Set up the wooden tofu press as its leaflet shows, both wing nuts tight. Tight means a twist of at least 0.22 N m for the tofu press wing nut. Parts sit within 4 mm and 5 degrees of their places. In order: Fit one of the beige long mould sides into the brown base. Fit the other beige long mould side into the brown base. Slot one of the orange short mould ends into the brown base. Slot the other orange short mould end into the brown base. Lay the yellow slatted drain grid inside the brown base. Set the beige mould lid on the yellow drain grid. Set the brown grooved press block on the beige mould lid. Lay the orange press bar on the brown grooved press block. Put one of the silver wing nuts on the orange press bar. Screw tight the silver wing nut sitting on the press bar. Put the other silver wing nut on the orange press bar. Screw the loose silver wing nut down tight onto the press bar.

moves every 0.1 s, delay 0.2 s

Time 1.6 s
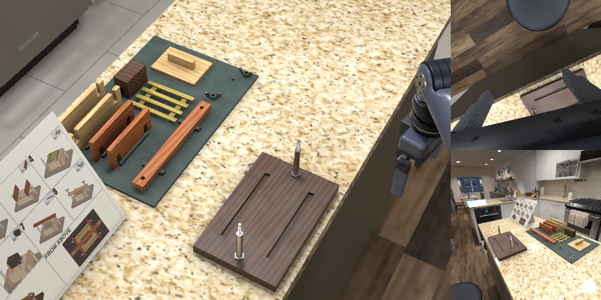C549 R586767461501600500434500425110e600711379

hold
R500497500
R500490500e500491500
R500482500e500482500
R500477500e500478500
R500475500e500479500
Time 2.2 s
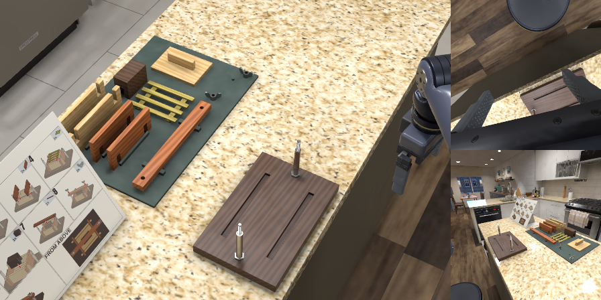C549 R586764461501600500434500425110e600710379

R500478500e500480500
R501481500e500480500
R501487500e500480500
hold
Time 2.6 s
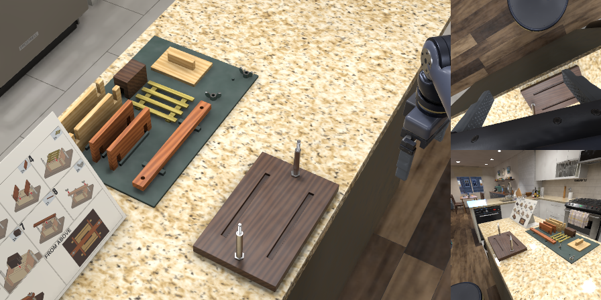C549 R586754461501600500434500425110e600701379

R500499500
hold
hold
hold
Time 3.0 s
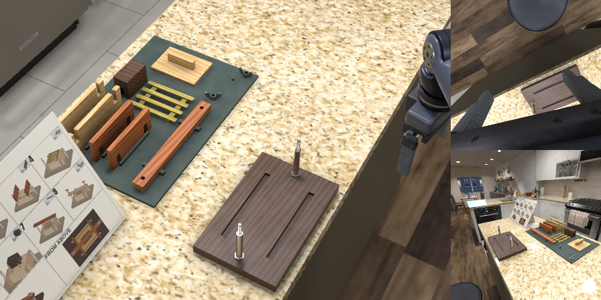C549 R586752461501600500434500425110e600696379

B501499501
B505494503
B511485507
B519474511
B525466515
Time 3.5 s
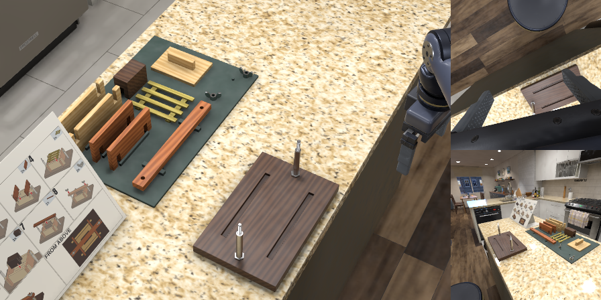C549 R586751462501600500435500424110e600696380

B531459519
B535454521
B538450523
B540449524
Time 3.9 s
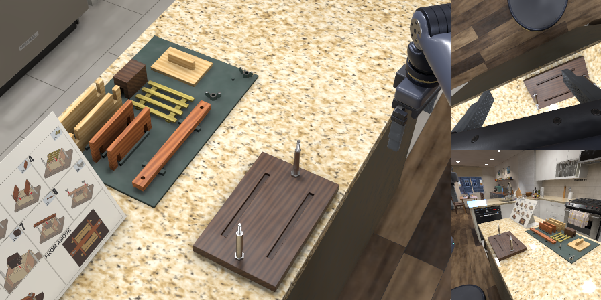C549 R583751478501600500438500422110e601696397

B540449524
B538451523
B534455521
B530461518
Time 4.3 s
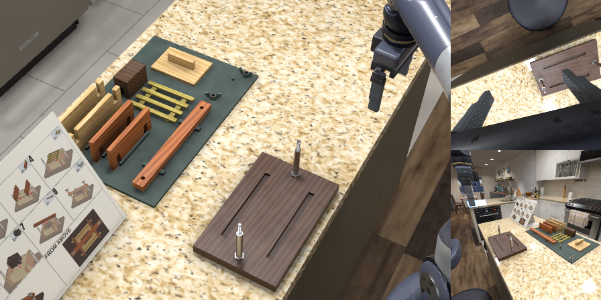C549 R576751504501600500444500417110e600696424

B524468515
B518476512
B511485507
hold
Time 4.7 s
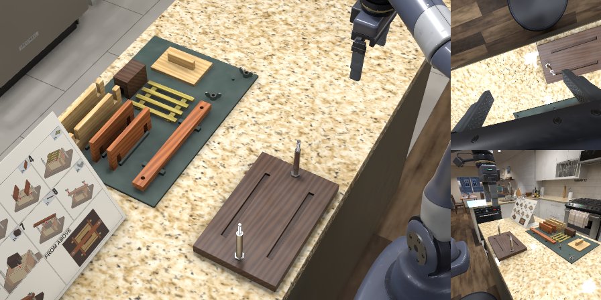C549 R570752524501600499448500414110e598696445

hold
hold
hold
hold
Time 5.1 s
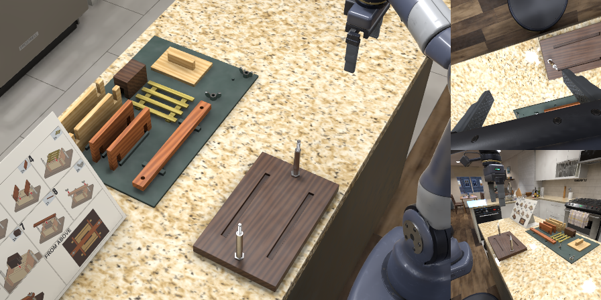C549 R568751527501600500449500414110e597696449

R490505504499507499460
R478510507498516497460
R468514510497522496460
R463516511496525496460
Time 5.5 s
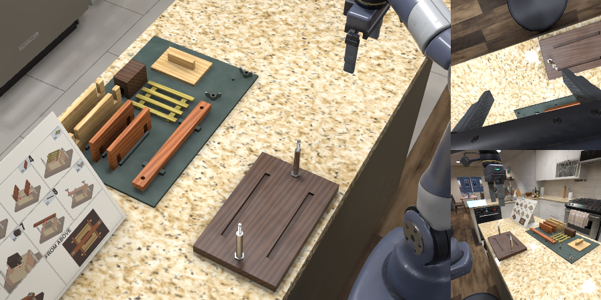C549 R567752528501600499446500416105e597696450

R459518513495527496460
R458519513494529497460
R459519512494529498460
R457519512494529498460
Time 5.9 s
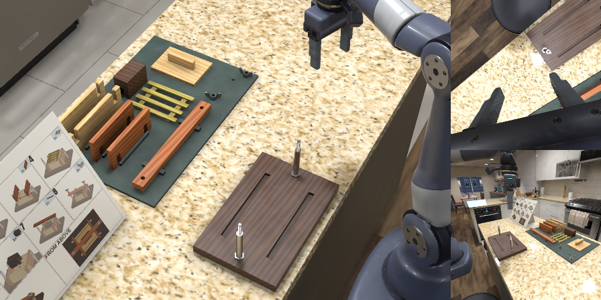C549 R551759532507599492419501441069e588698464

R457518512494529499500
R457519512494530500500
R457519512493529500500
R456518513493529501500
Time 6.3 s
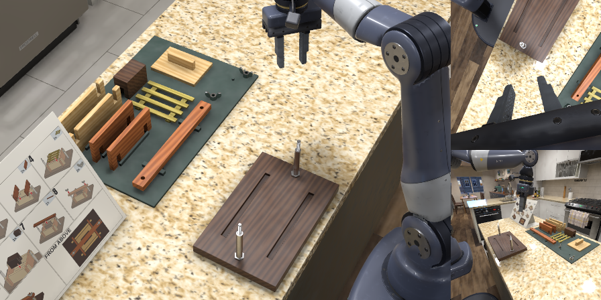C549 R532767537505598481402501480033e576705479

R455518513494530502500
R456517513494529503500
R455517513494529504500
R455518514495530504500
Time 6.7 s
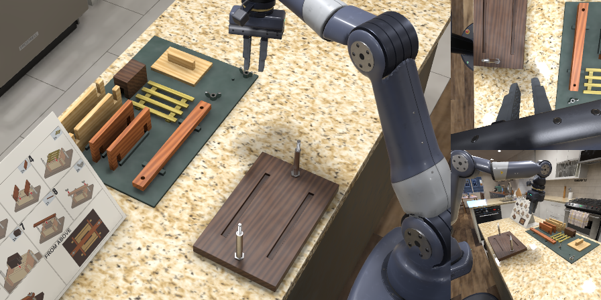C549 R513775542494596471403501524020e566715491

R456517515495530505500
R456516515496529505500
R455517516496529506500
R454517516497529507500
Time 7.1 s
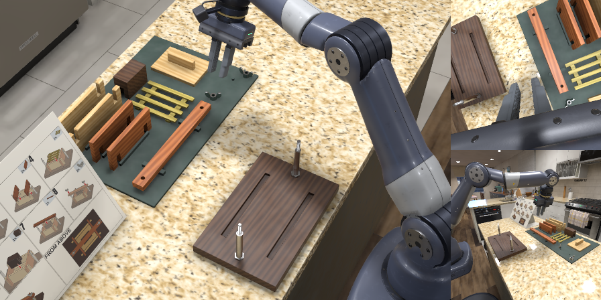C549 R493783548477592470422501563020e558725499

R455516517497530507500
R456516517498530507500
R457517518499530507500
R457518519500530508500
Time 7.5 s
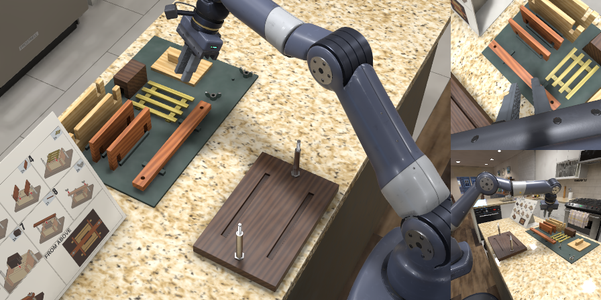C549 R473791554459588478456501590020e551733502

R459520520501529508500
R463522521501529507500
R466522520502528507500
R471521519503525506500
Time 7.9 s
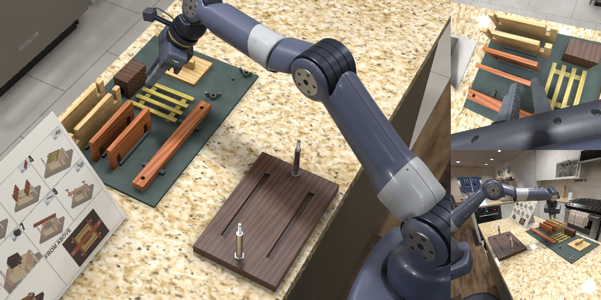C549 R454800562445583498498501600020e544740502

R477519517503522505500
R481517515503519504500
R486514512503515504500
R490511509502511503500
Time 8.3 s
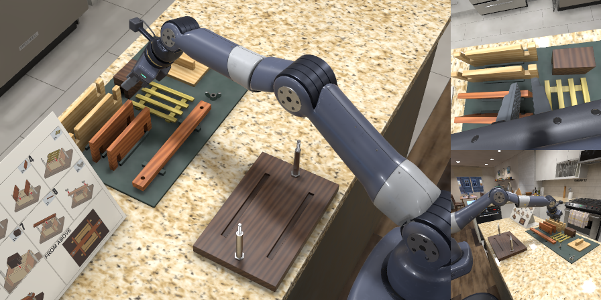C549 R440810569442579521535501594020e536749501

R496505506501506502500
R499500502
R501498500501501500500
hold
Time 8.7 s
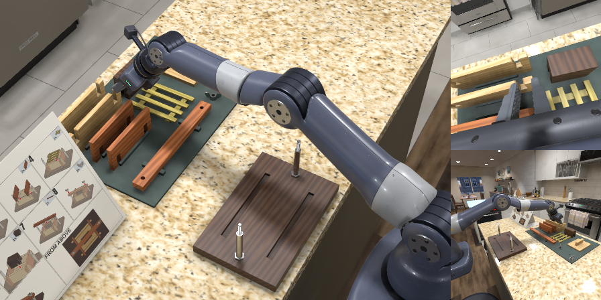C549 R435816573443576532550501587020e532756501

hold
hold
hold
R502499499
R503498499
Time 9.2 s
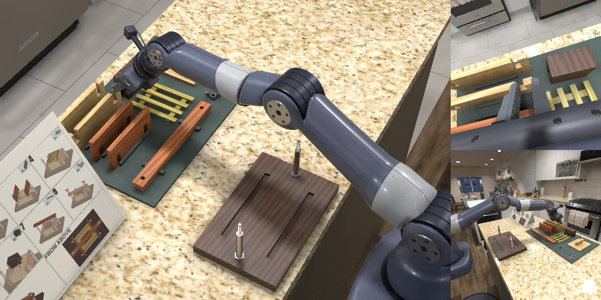C549 R435815573443575533551500586020e532756501

R502498500
hold
hold
hold
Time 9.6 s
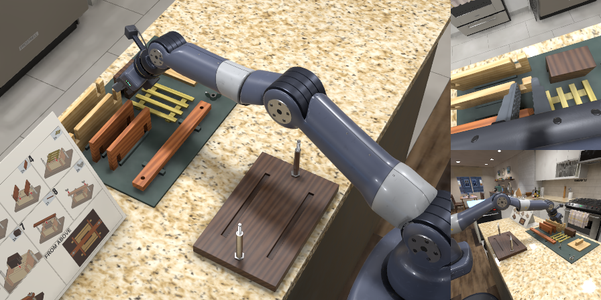C549 R435815573443575533551500586020e532755500

R501500499
R501503500
R501504500500499499500
R501505501
R501505501
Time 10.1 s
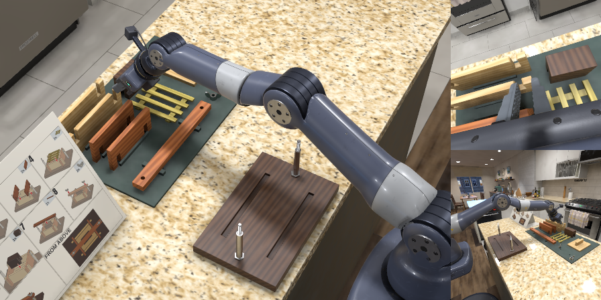C549 R435816573444576533550500586020e532756501

R501505500
R500504500
R498504501
R498503502
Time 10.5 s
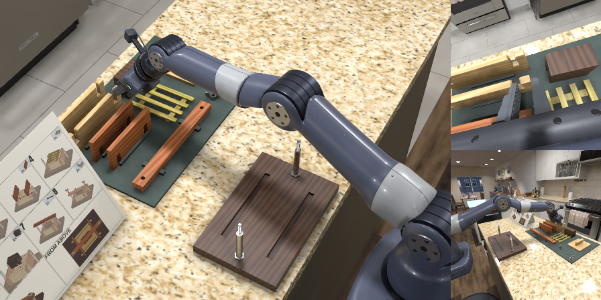C549 R435819574444576533550499587020e532758501

R498504501
R498503501
R498504501
R498503502
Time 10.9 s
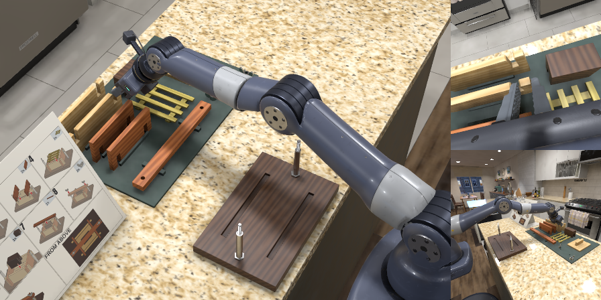C549 R434821575444576533550499587020e531761502

R498503502
R498504501
R498504501
R499503501
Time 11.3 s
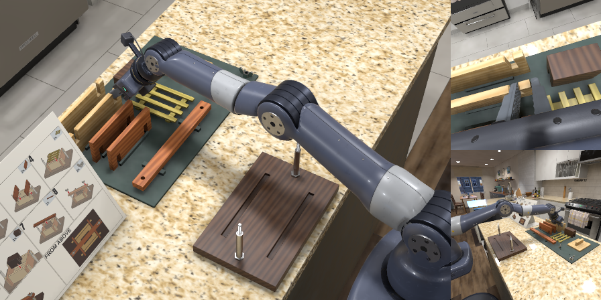C549 R432823575444576533550499587020e530766503

hold
R501499500
hold
hold
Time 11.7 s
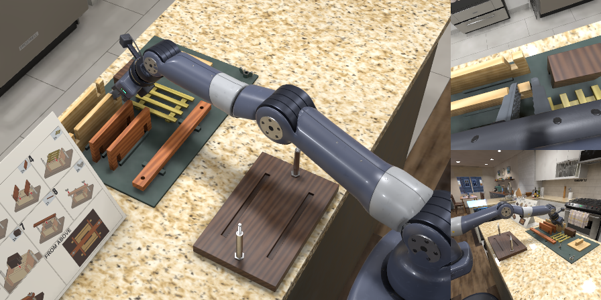C549 R432824576444576533550499587020e529769503

R501499499499500500480
hold
hold
hold
hold
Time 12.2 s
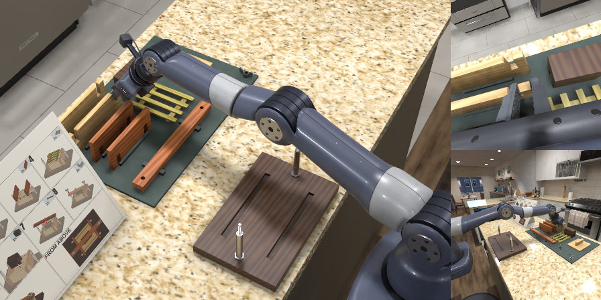C549 R432824576444576532550500587020e529770503

hold
R501497499
R501491499
R501485500
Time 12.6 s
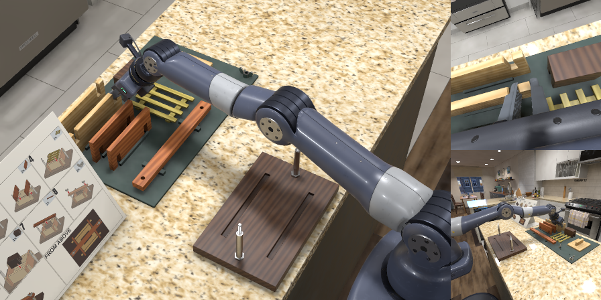C549 R432824576444576532550500587017e529770503

R501484500
R502487499
hold
R501497499
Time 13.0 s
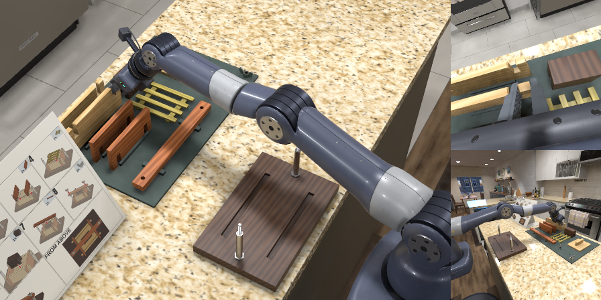C549 R431819576444576532550500587017e529769503

hold
hold
R503486499
R505474498
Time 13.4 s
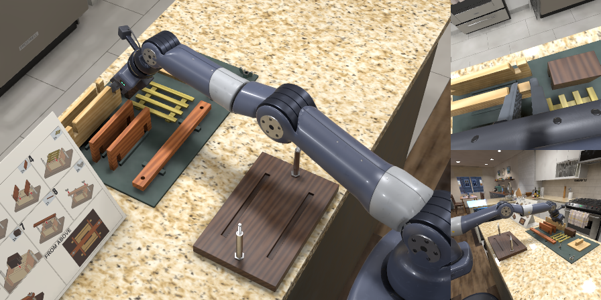C549 R432818576444576532550500587017e529768503

R508463496
R511462494
R520468492
R530478490
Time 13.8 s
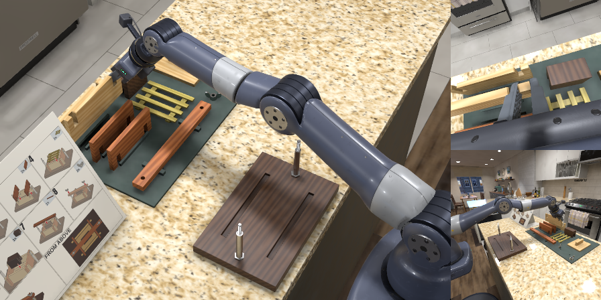C549 R434806575444576532550500587017e531761502

R537484488
R544486486
R549488484
R551487483
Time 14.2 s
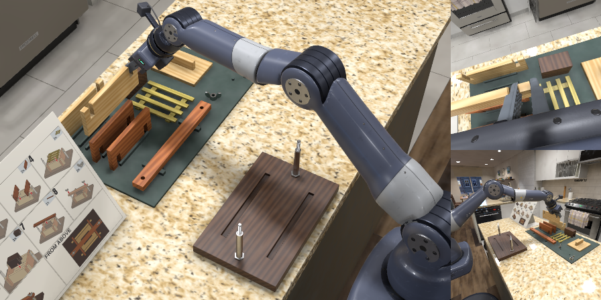C549 R447797571444576533550500587017e540739497

R552488484
R551488484
R551489484
R552488482
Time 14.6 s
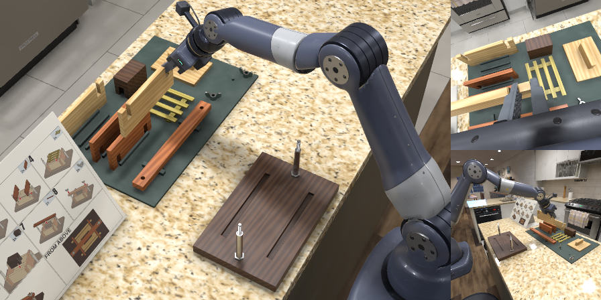C549 R469792564444576533550500587017e555720490

R551489481
R550490478
R548491476
R546492474499501499500
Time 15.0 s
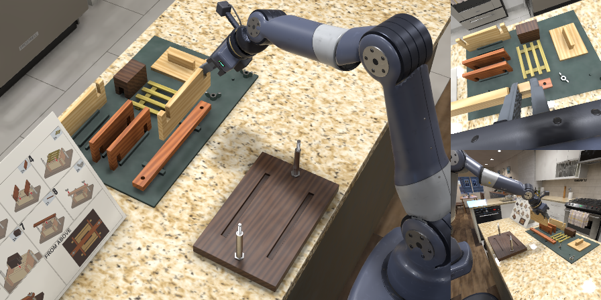C549 R491788557444576532550500587017e570708481

R546494471
R544495468
R543496466
R540497465
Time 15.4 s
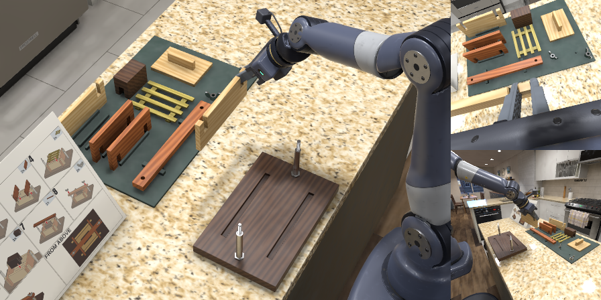C549 R511785546444576533551500586017e583700468

R539498464
R540498463
R540498462
R539498463
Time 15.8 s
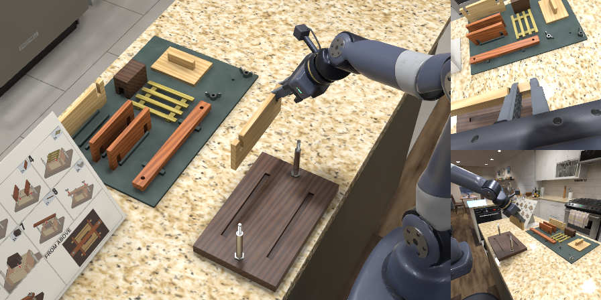C549 R529784531444576533551500586017e596696451

R537501464
R532512465
R523525468
R508537477
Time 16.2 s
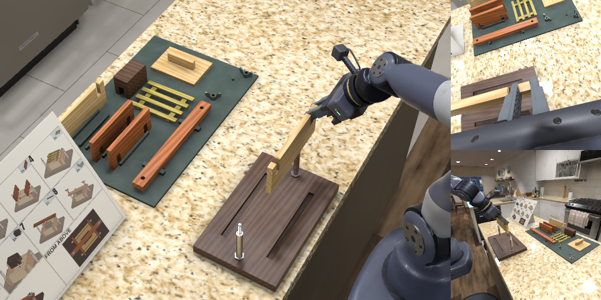C549 R546784515444576533551500586017e605697430

R496542487500500500500
R492542492
R493537493
R494532493
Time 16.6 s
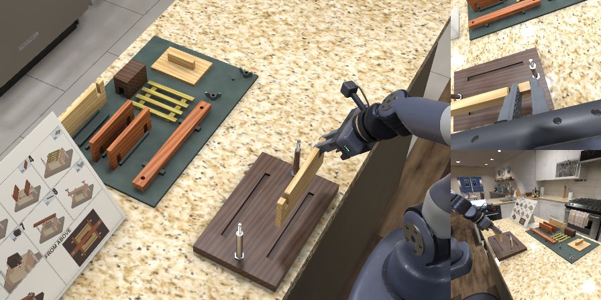C549 R549800506444576533551500586017e606698429

R495527494
R496521496
R498516497
R499508499
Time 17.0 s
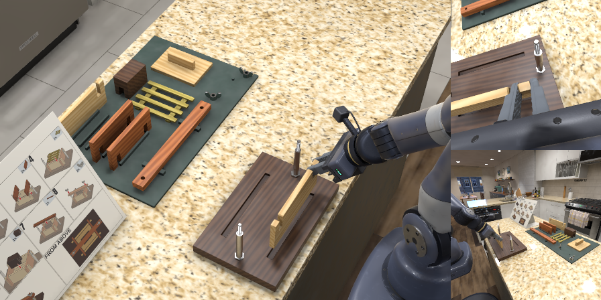C549 R546813503444576533551500586017e599696445

hold
hold
hold
hold
R500500500
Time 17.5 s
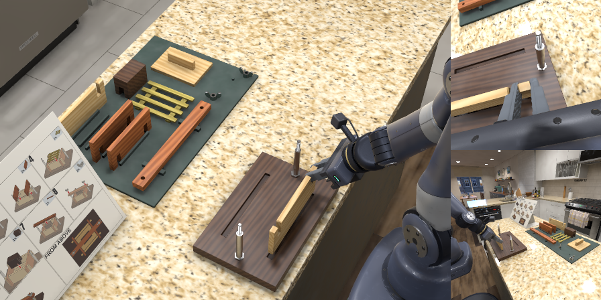C549 R546816503444576533550500586017e596696451

R499500500
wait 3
R500502500498500501500
R500505500
R500506500497501501500
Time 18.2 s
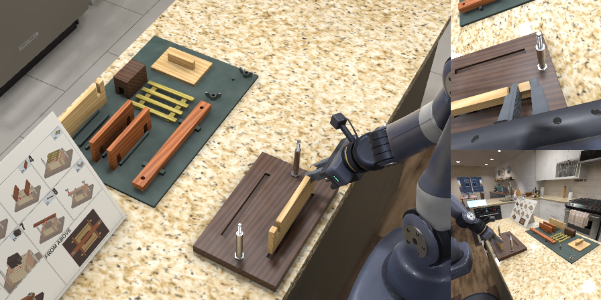C549 R546816503444576533550500586017e596696451

R499505499497501502500
R500505500498500502500
R500505500
R500504500
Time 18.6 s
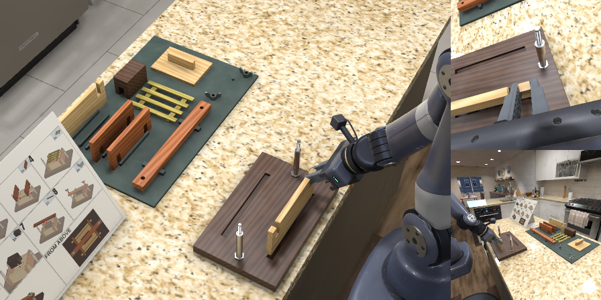C549 R545818502443576530551504586017e594696455

R501502499
R502503499
R503503499
R503504500
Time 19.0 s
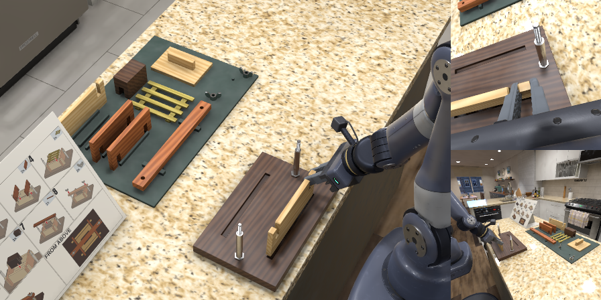C549 R545820502442576530551505586017e593697458

R503505502
R500500500500500500500
hold
hold
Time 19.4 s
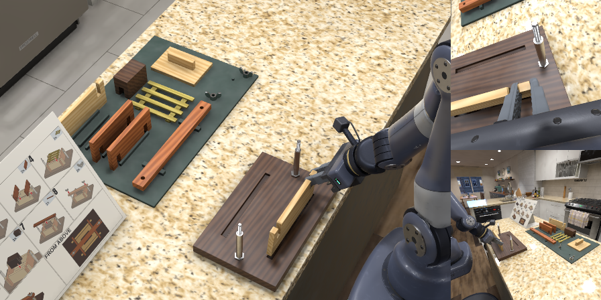C549 R546820502441575530551506586017e593697458

hold
hold
hold
R500498500499500498500
R500497499499500496500
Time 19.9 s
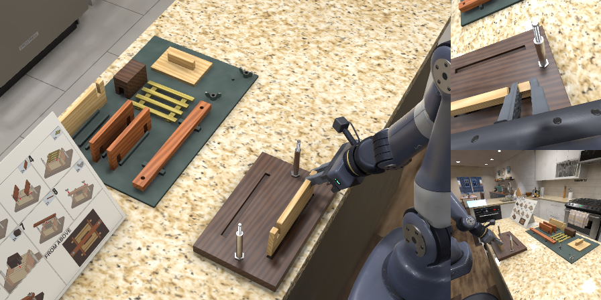C549 R546820502441575530551505586017e593697458

hold
R500499500
hold
hold
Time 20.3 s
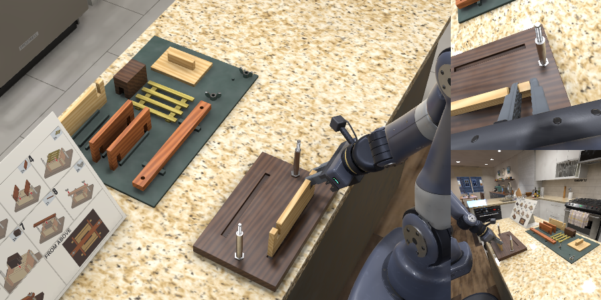C549 R546819502444578530551504586017e594696455

hold
R500502501
R501504501
R502505502
R502505503
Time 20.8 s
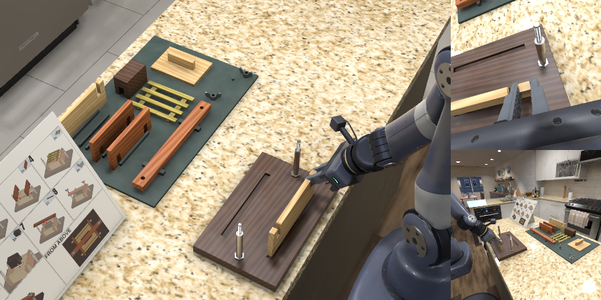C549 R546819502444578530551504586017e594696455

R501503502501500500500
R501502501502500499500
R500502500503500498500
R499502499503500498500
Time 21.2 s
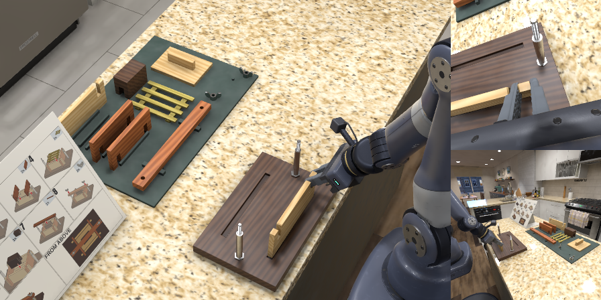C549 R546821503444577530551504586017e592697459

hold
hold
hold
R500501500500500499510
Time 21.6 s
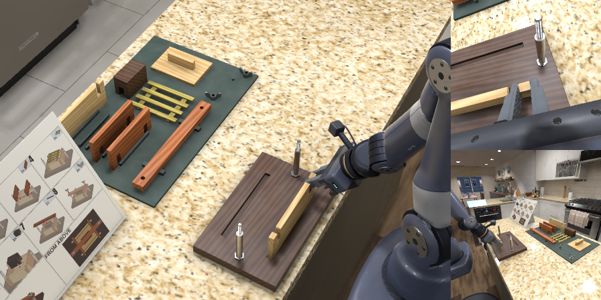C549 R546822502445577532551500586017e591697459

R500501500500500499504
R500498500
R500492500
R500486500
R501483500
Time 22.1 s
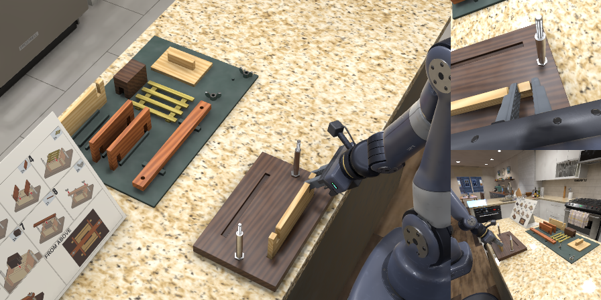C549 R546822502446578532551500586021e592697458

R500481500
R500477500
R500474501
R499472502
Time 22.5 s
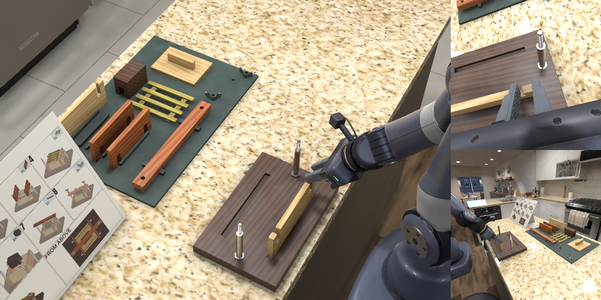C549 R546815502446578532551499586021e598696448

R495471506
R488470514
R479473525
R471485534
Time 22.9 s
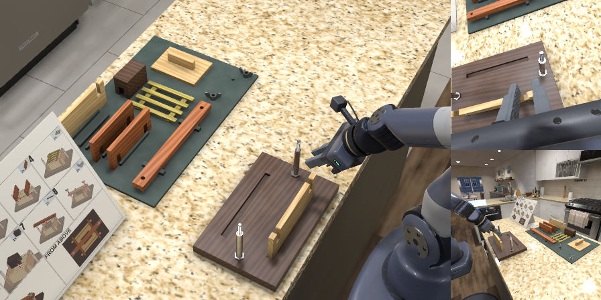C549 R545803503446578532551499586021e606697434

R465495540
R463501543
R463503542
R463503542
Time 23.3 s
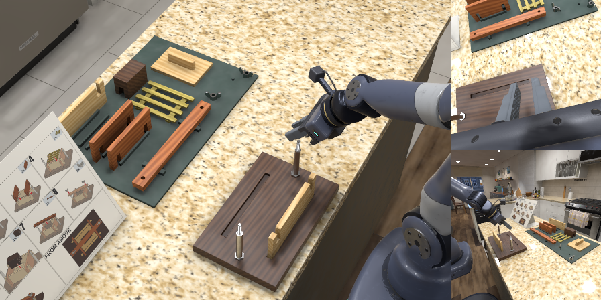C549 R533795516446578532551499586021e600696444

R462503541
R461504539
R459505537501500502500
R457506536502500503500
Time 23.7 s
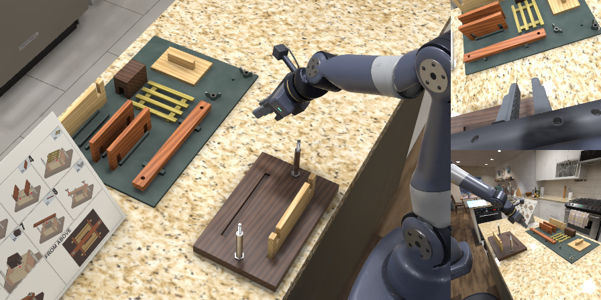C549 R516797534446578532551499586021e586698463

R454507534503500504500
R453507531503500505500
R452508527503500506500
R450509525504500507500
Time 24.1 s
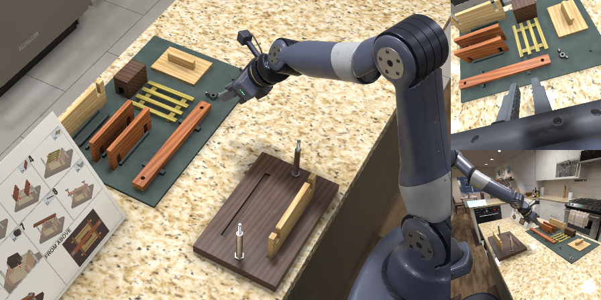C549 R497799549444576533551499586021e573705477

R450509523504500506500
R449510521504500506500
R448510519504500507500
R448510518504500507500
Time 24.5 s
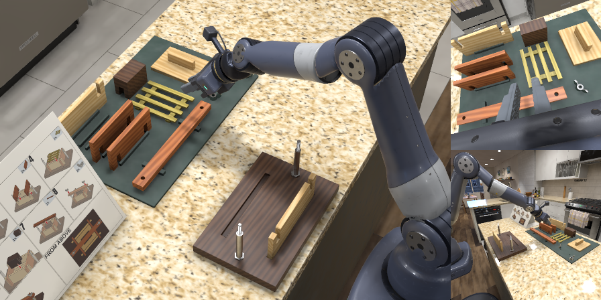C549 R475803560438570536550500586021e559716488

R449510518504500506500
R451510518504500506500
R454510518504500506500
R460511517503500506500
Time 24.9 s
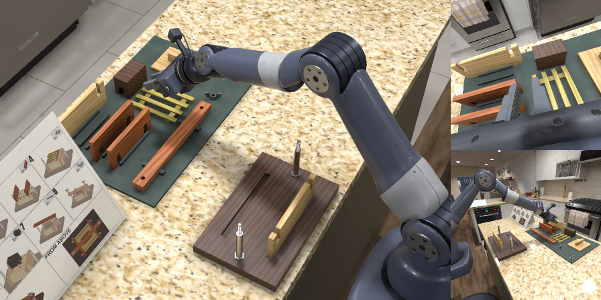C549 R452808568432562540550500586021e546731495

R466511515503500505500
R472511514503500504500
R477510513502500504500
R483508510501500503500
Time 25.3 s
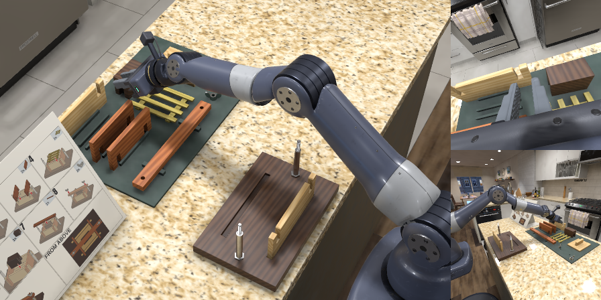C549 R434813575428555542550500586021e535748500

R489505507501500502500
R495502503
hold
hold
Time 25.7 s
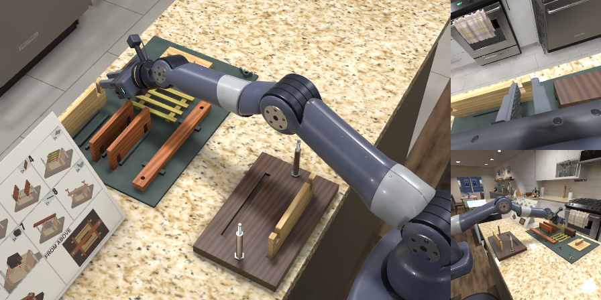C549 R425817579426552543550500586021e531762502

hold
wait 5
R500501500
R499504500
R499505500500500499500
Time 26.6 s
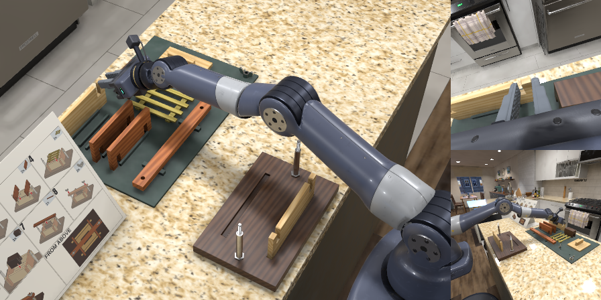C549 R425817580426551543550500586021e531763502

R499504500
R498503501
R497502502
R497502503
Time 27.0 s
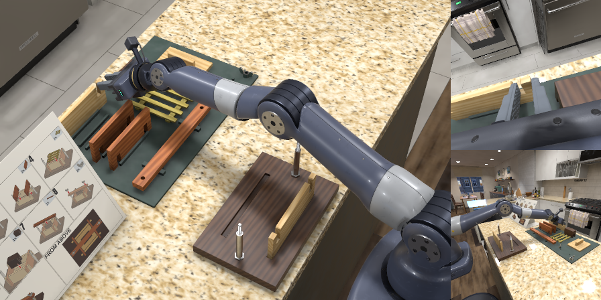C549 R424819580426552543550499586021e530766503

R497502502
R496502502
R496501502
R497502502
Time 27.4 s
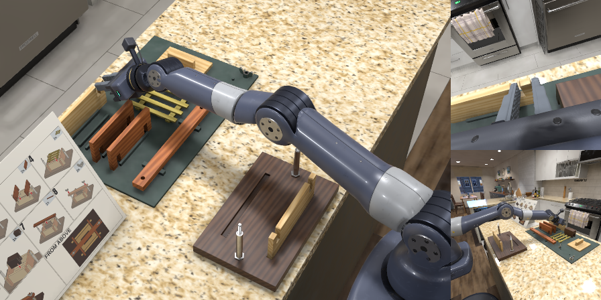C549 R422821581426552543550499586021e529771503

R498501501
R500501500
hold
hold
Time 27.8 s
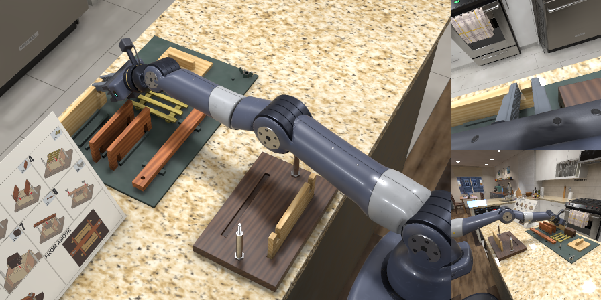C549 R421822582427552543550499586021e528777503

R502499500500499500479
hold
hold
hold
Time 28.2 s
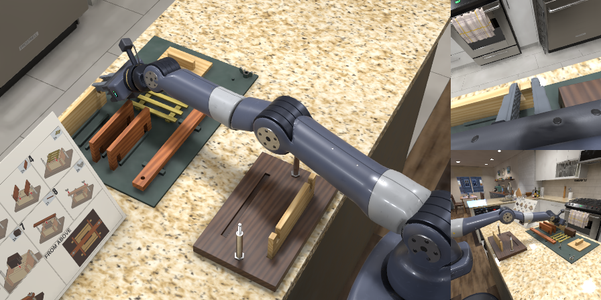C549 R421822582426552543550499587017e528778504

R501496499
R501486499
R502474498
R505465497
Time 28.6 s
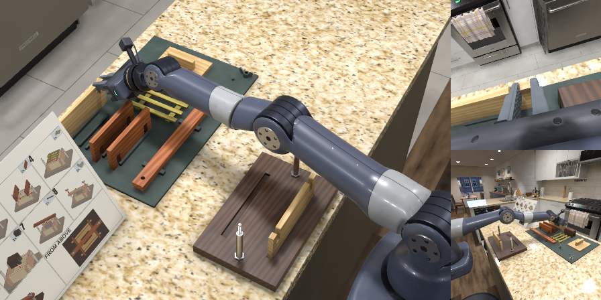C549 R421821582426552543550499587017e528778504

R509459495
R516456493
R526461491
R538477489
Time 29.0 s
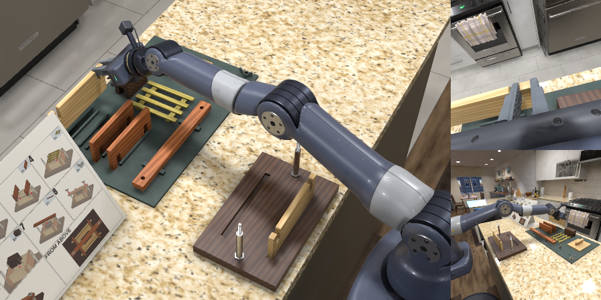C549 R423806581426552543550499587017e530765502

R547492487
R552498487499501500500
R553500486
R553500487
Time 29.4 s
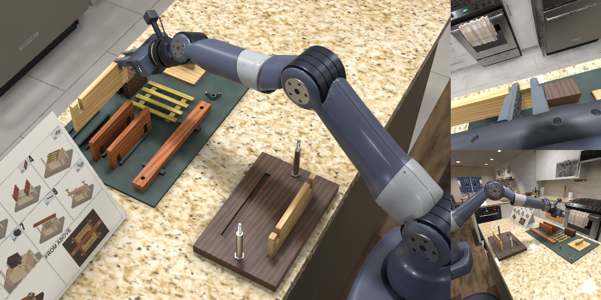C549 R440798576426552543550499587017e540740498

R553500487
R553501486
R553501486
R553501486500500500500
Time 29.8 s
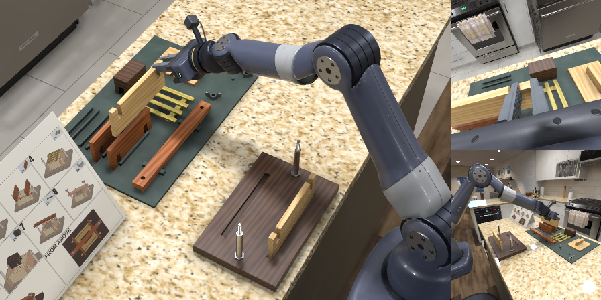C549 R463798571426552543550500586017e553724494

R552503486
R552507486
R550512487
R545518487
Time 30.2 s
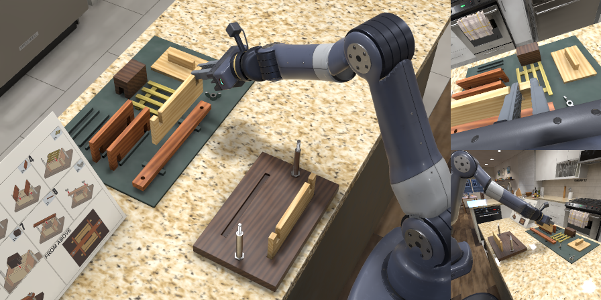C549 R486799565426552543551500586017e565714489

R541522488
R534524490
R526524492
R518525494
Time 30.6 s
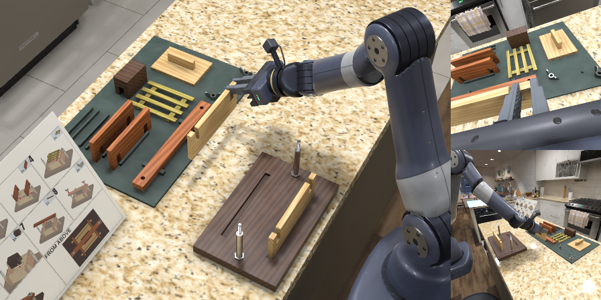C549 R505807560426552543550500586017e573711489

R511524497
R506521499
R502516499
R501508499
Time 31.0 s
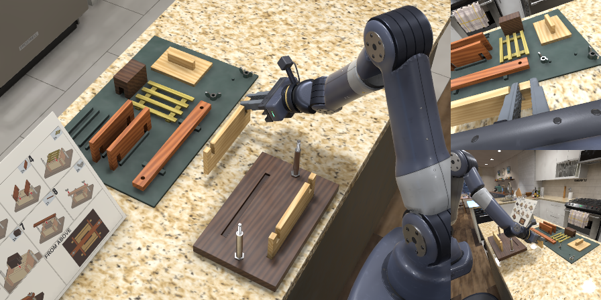C549 R512818559426552543550500586017e574714495

R500501499
hold
hold
hold
hold
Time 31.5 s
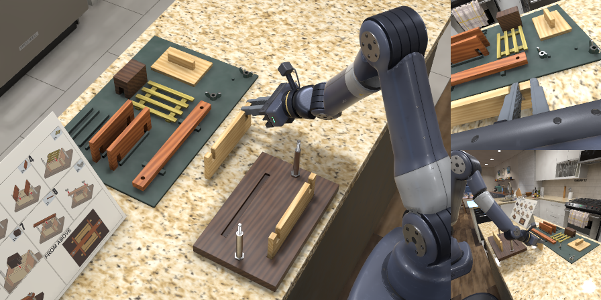C549 R512821558426552543550500586017e573716498

R500500499
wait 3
R500501499
R500503499
R501505499
R501505500
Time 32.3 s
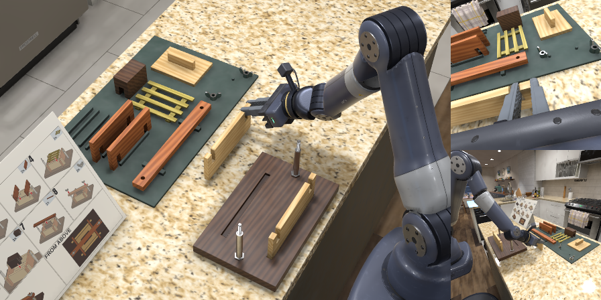C549 R511821558426552543550500586017e572716498

R501505500
R500505500
R500505499
R501499499
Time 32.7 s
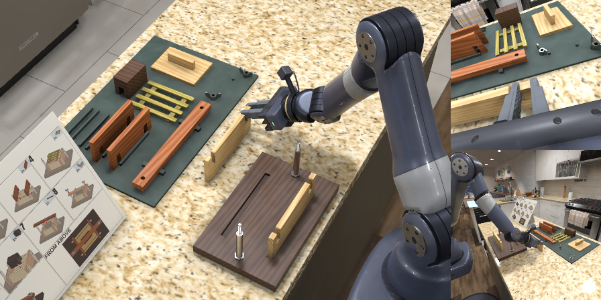C549 R512824558426552543550500586017e572718499

hold
hold
hold
hold
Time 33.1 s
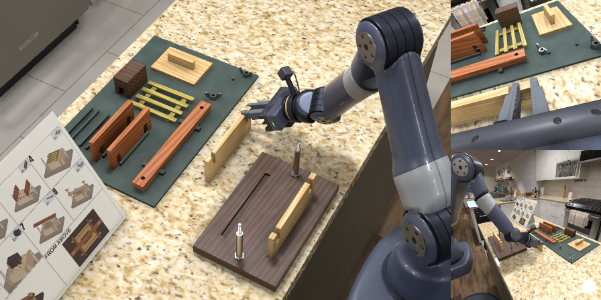C549 R512824558426552543550500586017e572718500

hold
R500500500500500500510
R500500499500500500504
R500499499
R500494499
R501488500
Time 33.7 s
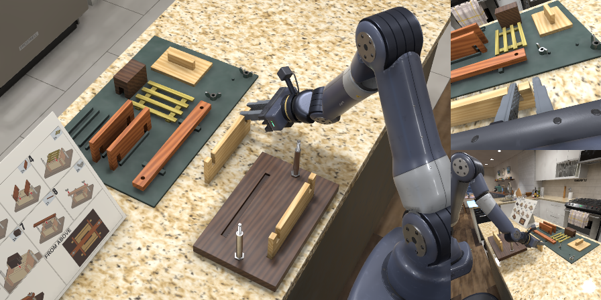C549 R511824558426552543550500586021e571718500

R501483500
R500480499500499499500
R499482497498493496500
R499486496496487493500
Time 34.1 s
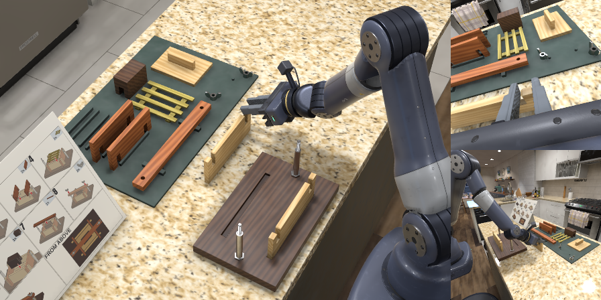C549 R512819558426552543550500587021e573716497

R499489495496483490500
R497491491496480488500
R495492487495477486500
R494497484496476484500
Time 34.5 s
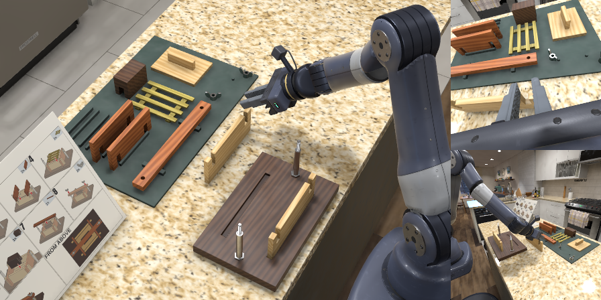C549 R511813556426562525532499595021e576712493

R493501483498476484500
R493502483500477484500
R493502483501477484500
R493502484502477484500
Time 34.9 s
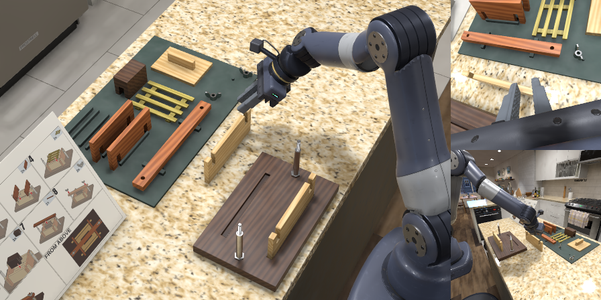C549 R508812550438579499497499600021e575712493

R493502485503477485500
R493501485505477486500
R494501485506476486500
R494501486507477486500
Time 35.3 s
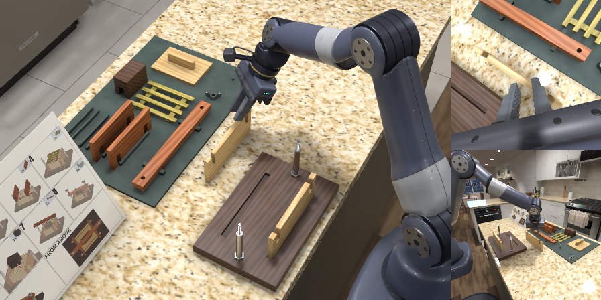C549 R505813543461591485463500593021e568715493

R493501488508477487500
R492502488509477488500
R494504490510478489500
R496508493511478491500
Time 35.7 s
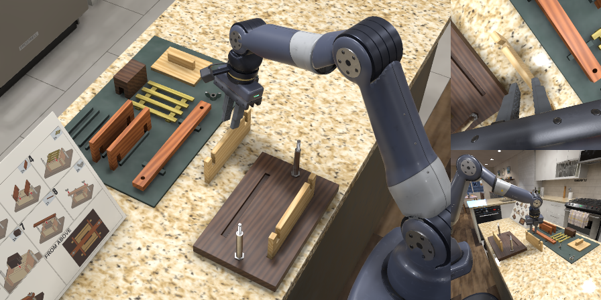C549 R502814538486598487433500574021e561717490

R498509496510481493500
R500505499506489496500
hold
R501500500
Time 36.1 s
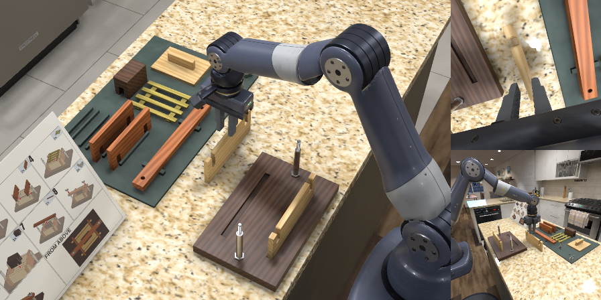C549 R500817535500600500414500551021e555717486

hold
hold
R503505502500500500509
R504511505
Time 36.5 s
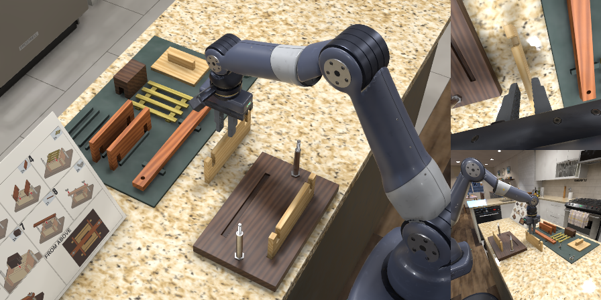C549 R500817536500600500414500551021e554718486

R504517506
R504519505
R503517502
R501513500
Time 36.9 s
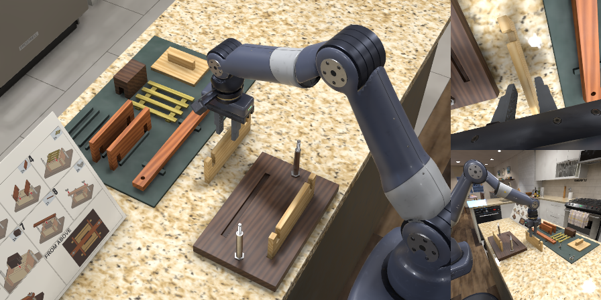C549 R501823538500600500414500551030e553720488

R501506500
R501501500
hold
hold
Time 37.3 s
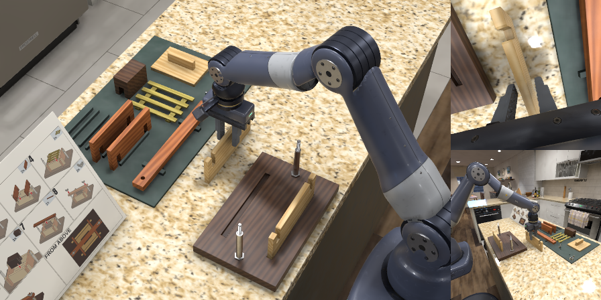C549 R502827538500600500414500551030e552722490

R501499499500500500470
hold
hold
hold
hold
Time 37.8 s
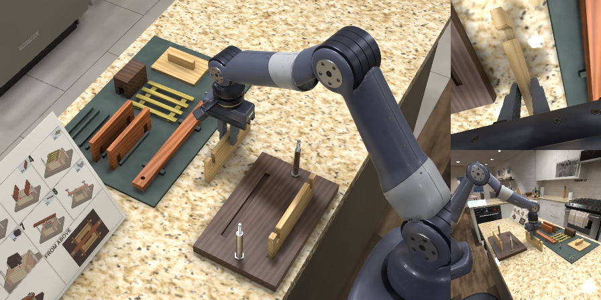C549 R502827538500600500414500551013e552722490

hold
R501493499
R501482499
R502472493
R504468483
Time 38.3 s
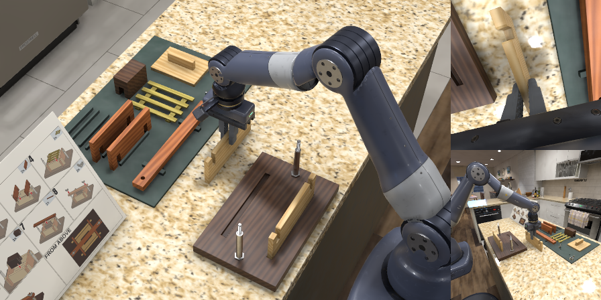C549 R502827538500600500414500551012e552721490

R507471470
R510479457
R511488450
R511494451
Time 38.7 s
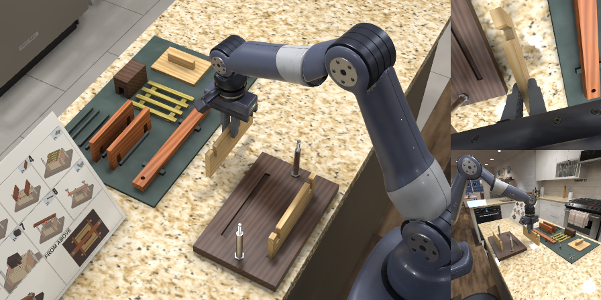C549 R503815531500600501414500551012e558714482

R510497454
R509500459
R508504465
R506508472
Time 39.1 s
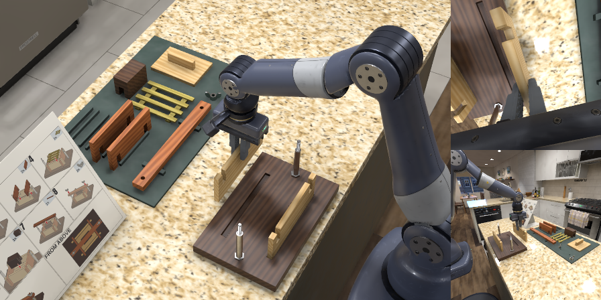C549 R508811510500600501414500551012e565706470

R504512481
R503514488
R502511494
R502506498
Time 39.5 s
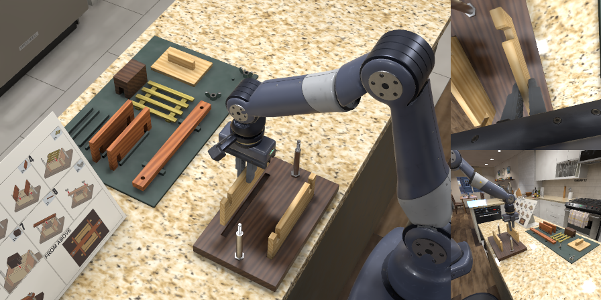C549 R511815498500600501414500551012e567703465

R501501500500501500500
hold
hold
R500500501499500501500
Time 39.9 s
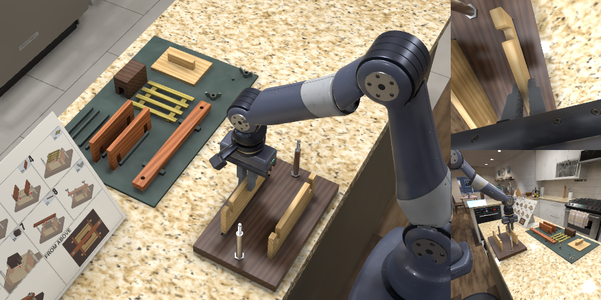C549 R511818497500600500414500551012e566704465

R499502501497500502500
R499503501496500502500
R500503501
R501503500
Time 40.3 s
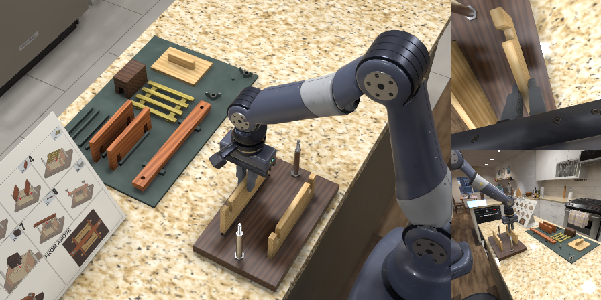C549 R511819497499600498414500551012e565704466

R502502499
R503501499
R504501499
R504502500
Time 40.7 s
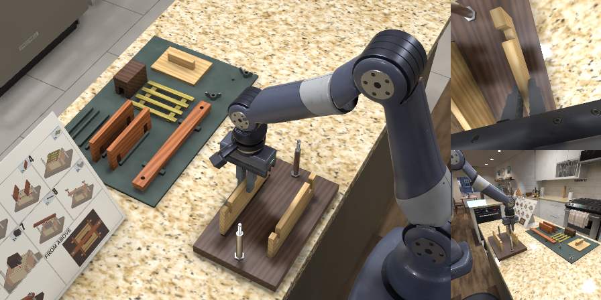C549 R511820497498600497414500551012e565705466

R502502503
R502502504
R501503502501500499500
R501503500502500499500
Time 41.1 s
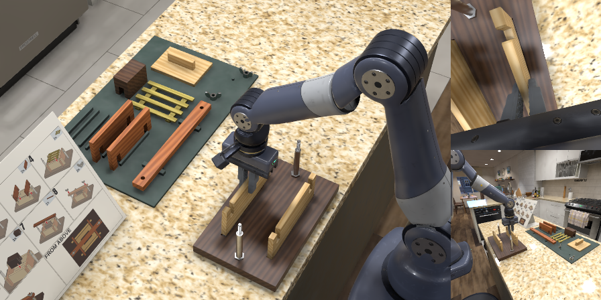C549 R512821497498600496414500551012e565705467

R500504499503500499500
R500503498503500499500
R500502499502500499500
hold
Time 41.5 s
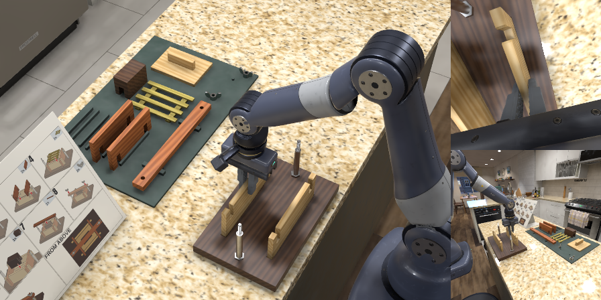C549 R512822497499600498414500551012e564705467

hold
R500500500500500500533
hold
hold
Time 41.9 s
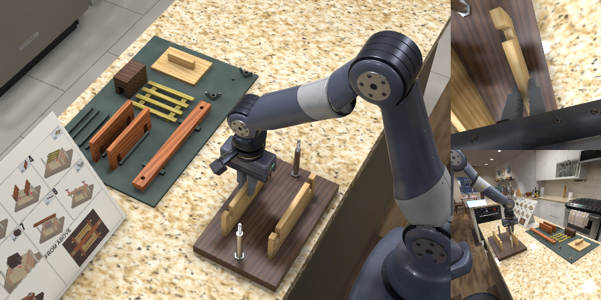C549 R511823497500600500414500551012e563705467

hold
hold
hold
R501498500
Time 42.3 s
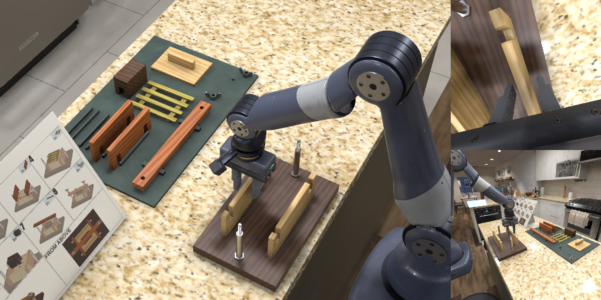C549 R511823497500600500414500551040e563705467

R501489500
R501478500
R500468501
R496463503
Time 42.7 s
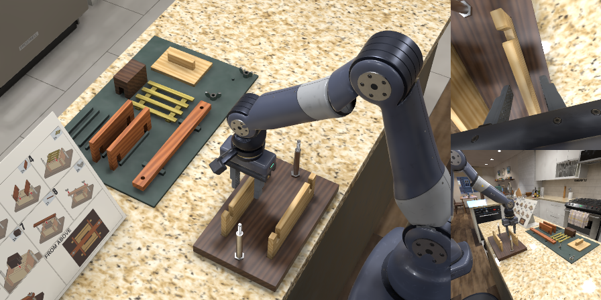C549 R511821497500600500414500551045e564705466

R483469511500500501500
R468480520501500502500
R459492526501500502500
R456499528502499502500
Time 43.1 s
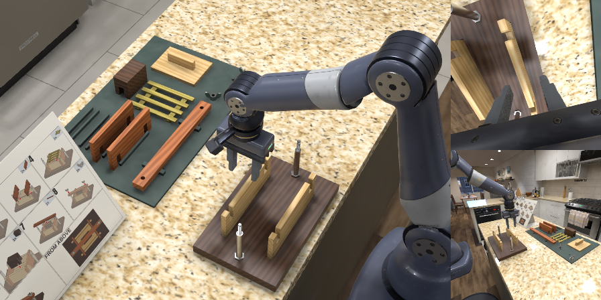C549 R508807499499600500414499551045e569702463

R456502528502499503500
R456503528502500503500
R457504528502500503500
R457504527502500504500
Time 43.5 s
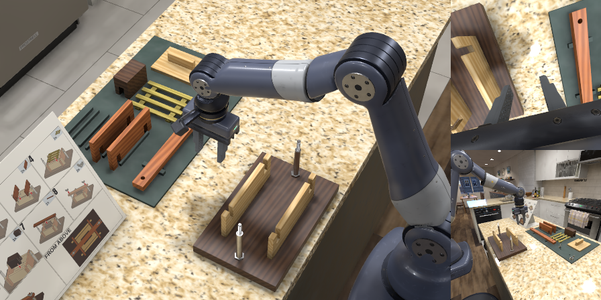C549 R489806510496600502414496551045e556710470

R456503528502500504500
R457503528502499504500
R459503526502499503500
R461502524502500503500
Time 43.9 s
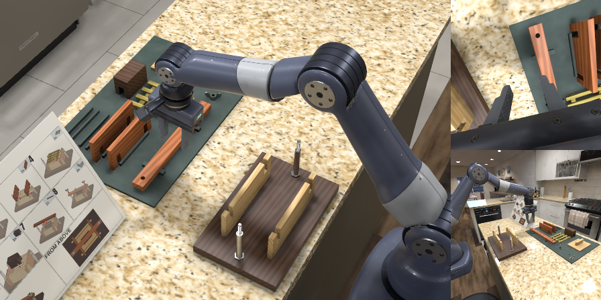C549 R469807521492600505414491551045e543722478

R465503522502500503500
R469504520502500503500
R476508516
R482513512501500502500
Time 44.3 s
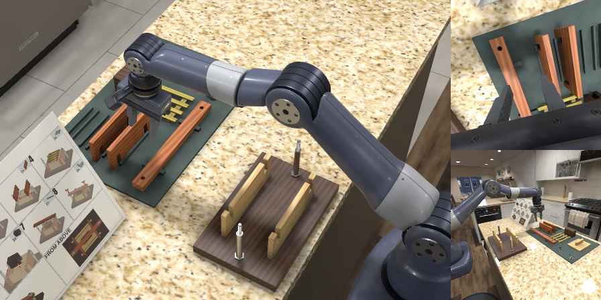C549 R452809532489599507414487550045e531740485

R489515507
R494514504
R498508502
hold
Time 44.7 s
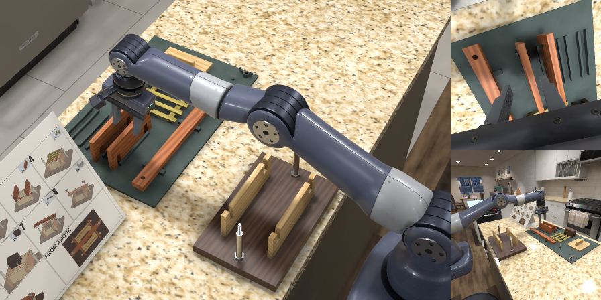C549 R443814537487599508415485550045e524757489

R501499500
hold
hold
R503503504
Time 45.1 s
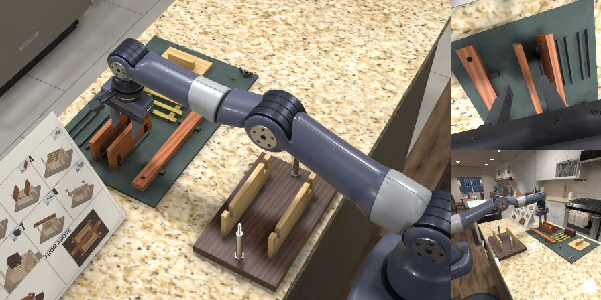C549 R442817537486599508415484550045e523760490

R505508508500499499500
R507513511
R507516510
R505515506
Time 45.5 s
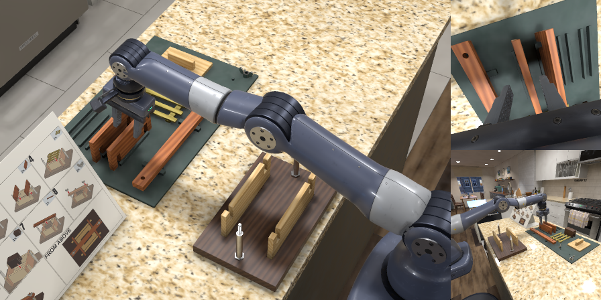C549 R443819540487599508414485549045e523762491

R503513502500500499500
R502508500
R501502500
hold
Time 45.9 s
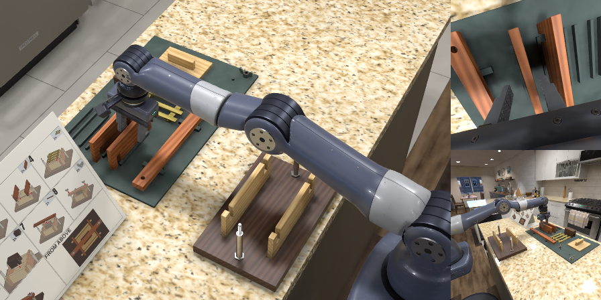C549 R444826542488599508414486549045e523765493

hold
hold
hold
R502499500
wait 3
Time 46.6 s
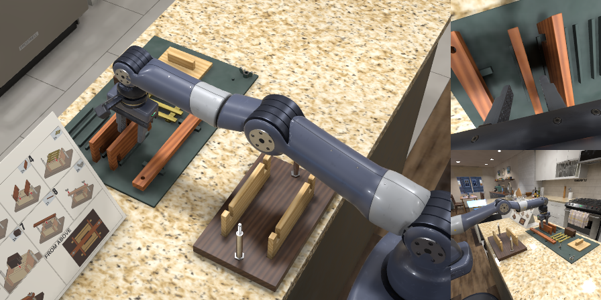C549 R444826542488599508414486549045e523766493

R502499500500500500460
R502499500500500500460
R501499500500500501460
R501499499500500501464
hold
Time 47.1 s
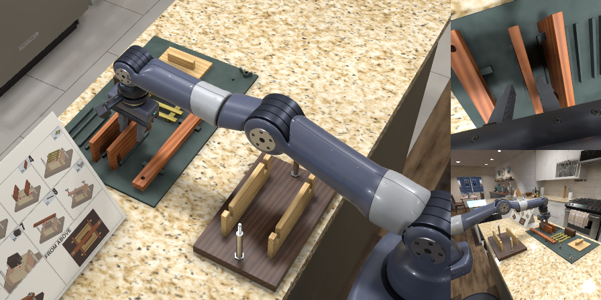C549 R444826542488599508414486549032e523766493

hold
hold
hold
R502496500
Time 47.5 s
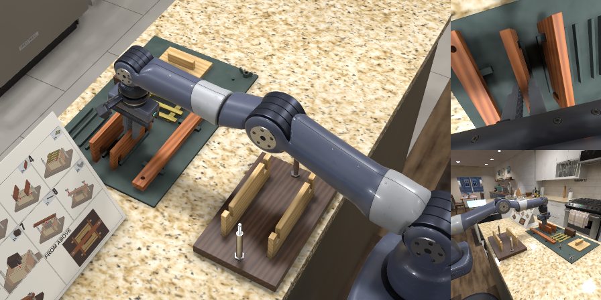C549 R444826542488599508414485549012e523764493

R502491499
R503483498
R503476497
R507471494500498500500
R514472486499494499500
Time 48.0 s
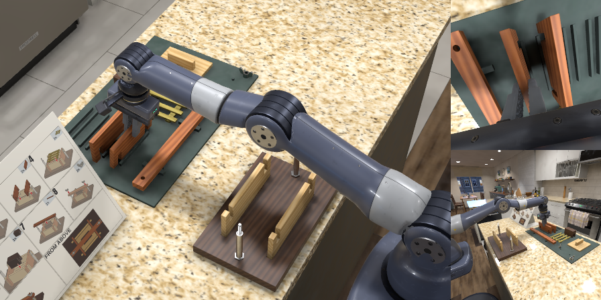C549 R445822542488599508414485549011e524762492

R522472478499489499500
R530477469499482498500
R536481462499476497500
R539484459499473497500
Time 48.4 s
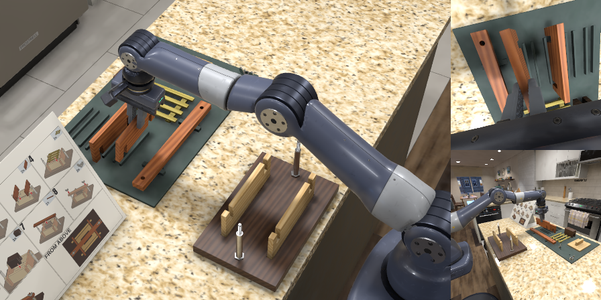C549 R450811537488599506410486541011e529746489

R540484458500471497500
R541483457500470497500
R542483457500471496500
R541484458500471496500
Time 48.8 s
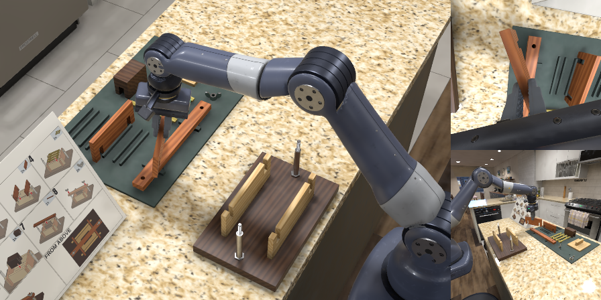C549 R467804520490599502401490504011e543722478

R541486458500471497500
R541490458500471497500
R540494459501472497500
R538497461502473497500
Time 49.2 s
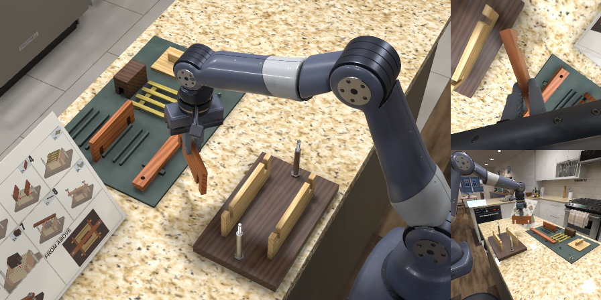C549 R485797502494600499408494461011e558708467

R536499464501475497500
R532500468501477497500
R528501472501481498500
R523505477501486499500
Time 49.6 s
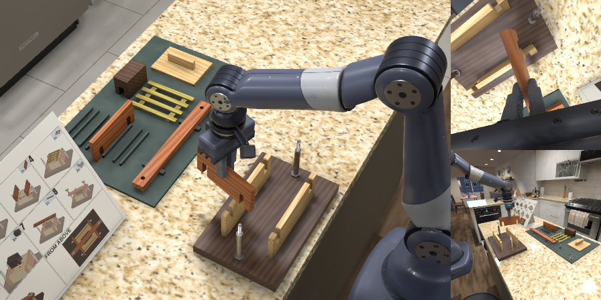C549 R502796486498600500431498428011e572700457

R518509482500492499500
R513512487
R508512492500499500500
R504507497
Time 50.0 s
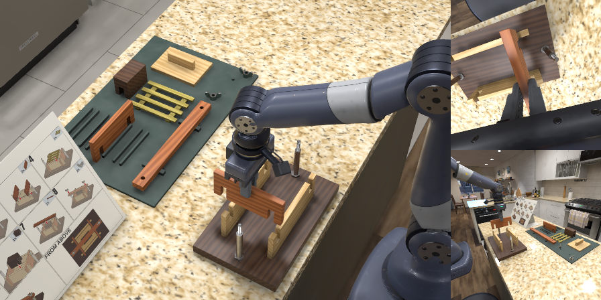C549 R512798476500600501448501414011e581698452

hold
hold
hold
hold
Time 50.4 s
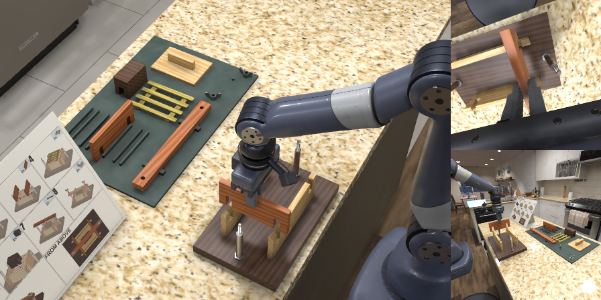C549 R514801474500600501449501414011e581697452

hold
R500500500
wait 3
R501501501
R500503501
R500505501
R500505501
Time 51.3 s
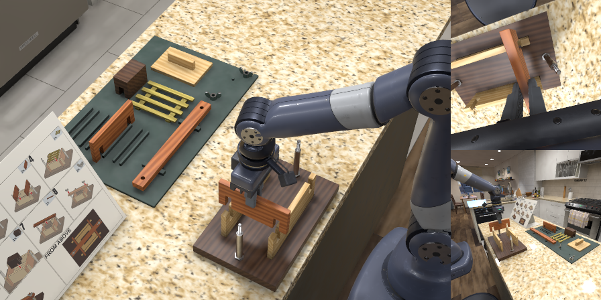C549 R514802474500600501449501414011e581698452

R501505500
R501505500
R501505500
R501505501
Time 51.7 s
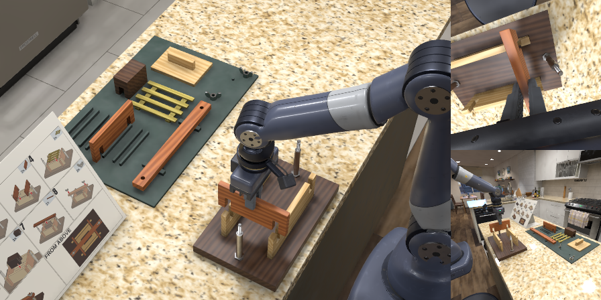C549 R514804474500600501449501414011e580698452

R501505500
R501505500
R500505500
R500506501
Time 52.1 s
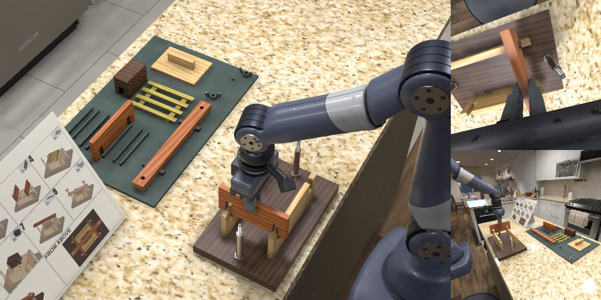C549 R514807474500600501449501414011e578698453

R501506500
R501505500
R501505500
R501505501
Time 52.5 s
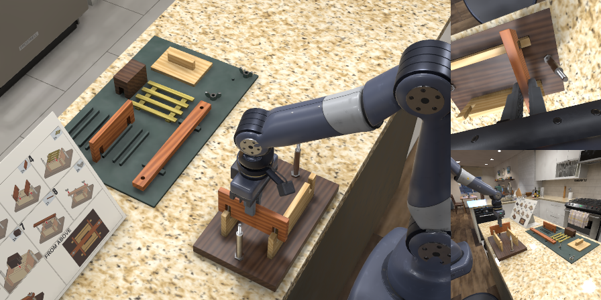C549 R514809474500600501449501414011e577699453

R501505501
R500505500
R500505500
R501505500
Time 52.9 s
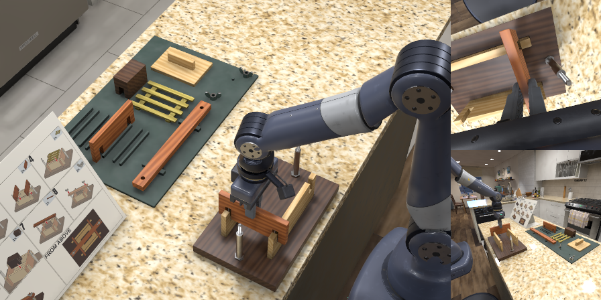C549 R514812474500600501449501414011e575699454

R501505500
R501505500
R501505501
R501505501
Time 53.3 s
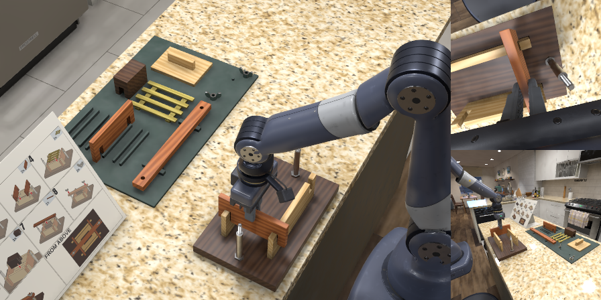C549 R514814474500600501449501414011e574700454

R501505500
R501506500
R501506500
R500505501
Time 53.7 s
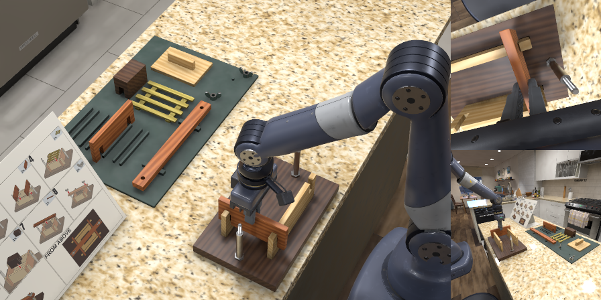C549 R514817474500600501449501414011e572700455

R500505501
R501505500
R501505500
R501505500
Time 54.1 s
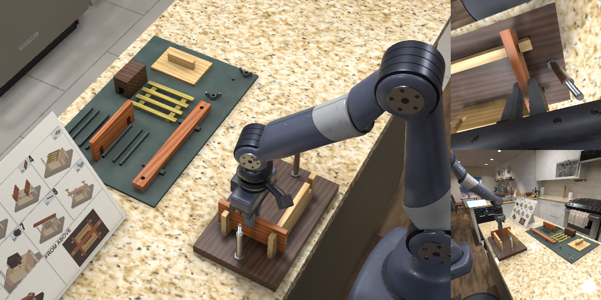C549 R514819474500600501449501414011e570701455

R501505500
hold
R501499500
hold
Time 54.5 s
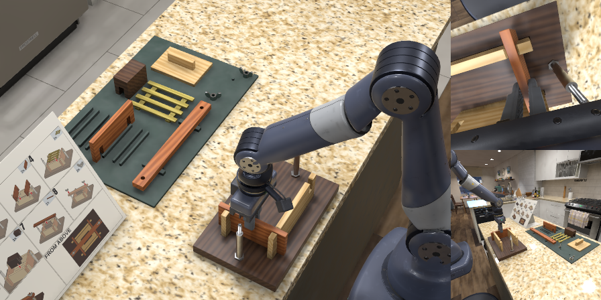C549 R514821474500600501449501414011e568701456

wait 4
R501500501500500500533
hold
hold
hold
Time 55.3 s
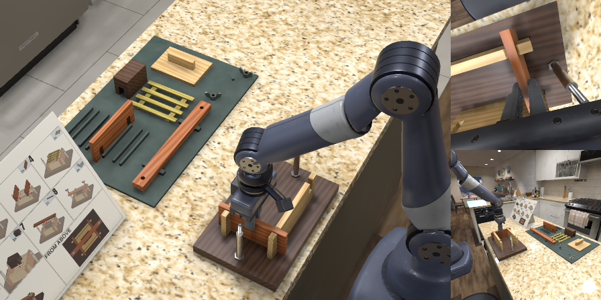C549 R514821474500600501449501414016e568701456

hold
hold
R501499500
R501490500
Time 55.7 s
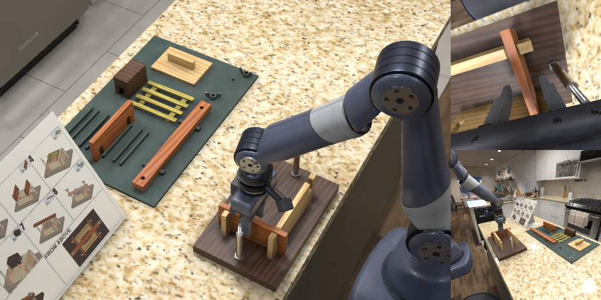C549 R514821474500600501449501414044e568701456

R501478500
R500466500
R500457500
R499449502499500500500
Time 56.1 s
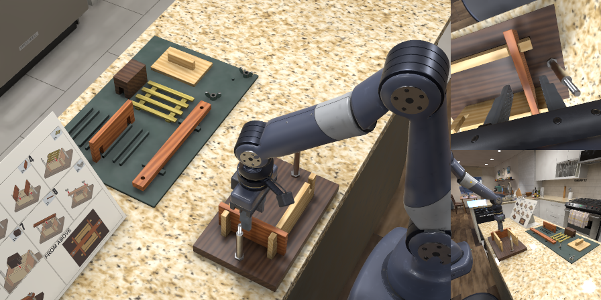C549 R514815474500600501449501414044e572700455

R495444506
R482459517498508501500
R465482531496519503500
R454501541495526504500
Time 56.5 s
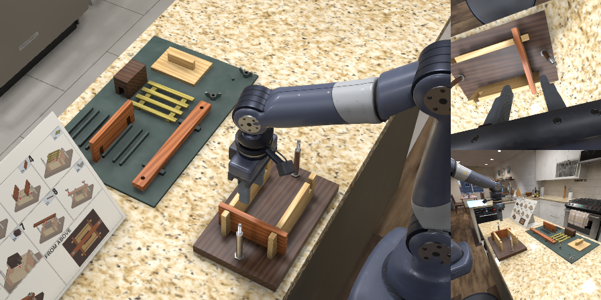C549 R512793476499600500448500415044e583697451

R452509543495528505500
R451511544496529506500
R452510544496530507500
R451510544497530507500
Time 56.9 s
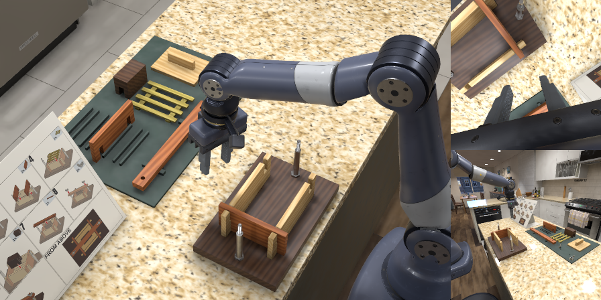C549 R492793492492600494420491440044e569702460

R451511545498529507500
R451511545499529508500
R452510545500530509500
R453510545501530508500
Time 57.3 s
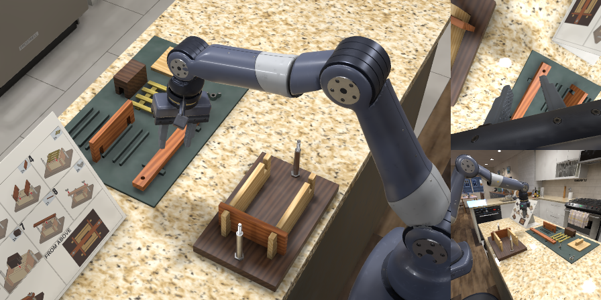C549 R470797510481598496404481480044e553712472

R453510545501529508500
R456509542502527508500
R460509539503525507500
R465510534503521506500
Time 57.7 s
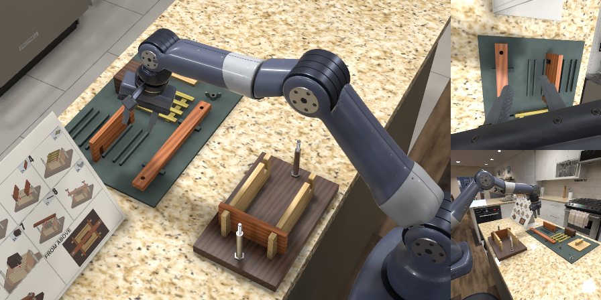C549 R449801529471595507407470522044e539727481

R470513530502516505500
R478519522502510503500
R487525513
R493523506
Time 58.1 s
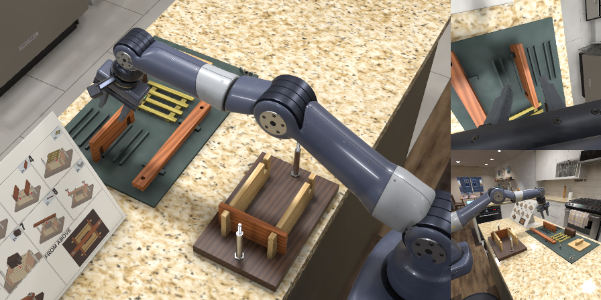C549 R434806542468593518419463545044e527749488

R497519504
R499512502
hold
hold
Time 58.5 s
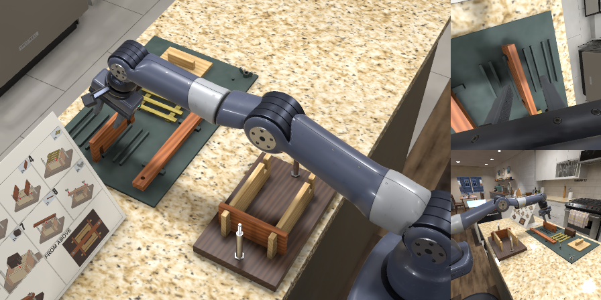C549 R431815545468593519420462546044e523762490

hold
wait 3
R502499499
hold
hold
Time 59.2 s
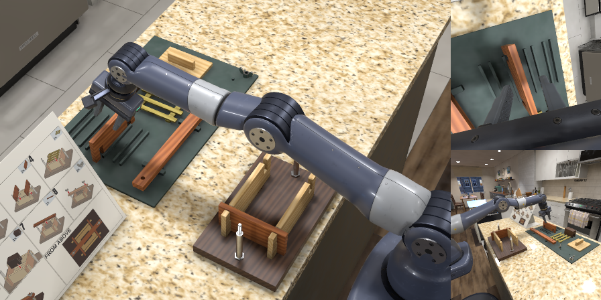C549 R431816545468593520420462546044e523762490

hold
R504504504499500500500
R506509507499500499500
R507515509
R506517508500500499500
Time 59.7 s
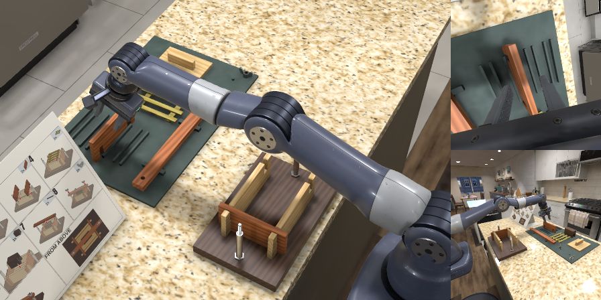C549 R431817545468593519420462546044e523762491

R505515505
R503513502
R502506500
R501502500499500500500
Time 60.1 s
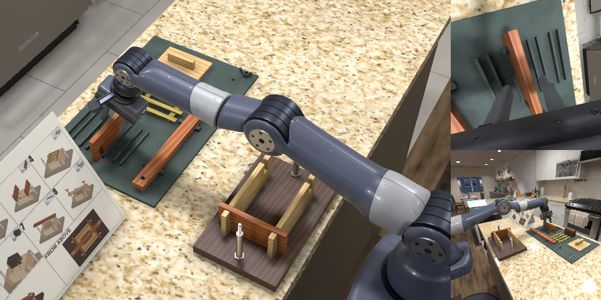C549 R433824549469593519419464547044e523766493

hold
hold
R502499499500500500460
R502499499500500500460
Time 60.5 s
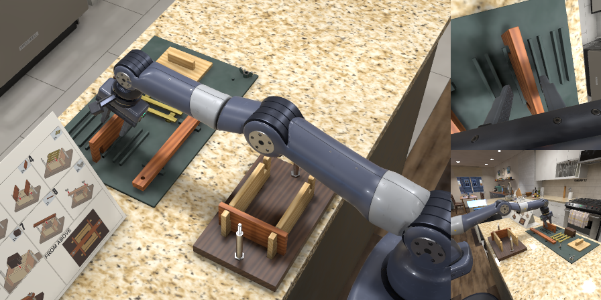C549 R433826549469593518419464547044e523768493

R501499500500500500460
R501499500
hold
hold
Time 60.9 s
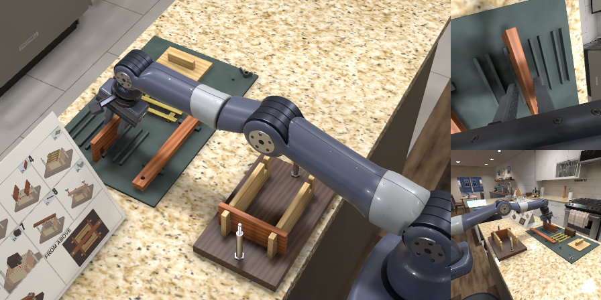C549 R433826549469593518419465547022e523768493

hold
hold
R501498500
R503497499500501500500
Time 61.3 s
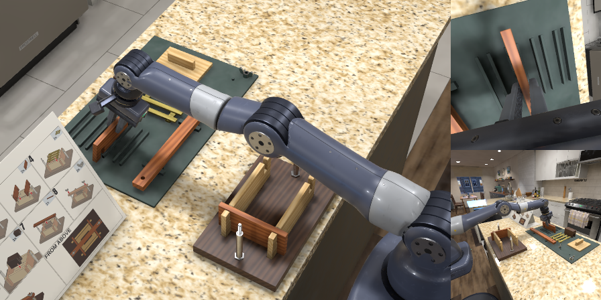C549 R434826549470594517419466547014e523768493

R504497498500501499500
R504496498499500499500
R504492497
R505486498
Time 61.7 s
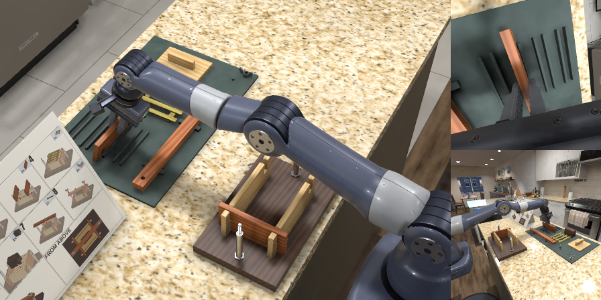C549 R435826548472595517418467548012e523767493

R505476499501501501500
R507469498502500501500
R516469493501495500500
R529468486500489499500
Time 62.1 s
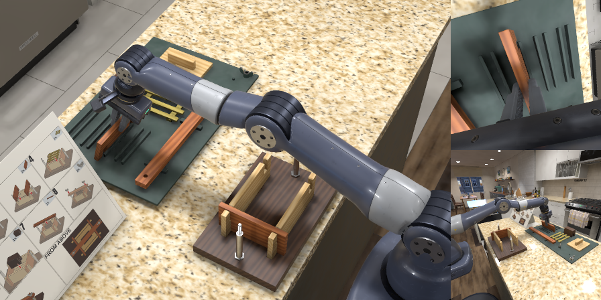C549 R436822547473595515418470548012e524763493

R543471480500481498500
R552475476500474496500
R557481473498471494500
R558487473498471493500
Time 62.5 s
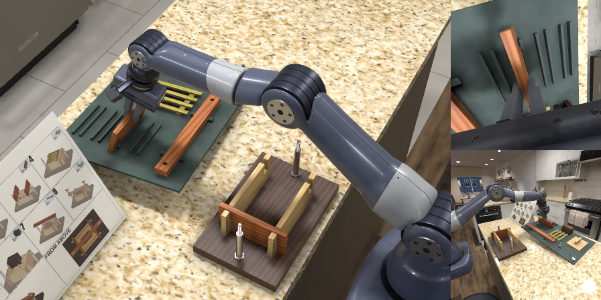C549 R448810542474596511411471535012e533740489

R557487473499471493500
R559484472499470493500
R559483473500471492500
R559485474501471493500
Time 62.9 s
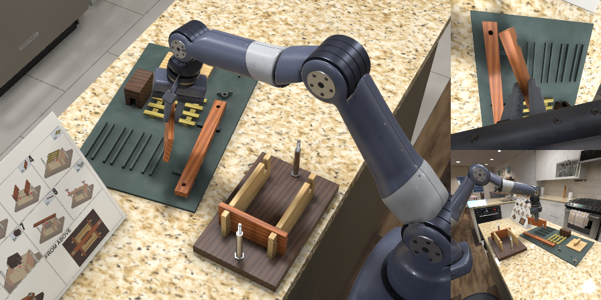C549 R472803531479598500402479494011e549720483

R559489474502471493500
R558493475502471493500
R555497476502473494500
R551500478503475495500
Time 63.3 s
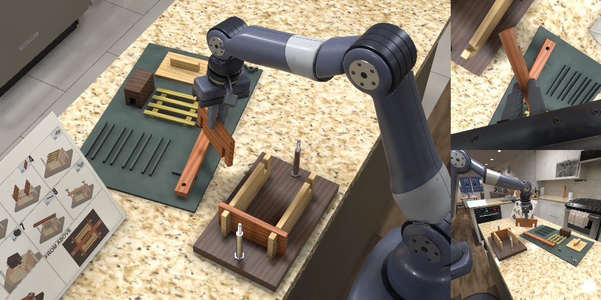C549 R498796520489599495413488452011e564707474

R546501481503477495500
R541502483503480496500
R534505486502485497500
R527508488501491498500
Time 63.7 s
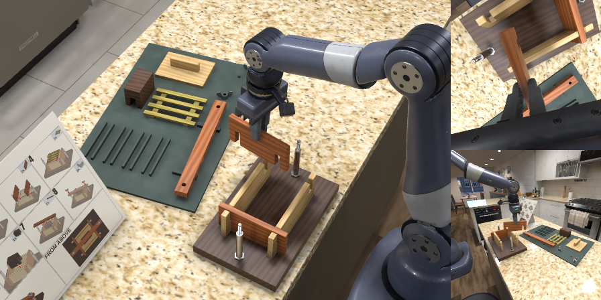C549 R520796512497600498436497423011e578700464

R520511492500496498500
R513512495
R507508498
R503503499500500500500
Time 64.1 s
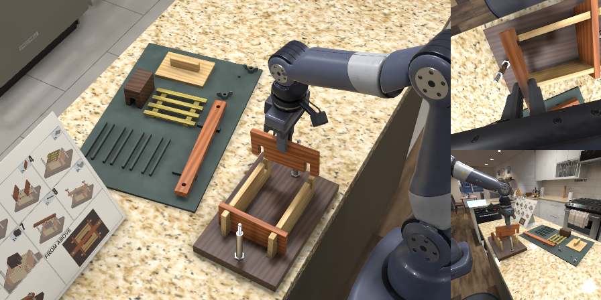C549 R532799507501600500449500414011e585698458

hold
hold
hold
hold
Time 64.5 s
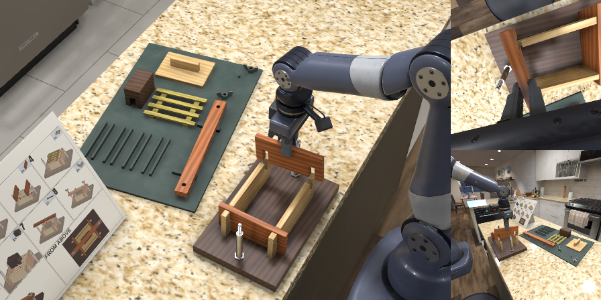C549 R533801506501600500449500414011e585698458

R500500500
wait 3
R500501500
R499504500
R500506499
R500506499
R501505500
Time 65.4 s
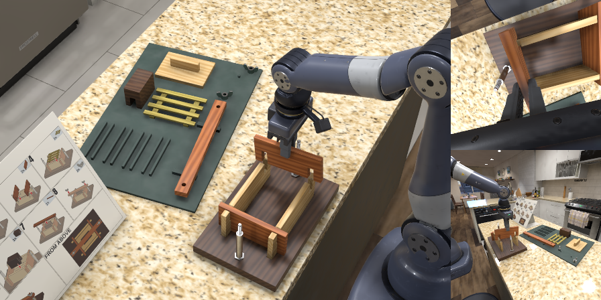C549 R533803506501600500449500414011e584698459

R501505500
R501505500
R500505500
R500505500
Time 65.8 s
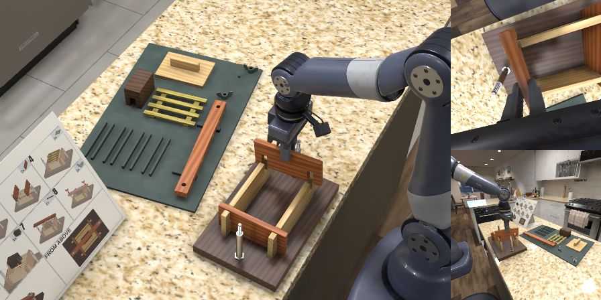C549 R533805506501600500449500414011e583698460

R500505500
R501505500
R501506500
R501506500
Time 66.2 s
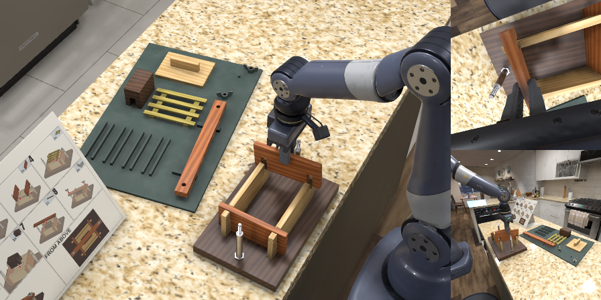C549 R533807506501600500449500414011e582698461

R500505500
R500505500
R501505500
R501505500
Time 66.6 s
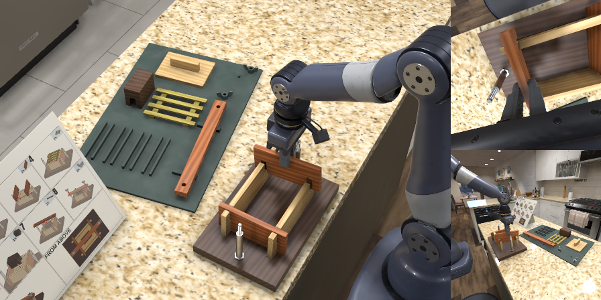C549 R533810506501600500449500414011e581699462

R501505500
R501507500
R500507500
R500507500
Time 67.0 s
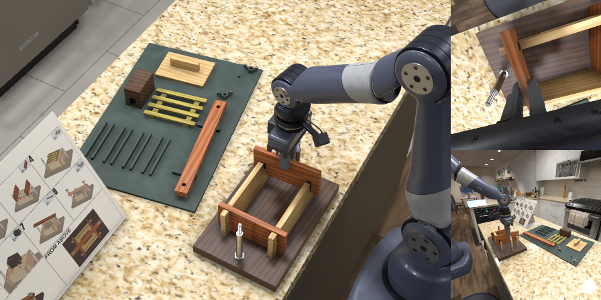C549 R533812506500600500449500414012e580699463

R500506500
R501505500
R501505500
R501505500
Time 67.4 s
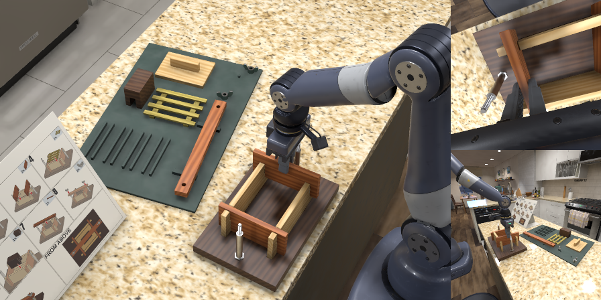C549 R533815506501600500449500414011e578700464

R501505500
R501505500
R500505500
R500505500
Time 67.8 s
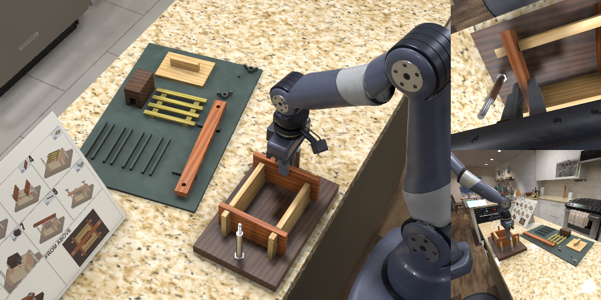C549 R533817506501600500449500414011e577700465

R500505500
R501505500
R501506500
R501506500
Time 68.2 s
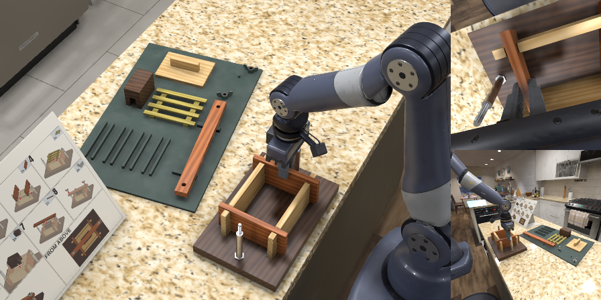C549 R533820506501600500449500414011e576701467

R501505500
R500500500500500500500
hold
hold
hold
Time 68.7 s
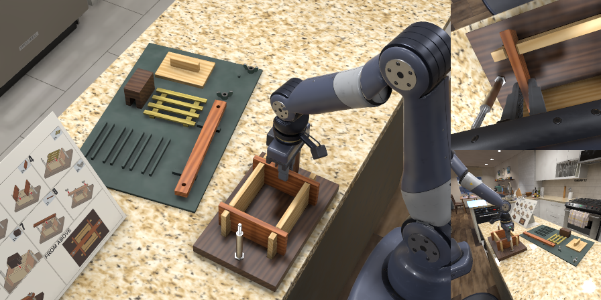C549 R533821506501600500449500414011e575701467

hold
hold
R500500500500500500534
hold
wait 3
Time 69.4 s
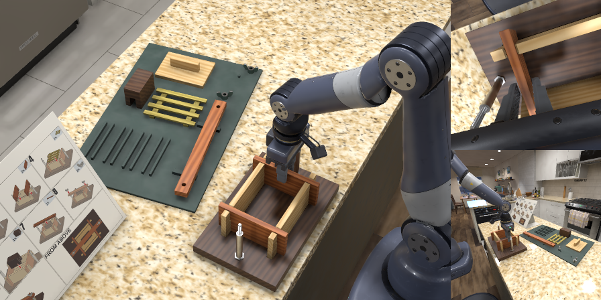C549 R533821506501600500449500414027e575701467

hold
R501499500
R501491500
R501479500
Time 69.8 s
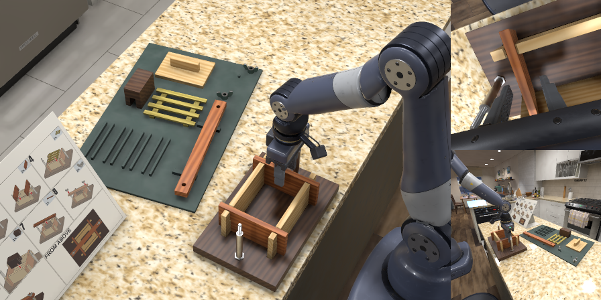C549 R533821506501600500449500414045e575701467

R501468500
R500459500
R499451501
R497447504
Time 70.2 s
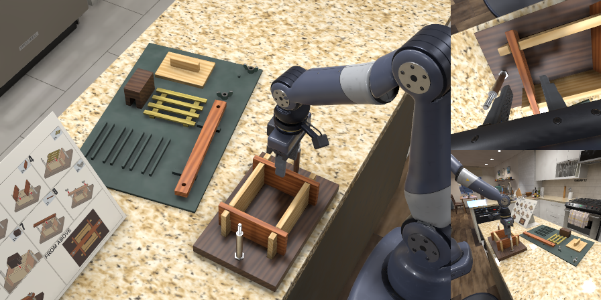C549 R533811506500600500449500414045e579699463

R491458511499508499500
R485478519499519499500
R481495523499525499500
R481503522499528499500
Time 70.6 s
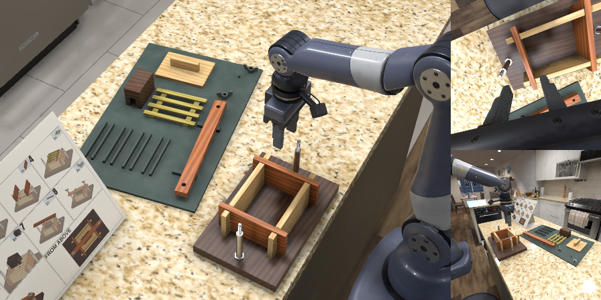C549 R530792509501600500442500419045e586697457

R482507521499529499500
R482509522499529500500
R482509521499528500500
R482509521499528500500
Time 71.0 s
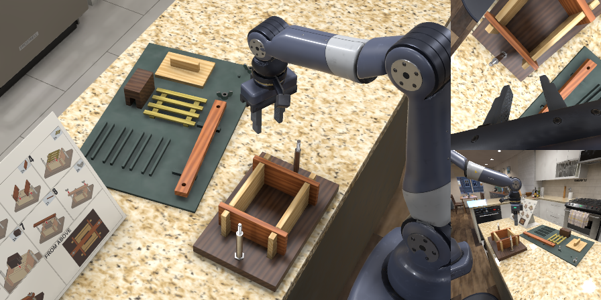C549 R521793519502600498414501450045e577700466

R481509521499529501500
R481509521499529501500
R482509521499529501500
R482510521499529500500
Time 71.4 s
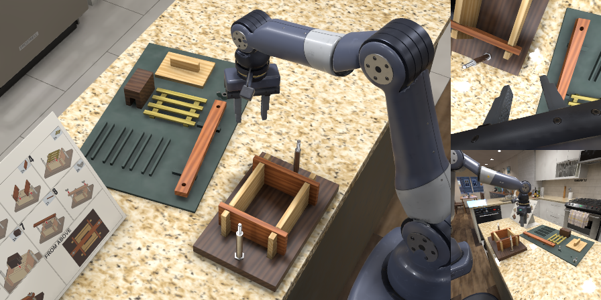C549 R513797527501600495400500490045e569706475

R482509521499528500500
R482509521499528501500
R482509521500528502500
R482509521500529502500
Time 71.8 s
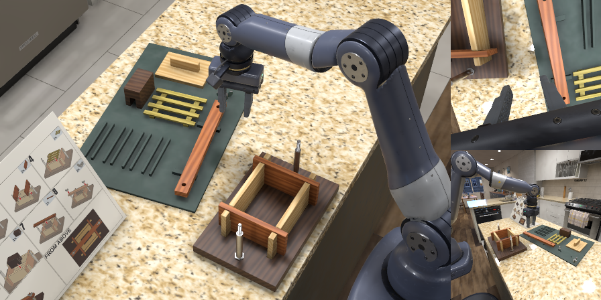C549 R504801537498600494406501533045e561712483

R482509521499529501500
R482509522499529501500
R481509522500529501500
R481508521500529502500
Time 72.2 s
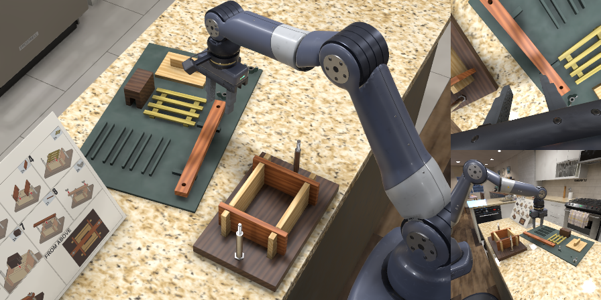C549 R496806546494600494428500570045e555720491

R482508521500528502500
R483509522500528502500
R482509521500528502500
R482509521501529502500
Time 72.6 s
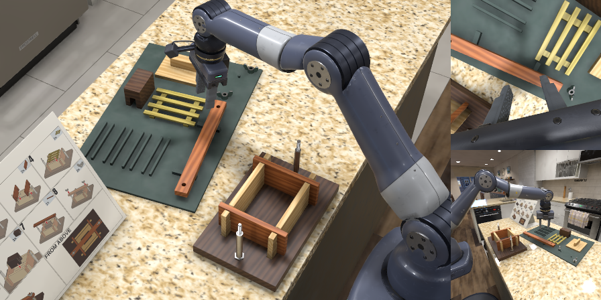C549 R487810555491600497464499593045e549729497

R482509522501529501500
R482509522500528501500
R482512522501526502500
R483515520501521502500
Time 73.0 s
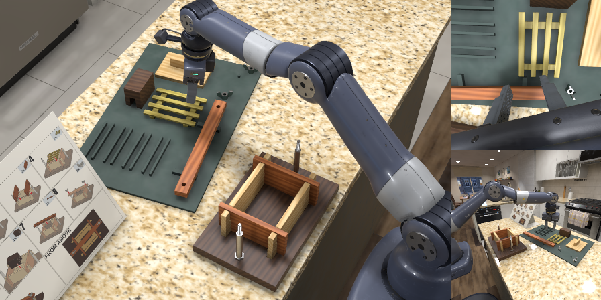C549 R478814565489599502507499600045e544741503

R487519515501513501500
R492523510
R496522506
R498519503
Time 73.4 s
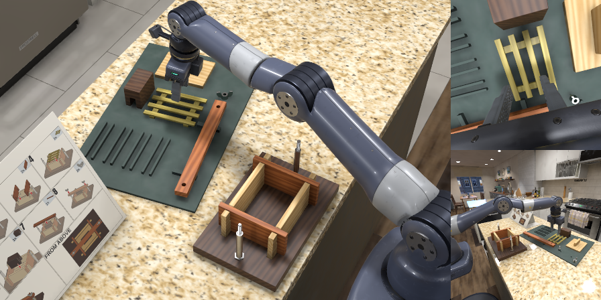C549 R471821572488599506533498595045e538759508

R500512501
hold
hold
hold
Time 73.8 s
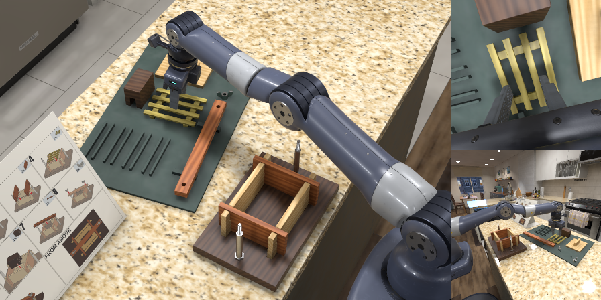C549 R470829574488599506532498595045e536767510

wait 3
R501499499
hold
hold
R503504499499500500500
R506509499498500499500
R506514500498501499500
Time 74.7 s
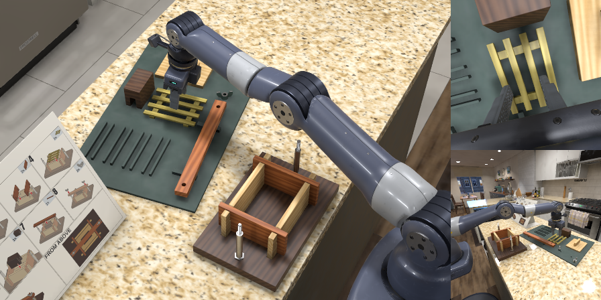C549 R470828574488599506532498595045e536766510

R504515499499501499500
R503514499
R502510499
R501505499
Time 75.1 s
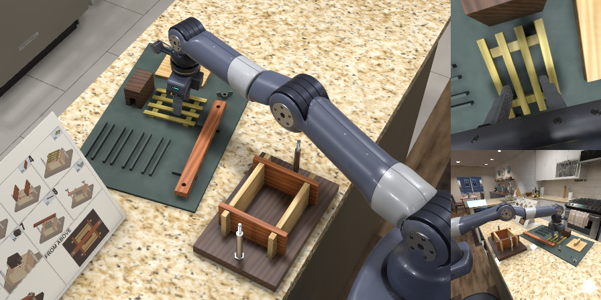C549 R472835574490599504533500594045e536769510

hold
R501500499
hold
R501499500500500500460
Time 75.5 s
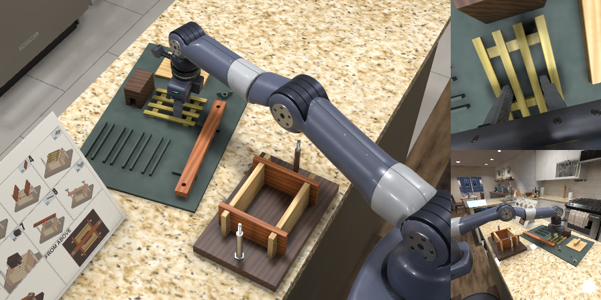C549 R472837574490599504533500594045e536769511

R501499500500500500460
R501499499500500500460
hold
R501497499
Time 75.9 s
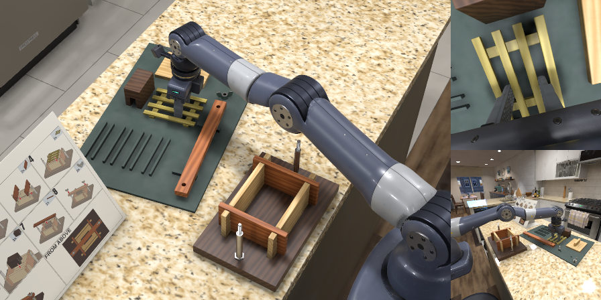C549 R472837574490599504533500594039e536770511

R501487499
R502476497500499500500
R507467490500497500500
R513464480500494500500
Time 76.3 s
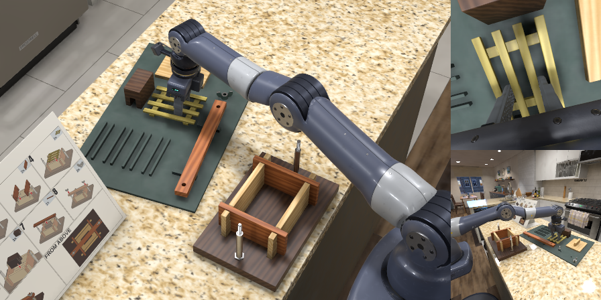C549 R472834574490599504533500594039e536769510

R519469469500488500500
R524478461500481500500
R527483455499477500500
R531482450499475500500
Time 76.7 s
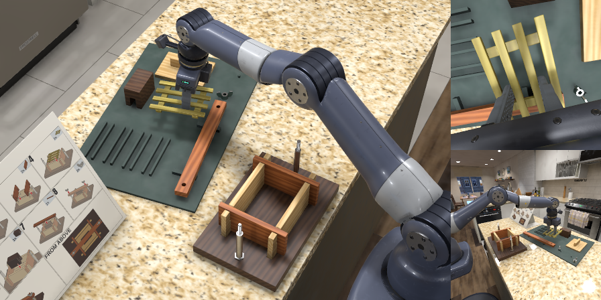C549 R479821564489599503519499598039e541747505

R533482448499474500500
R533482447499473499500
R532482447500473499500
R533482446500473499500
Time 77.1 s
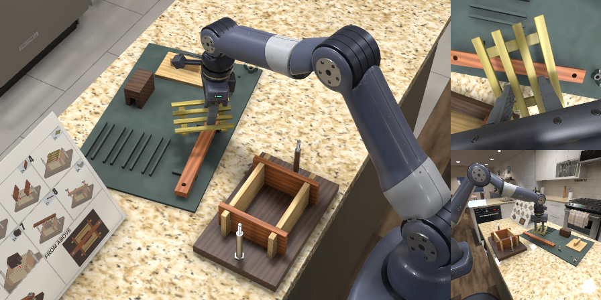C549 R492813543488599498482500598039e552723492

R534483447499473499500
R533486447499473499500
R531491450499474500500
R529495454499476500500
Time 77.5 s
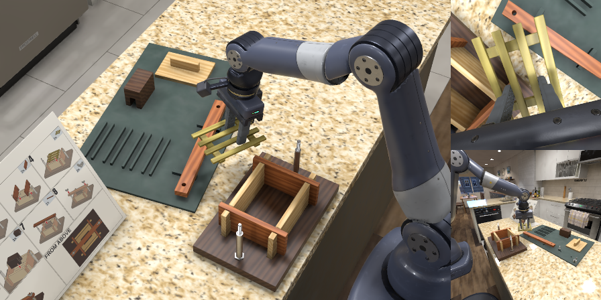C549 R507806521491599495444499583039e565708477

R527498459499478499500
R523501463499481499500
R519506470499487499500
R515512477499493500500
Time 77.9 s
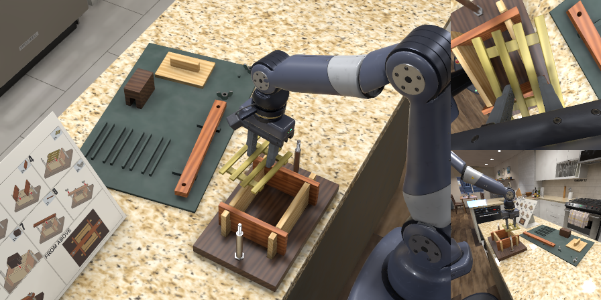C549 R520805502493599491419500559039e577700464

R509515486
R505517493500500500500
R502513498
hold
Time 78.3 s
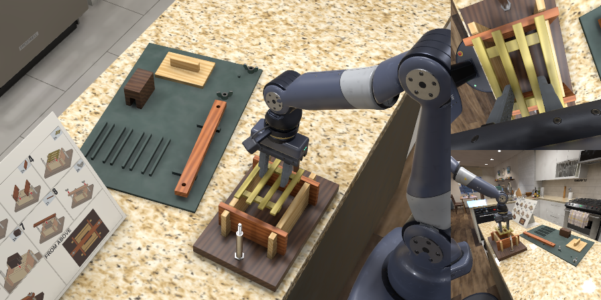C549 R525810493494599490414500551039e581698459

hold
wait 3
R500500501
hold
hold
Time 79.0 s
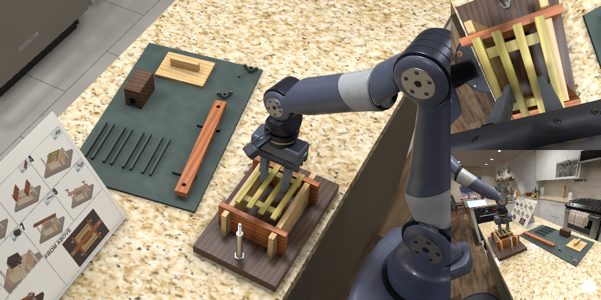C549 R525812493494599490414500551039e579699460

hold
R501501500
R501503500
R501505501
R501505501
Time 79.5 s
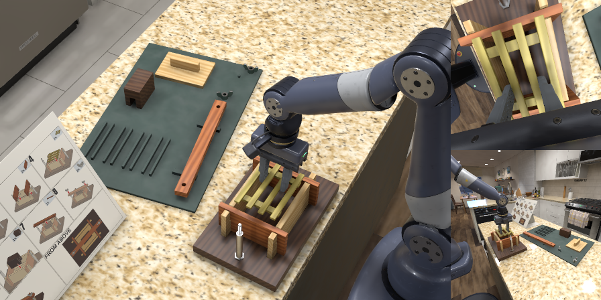C549 R525813493494599490414500551039e579699461

R501505500
R501506500
R501506500
R501505500
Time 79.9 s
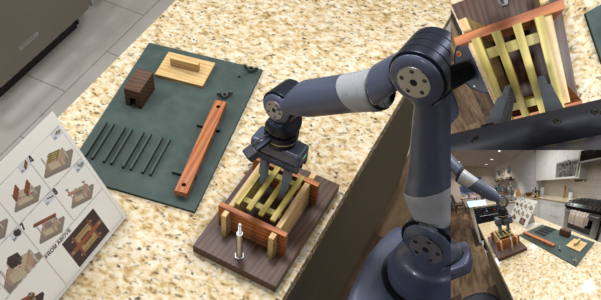C549 R525815493494599490414500551039e578699462

R501505500
R501505500
R500505500
R500505500
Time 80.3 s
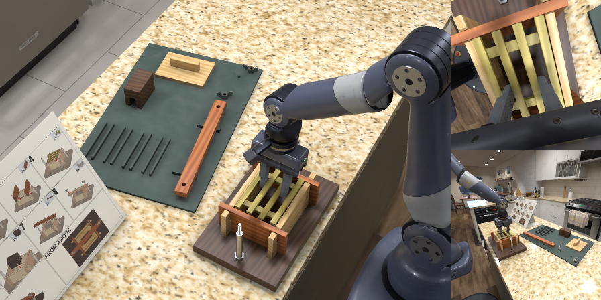C549 R526818493494599490414500551039e576700463

R501505500
R501505500
R501506500
R500506500
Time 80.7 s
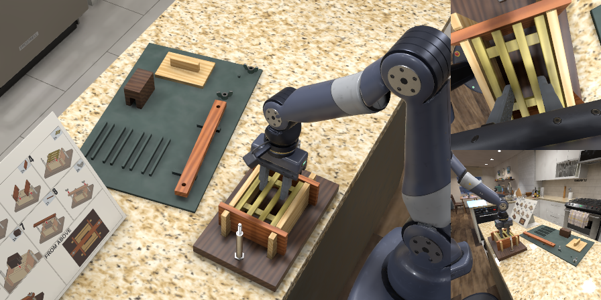C549 R526820493494599490414500551039e575701464

R500505500
R501505500
R501505500
R501505500
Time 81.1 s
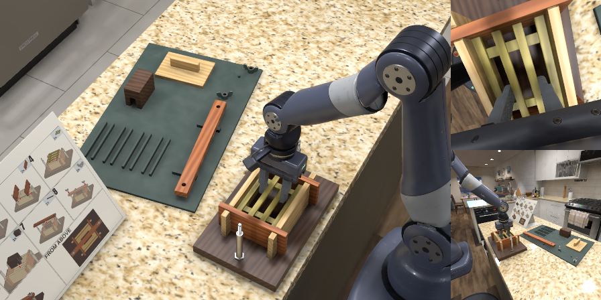C549 R525823493494599490414500551039e573701465

R501505500
R501506500
R500506500
R500505500
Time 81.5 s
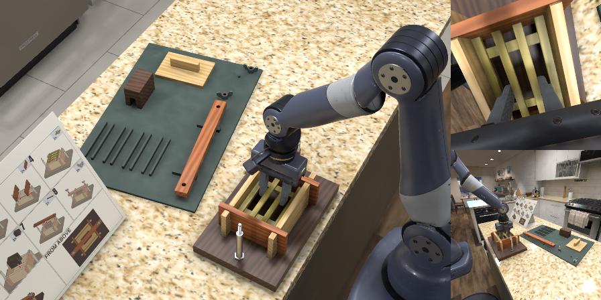C549 R526825493494599490414500551039e572702466

R500505500
R501505500
R501505500
R501505500
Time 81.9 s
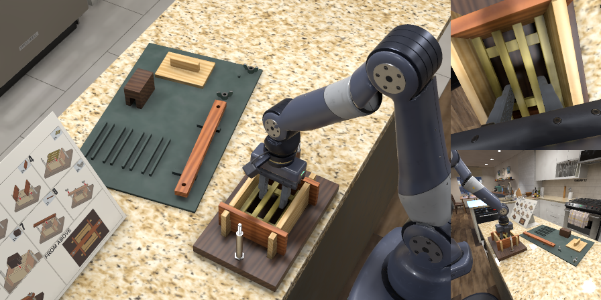C549 R526828493494599490414500551039e570703468

R501505500
R500505500
R500506500
R500506500
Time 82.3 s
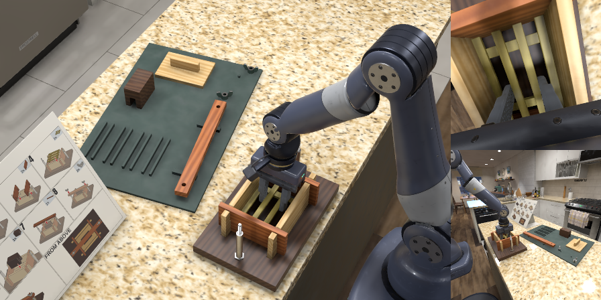C549 R526830493494599490414500551039e568704469

R501505500
R501504500
hold
R501500500
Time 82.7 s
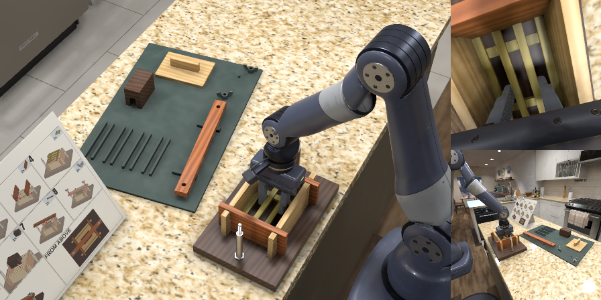C549 R525833493494599490414500551039e567705470

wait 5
R501500500500500500510
R501500500500500500506
hold
hold
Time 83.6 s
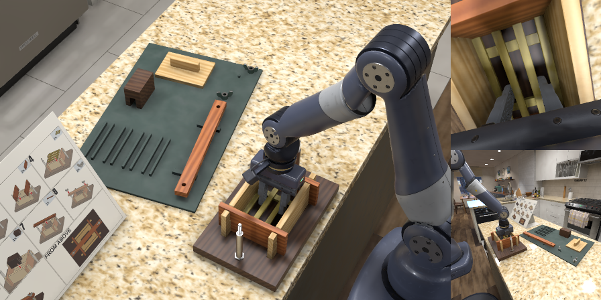C549 R526833493494599490414500551040e567705470

R500497500
R500486500
R501474500
R501464500
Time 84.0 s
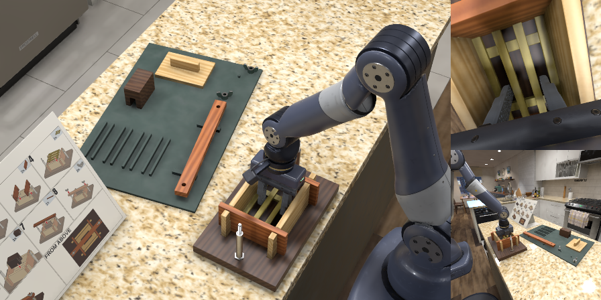C549 R526832493494599490414500551045e567705470

R500458501
R498452502
R494453506500501500500
R485466516499507500500
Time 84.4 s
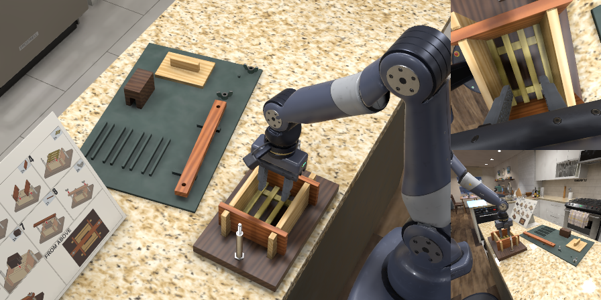C549 R525818493494599490414500551045e576700463

R475483526498513500500
R470494531498516501500
R470499531498517502500
R471501530499518502500
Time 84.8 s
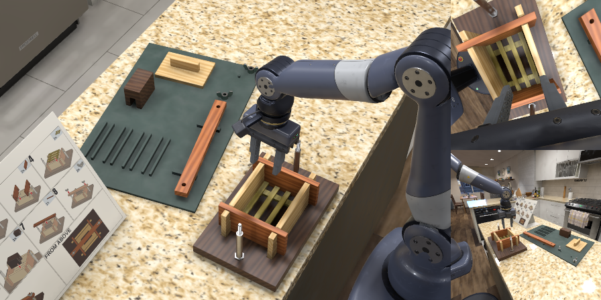C549 R519803499493599490420500560045e578699462

R471503530499518502500
R470505530499518503500
R470507531499518503500
R470509531499518503500
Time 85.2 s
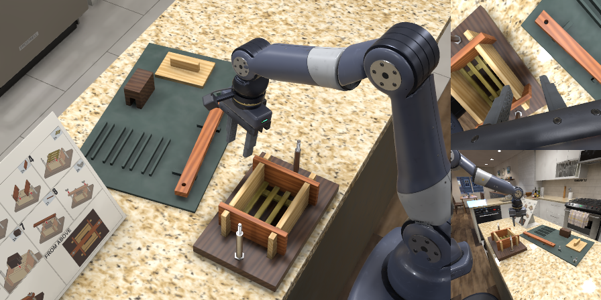C549 R505803512488599490438501579045e568704471

R471511531499518503500
R471511530500518502500
R471511530500518502500
R470511531500518503500
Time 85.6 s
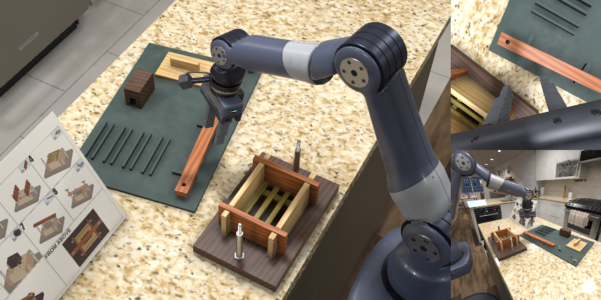C549 R491807526482598492462501592045e559712481

R471511531500518503500
R471511531501518503500
R472511530501518503500
R471511530501518503500
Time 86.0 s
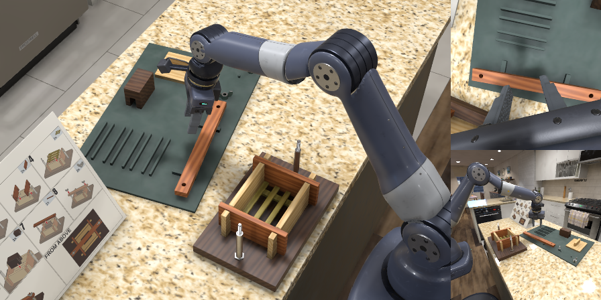C549 R478812539478598497488501599045e549723489

R471511531501518503500
R474510529501516503500
R476509527501515503500
R479507523501512502500
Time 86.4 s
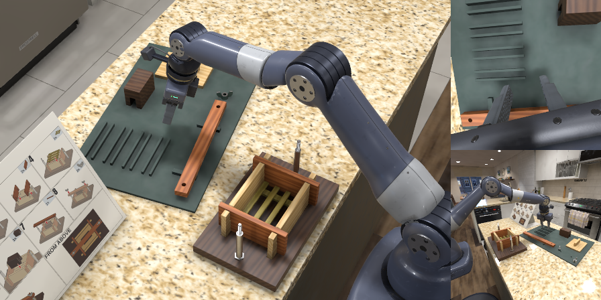C549 R465818552475597504515500599045e540737496

R482506519501508502500
R485505515501504501500
R490504511
R495502506
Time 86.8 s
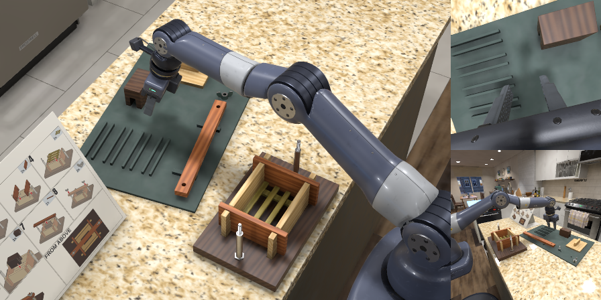C549 R455821562473596509533500594045e534755502

hold
hold
hold
hold
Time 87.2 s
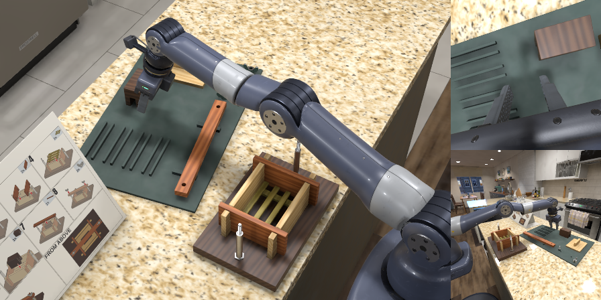C549 R451823565473596510534500594045e531766504

hold
R502499498
hold
hold
hold
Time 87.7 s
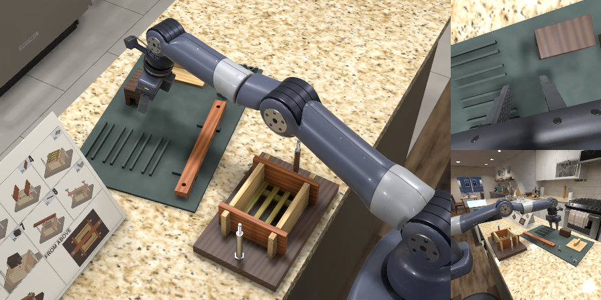C549 R452823565473596510534500594045e531765504

B500499500
B500491500
B500478500
B500464500
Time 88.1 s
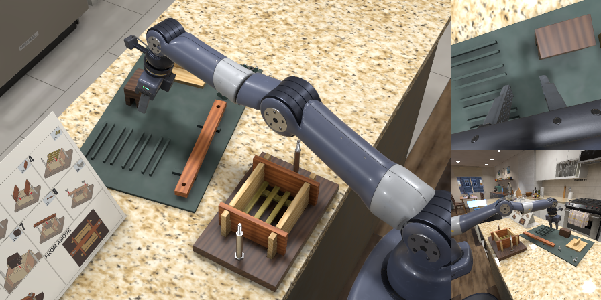C549 R452822565473596510534499594045e531764504

B500453500
B500445500
B500441500
B500441500
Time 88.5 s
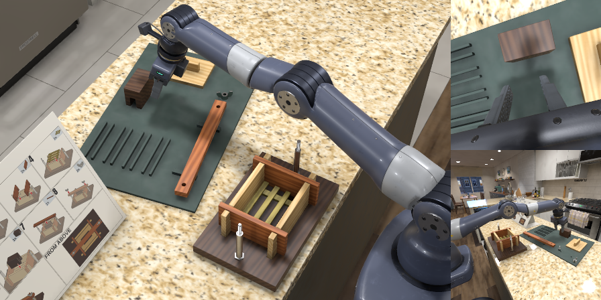C549 R460823580473596510534499594045e538764516

B500444500
B500450500
B500461500
B500475500
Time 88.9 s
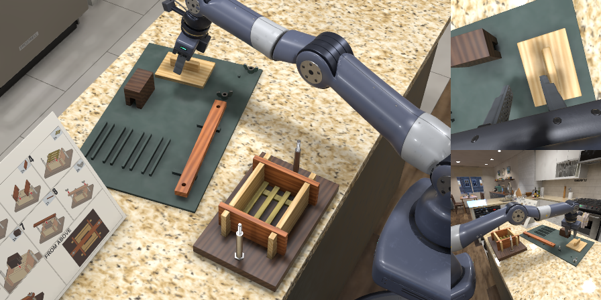C549 R473823601473596510534500594045e551764537

B500489500
hold
hold
hold
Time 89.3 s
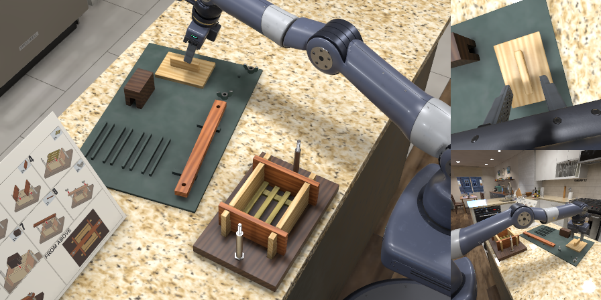C549 R478823609473596510534500594045e557764548

hold
hold
hold
R501505500
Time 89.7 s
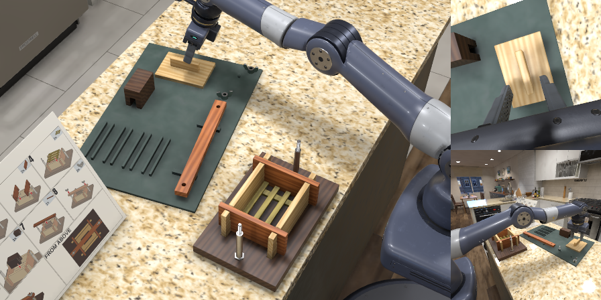C549 R478822609473596510534500594045e557764548

R500512500
R500518500
R500518500
R501517500
R501513499
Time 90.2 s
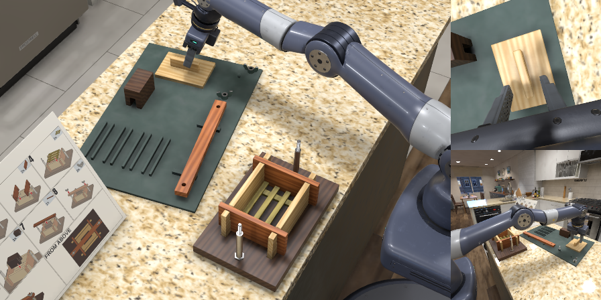C549 R477827609473596510534500594045e557766548

R501506499500501500500
hold
hold
R501498500500500500460
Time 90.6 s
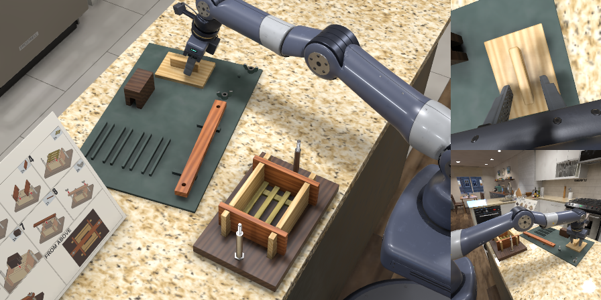C549 R477833609473596510534500594045e556768548

R501499500500500500460
R501499499500500500460
R501499499500500500464
hold
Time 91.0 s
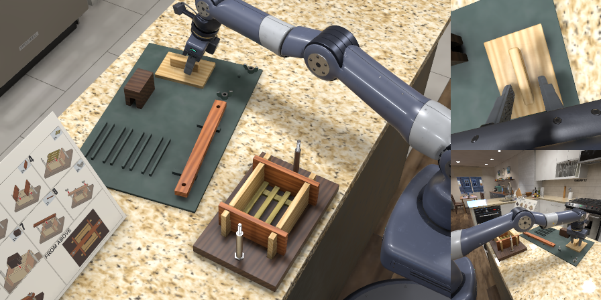C549 R477833609474596510534500594036e556769548

hold
hold
hold
R501498500
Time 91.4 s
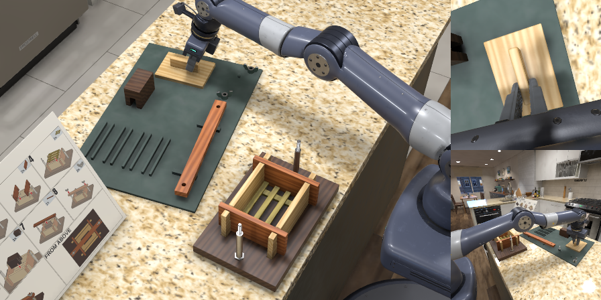C549 R477833609474596510534500594014e556769548

R501488499
R502476497
R505468490500498501500
R508467480500496500500
R513471466500491500500
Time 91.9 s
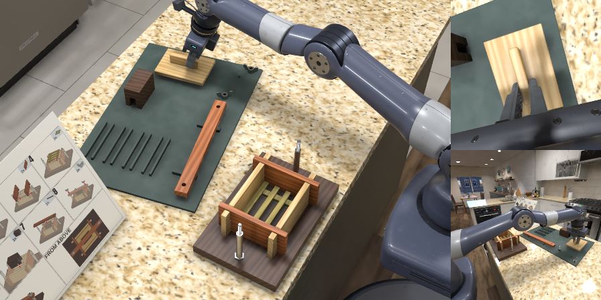C549 R477828609474596510534500594014e557766548

R517479456500486500500
R519483451500483500500
R519485450500482500500
R519485451499482499500
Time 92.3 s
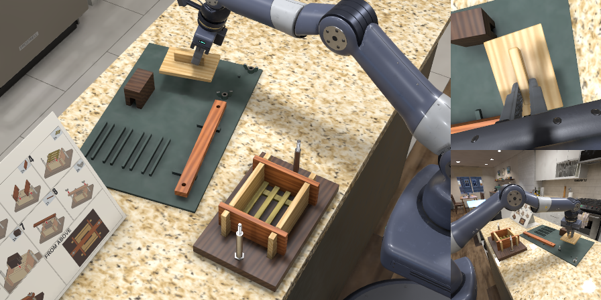C549 R482817596472596507522499598014e563742540

R520485451499482499500
R520485451499482500500
R520485450500482500500
R519485450500482500500
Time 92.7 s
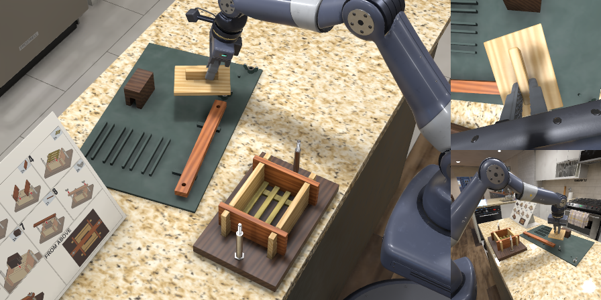C549 R491811575472596499495499600014e571724529

R519486450499481499500
R520485450499481499500
R520485451499482500500
R520485451500482500500
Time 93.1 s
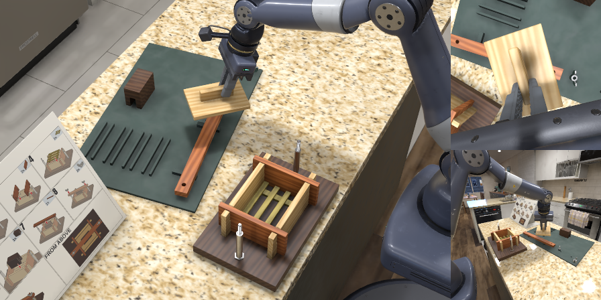C549 R500805553473596492468499595014e580712518

R520485450500482499500
R519485451499482499500
R519486451499482500500
R520489451499482500500
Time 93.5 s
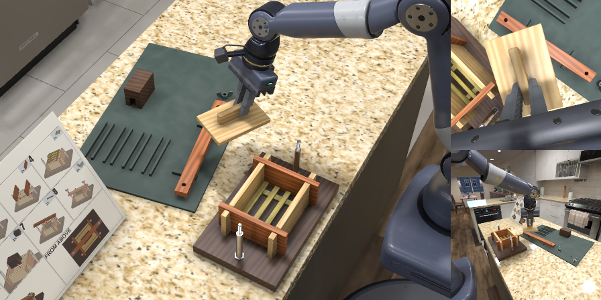C549 R509799532476596485444499583014e590704507

R520492451499482500500
R519498453499482499500
R518504455500484499500
R515511461500489500500
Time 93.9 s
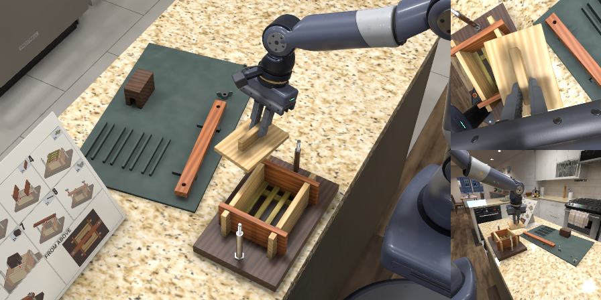C549 R518794511481596479424499565014e599700499

R512516471499495500500
R508521483
R504524492
R501521498
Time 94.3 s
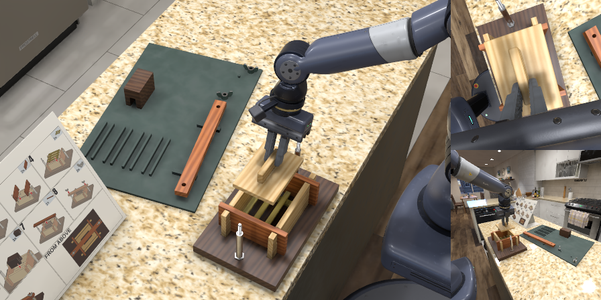C549 R525799495486596476414500551014e603698495

R500516500
R501509501
hold
hold
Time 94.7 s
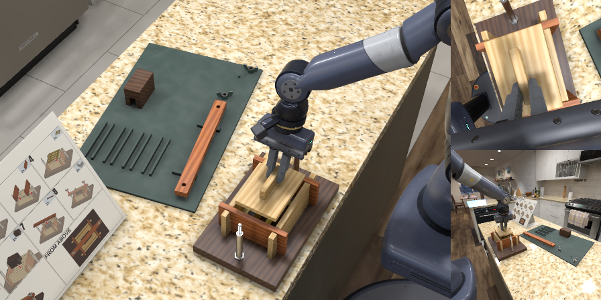C549 R526808493486596476414500551014e599699495

hold
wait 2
R500499501
hold
hold
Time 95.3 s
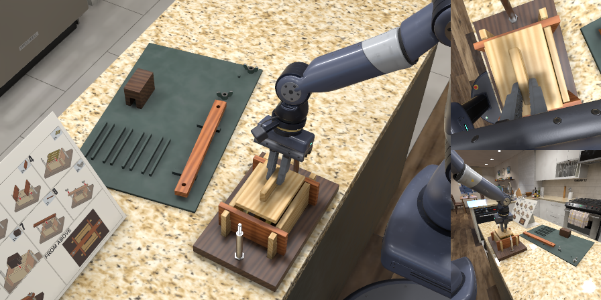C549 R526809493486596476414500551014e598700495

hold
R501500501
R501503502500500501500
R501504503
R501505502
R501505501
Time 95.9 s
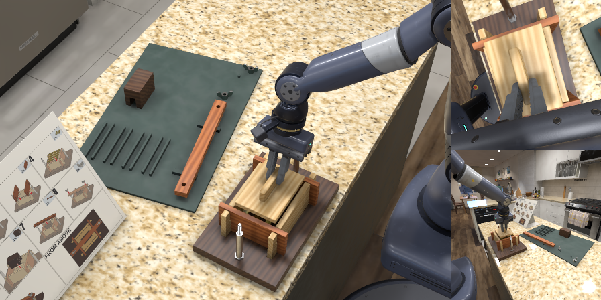C549 R526809493486596476414500551014e598700495

R501505500
R501505500
R501505500
R501505501
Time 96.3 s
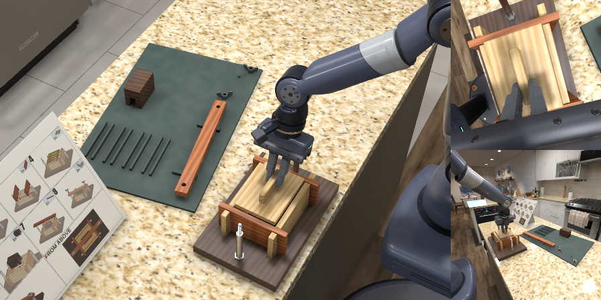C549 R526812494485596476414500551014e597700496

R501505501
R501505500
R501505500
R501505500
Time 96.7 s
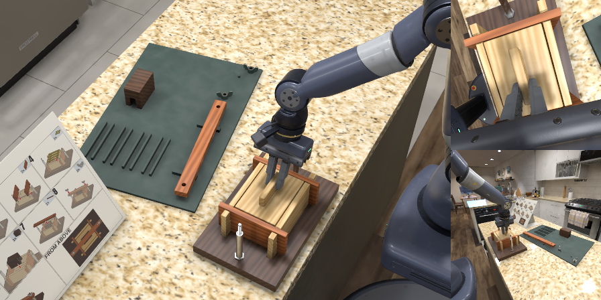C549 R526814494485596476414500551014e595701496

R500505501
R500505501
R501505501
R501505500
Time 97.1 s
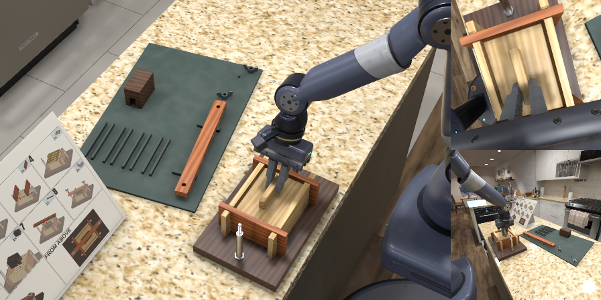C549 R526817494485596476414500551014e593702496

R501505500
R501505500
R501505501
R501505500
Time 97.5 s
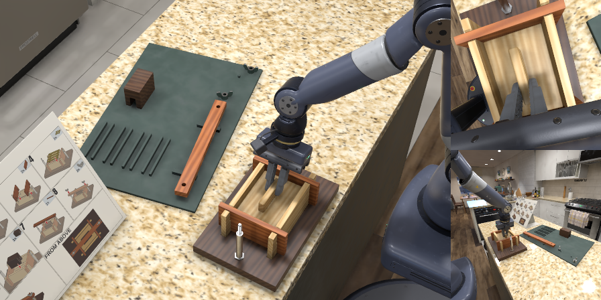C549 R526819494485596476414500551014e591702497

R501505500
R501505500
R501505501
R501505501
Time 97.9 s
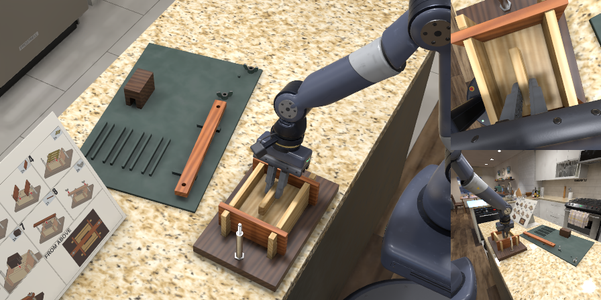C549 R526822494485596476414500551014e589703497

R501505500
R501504500
R501504500
R501503501
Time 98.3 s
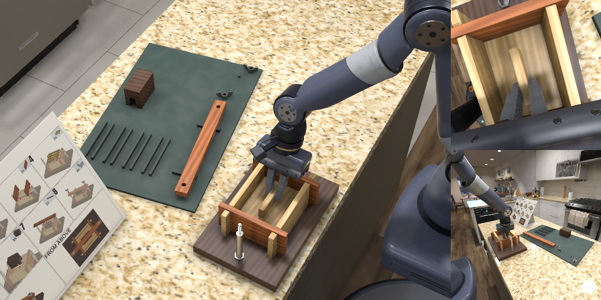C549 R526824494485596476414500551014e587704497

hold
R501499500
hold
hold
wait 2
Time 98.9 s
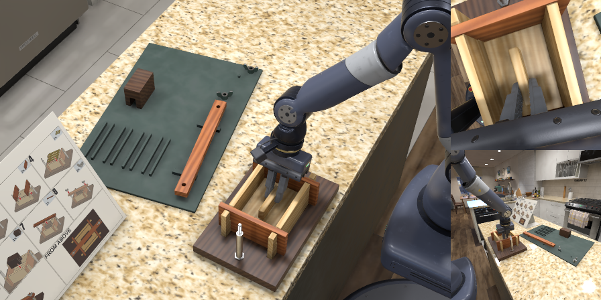C549 R526825494485596476414500551014e587704498

hold
R500500501500500500540
R500500501500500500540
R501499501500500500539
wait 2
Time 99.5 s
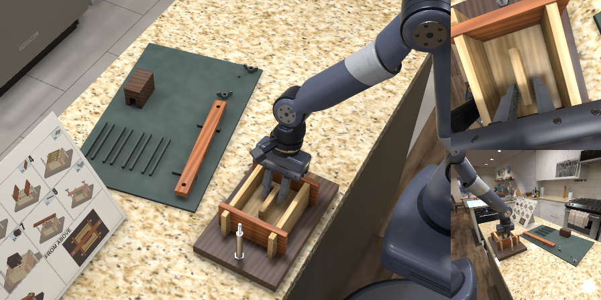C549 R525825494486596476414500551031e587704498

R501500500
hold
R501491500
R501480500
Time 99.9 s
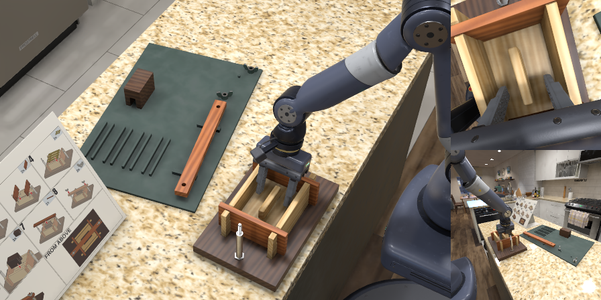C549 R526825494486596476414500551057e587704498

R500468501
R499461502
R492464512502496499500
R482472526504490498500
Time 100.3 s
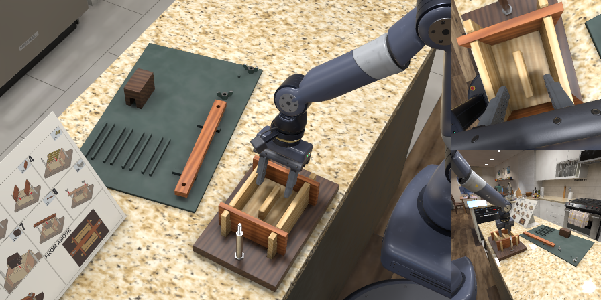C549 R525815494485596476414500551057e592702496

R474484538507483496500
R470494544510478495500
R468500545512476496500
R468501546512475498500
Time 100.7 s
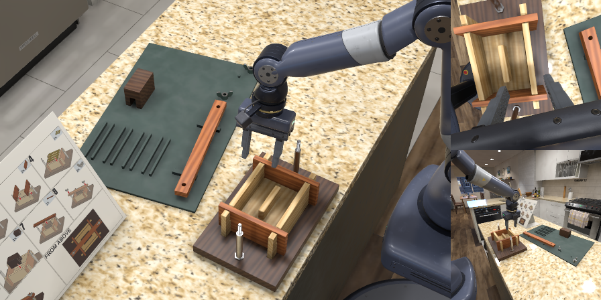C549 R516805506493598482406500534057e592702498

R468502546513474499500
R467503547513474500500
R466504546513475501500
R466504546513475502500
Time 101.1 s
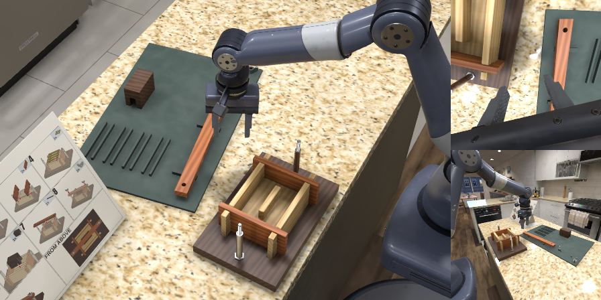C549 R501805525500600499400500496057e576711504

R465504545513475504500
R464503546512475505500
R464503545511475506500
R464503545511474508500
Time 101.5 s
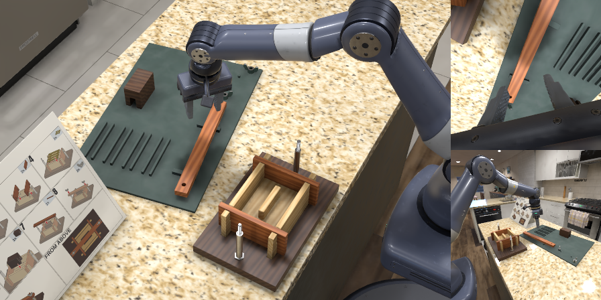C549 R485807545494599516408501460057e565720510

R463503544511474509500
R462502543510475509500
R464502540508476510500
R467502538507477510500
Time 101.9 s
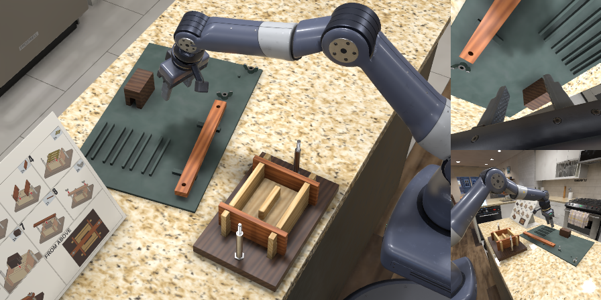C549 R468809564476594524430501429057e558730517

R470502534506479510500
R473503529505483509500
R479507524503489506500
R485513518501495503500
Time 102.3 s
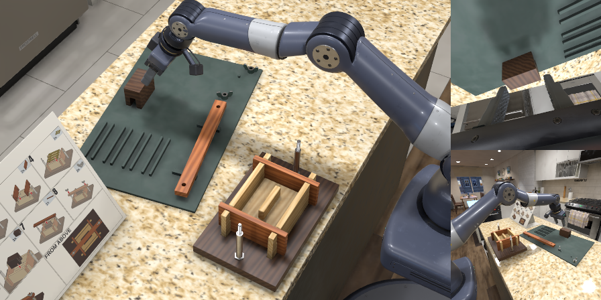C549 R454810579457588521456501410057e553743526

R490516511
R494515507
R498510503
hold
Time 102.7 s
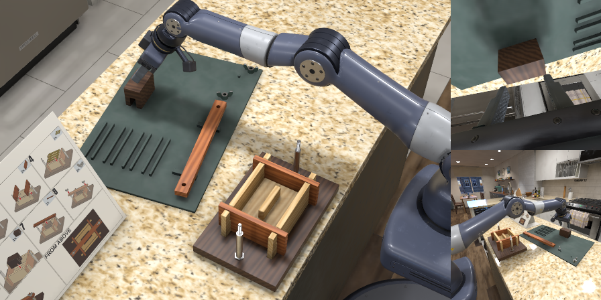C549 R447816586452586519463500407057e549758532

hold
R501499500
hold
R501499500500500500540
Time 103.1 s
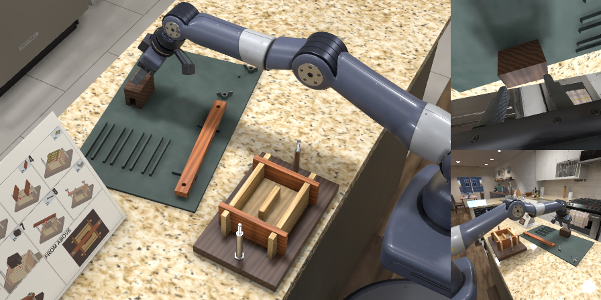C549 R447818586452586520463500407057e548761533

hold
hold
hold
hold
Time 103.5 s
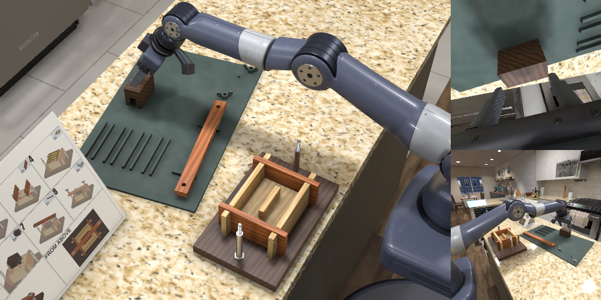C549 R447818587452586520463500407075e548761533

hold
hold
R500504501
R498510501500501500500
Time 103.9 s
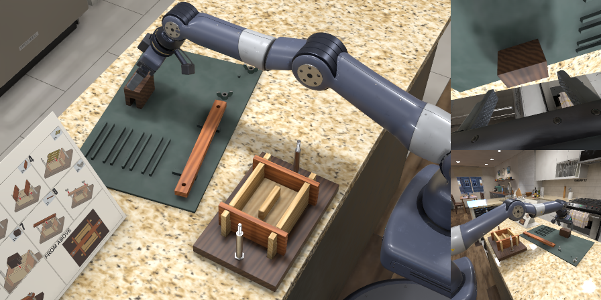C549 R447818587452586520463500407097e548761533

R497516502
R498518501
R499517501
R500514500
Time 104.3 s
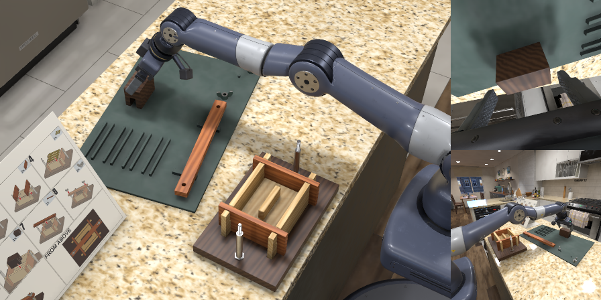C549 R445823587453586520462501407097e547766534

R501509500
hold
hold
hold
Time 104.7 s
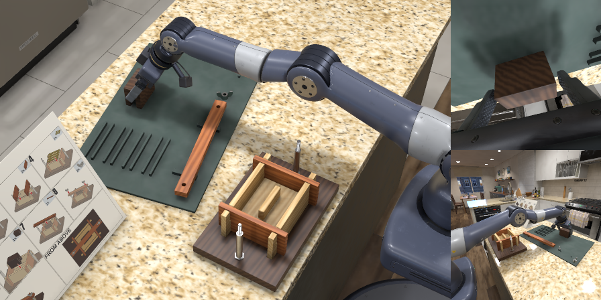C549 R445829587452586520462501407097e546770534

hold
hold
R502498499
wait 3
R501499499500500500460
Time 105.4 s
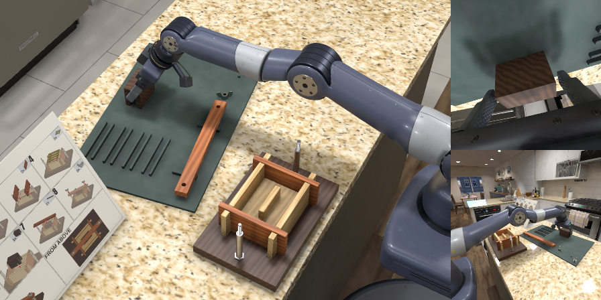C549 R445829587452586520462501407097e546769534

R501499499500500500460
R501499500500500500460
R502500500500500500460
R502500500500500500490
R502500500500500500490
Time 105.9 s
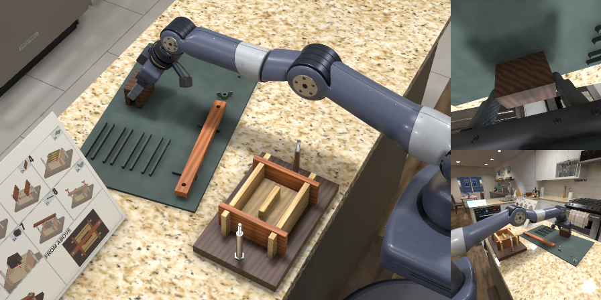C549 R445829587452586520462501407080e546769534

R502496500500500500490
R502485499
R503472496
R510465487
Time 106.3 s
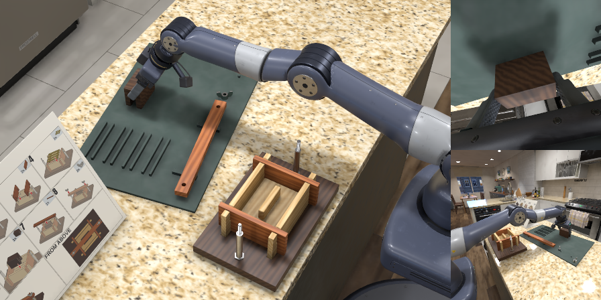C549 R445829587453586520462501407080e546769534

R518468478500501500500
R525475469
R529484462500502500500
R533487458
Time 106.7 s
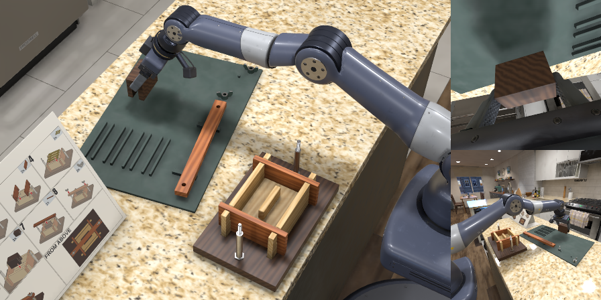C549 R449816582452585521462501408080e550752530

R534488457499502500500
R534488457499502499500
R534488457500502499500
R535487456500502500500
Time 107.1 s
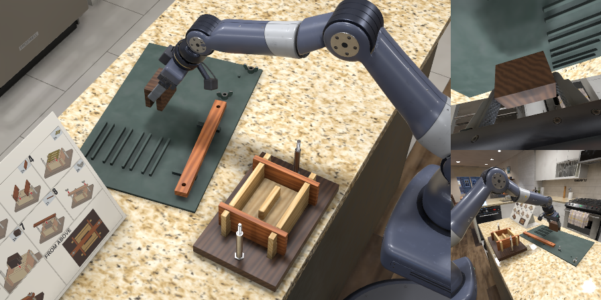C549 R463810565452585522459500409080e561728519

R534487456499502500500
R534487457499502499500
R533488457500502499500
R533488457500502500500
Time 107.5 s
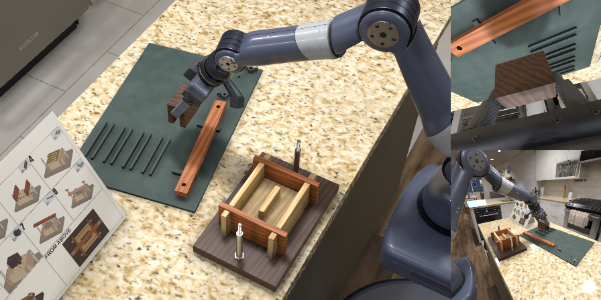C549 R478805547453585523456500410080e574713508

R534487457500502500500
R535487457499502499500
R534488456499502499500
R533490457500502499500
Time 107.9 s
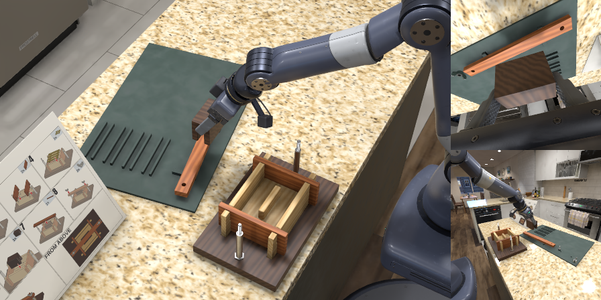C549 R493800528453585525454501411080e589703498

R533492457500502500500
R533496457499502500500
R532499458499502500500
R529504463
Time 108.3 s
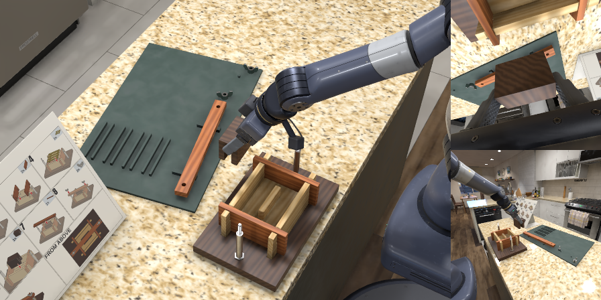C549 R508796510454585526451501413080e604698491

R524509468500501499500
R517516477
R511521486
R506521493
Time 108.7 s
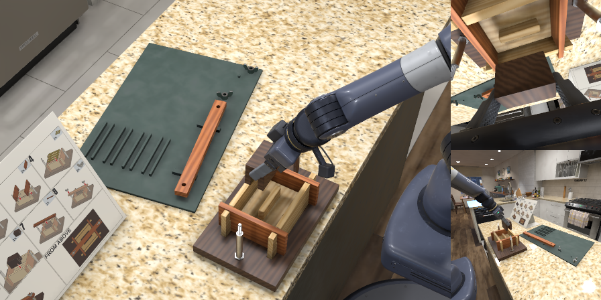C549 R520797494455585527449500414080e613696488

R503517497
R501510499
hold
hold
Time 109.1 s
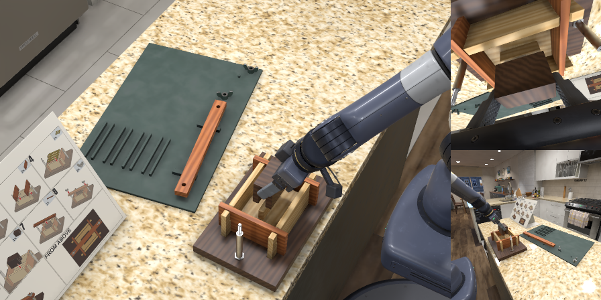C549 R524806490455585527449501414080e609697487

hold
hold
hold
R500500502
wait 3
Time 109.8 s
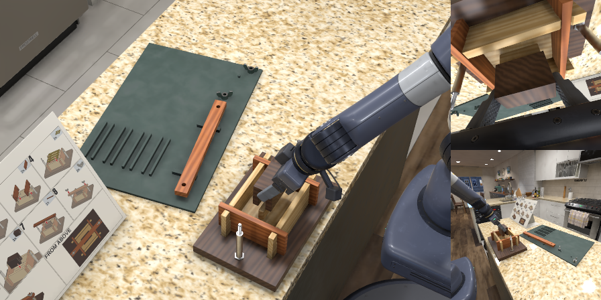C549 R523807490455585527449501414080e608697487

R501500501
R501503501
R501505501
R500505501
R500505501
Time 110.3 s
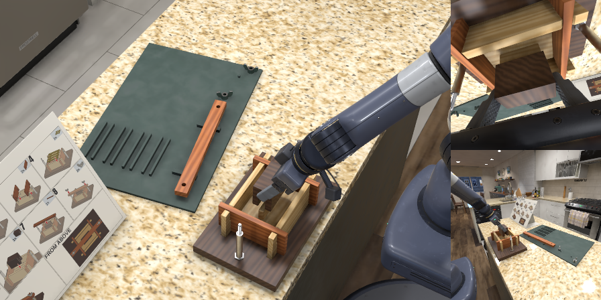C549 R523807490455585527449501414080e607697487

R501505500
R501505500
R501505500
R501505501
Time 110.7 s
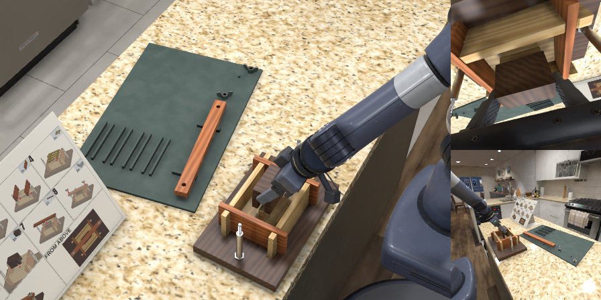C549 R523810490455585527449501414080e605698486

R501505501
R501505501
R501505501
R501505501
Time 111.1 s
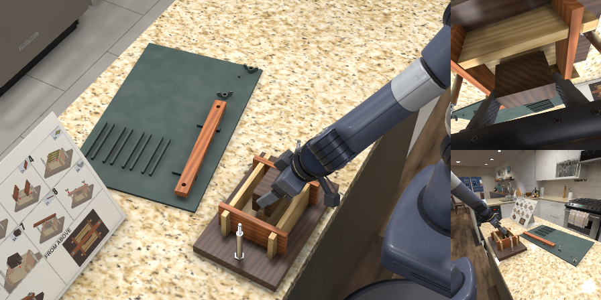C549 R523812490455585527449501414080e603698486

R501505501
R500505501
R500505500
R501505500
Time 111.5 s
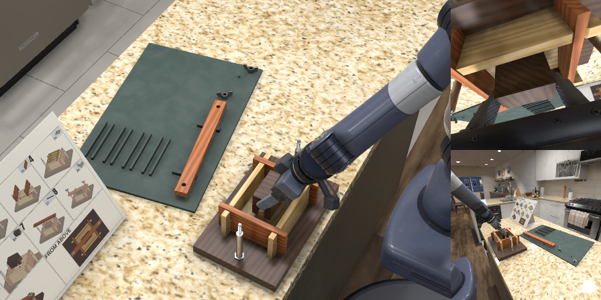C549 R523815490455585527449501414080e601699485

R501505500
R501504501
hold
R501499501
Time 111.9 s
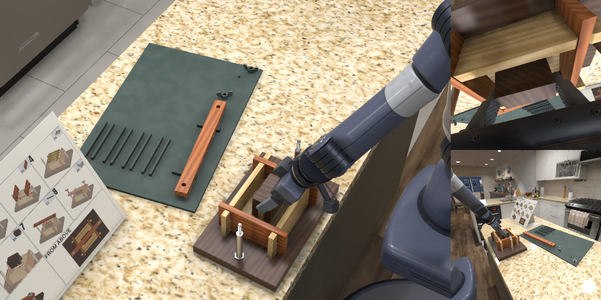C549 R523817490455585527449501414080e598700485

hold
hold
hold
hold
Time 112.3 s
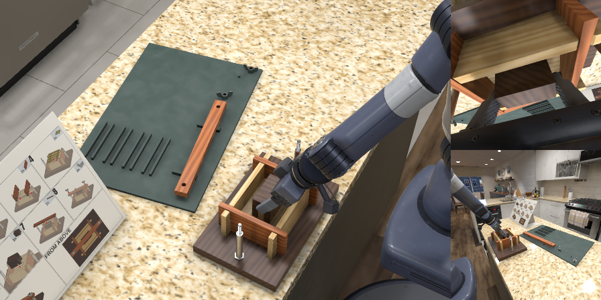C549 R523818490455585527449501414080e598700485

hold
R500500501500500500510
R500500501500500501507
hold
R501499500
R501497500
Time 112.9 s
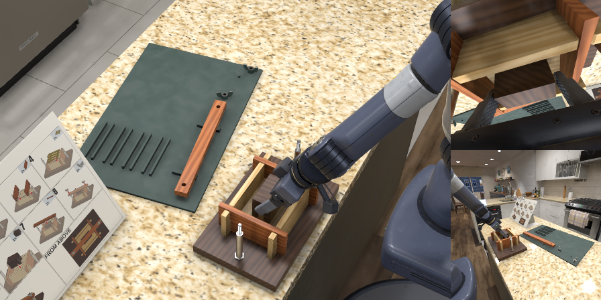C549 R523818490455585527449501414090e598700485

R501487500
R501476501
R500467502
R497464506499500498500
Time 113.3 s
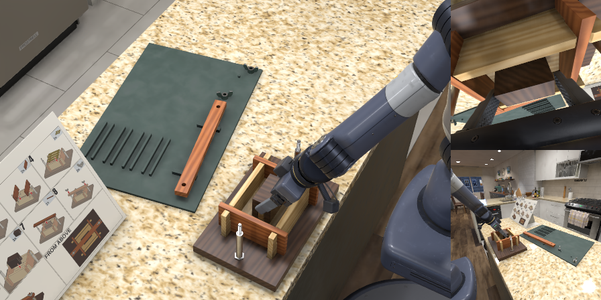C549 R523816490455585527449500414087e600699485

R490470517497498494500
R483481527494496490500
R478493534492495487500
R478503535492494486500
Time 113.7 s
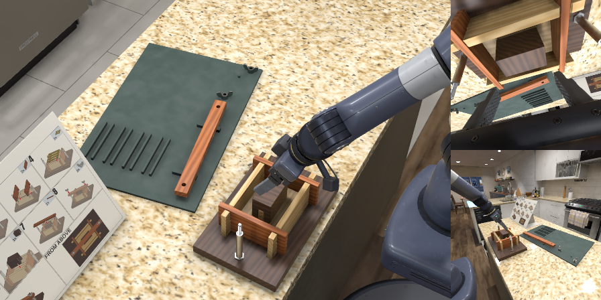C549 R521802493458587525450501413087e610697488

R478511535493494486500
R478517535493494486500
R481526532494495487500
R484534528495495488500
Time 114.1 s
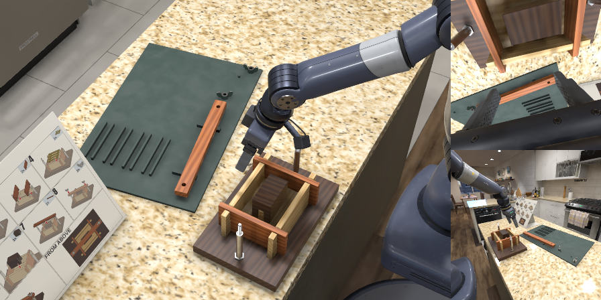C549 R511802507476596512457500410087e596700493

R487538524496496490500
R489537520497497492500
R491535516498498494500
R493531512499498496500
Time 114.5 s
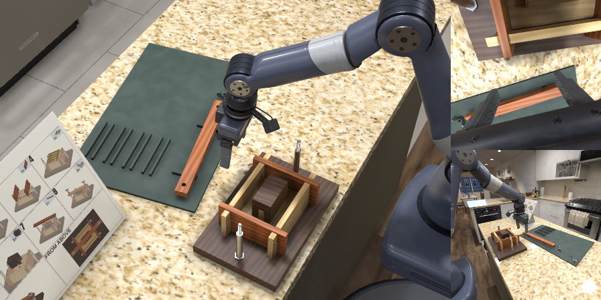C549 R503815519493600503464500407087e576711502

R496527508
R498524505500500500500
R499519503
R500514502
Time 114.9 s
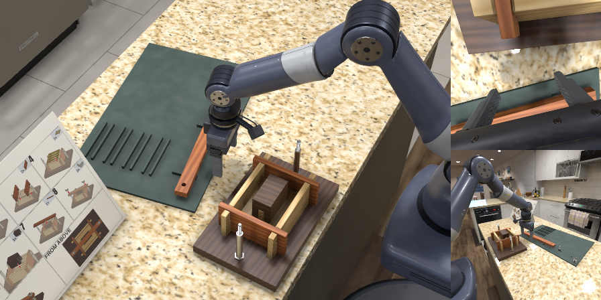C549 R499830525501600500466501406087e564721507

R501507501
R501502501
hold
R501499500
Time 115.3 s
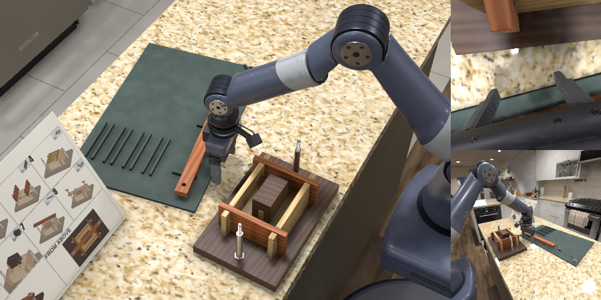C549 R499836526500600500466501406087e561724508

hold
hold
R502499499
hold
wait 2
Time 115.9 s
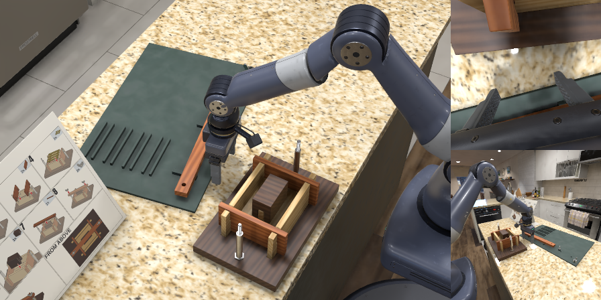C549 R499836526500600501466501406087e561724508

R501505500
R499510501
R497509502
R495504503
R493501502500501500500
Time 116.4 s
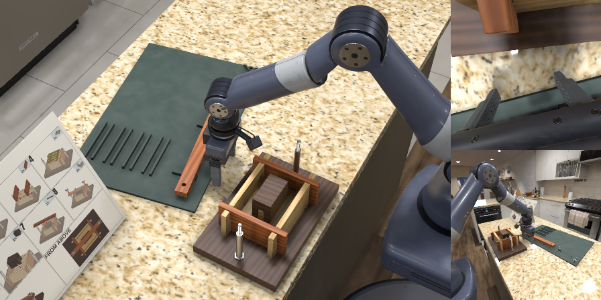C549 R499839526500600500466501406087e560725508

R492500501500502500500
R489499501500503501500
R486499501500504501500
R484499501500505501500
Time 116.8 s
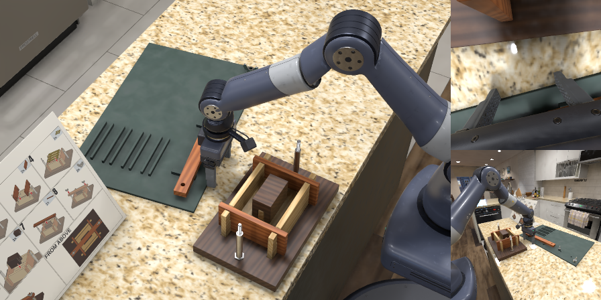C549 R495840526501600500465501406087e557728509

R484499501500505500500
R484499501500505500500
R485499502500505501500
R485499502500505501500
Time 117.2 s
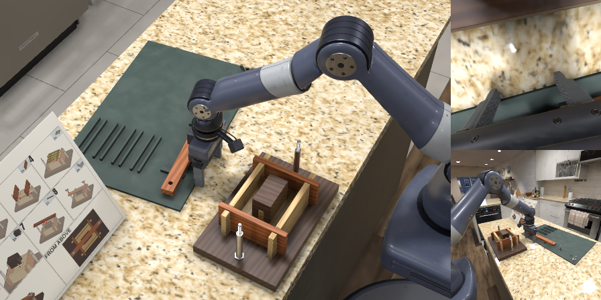C549 R489840526501600500459500409087e554732509

R486499502500505500500
R488499501500504500500
R491499501500503501500
R495499501
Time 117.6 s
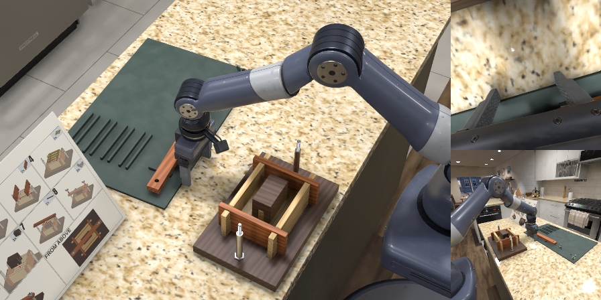C549 R482840527501600500453500412087e551736509

hold
hold
R503497499500501500469
R503492498
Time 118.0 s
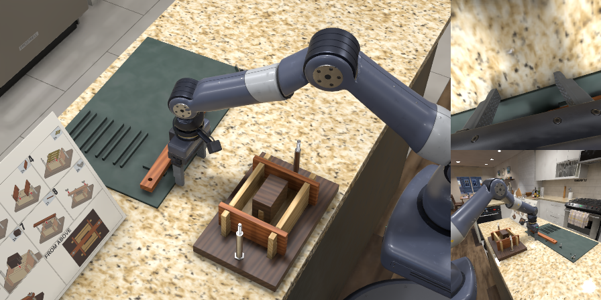C549 R479840527500600500451500413087e549738509

R501484498500504500500
R498477499500510500500
R494475500500518500500
R492478500500524500500
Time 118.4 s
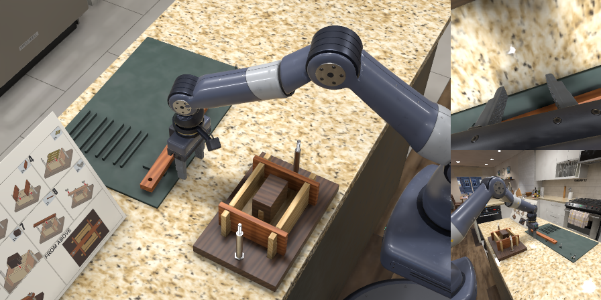C549 R479835526500600500447500415058e550737508

R491483500500527500500
R491487500500528500500
R491490500500528500500
R491491499500528500500
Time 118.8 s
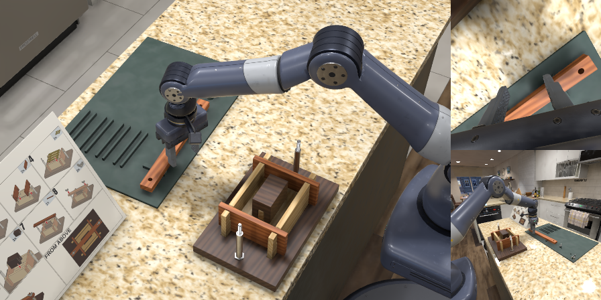C549 R475827526500600500420501440056e551736508

R491492499500528501500
R491494499500528501500
R491494500500528500500
R491494500500528500500
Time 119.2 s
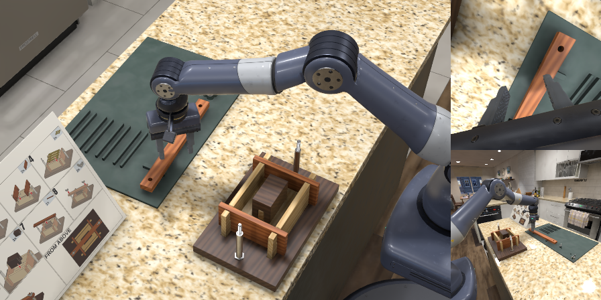C549 R471824526500600500402500478056e549738507

R491494500500528500500
R490494500500527501500
R490494499500524500500
R492494499500519500500
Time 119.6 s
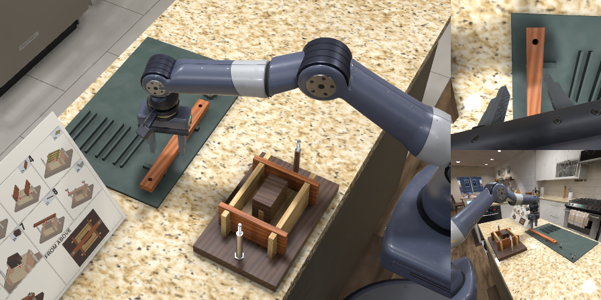C549 R466821525501600501402500520056e546743507

R495497500500511500500
R499498501500504501500
hold
hold
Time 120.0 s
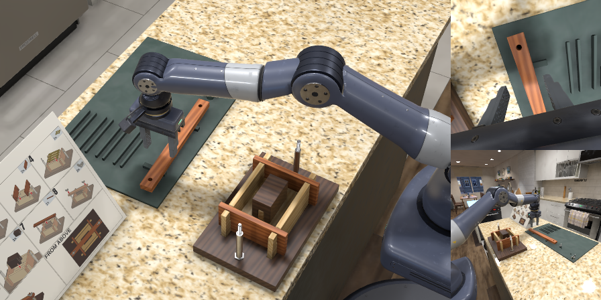C549 R462820525501600501409500542056e544747507

hold
hold
hold
R501499501
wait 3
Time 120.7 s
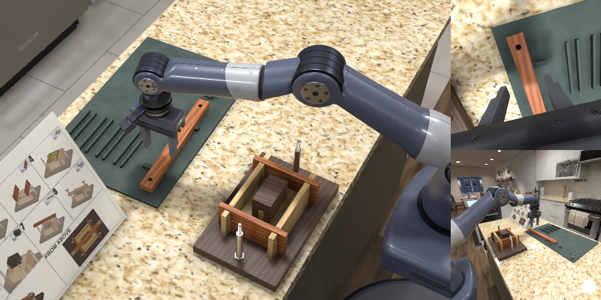C549 R462820525500600501409500542056e544747507

R504502507
R507505514
R510507521
R513510524
R515513527
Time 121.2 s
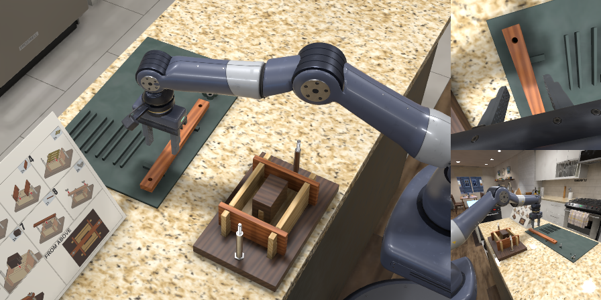C549 R464822529500600501409500542056e544747509

R514514525
R511516521
R508517515
R505516507
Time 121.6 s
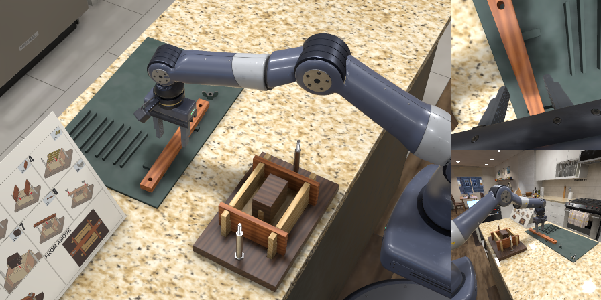C549 R469828540500600500409500542056e546746514

R502513502
R501507500
hold
R501499500
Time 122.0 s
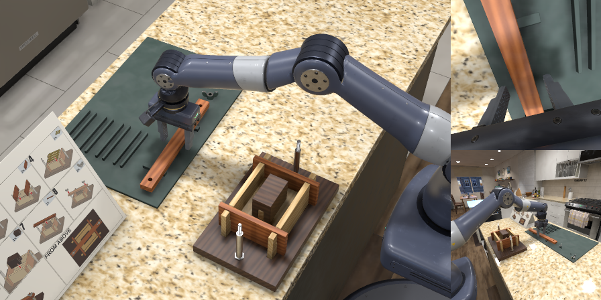C549 R470834543500600500409500542056e546748517

hold
R502499500500500500460
R502499500500500500460
R501499500500500500460
R501499500500500500460
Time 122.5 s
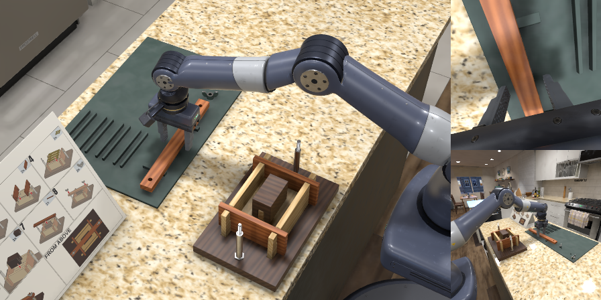C549 R470835543500600500409500542051e546749517

R501499500500500500467
hold
R501497500
R502487500
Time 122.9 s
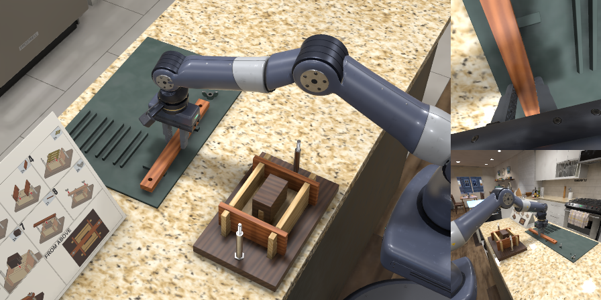C549 R470835543500600500409500542030e546749517

R503475498
R510468491
R517466483500501500500
R526469474500502500500
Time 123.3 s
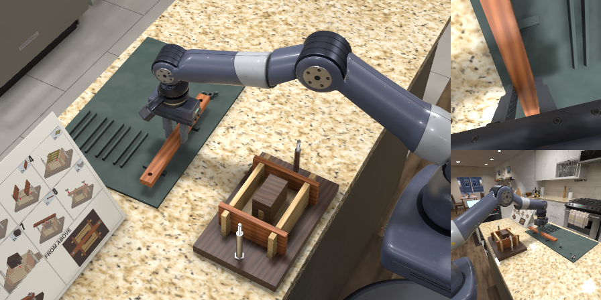C549 R471828542500600501409500542030e547746516

R532474467
R535477464499502500500
R535478464499502500500
R535478465500502499500
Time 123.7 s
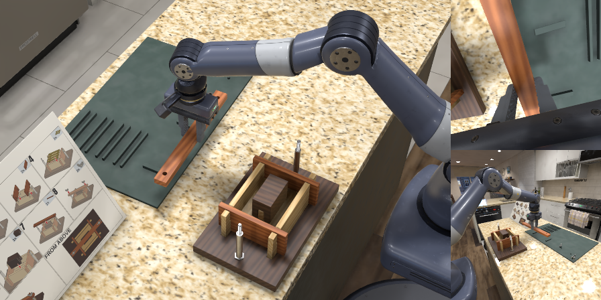C549 R483816531500600501410499544030e557729510

R536477463500502499500
R536478463500502500500
R536478464499502500500
R534479466499502499500
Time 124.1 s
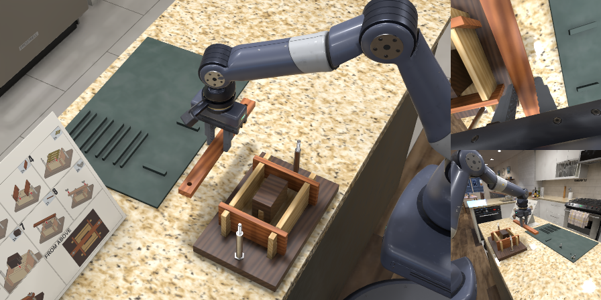C549 R498807515500600501412499547030e571714501

R533480467500502499500
R530484469500502500500
R527488472499502500500
R523496477
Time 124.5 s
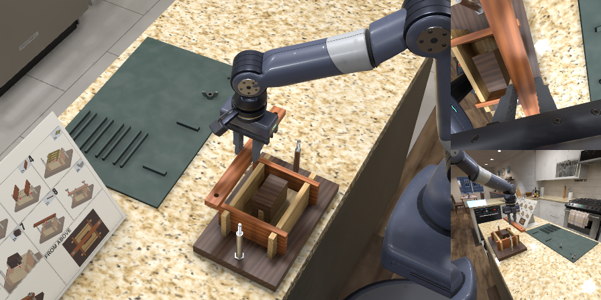C549 R513798501500600501413499550030e587704494

R519504482
R513510487
R508512492
R504508497
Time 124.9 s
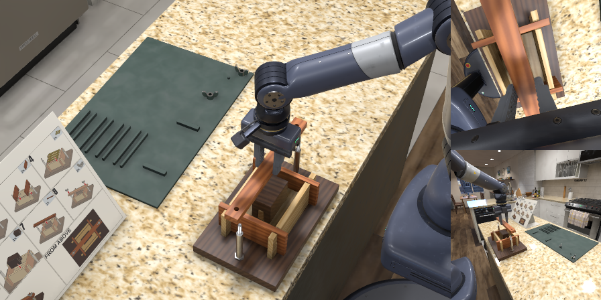C549 R522798492500600500414500551030e596700491

R502502499
hold
hold
hold
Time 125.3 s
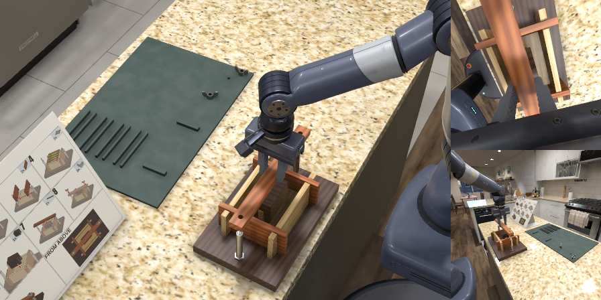C549 R524801490500600500414500551030e596700490

R500501501501501500500
R500504502
R500505501
R501505501
R501505501
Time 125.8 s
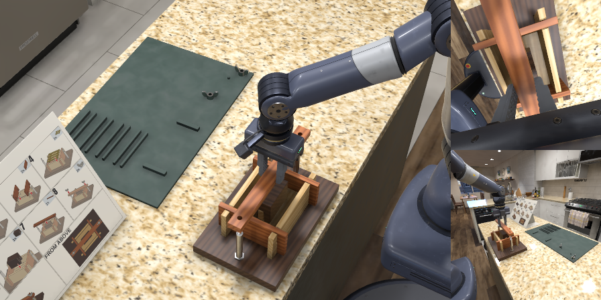C549 R523802490500600501414500551030e596700490

R501505501
R501505500
R501505500
R501505500
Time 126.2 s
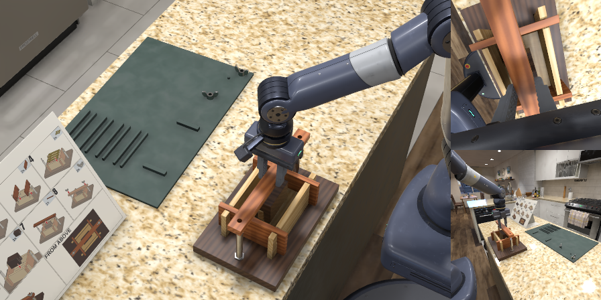C549 R523805490500600501414500551030e594701490

R501505501
R501505501
R501505501
R501504500
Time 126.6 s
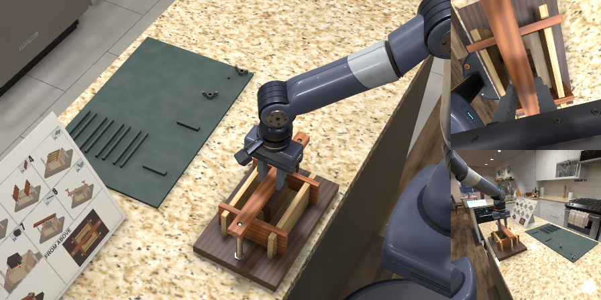C549 R523807490500600501414500551030e593701490

R501504500
R501505501
R501505501
R501505501
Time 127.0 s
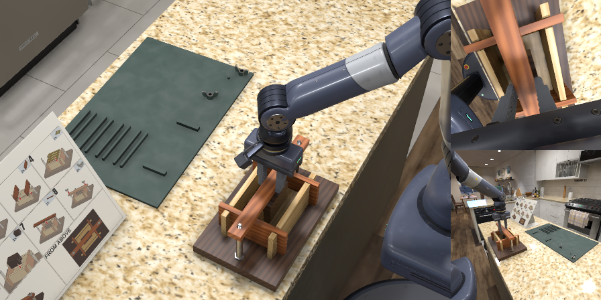C549 R523810490500600501414500551030e592702490

R501503500
hold
hold
R501499500
hold
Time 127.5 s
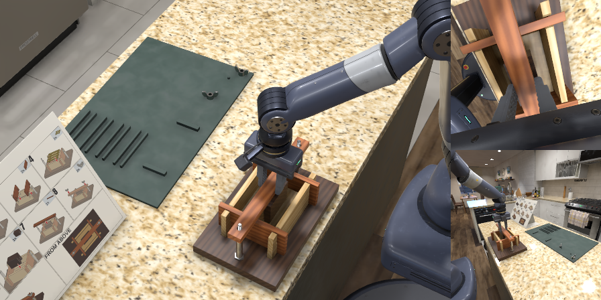C549 R523811490500600501414500551030e591702490

hold
hold
R501500501500500500527
hold
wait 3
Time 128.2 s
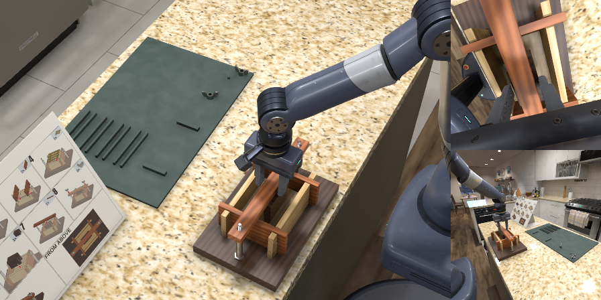C549 R523811490500600501414500551046e591702490

hold
R501496501
R500487501
R499477504
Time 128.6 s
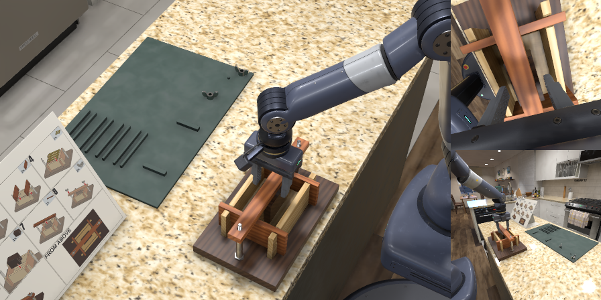C549 R524811490500600501414500551057e591702490

R497473514500499500500
R493474526500497500500
R489485539500495500500
R485496549500493500500
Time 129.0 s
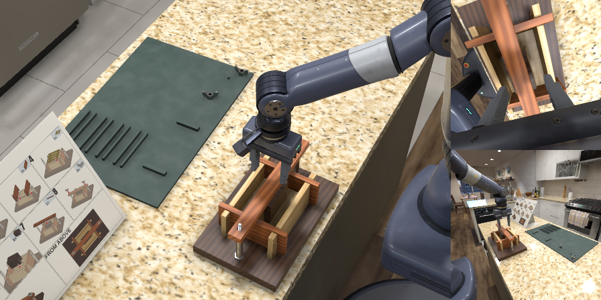C549 R522802494500600501414500550057e594701491

R484504553500492500500
R485508552500492500500
R485512551500492500500
R485515551500492500500
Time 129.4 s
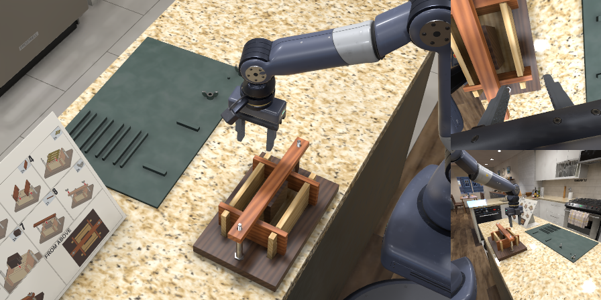C549 R515800515500600500409500541057e589703497

R485516551501492500500
R485515550501492500500
R485515549501492501500
R486515550500492501500
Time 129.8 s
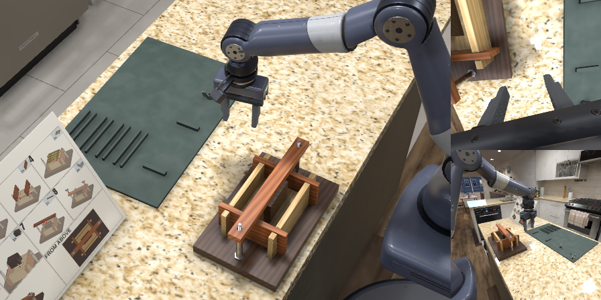C549 R507807536501600500405501530057e578710507

R486515550500492500500
R485515549501492500500
R485515547501492501500
R487513545500493501500
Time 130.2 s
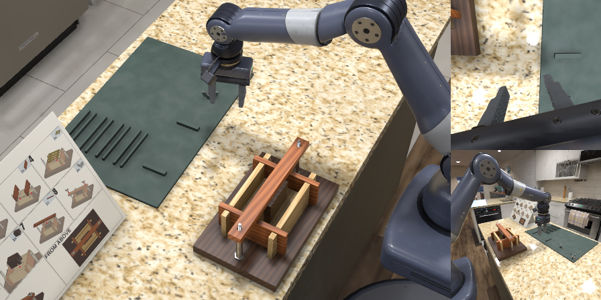C549 R500813558501600500402501518057e569721519

R489512541500494500500
R490513535501495500500
R492515527501497501500
R494516521
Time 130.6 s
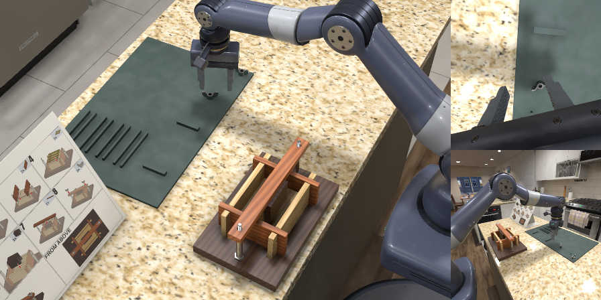C549 R493819576501600500400501508057e561735531

R497515514500499500500
R498513508
R499508504
R501502501501500501500
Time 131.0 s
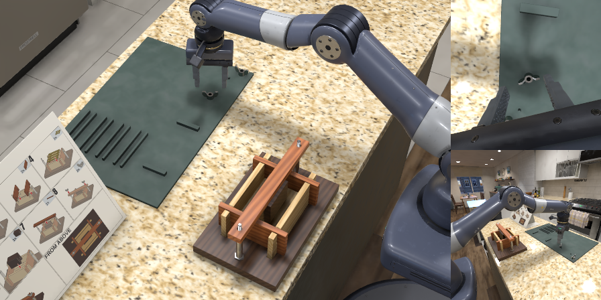C549 R491826584501600500400501505057e557746537

hold
R501498499
hold
hold
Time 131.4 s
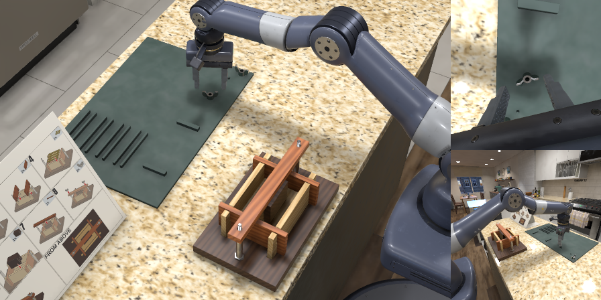C549 R490828585500600500400500505057e557748537

hold
R500499499
hold
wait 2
R502504502
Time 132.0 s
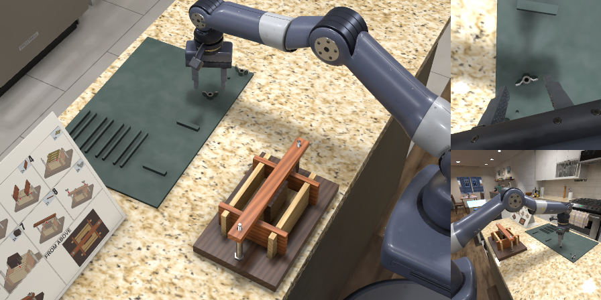C549 R490828585500600500400500505057e557748537

R502509504
R501514503
R501515501
R501515500
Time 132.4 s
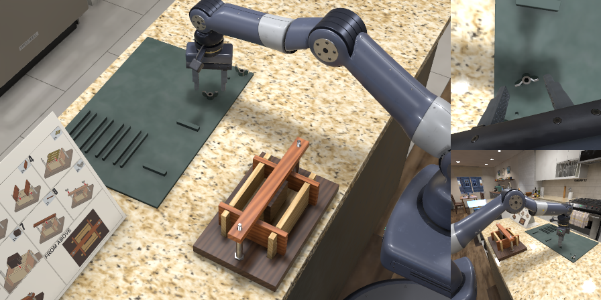C549 R490830586500600500400500505057e556749538

R501511500
R501506500
hold
hold
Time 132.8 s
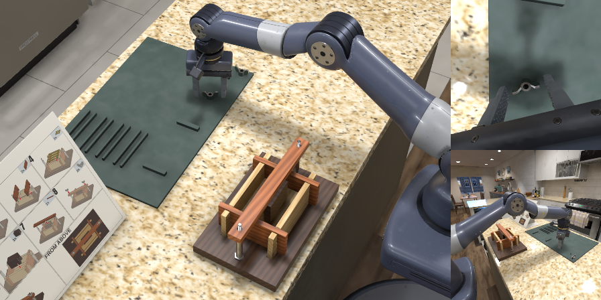C549 R490836586500600500400500505057e555752539

hold
R501499500499500500460
R501499500499500500460
R501499500500500500460
R501499499
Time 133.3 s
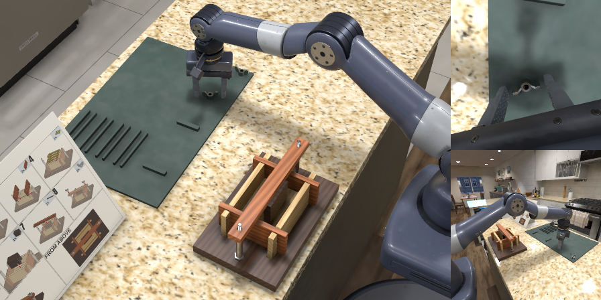C549 R490837586501600500400501505057e555753539

hold
R501499500500500500460
R501499500500500500460
R501499500500500500490
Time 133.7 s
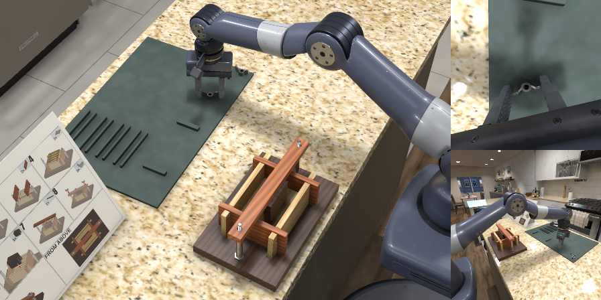C549 R490837586501600500400501505042e555753539

R501493499500500500490
R501482499500500500490
R502471493500499500500
R503466482500497500500
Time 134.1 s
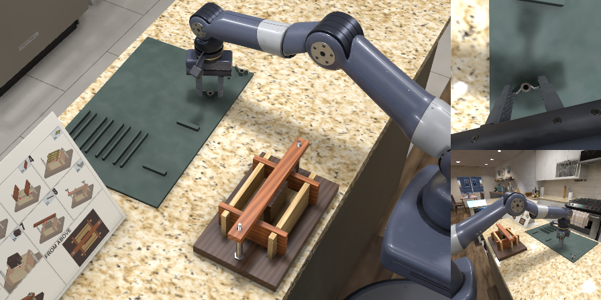C549 R490835586501600500400501505041e555752539

R504468467500490500500
R505475453500481500500
R506481444500474500500
R507483441500471500500
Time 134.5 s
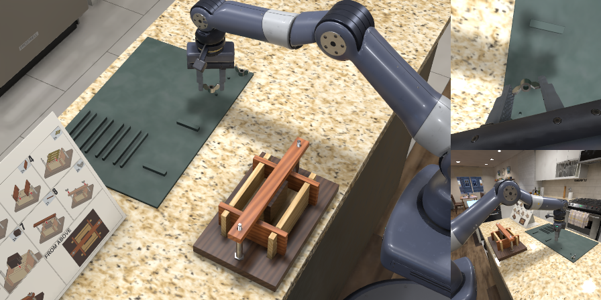C549 R491822576500600500400501494041e558741533

R507483440499471500500
R507483441499471500500
R507483441500471499500
R507482440500471499500
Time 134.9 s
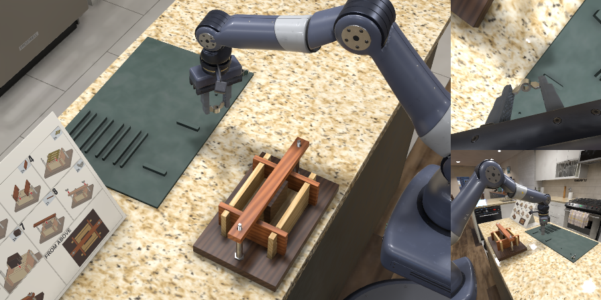C549 R495815550500600500411500454041e564725519

R507482440499471500500
R508483440499471500500
R508483440499471500500
R507483440500470500500
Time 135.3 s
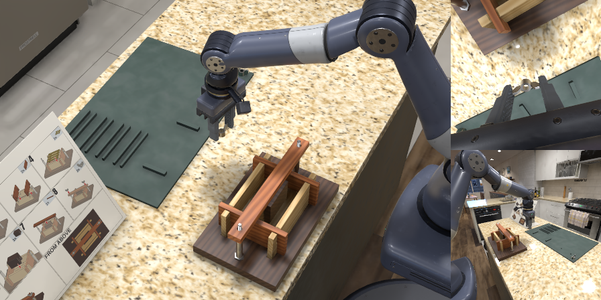C549 R498808525500600501440501420041e571715506

R507483441500471500500
R507483441499472500500
R507484445499473500500
R507486449499475500500
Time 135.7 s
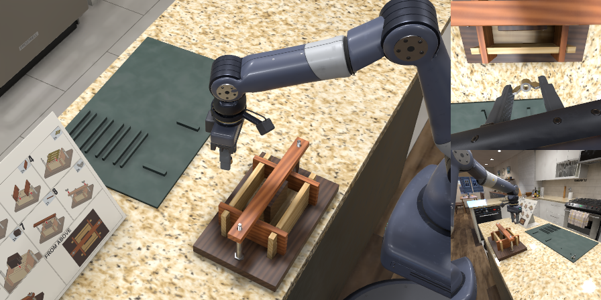C549 R502801499500600501480501402041e578709494

R506488454500478500500
R505491458500480500500
R505495464499483499500
R504498469499488500500
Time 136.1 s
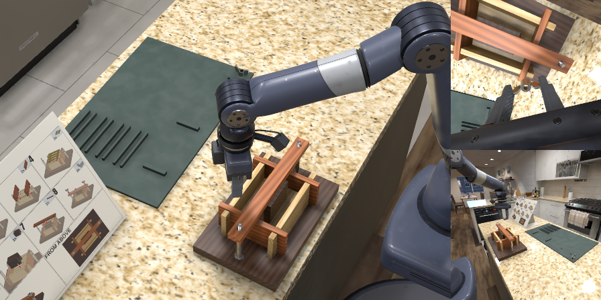C549 R505795477500600501516501401041e582706486

R503501475500493500500
R503502480
R502502487
R502501495
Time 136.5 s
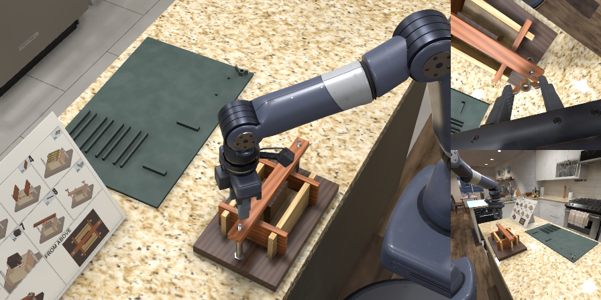C549 R506795464501600501532501405041e583706481

hold
hold
hold
hold
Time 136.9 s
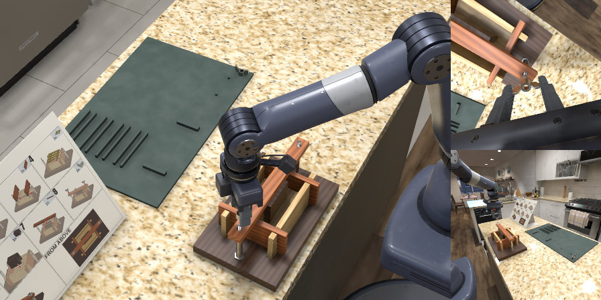C549 R507796462501600501532501405041e583706480

hold
hold
R501499502
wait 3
R501501500
R501503500
R501505501
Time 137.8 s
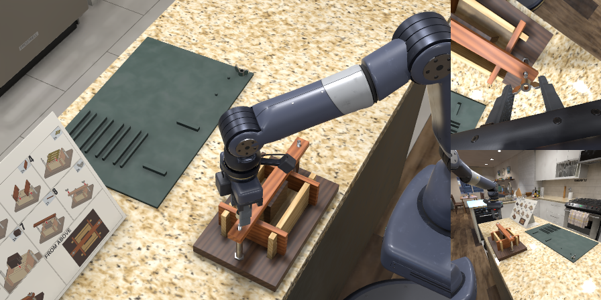C549 R507796462501600501532501405041e583706480

R501505501499500501500
R501505501
R501505501
R501505501
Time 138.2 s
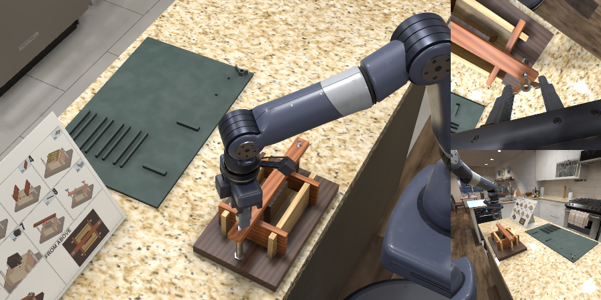C549 R506798462500600500532500405041e582707480

R501505501
R501505501
R501505501
R501505501
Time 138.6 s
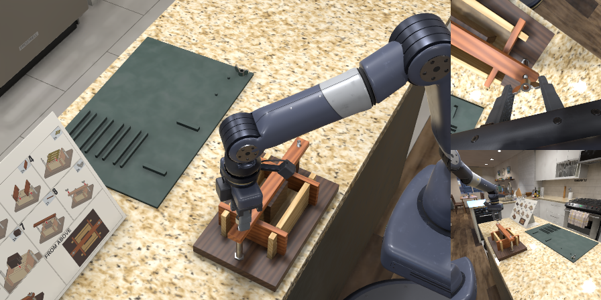C549 R507800462500600500532500405041e581707480

R502505501
R502505500
R501504500
R500504500
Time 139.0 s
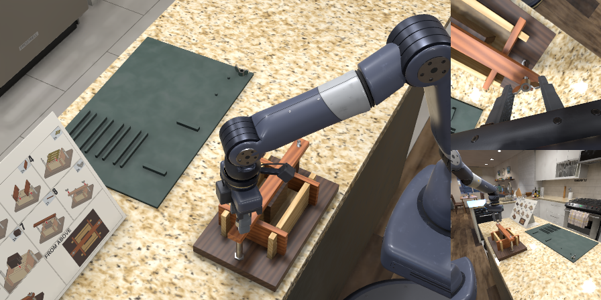C549 R507803463500600500532500405041e581708480

R501505501
R501505501
R501505501
R501499501
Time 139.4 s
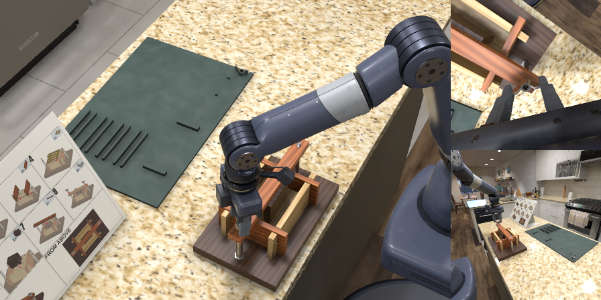C549 R507805462500600500532500405041e580708480

hold
hold
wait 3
R501499500500500500513
hold
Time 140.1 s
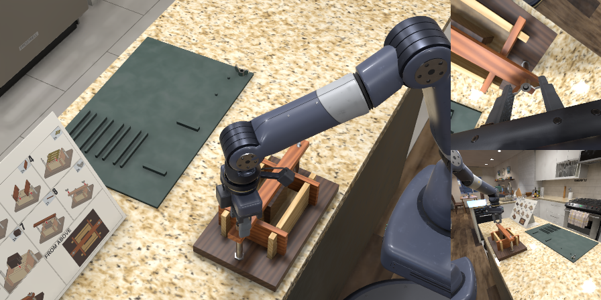C549 R507805463500600500532500405041e580708480

hold
hold
R500500500
R492500498
R485499497
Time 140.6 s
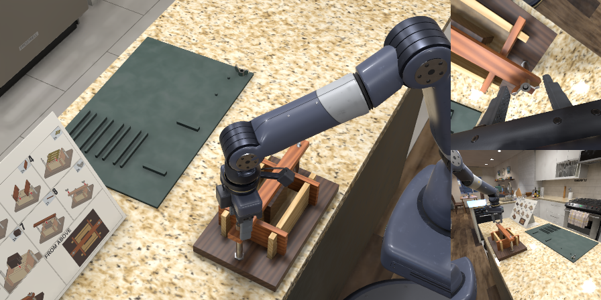C549 R507805462500600500532500405054e580708480

R484499504
R487500512
R493499518
R498499519
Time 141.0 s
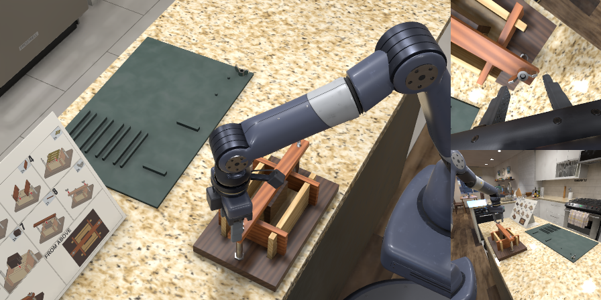C549 R501805462500600500532500405054e575711479

R500499518500502500500
R502500516500503500500
R506500514501503500500
R511499511501503500500
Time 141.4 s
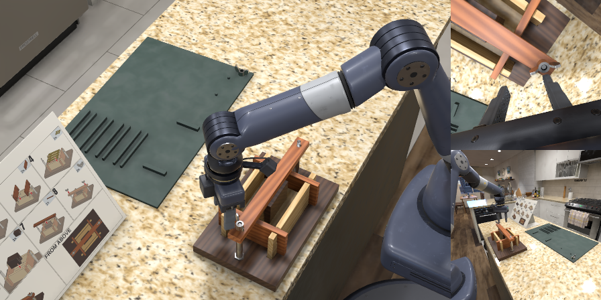C549 R499805469500600500531500405054e574711482

R513499508500504500500
R514499505500504500500
R516499504500503500500
R516499502500503500500
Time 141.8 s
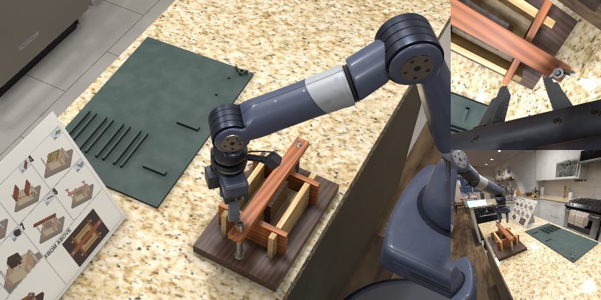C549 R502806474500600500525500403054e577709484

R516499498500503500500
R514499494500503500500
R511500490500504500500
R507500487500504500500
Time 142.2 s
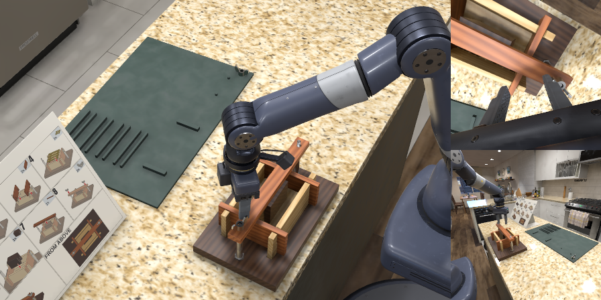C549 R508806475500600500520501402054e581707484

R503500485500503499500
R500499485499503499500
R494499489499503500500
R490499493500503500500
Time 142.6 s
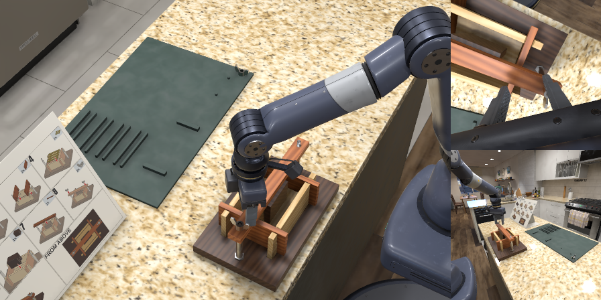C549 R511806470500600501515501401053e583706482

R489500497500503500500
R488500499500503501500
R488499501500504501500
R488499503500504500500
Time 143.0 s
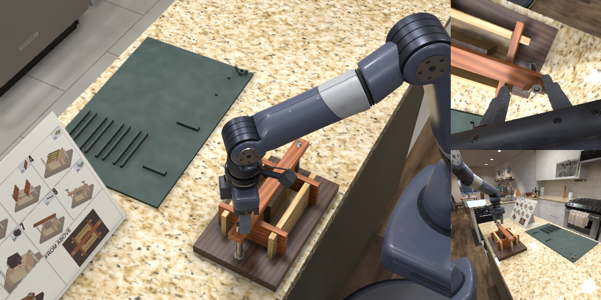C549 R507806466501600501510501401054e580708481

R490500507499504500500
R492500512499504501500
R497499515500503501500
R501499515501503500500
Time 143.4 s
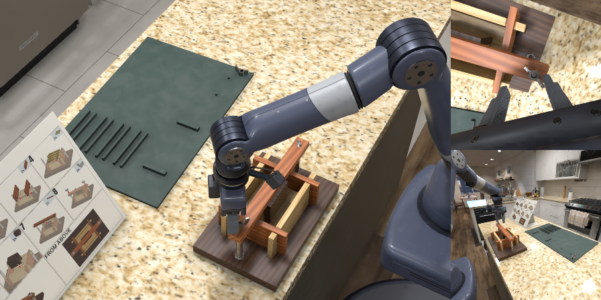C549 R502806467501600500505500400054e576710481

R506499515500504500500
R510499513500504500500
R514499509500503500500
R515500504500503500500
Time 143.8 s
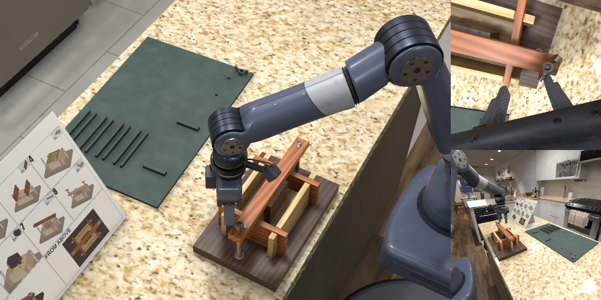C549 R502806473500600500499500400055e576710483

R516500501500503500500
R516500499501503500500
R516499497501503500500
R515499494500503500500
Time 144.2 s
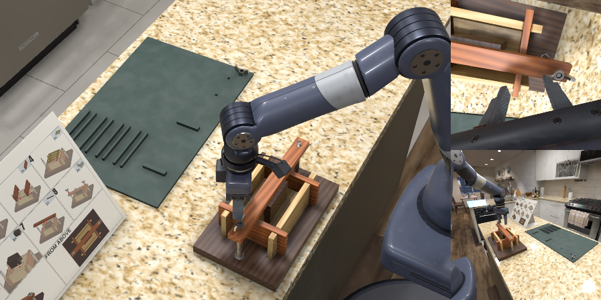C549 R507806475500600500494500400054e580707484

R511499490499503500500
R507499487500504500500
R502499485500504500500
R499499485499503499500
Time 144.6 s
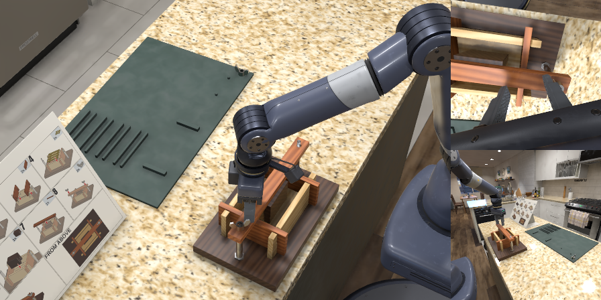C549 R513806473500600500489500401054e585705484

R495500488499503499500
R490500491500503500500
R488500496500503501500
R489499501500503501500
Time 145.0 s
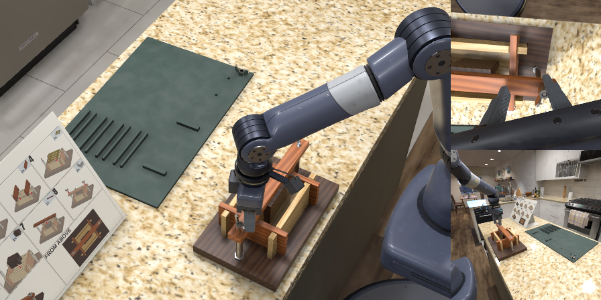C549 R512806467501600501483501401053e583706482

R493499502
R497499502499501500500
hold
hold
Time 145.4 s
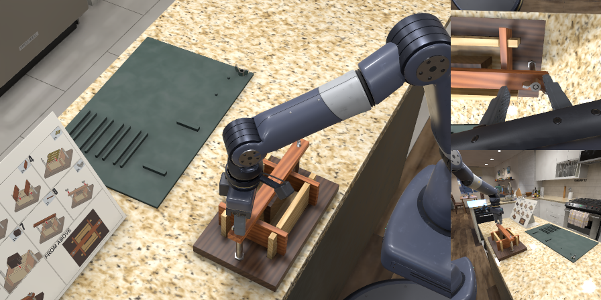C549 R508806466500600501480501402054e580708481

hold
R496499503500502501500
R491499504500503501500
R490500507500504500500
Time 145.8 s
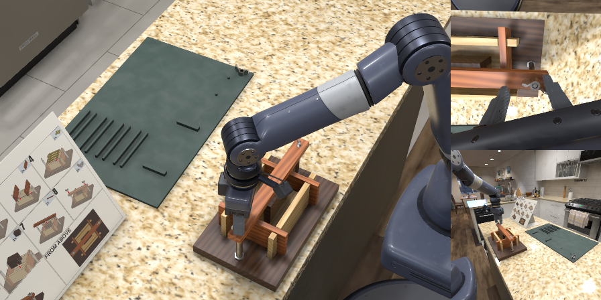C549 R508806466501600500480500402054e580708481

R492500511500504500500
R497500514500503500500
R502499515500503500500
R506499515500504500500
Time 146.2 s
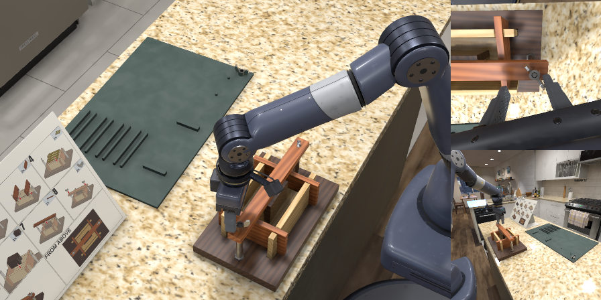C549 R503806468500600500475500403054e577709482

R510499513501504500500
R514500509501503500500
R516500504500503500500
R515499499500504500500
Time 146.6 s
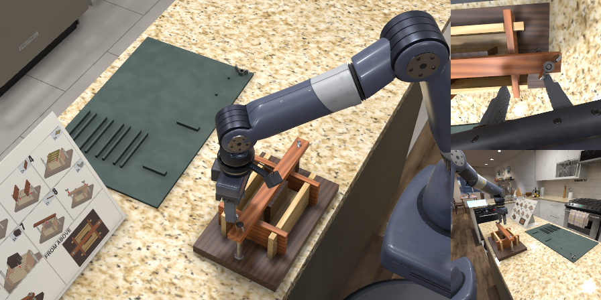C549 R505806474500600500470500405055e579708484

R515499496500504500500
R515499494500503500500
R515499493500503500500
R512499490500503500500
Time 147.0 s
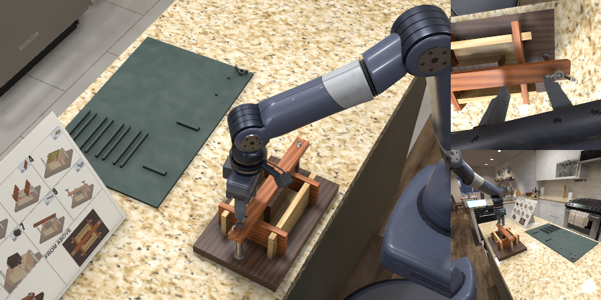C549 R511806474500600501464501407054e583706484

R508499487500503500500
R502500486499503500500
R497500486499503500500
R493500487500503500500
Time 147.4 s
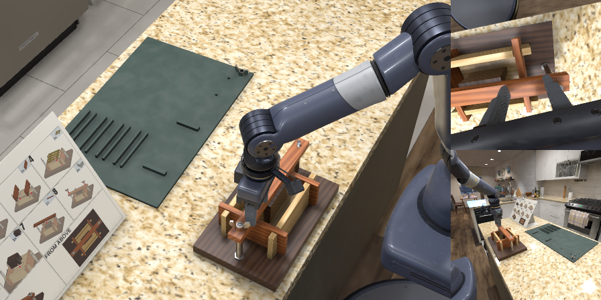C549 R515806470500600501460501409054e587704483

R491500489500503500500
R489499495499504500500
R488499502499504500500
R488499506500503500500
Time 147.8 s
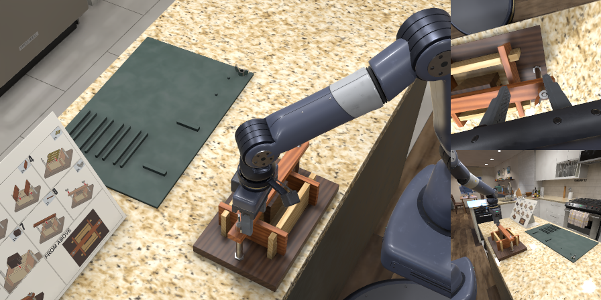C549 R513806465500600501455501411053e584706481

R489499507500503501500
R490500508500504501500
R492500510500504500500
R496500513500504500500
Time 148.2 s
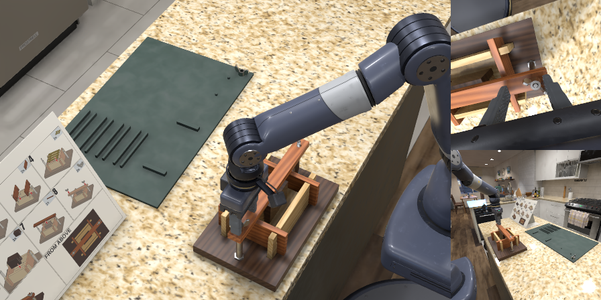C549 R508806466500600501451501413054e580708481

R502499514500503500500
R507499514500503500500
R510499513500504500500
R513500510500504500500
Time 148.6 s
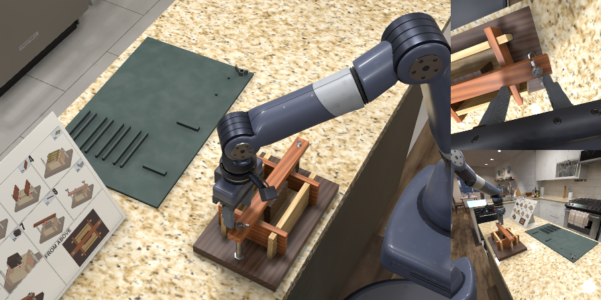C549 R506806470500600500446501416054e579708482

R516499505500503500500
R516500499501503500500
R514499495501504500500
R513500492500504500500
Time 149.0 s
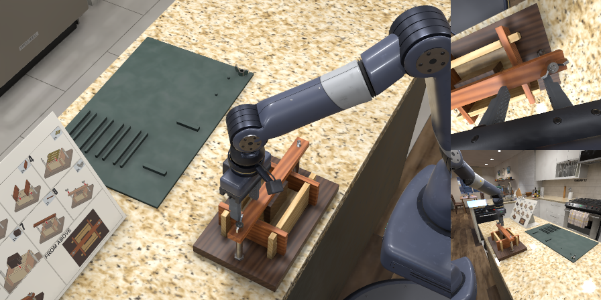C549 R510806474500600500442500419054e583706484

R513499491499503500500
R512499489500503500500
R509499487500503500500
R503500486500503500500
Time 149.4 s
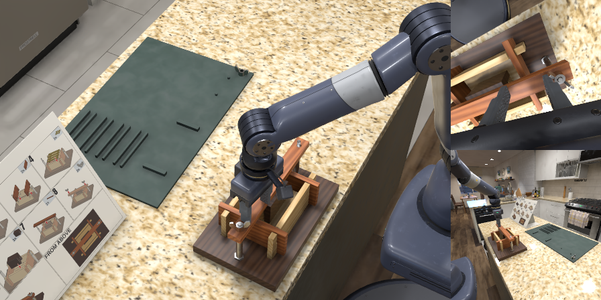C549 R515807472500600500437500422054e586704484

R497499486499503500500
R492499487499503500500
R490500490500503500500
R488500495500503500500
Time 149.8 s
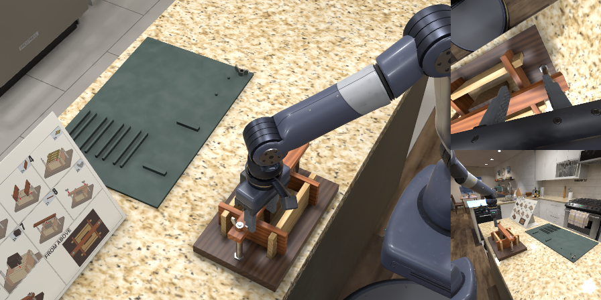C549 R517807466500600501433501426053e587704481

R487500500500504500500
R489499505499504501500
R491499507
R490499502500495500500
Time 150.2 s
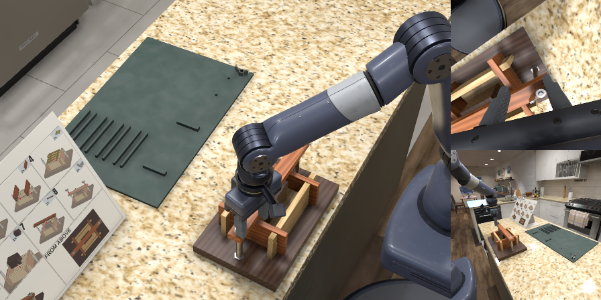C549 R512807463501600501429501429053e583706480

R489499496500489500500
R494500495500491500500
R499500498
hold
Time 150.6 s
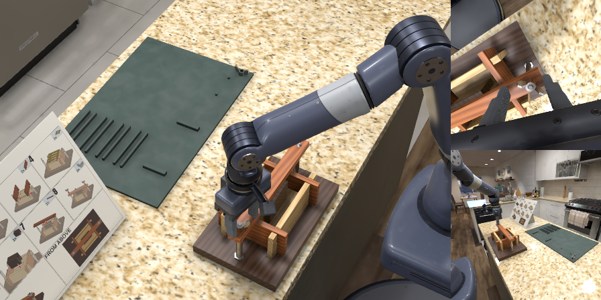C549 R507807463500600500434500425054e579708480

R501499501
R501499501500500500460
R501499501500500500460
R501499501500500500460
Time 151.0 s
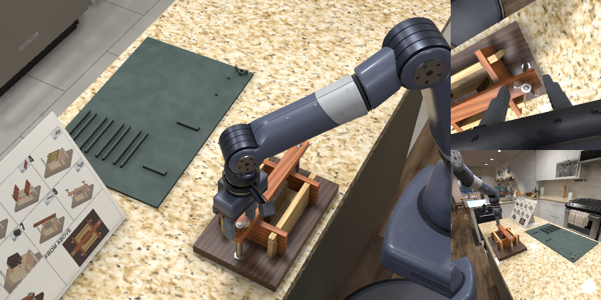C549 R507807462500600500436500423054e579709479

R501499501500500501460
R501499500500500501467
hold
hold
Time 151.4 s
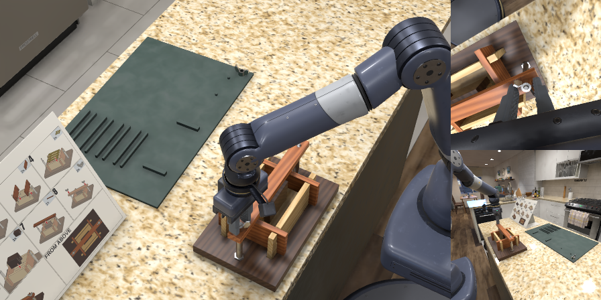C549 R507807463500600500436500423021e579708479

hold
R501500501500504500500
R501500501500522500500
R501500501500541500500
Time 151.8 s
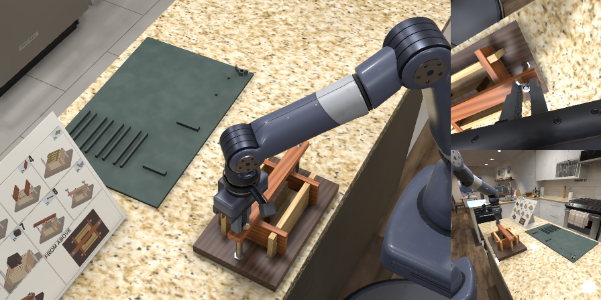C549 R507807462500600500436500423015e579708479

R501500501500544500500
R501500501500538500500
R502500501499536500500
R502500501499535500500
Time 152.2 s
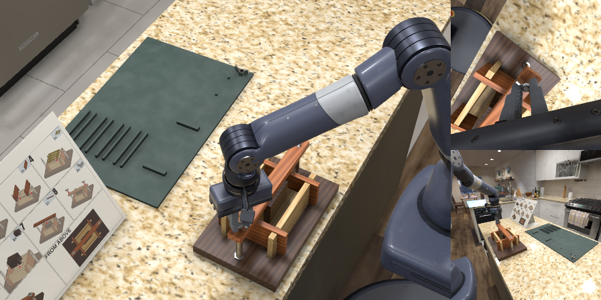C549 R506807462500600501406500467015e579708479

R502500501500535500500
R502500501500535499500
R502500501500535499500
R502500501500534500500
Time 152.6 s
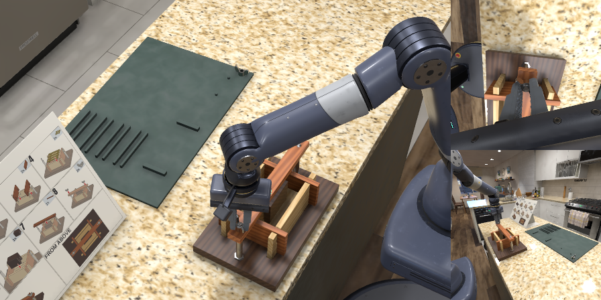C549 R506807462500600500402500519015e579708479

R502500501500526500500
R502500501500517500500
R501499501500498500500
hold
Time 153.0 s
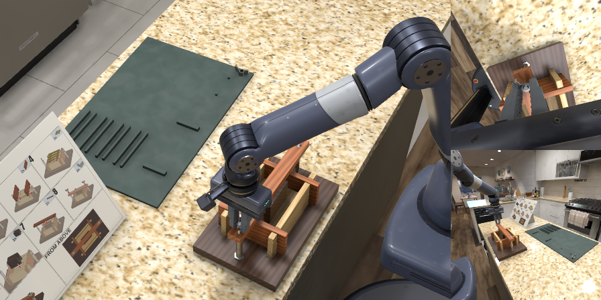C549 R506807462500600500418499557015e579708479

hold
hold
hold
R501499500500500500540
R501499500500500500540
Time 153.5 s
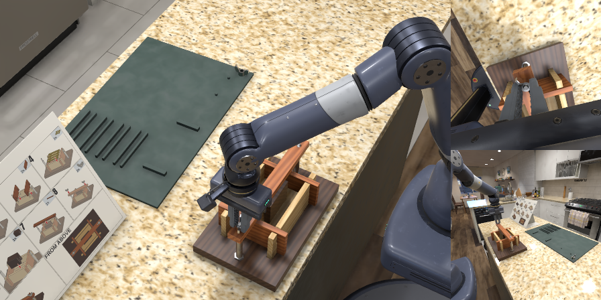C549 R506807463500600500416500554015e579708479

R501499500500500500540
R501500501500500501533
hold
R501499501500500500500
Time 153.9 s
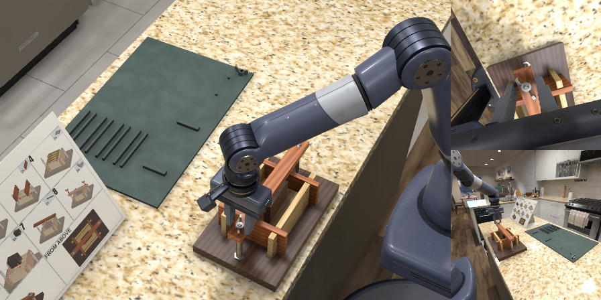C549 R506807462500600501416500554037e579709479

hold
hold
R501498500
R501489500
R501477502
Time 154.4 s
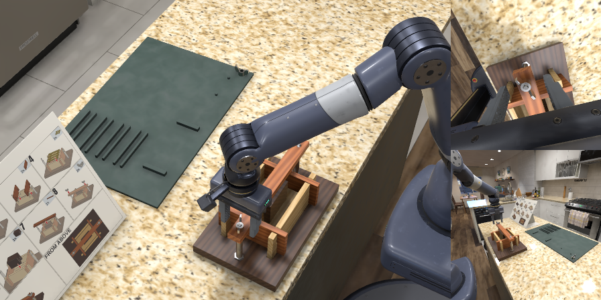C549 R506807463500600501416499554056e579708479

R502469510
R503469521
R503480536
R503494548500499500500
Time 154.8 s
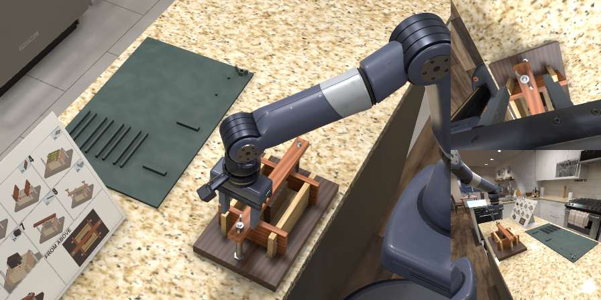C549 R506798464499600501416499554056e582706481

R504505554
R504509554500499500500
R504511554
R504511555
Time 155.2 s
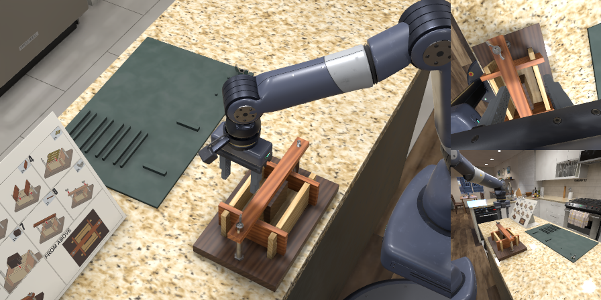C549 R507794483499600500415499553056e585705488

R504511554501499500500
R504510553
R504511554500499500500
R504511554500499500500
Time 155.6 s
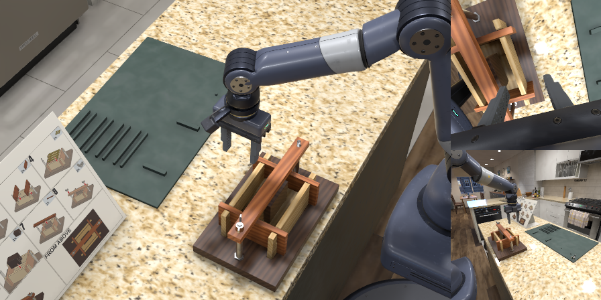C549 R508799506500600500414500552056e584705496

R504511553
R504511553501499500500
R504511553
R504511554
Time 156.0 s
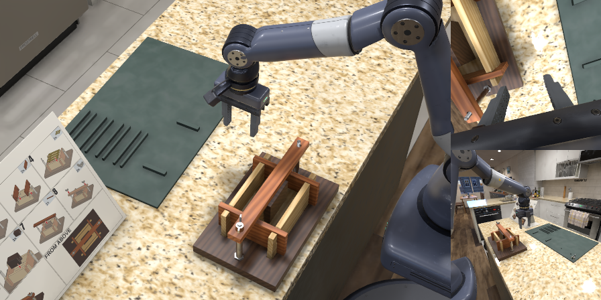C549 R508804529500600499414500551056e580709505

R504510553501499500500
R504510553
R504511553
R504511553500499500500
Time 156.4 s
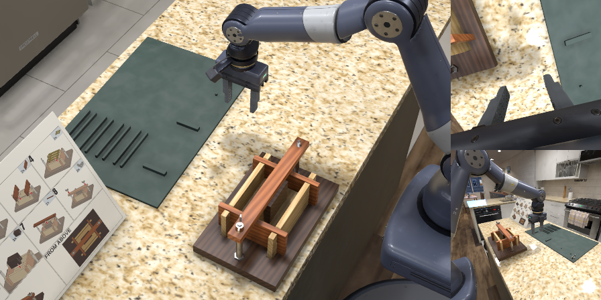C549 R509809552500600500413500549056e576714516

R504510552
R504511552
R504511551501499501500
R504510548
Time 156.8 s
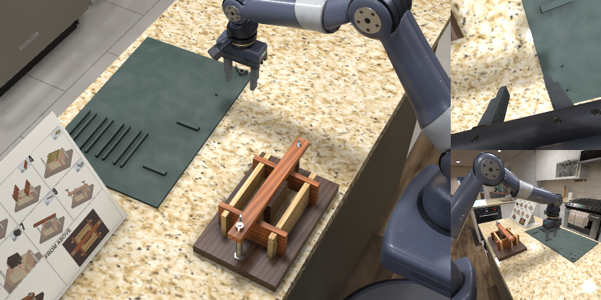C549 R509814575501600499412501548056e572723529

R504509543
R503510538
R503513530
R502516522
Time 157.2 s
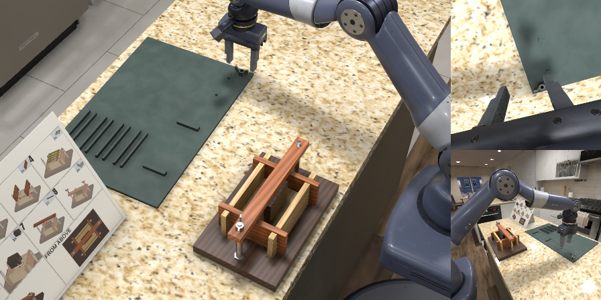C549 R510819596500600500412500548056e569735541

R502516515
R501515509
R501509504
hold
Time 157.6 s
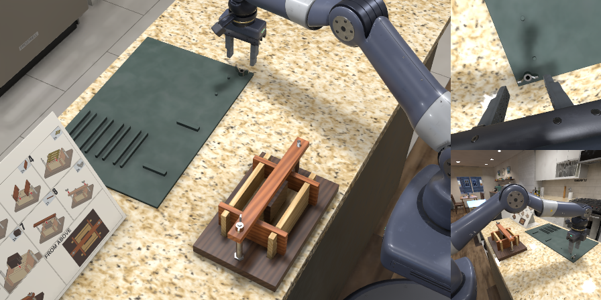C549 R510825607500600500412500548056e567745548

R501499500
hold
R501500500
R501504499500500499500
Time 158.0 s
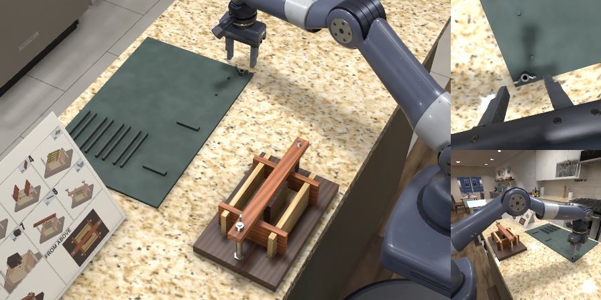C549 R510828608500600500412500548056e567747549

R501509499
R501514499
R501515499
R501513499
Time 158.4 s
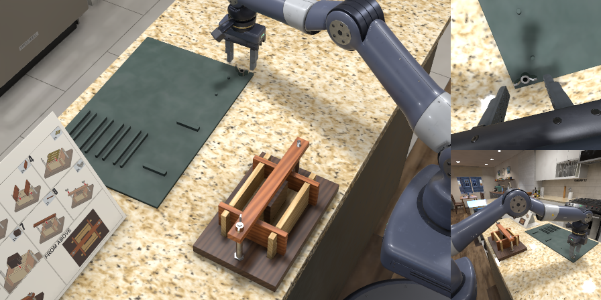C549 R510831608501600500412501548056e566749549

R501511499
R501506499
hold
R500499500
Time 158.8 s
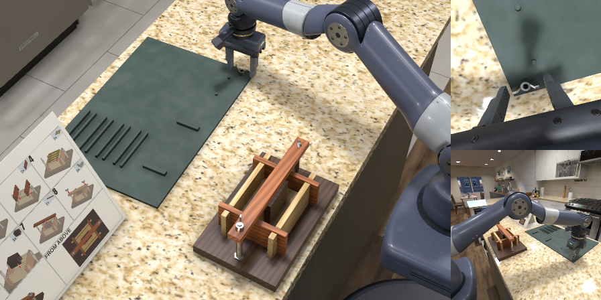C549 R511837608501600500412501548056e566751550

hold
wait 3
R501499499
R501499498
hold
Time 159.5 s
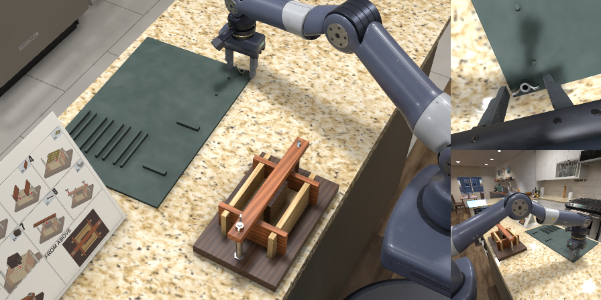C549 R510837608501600500412501548056e566751550

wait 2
R501499500500500500460
R501499500500500500460
R501499499500500500460
R501499499500500500460
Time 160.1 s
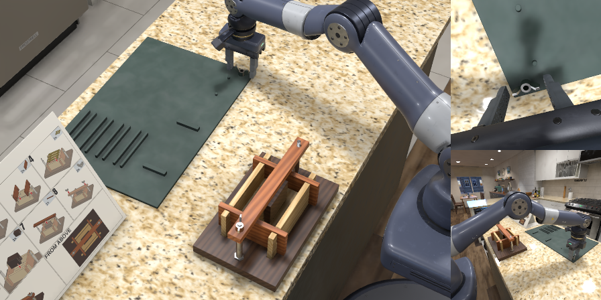C549 R510837608501600500412501548056e566751550

R500499499500500500490
R500499500500500500490
R501494499500500500490
R502483498
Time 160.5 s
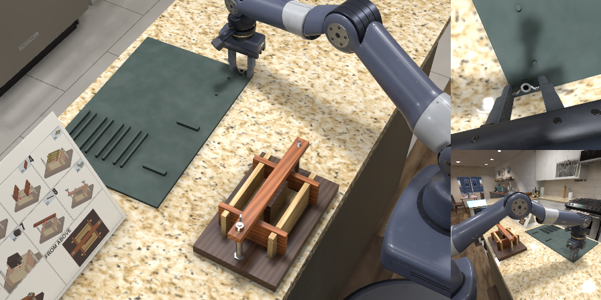C549 R510837607501600500412501548041e566751550

R503473493500498500500
R505468484500495500500
R508469473500488500500
R511474463500479500500
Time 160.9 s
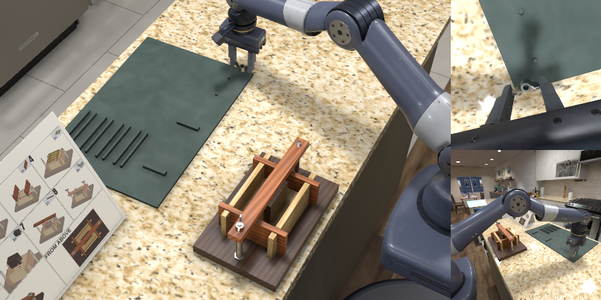C549 R511830606501600500412501547041e567747549

R514479457500474500500
R515482455499472500500
R514482455499472500500
R514482454500471499500
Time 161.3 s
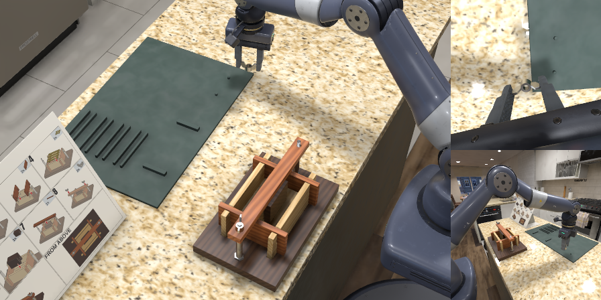C549 R516819592500600501402500521041e572729538

R514482454500471499500
R514482455499472500500
R514482456499472500500
R514482455499472500500
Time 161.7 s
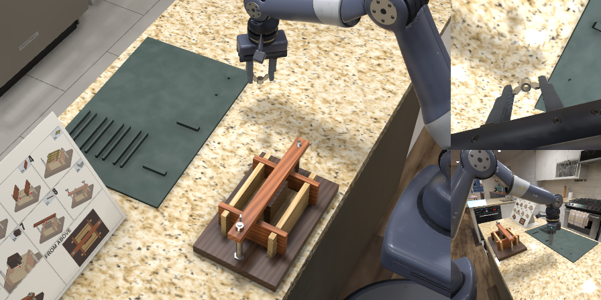C549 R522812572501600501403501477041e580715525

R514483455500472500500
R514483455500472500500
R514482456499472499500
R514483457499473499500
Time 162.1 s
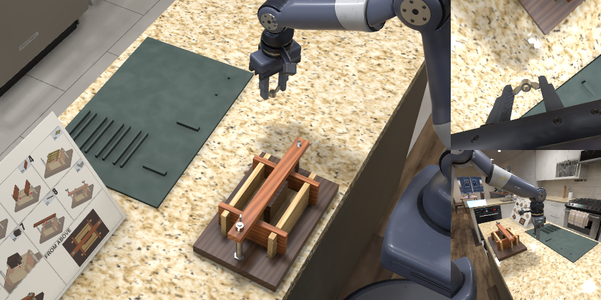C549 R528805553500600501421500439041e590705512

R513484458499474500500
R512487462499476500500
R511490466500479500500
R509494470500483500500
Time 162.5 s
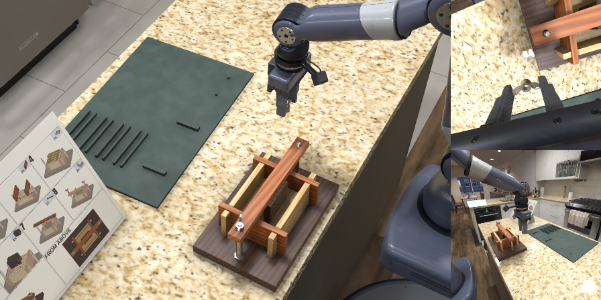C549 R535798535500600501452501412041e601700502

R508498475499488500500
R507500481
R504500487
R502500494
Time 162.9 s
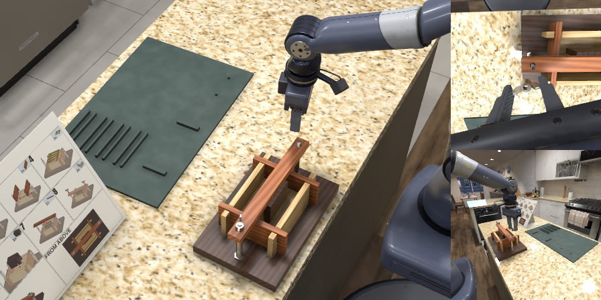C549 R539795521500600500476500403041e609697496

R501500499500500500500
hold
hold
hold
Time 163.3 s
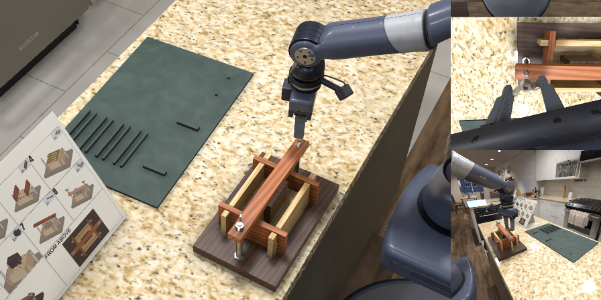C549 R540795518500600500477500403041e610697495

hold
R500500501
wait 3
R501501500
R501503500
R501505500
R501505499
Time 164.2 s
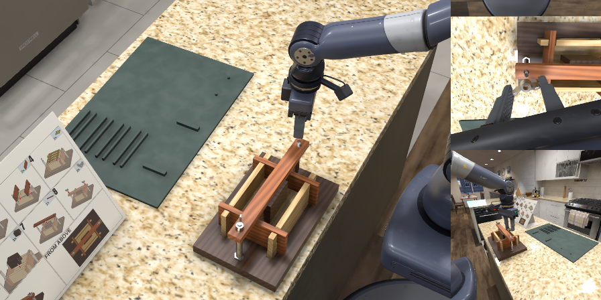C549 R540796518500600500477500403041e610697495

R501505499
R501505500
R501506500
R501506500
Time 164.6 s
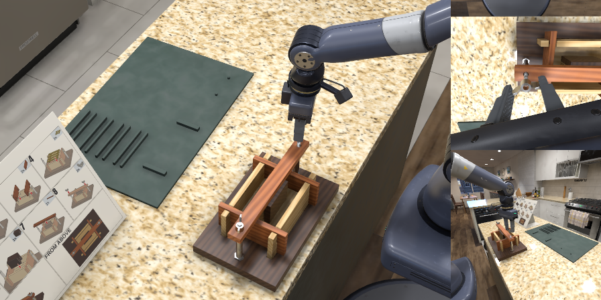C549 R540798518500600500477500403041e609697495

R501505500
R500505500
R500505500
R501505500
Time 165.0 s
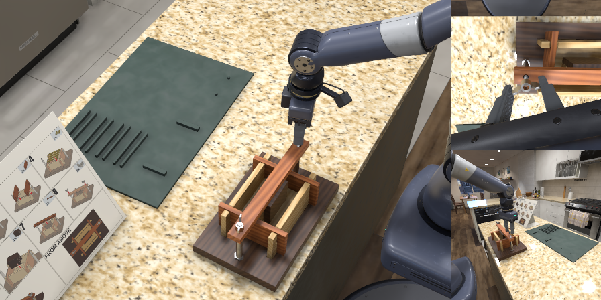C549 R540801518500600500477500403041e608697496

R501505501
R501506501
R501506500
R501505500
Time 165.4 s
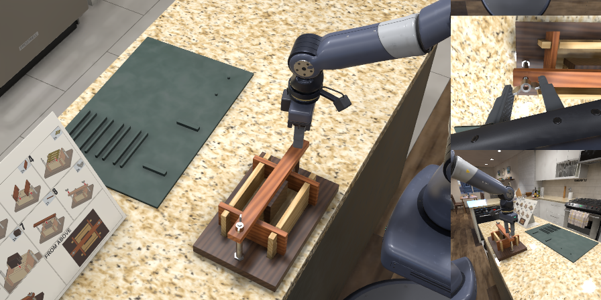C549 R540803518500600500477500403041e606698496

R500505500
R500505501
R501504500
R501500500
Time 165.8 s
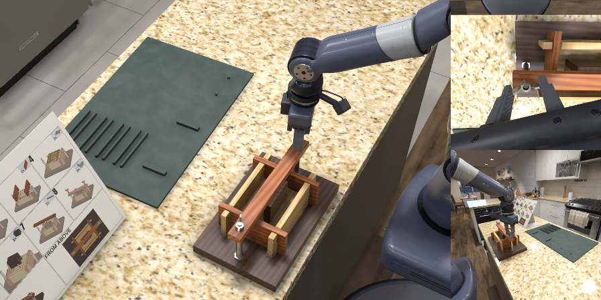C549 R540806518500600500477500403041e605698496

hold
hold
hold
hold
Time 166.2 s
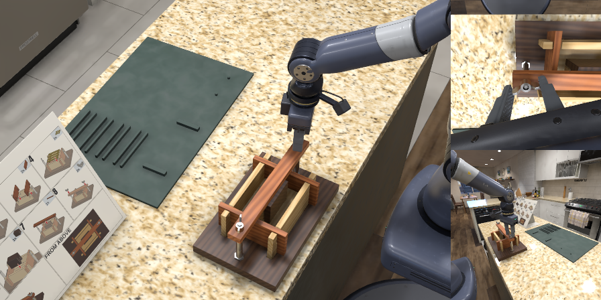C549 R540806518500600500477500403041e605698496

hold
R501500500500500500513
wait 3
R495499502
R486499505500501500500
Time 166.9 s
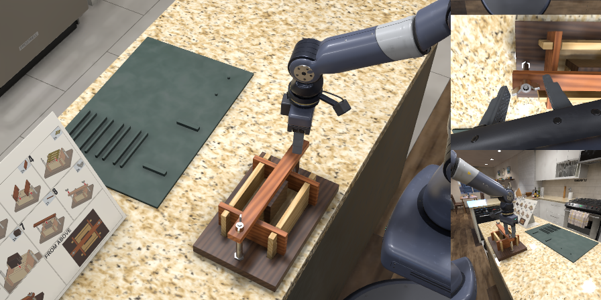C549 R540806518500600500477500403054e605698496

R484500509
R490500514
R499499518
R506499519
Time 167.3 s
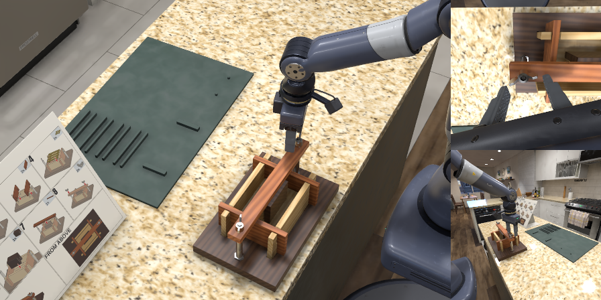C549 R536806519500600500476500403054e601699498

R510500517500501500500
R510500515500502500500
R510500512501503500500
R513499507501504500500
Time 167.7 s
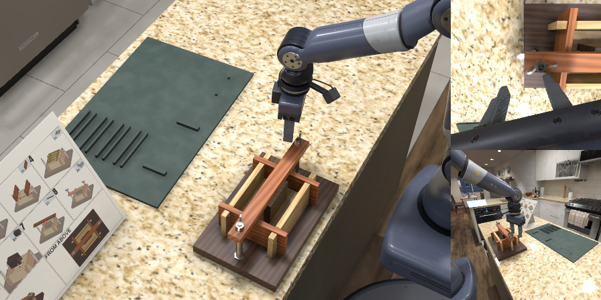C549 R536806527500600500476500403054e600700500

R515499502500504500500
R515500498500503500500
R514500496500503500500
R515500495500503500500
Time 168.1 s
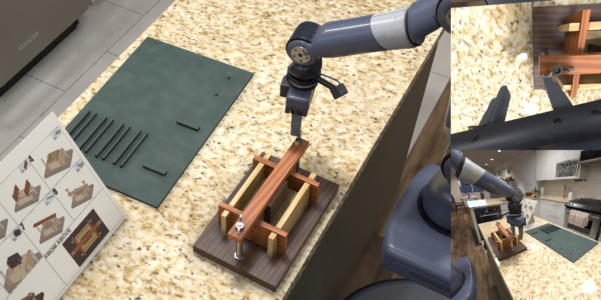C549 R541806530500600500471500404054e603699500

R514500493500503500500
R511500489500503499500
R505499486500504499500
R500500485500504500500
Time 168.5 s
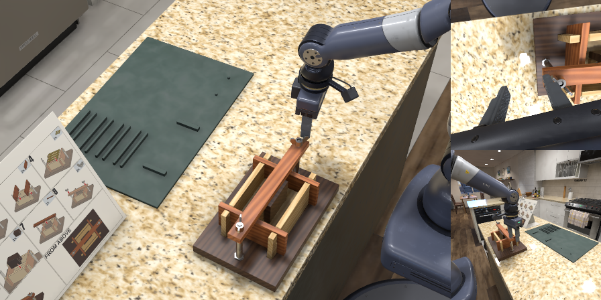C549 R547806528500600500466500406054e608698498

R496500486500503500500
R493500487499503500500
R490500491499503500500
R488500497500503500500
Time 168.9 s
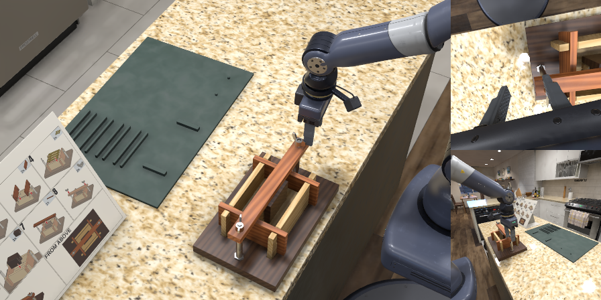C549 R548806523501600501461501408053e610697496

R487500502500503500500
R488500504500504501500
R488500506500504501500
R489500508500504501500
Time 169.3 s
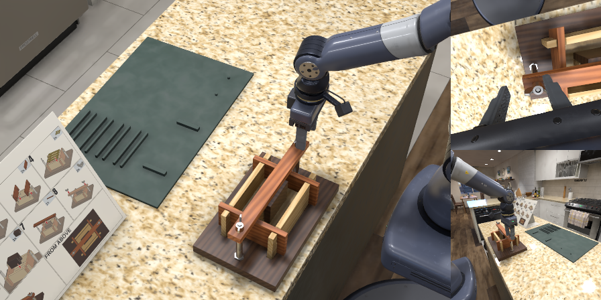C549 R543806520501600501457501410054e606698497

R492499511500503500500
R498500513500503500500
R503500514500504501500
R507500514500504500500
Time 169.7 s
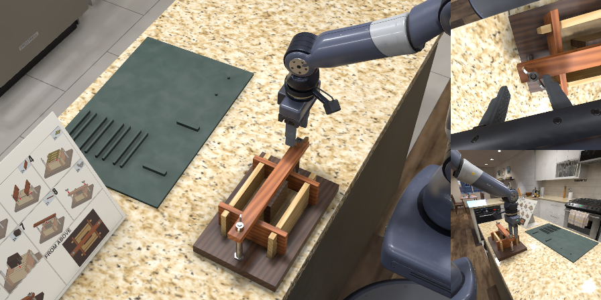C549 R539806523501600500452501412054e602699499

R510499512500503500500
R513499509500503500500
R516500504500504500500
R515500498501504500500
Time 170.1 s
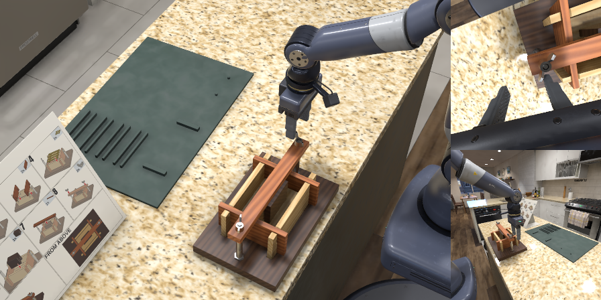C549 R540806529501600500447500415055e603699500

R514500493501503500500
R513499491500503500500
R513499490499503500500
R511500488500503500500
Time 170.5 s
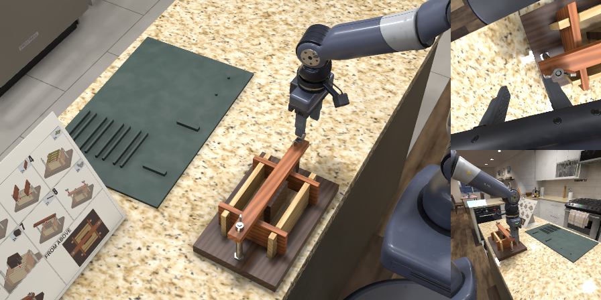C549 R546806529500600501443501418054e607698498

R507500487500503499500
R501500486500503500500
R495500486499504500500
R492500487499504500500
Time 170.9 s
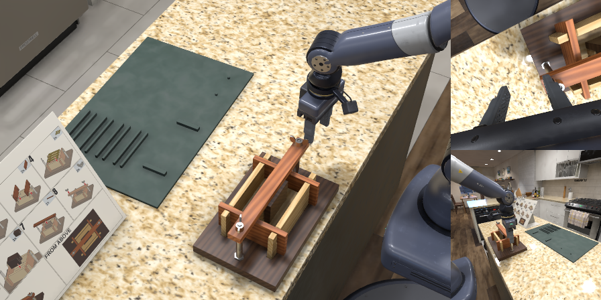C549 R550806524501600501439501421054e611697496

R490500490500503500500
R487500495500503500500
R487499501499503500500
R489500506499503500500
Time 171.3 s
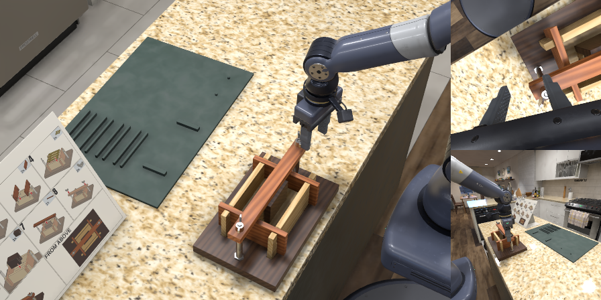C549 R548806519501600501434501425053e610697495

R492500507500503501500
hold
hold
hold
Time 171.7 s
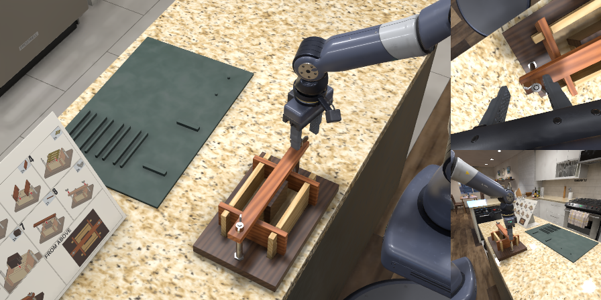C549 R543806520501600500431501428054e606698497

R497499504500502500500
R494499508500503500500
R494500512500503500500
R498500514500504500500
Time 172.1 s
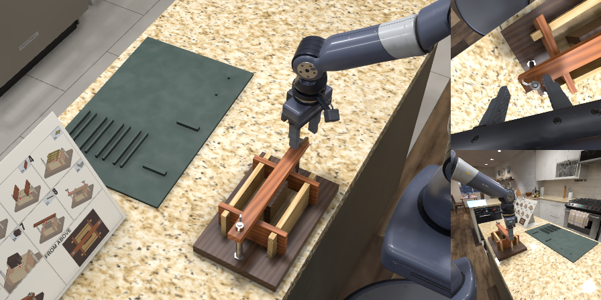C549 R542806521501600500430501428054e606698497

R504500513500504500500
R509500511500503500500
R513500510500503500500
R515500507501504500500
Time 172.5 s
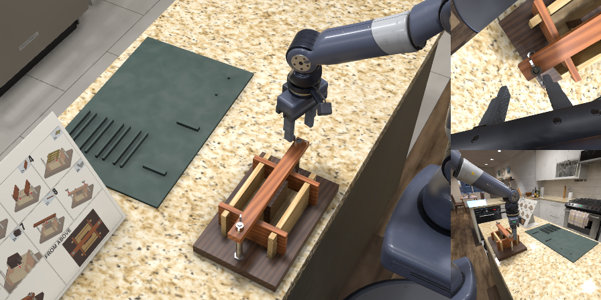C549 R541806526501600500426501432054e603699499

R516500501501504500500
R515499495500503500500
R513499491500503500500
R511500490500503500500
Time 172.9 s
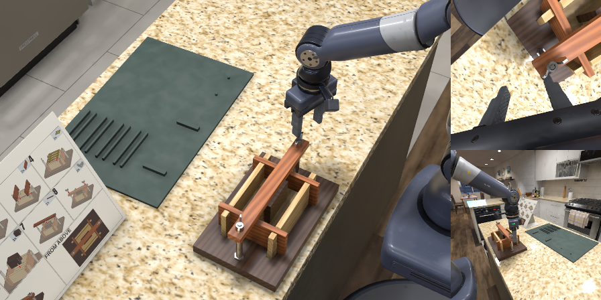C549 R546806528500600500423501436054e607698499

R510500488500503499500
R508500487500503500500
R504499485500503500500
R499499485499504500500
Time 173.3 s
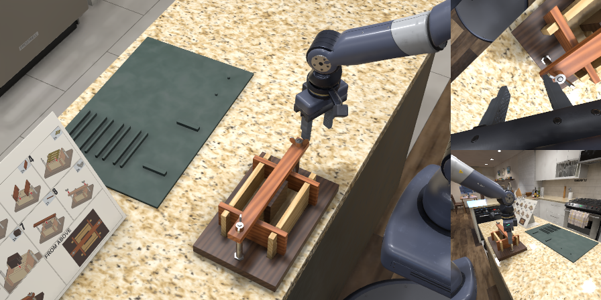C549 R551806524501600501420501440054e611697496

R494500487499504500500
R490500490500503500500
R487500493500503500500
R486500496499503500500
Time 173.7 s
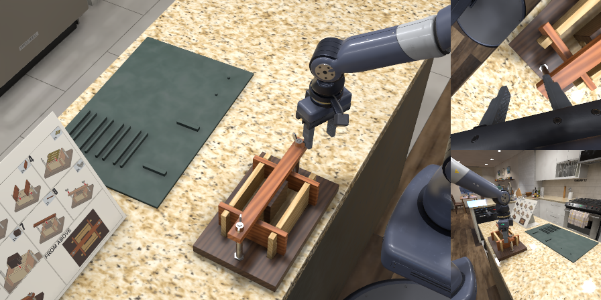C549 R551806518501600501416501445053e613697495

R487500503499503500500
R489500508500503501500
R492500511500503501500
R494499512500504500500
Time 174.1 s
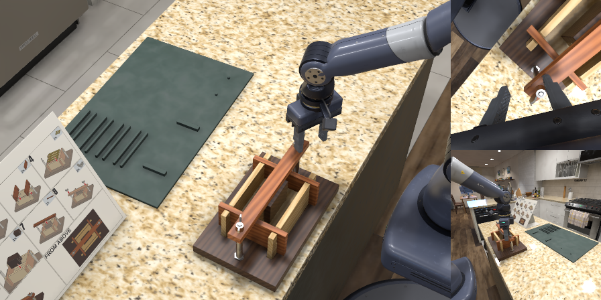C549 R546806517501600500414501449053e608697495

R495500513500504500500
R497500514501504501500
R503500513501504501500
R509500511500503500500
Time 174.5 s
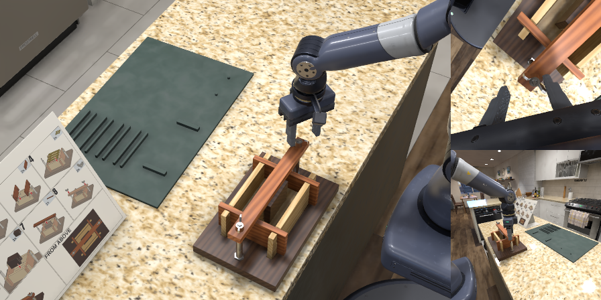C549 R542806521501600500411501454054e605698497

R513500508500503500500
R515499506500504500500
R516499501500504500500
R516500497500503500500
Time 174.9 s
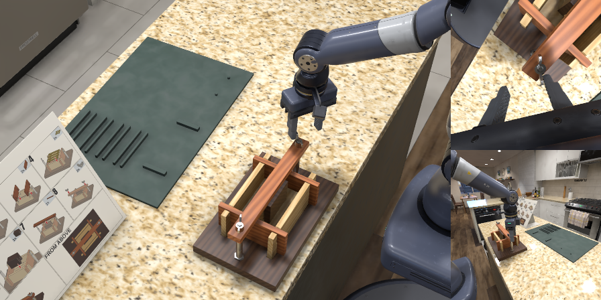C549 R545807526500600500409500458055e606698498

R512500491500503500500
R509500488500503499500
R506499486500503499500
R506500486500503500500
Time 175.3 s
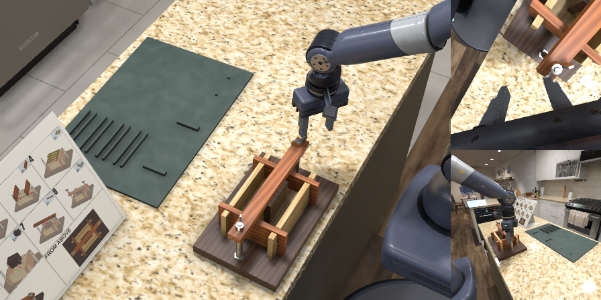C549 R550807525500600500407500463054e611697496

R503500485500503500500
R500500485500504500500
R495500487499504500500
R490500490499503500500
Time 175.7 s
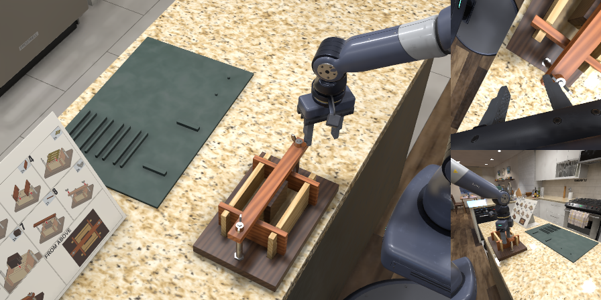C549 R552807519500600501405501468054e614696494

R486500494500503500500
R486500497500503500500
R486499502500503501500
R488500507500503501500
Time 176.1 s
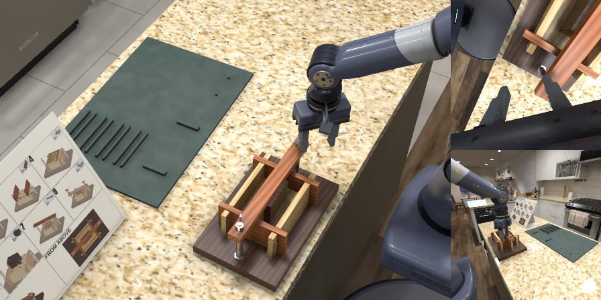C549 R549807515501600501404501474053e612697494

R492500511500503501500
R495500511
R491499507500496500500
R487499502500489500500
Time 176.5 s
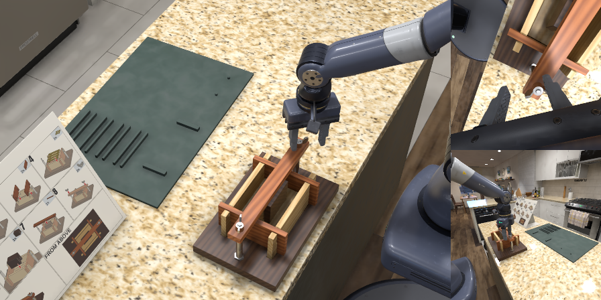C549 R544807516501600501402501478054e608697496

R492500499500491500500
hold
R501500500
hold
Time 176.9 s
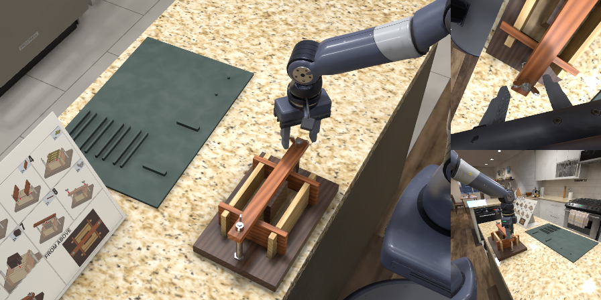C549 R540807518501600501405501469054e604698497

R501500500500500500460
R501499500500500500460
R501499501500500500460
R501500501500500500460
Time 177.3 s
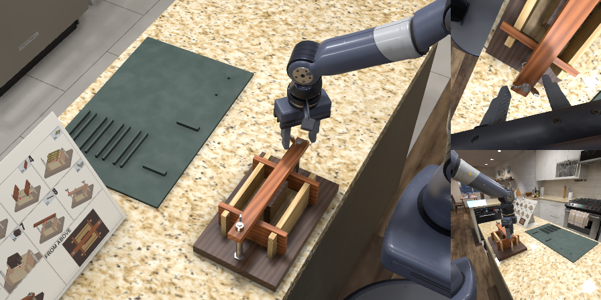C549 R540807518501600501405501468047e604698497

R501500500500500500467
hold
hold
hold
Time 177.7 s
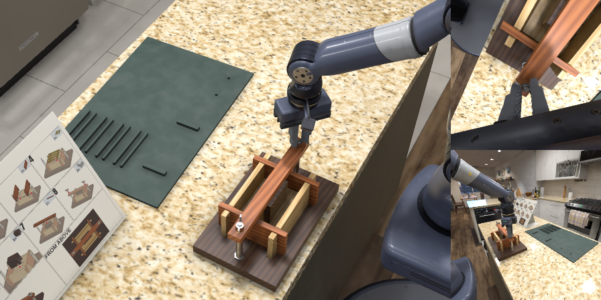C549 R540807518501600501405501468016e604698497

R501499501500504500500
R501499501500522500500
R501499501500541500500
R501499501500545500500
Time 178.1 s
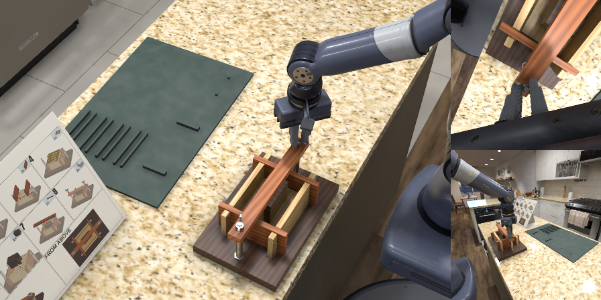C549 R540807518501600501403501474015e604698497

R501499501500539500500
R501499501500535500500
R501499501500535500500
R501499501500535500500
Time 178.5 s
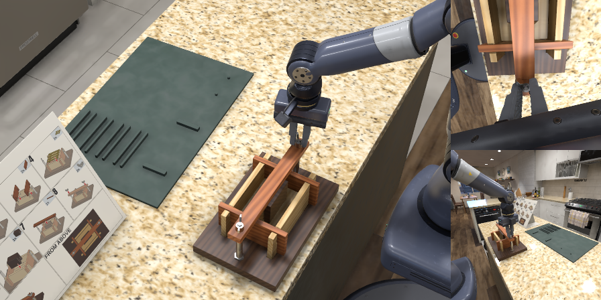C549 R540807518501600500406501535015e604698497

R501499501500535500500
R501499500500535500500
R501499500500535500500
R501499500500535500500
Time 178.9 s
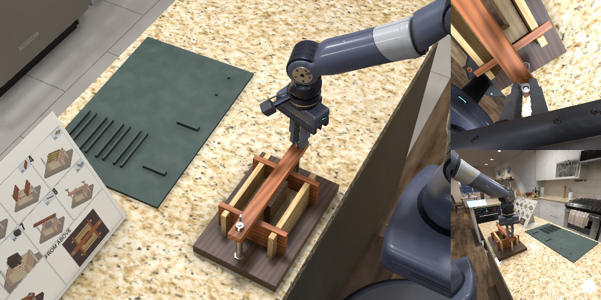C549 R540807518501600500436500577015e604698497

R501499500500533500500
R501500500500493500500
hold
hold
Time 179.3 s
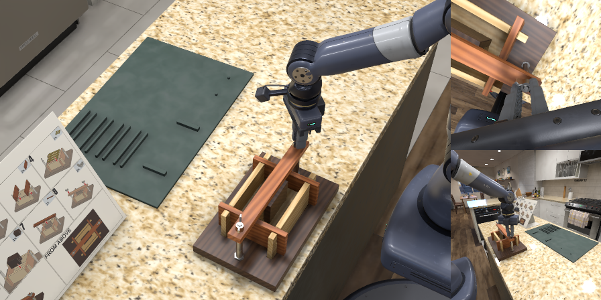C549 R540807518501600501473500596015e604698497

hold
hold
R501500500500499500536
hold
hold
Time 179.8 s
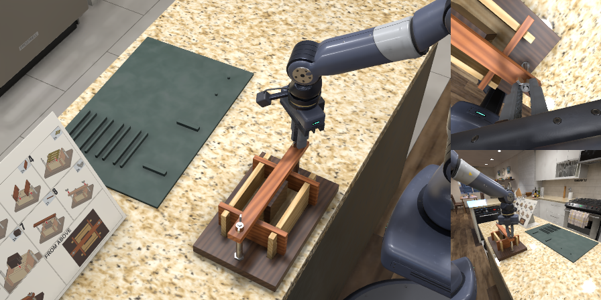C549 R540807518501600501458500591015e604698497

hold
hold
hold
R500496500
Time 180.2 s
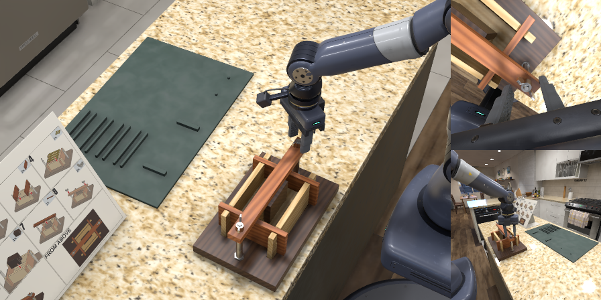C549 R540807518501600501457500590047e604698497

R501486500
R504474500
R511466497
R519464494
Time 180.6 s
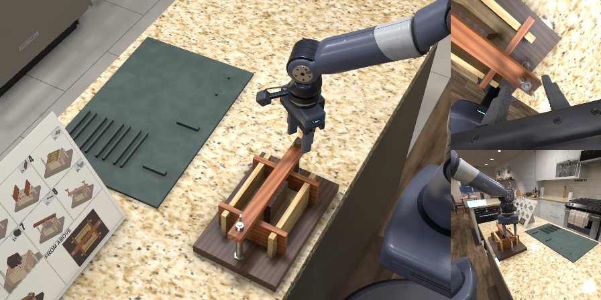C549 R540804518501600501457500590051e605698496

R528471491
R532480489
R531485489
R527488491
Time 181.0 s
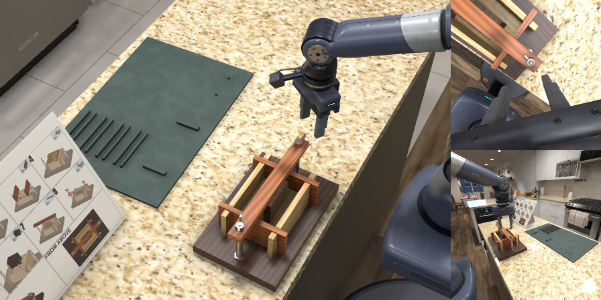C549 R547791515500600501457499590051e619696492

R522491493
R516493495
R508496498
hold
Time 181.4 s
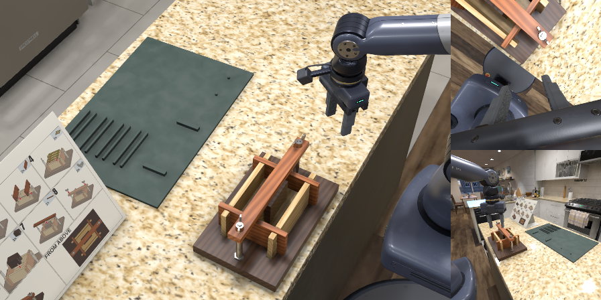C549 R559785511500600501457499590051e634696487

hold
hold
hold
hold
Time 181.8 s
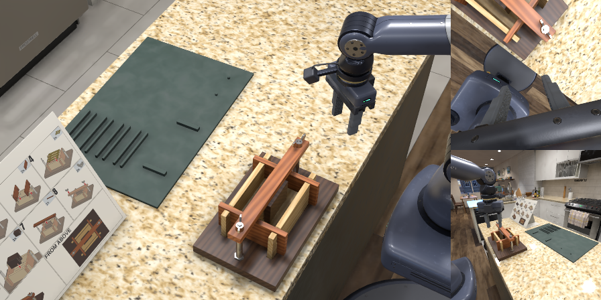C549 R561784511501600501457499590051e636697486

hold
hold
hold
hold
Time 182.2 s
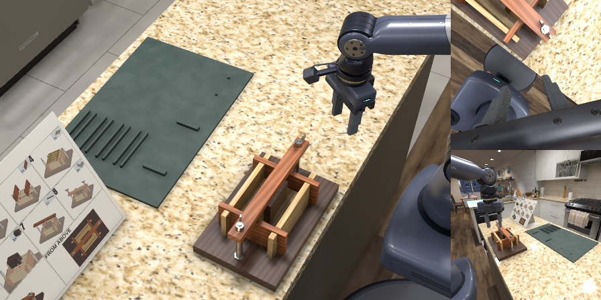C549 R561784511501600501457500590051e636697486

hold
hold
hold
hold
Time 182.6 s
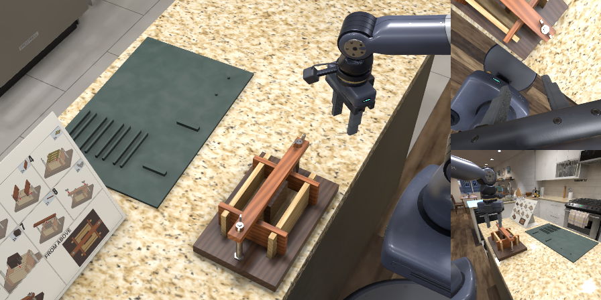C549 R561784511501600501457500590051e636697487

done
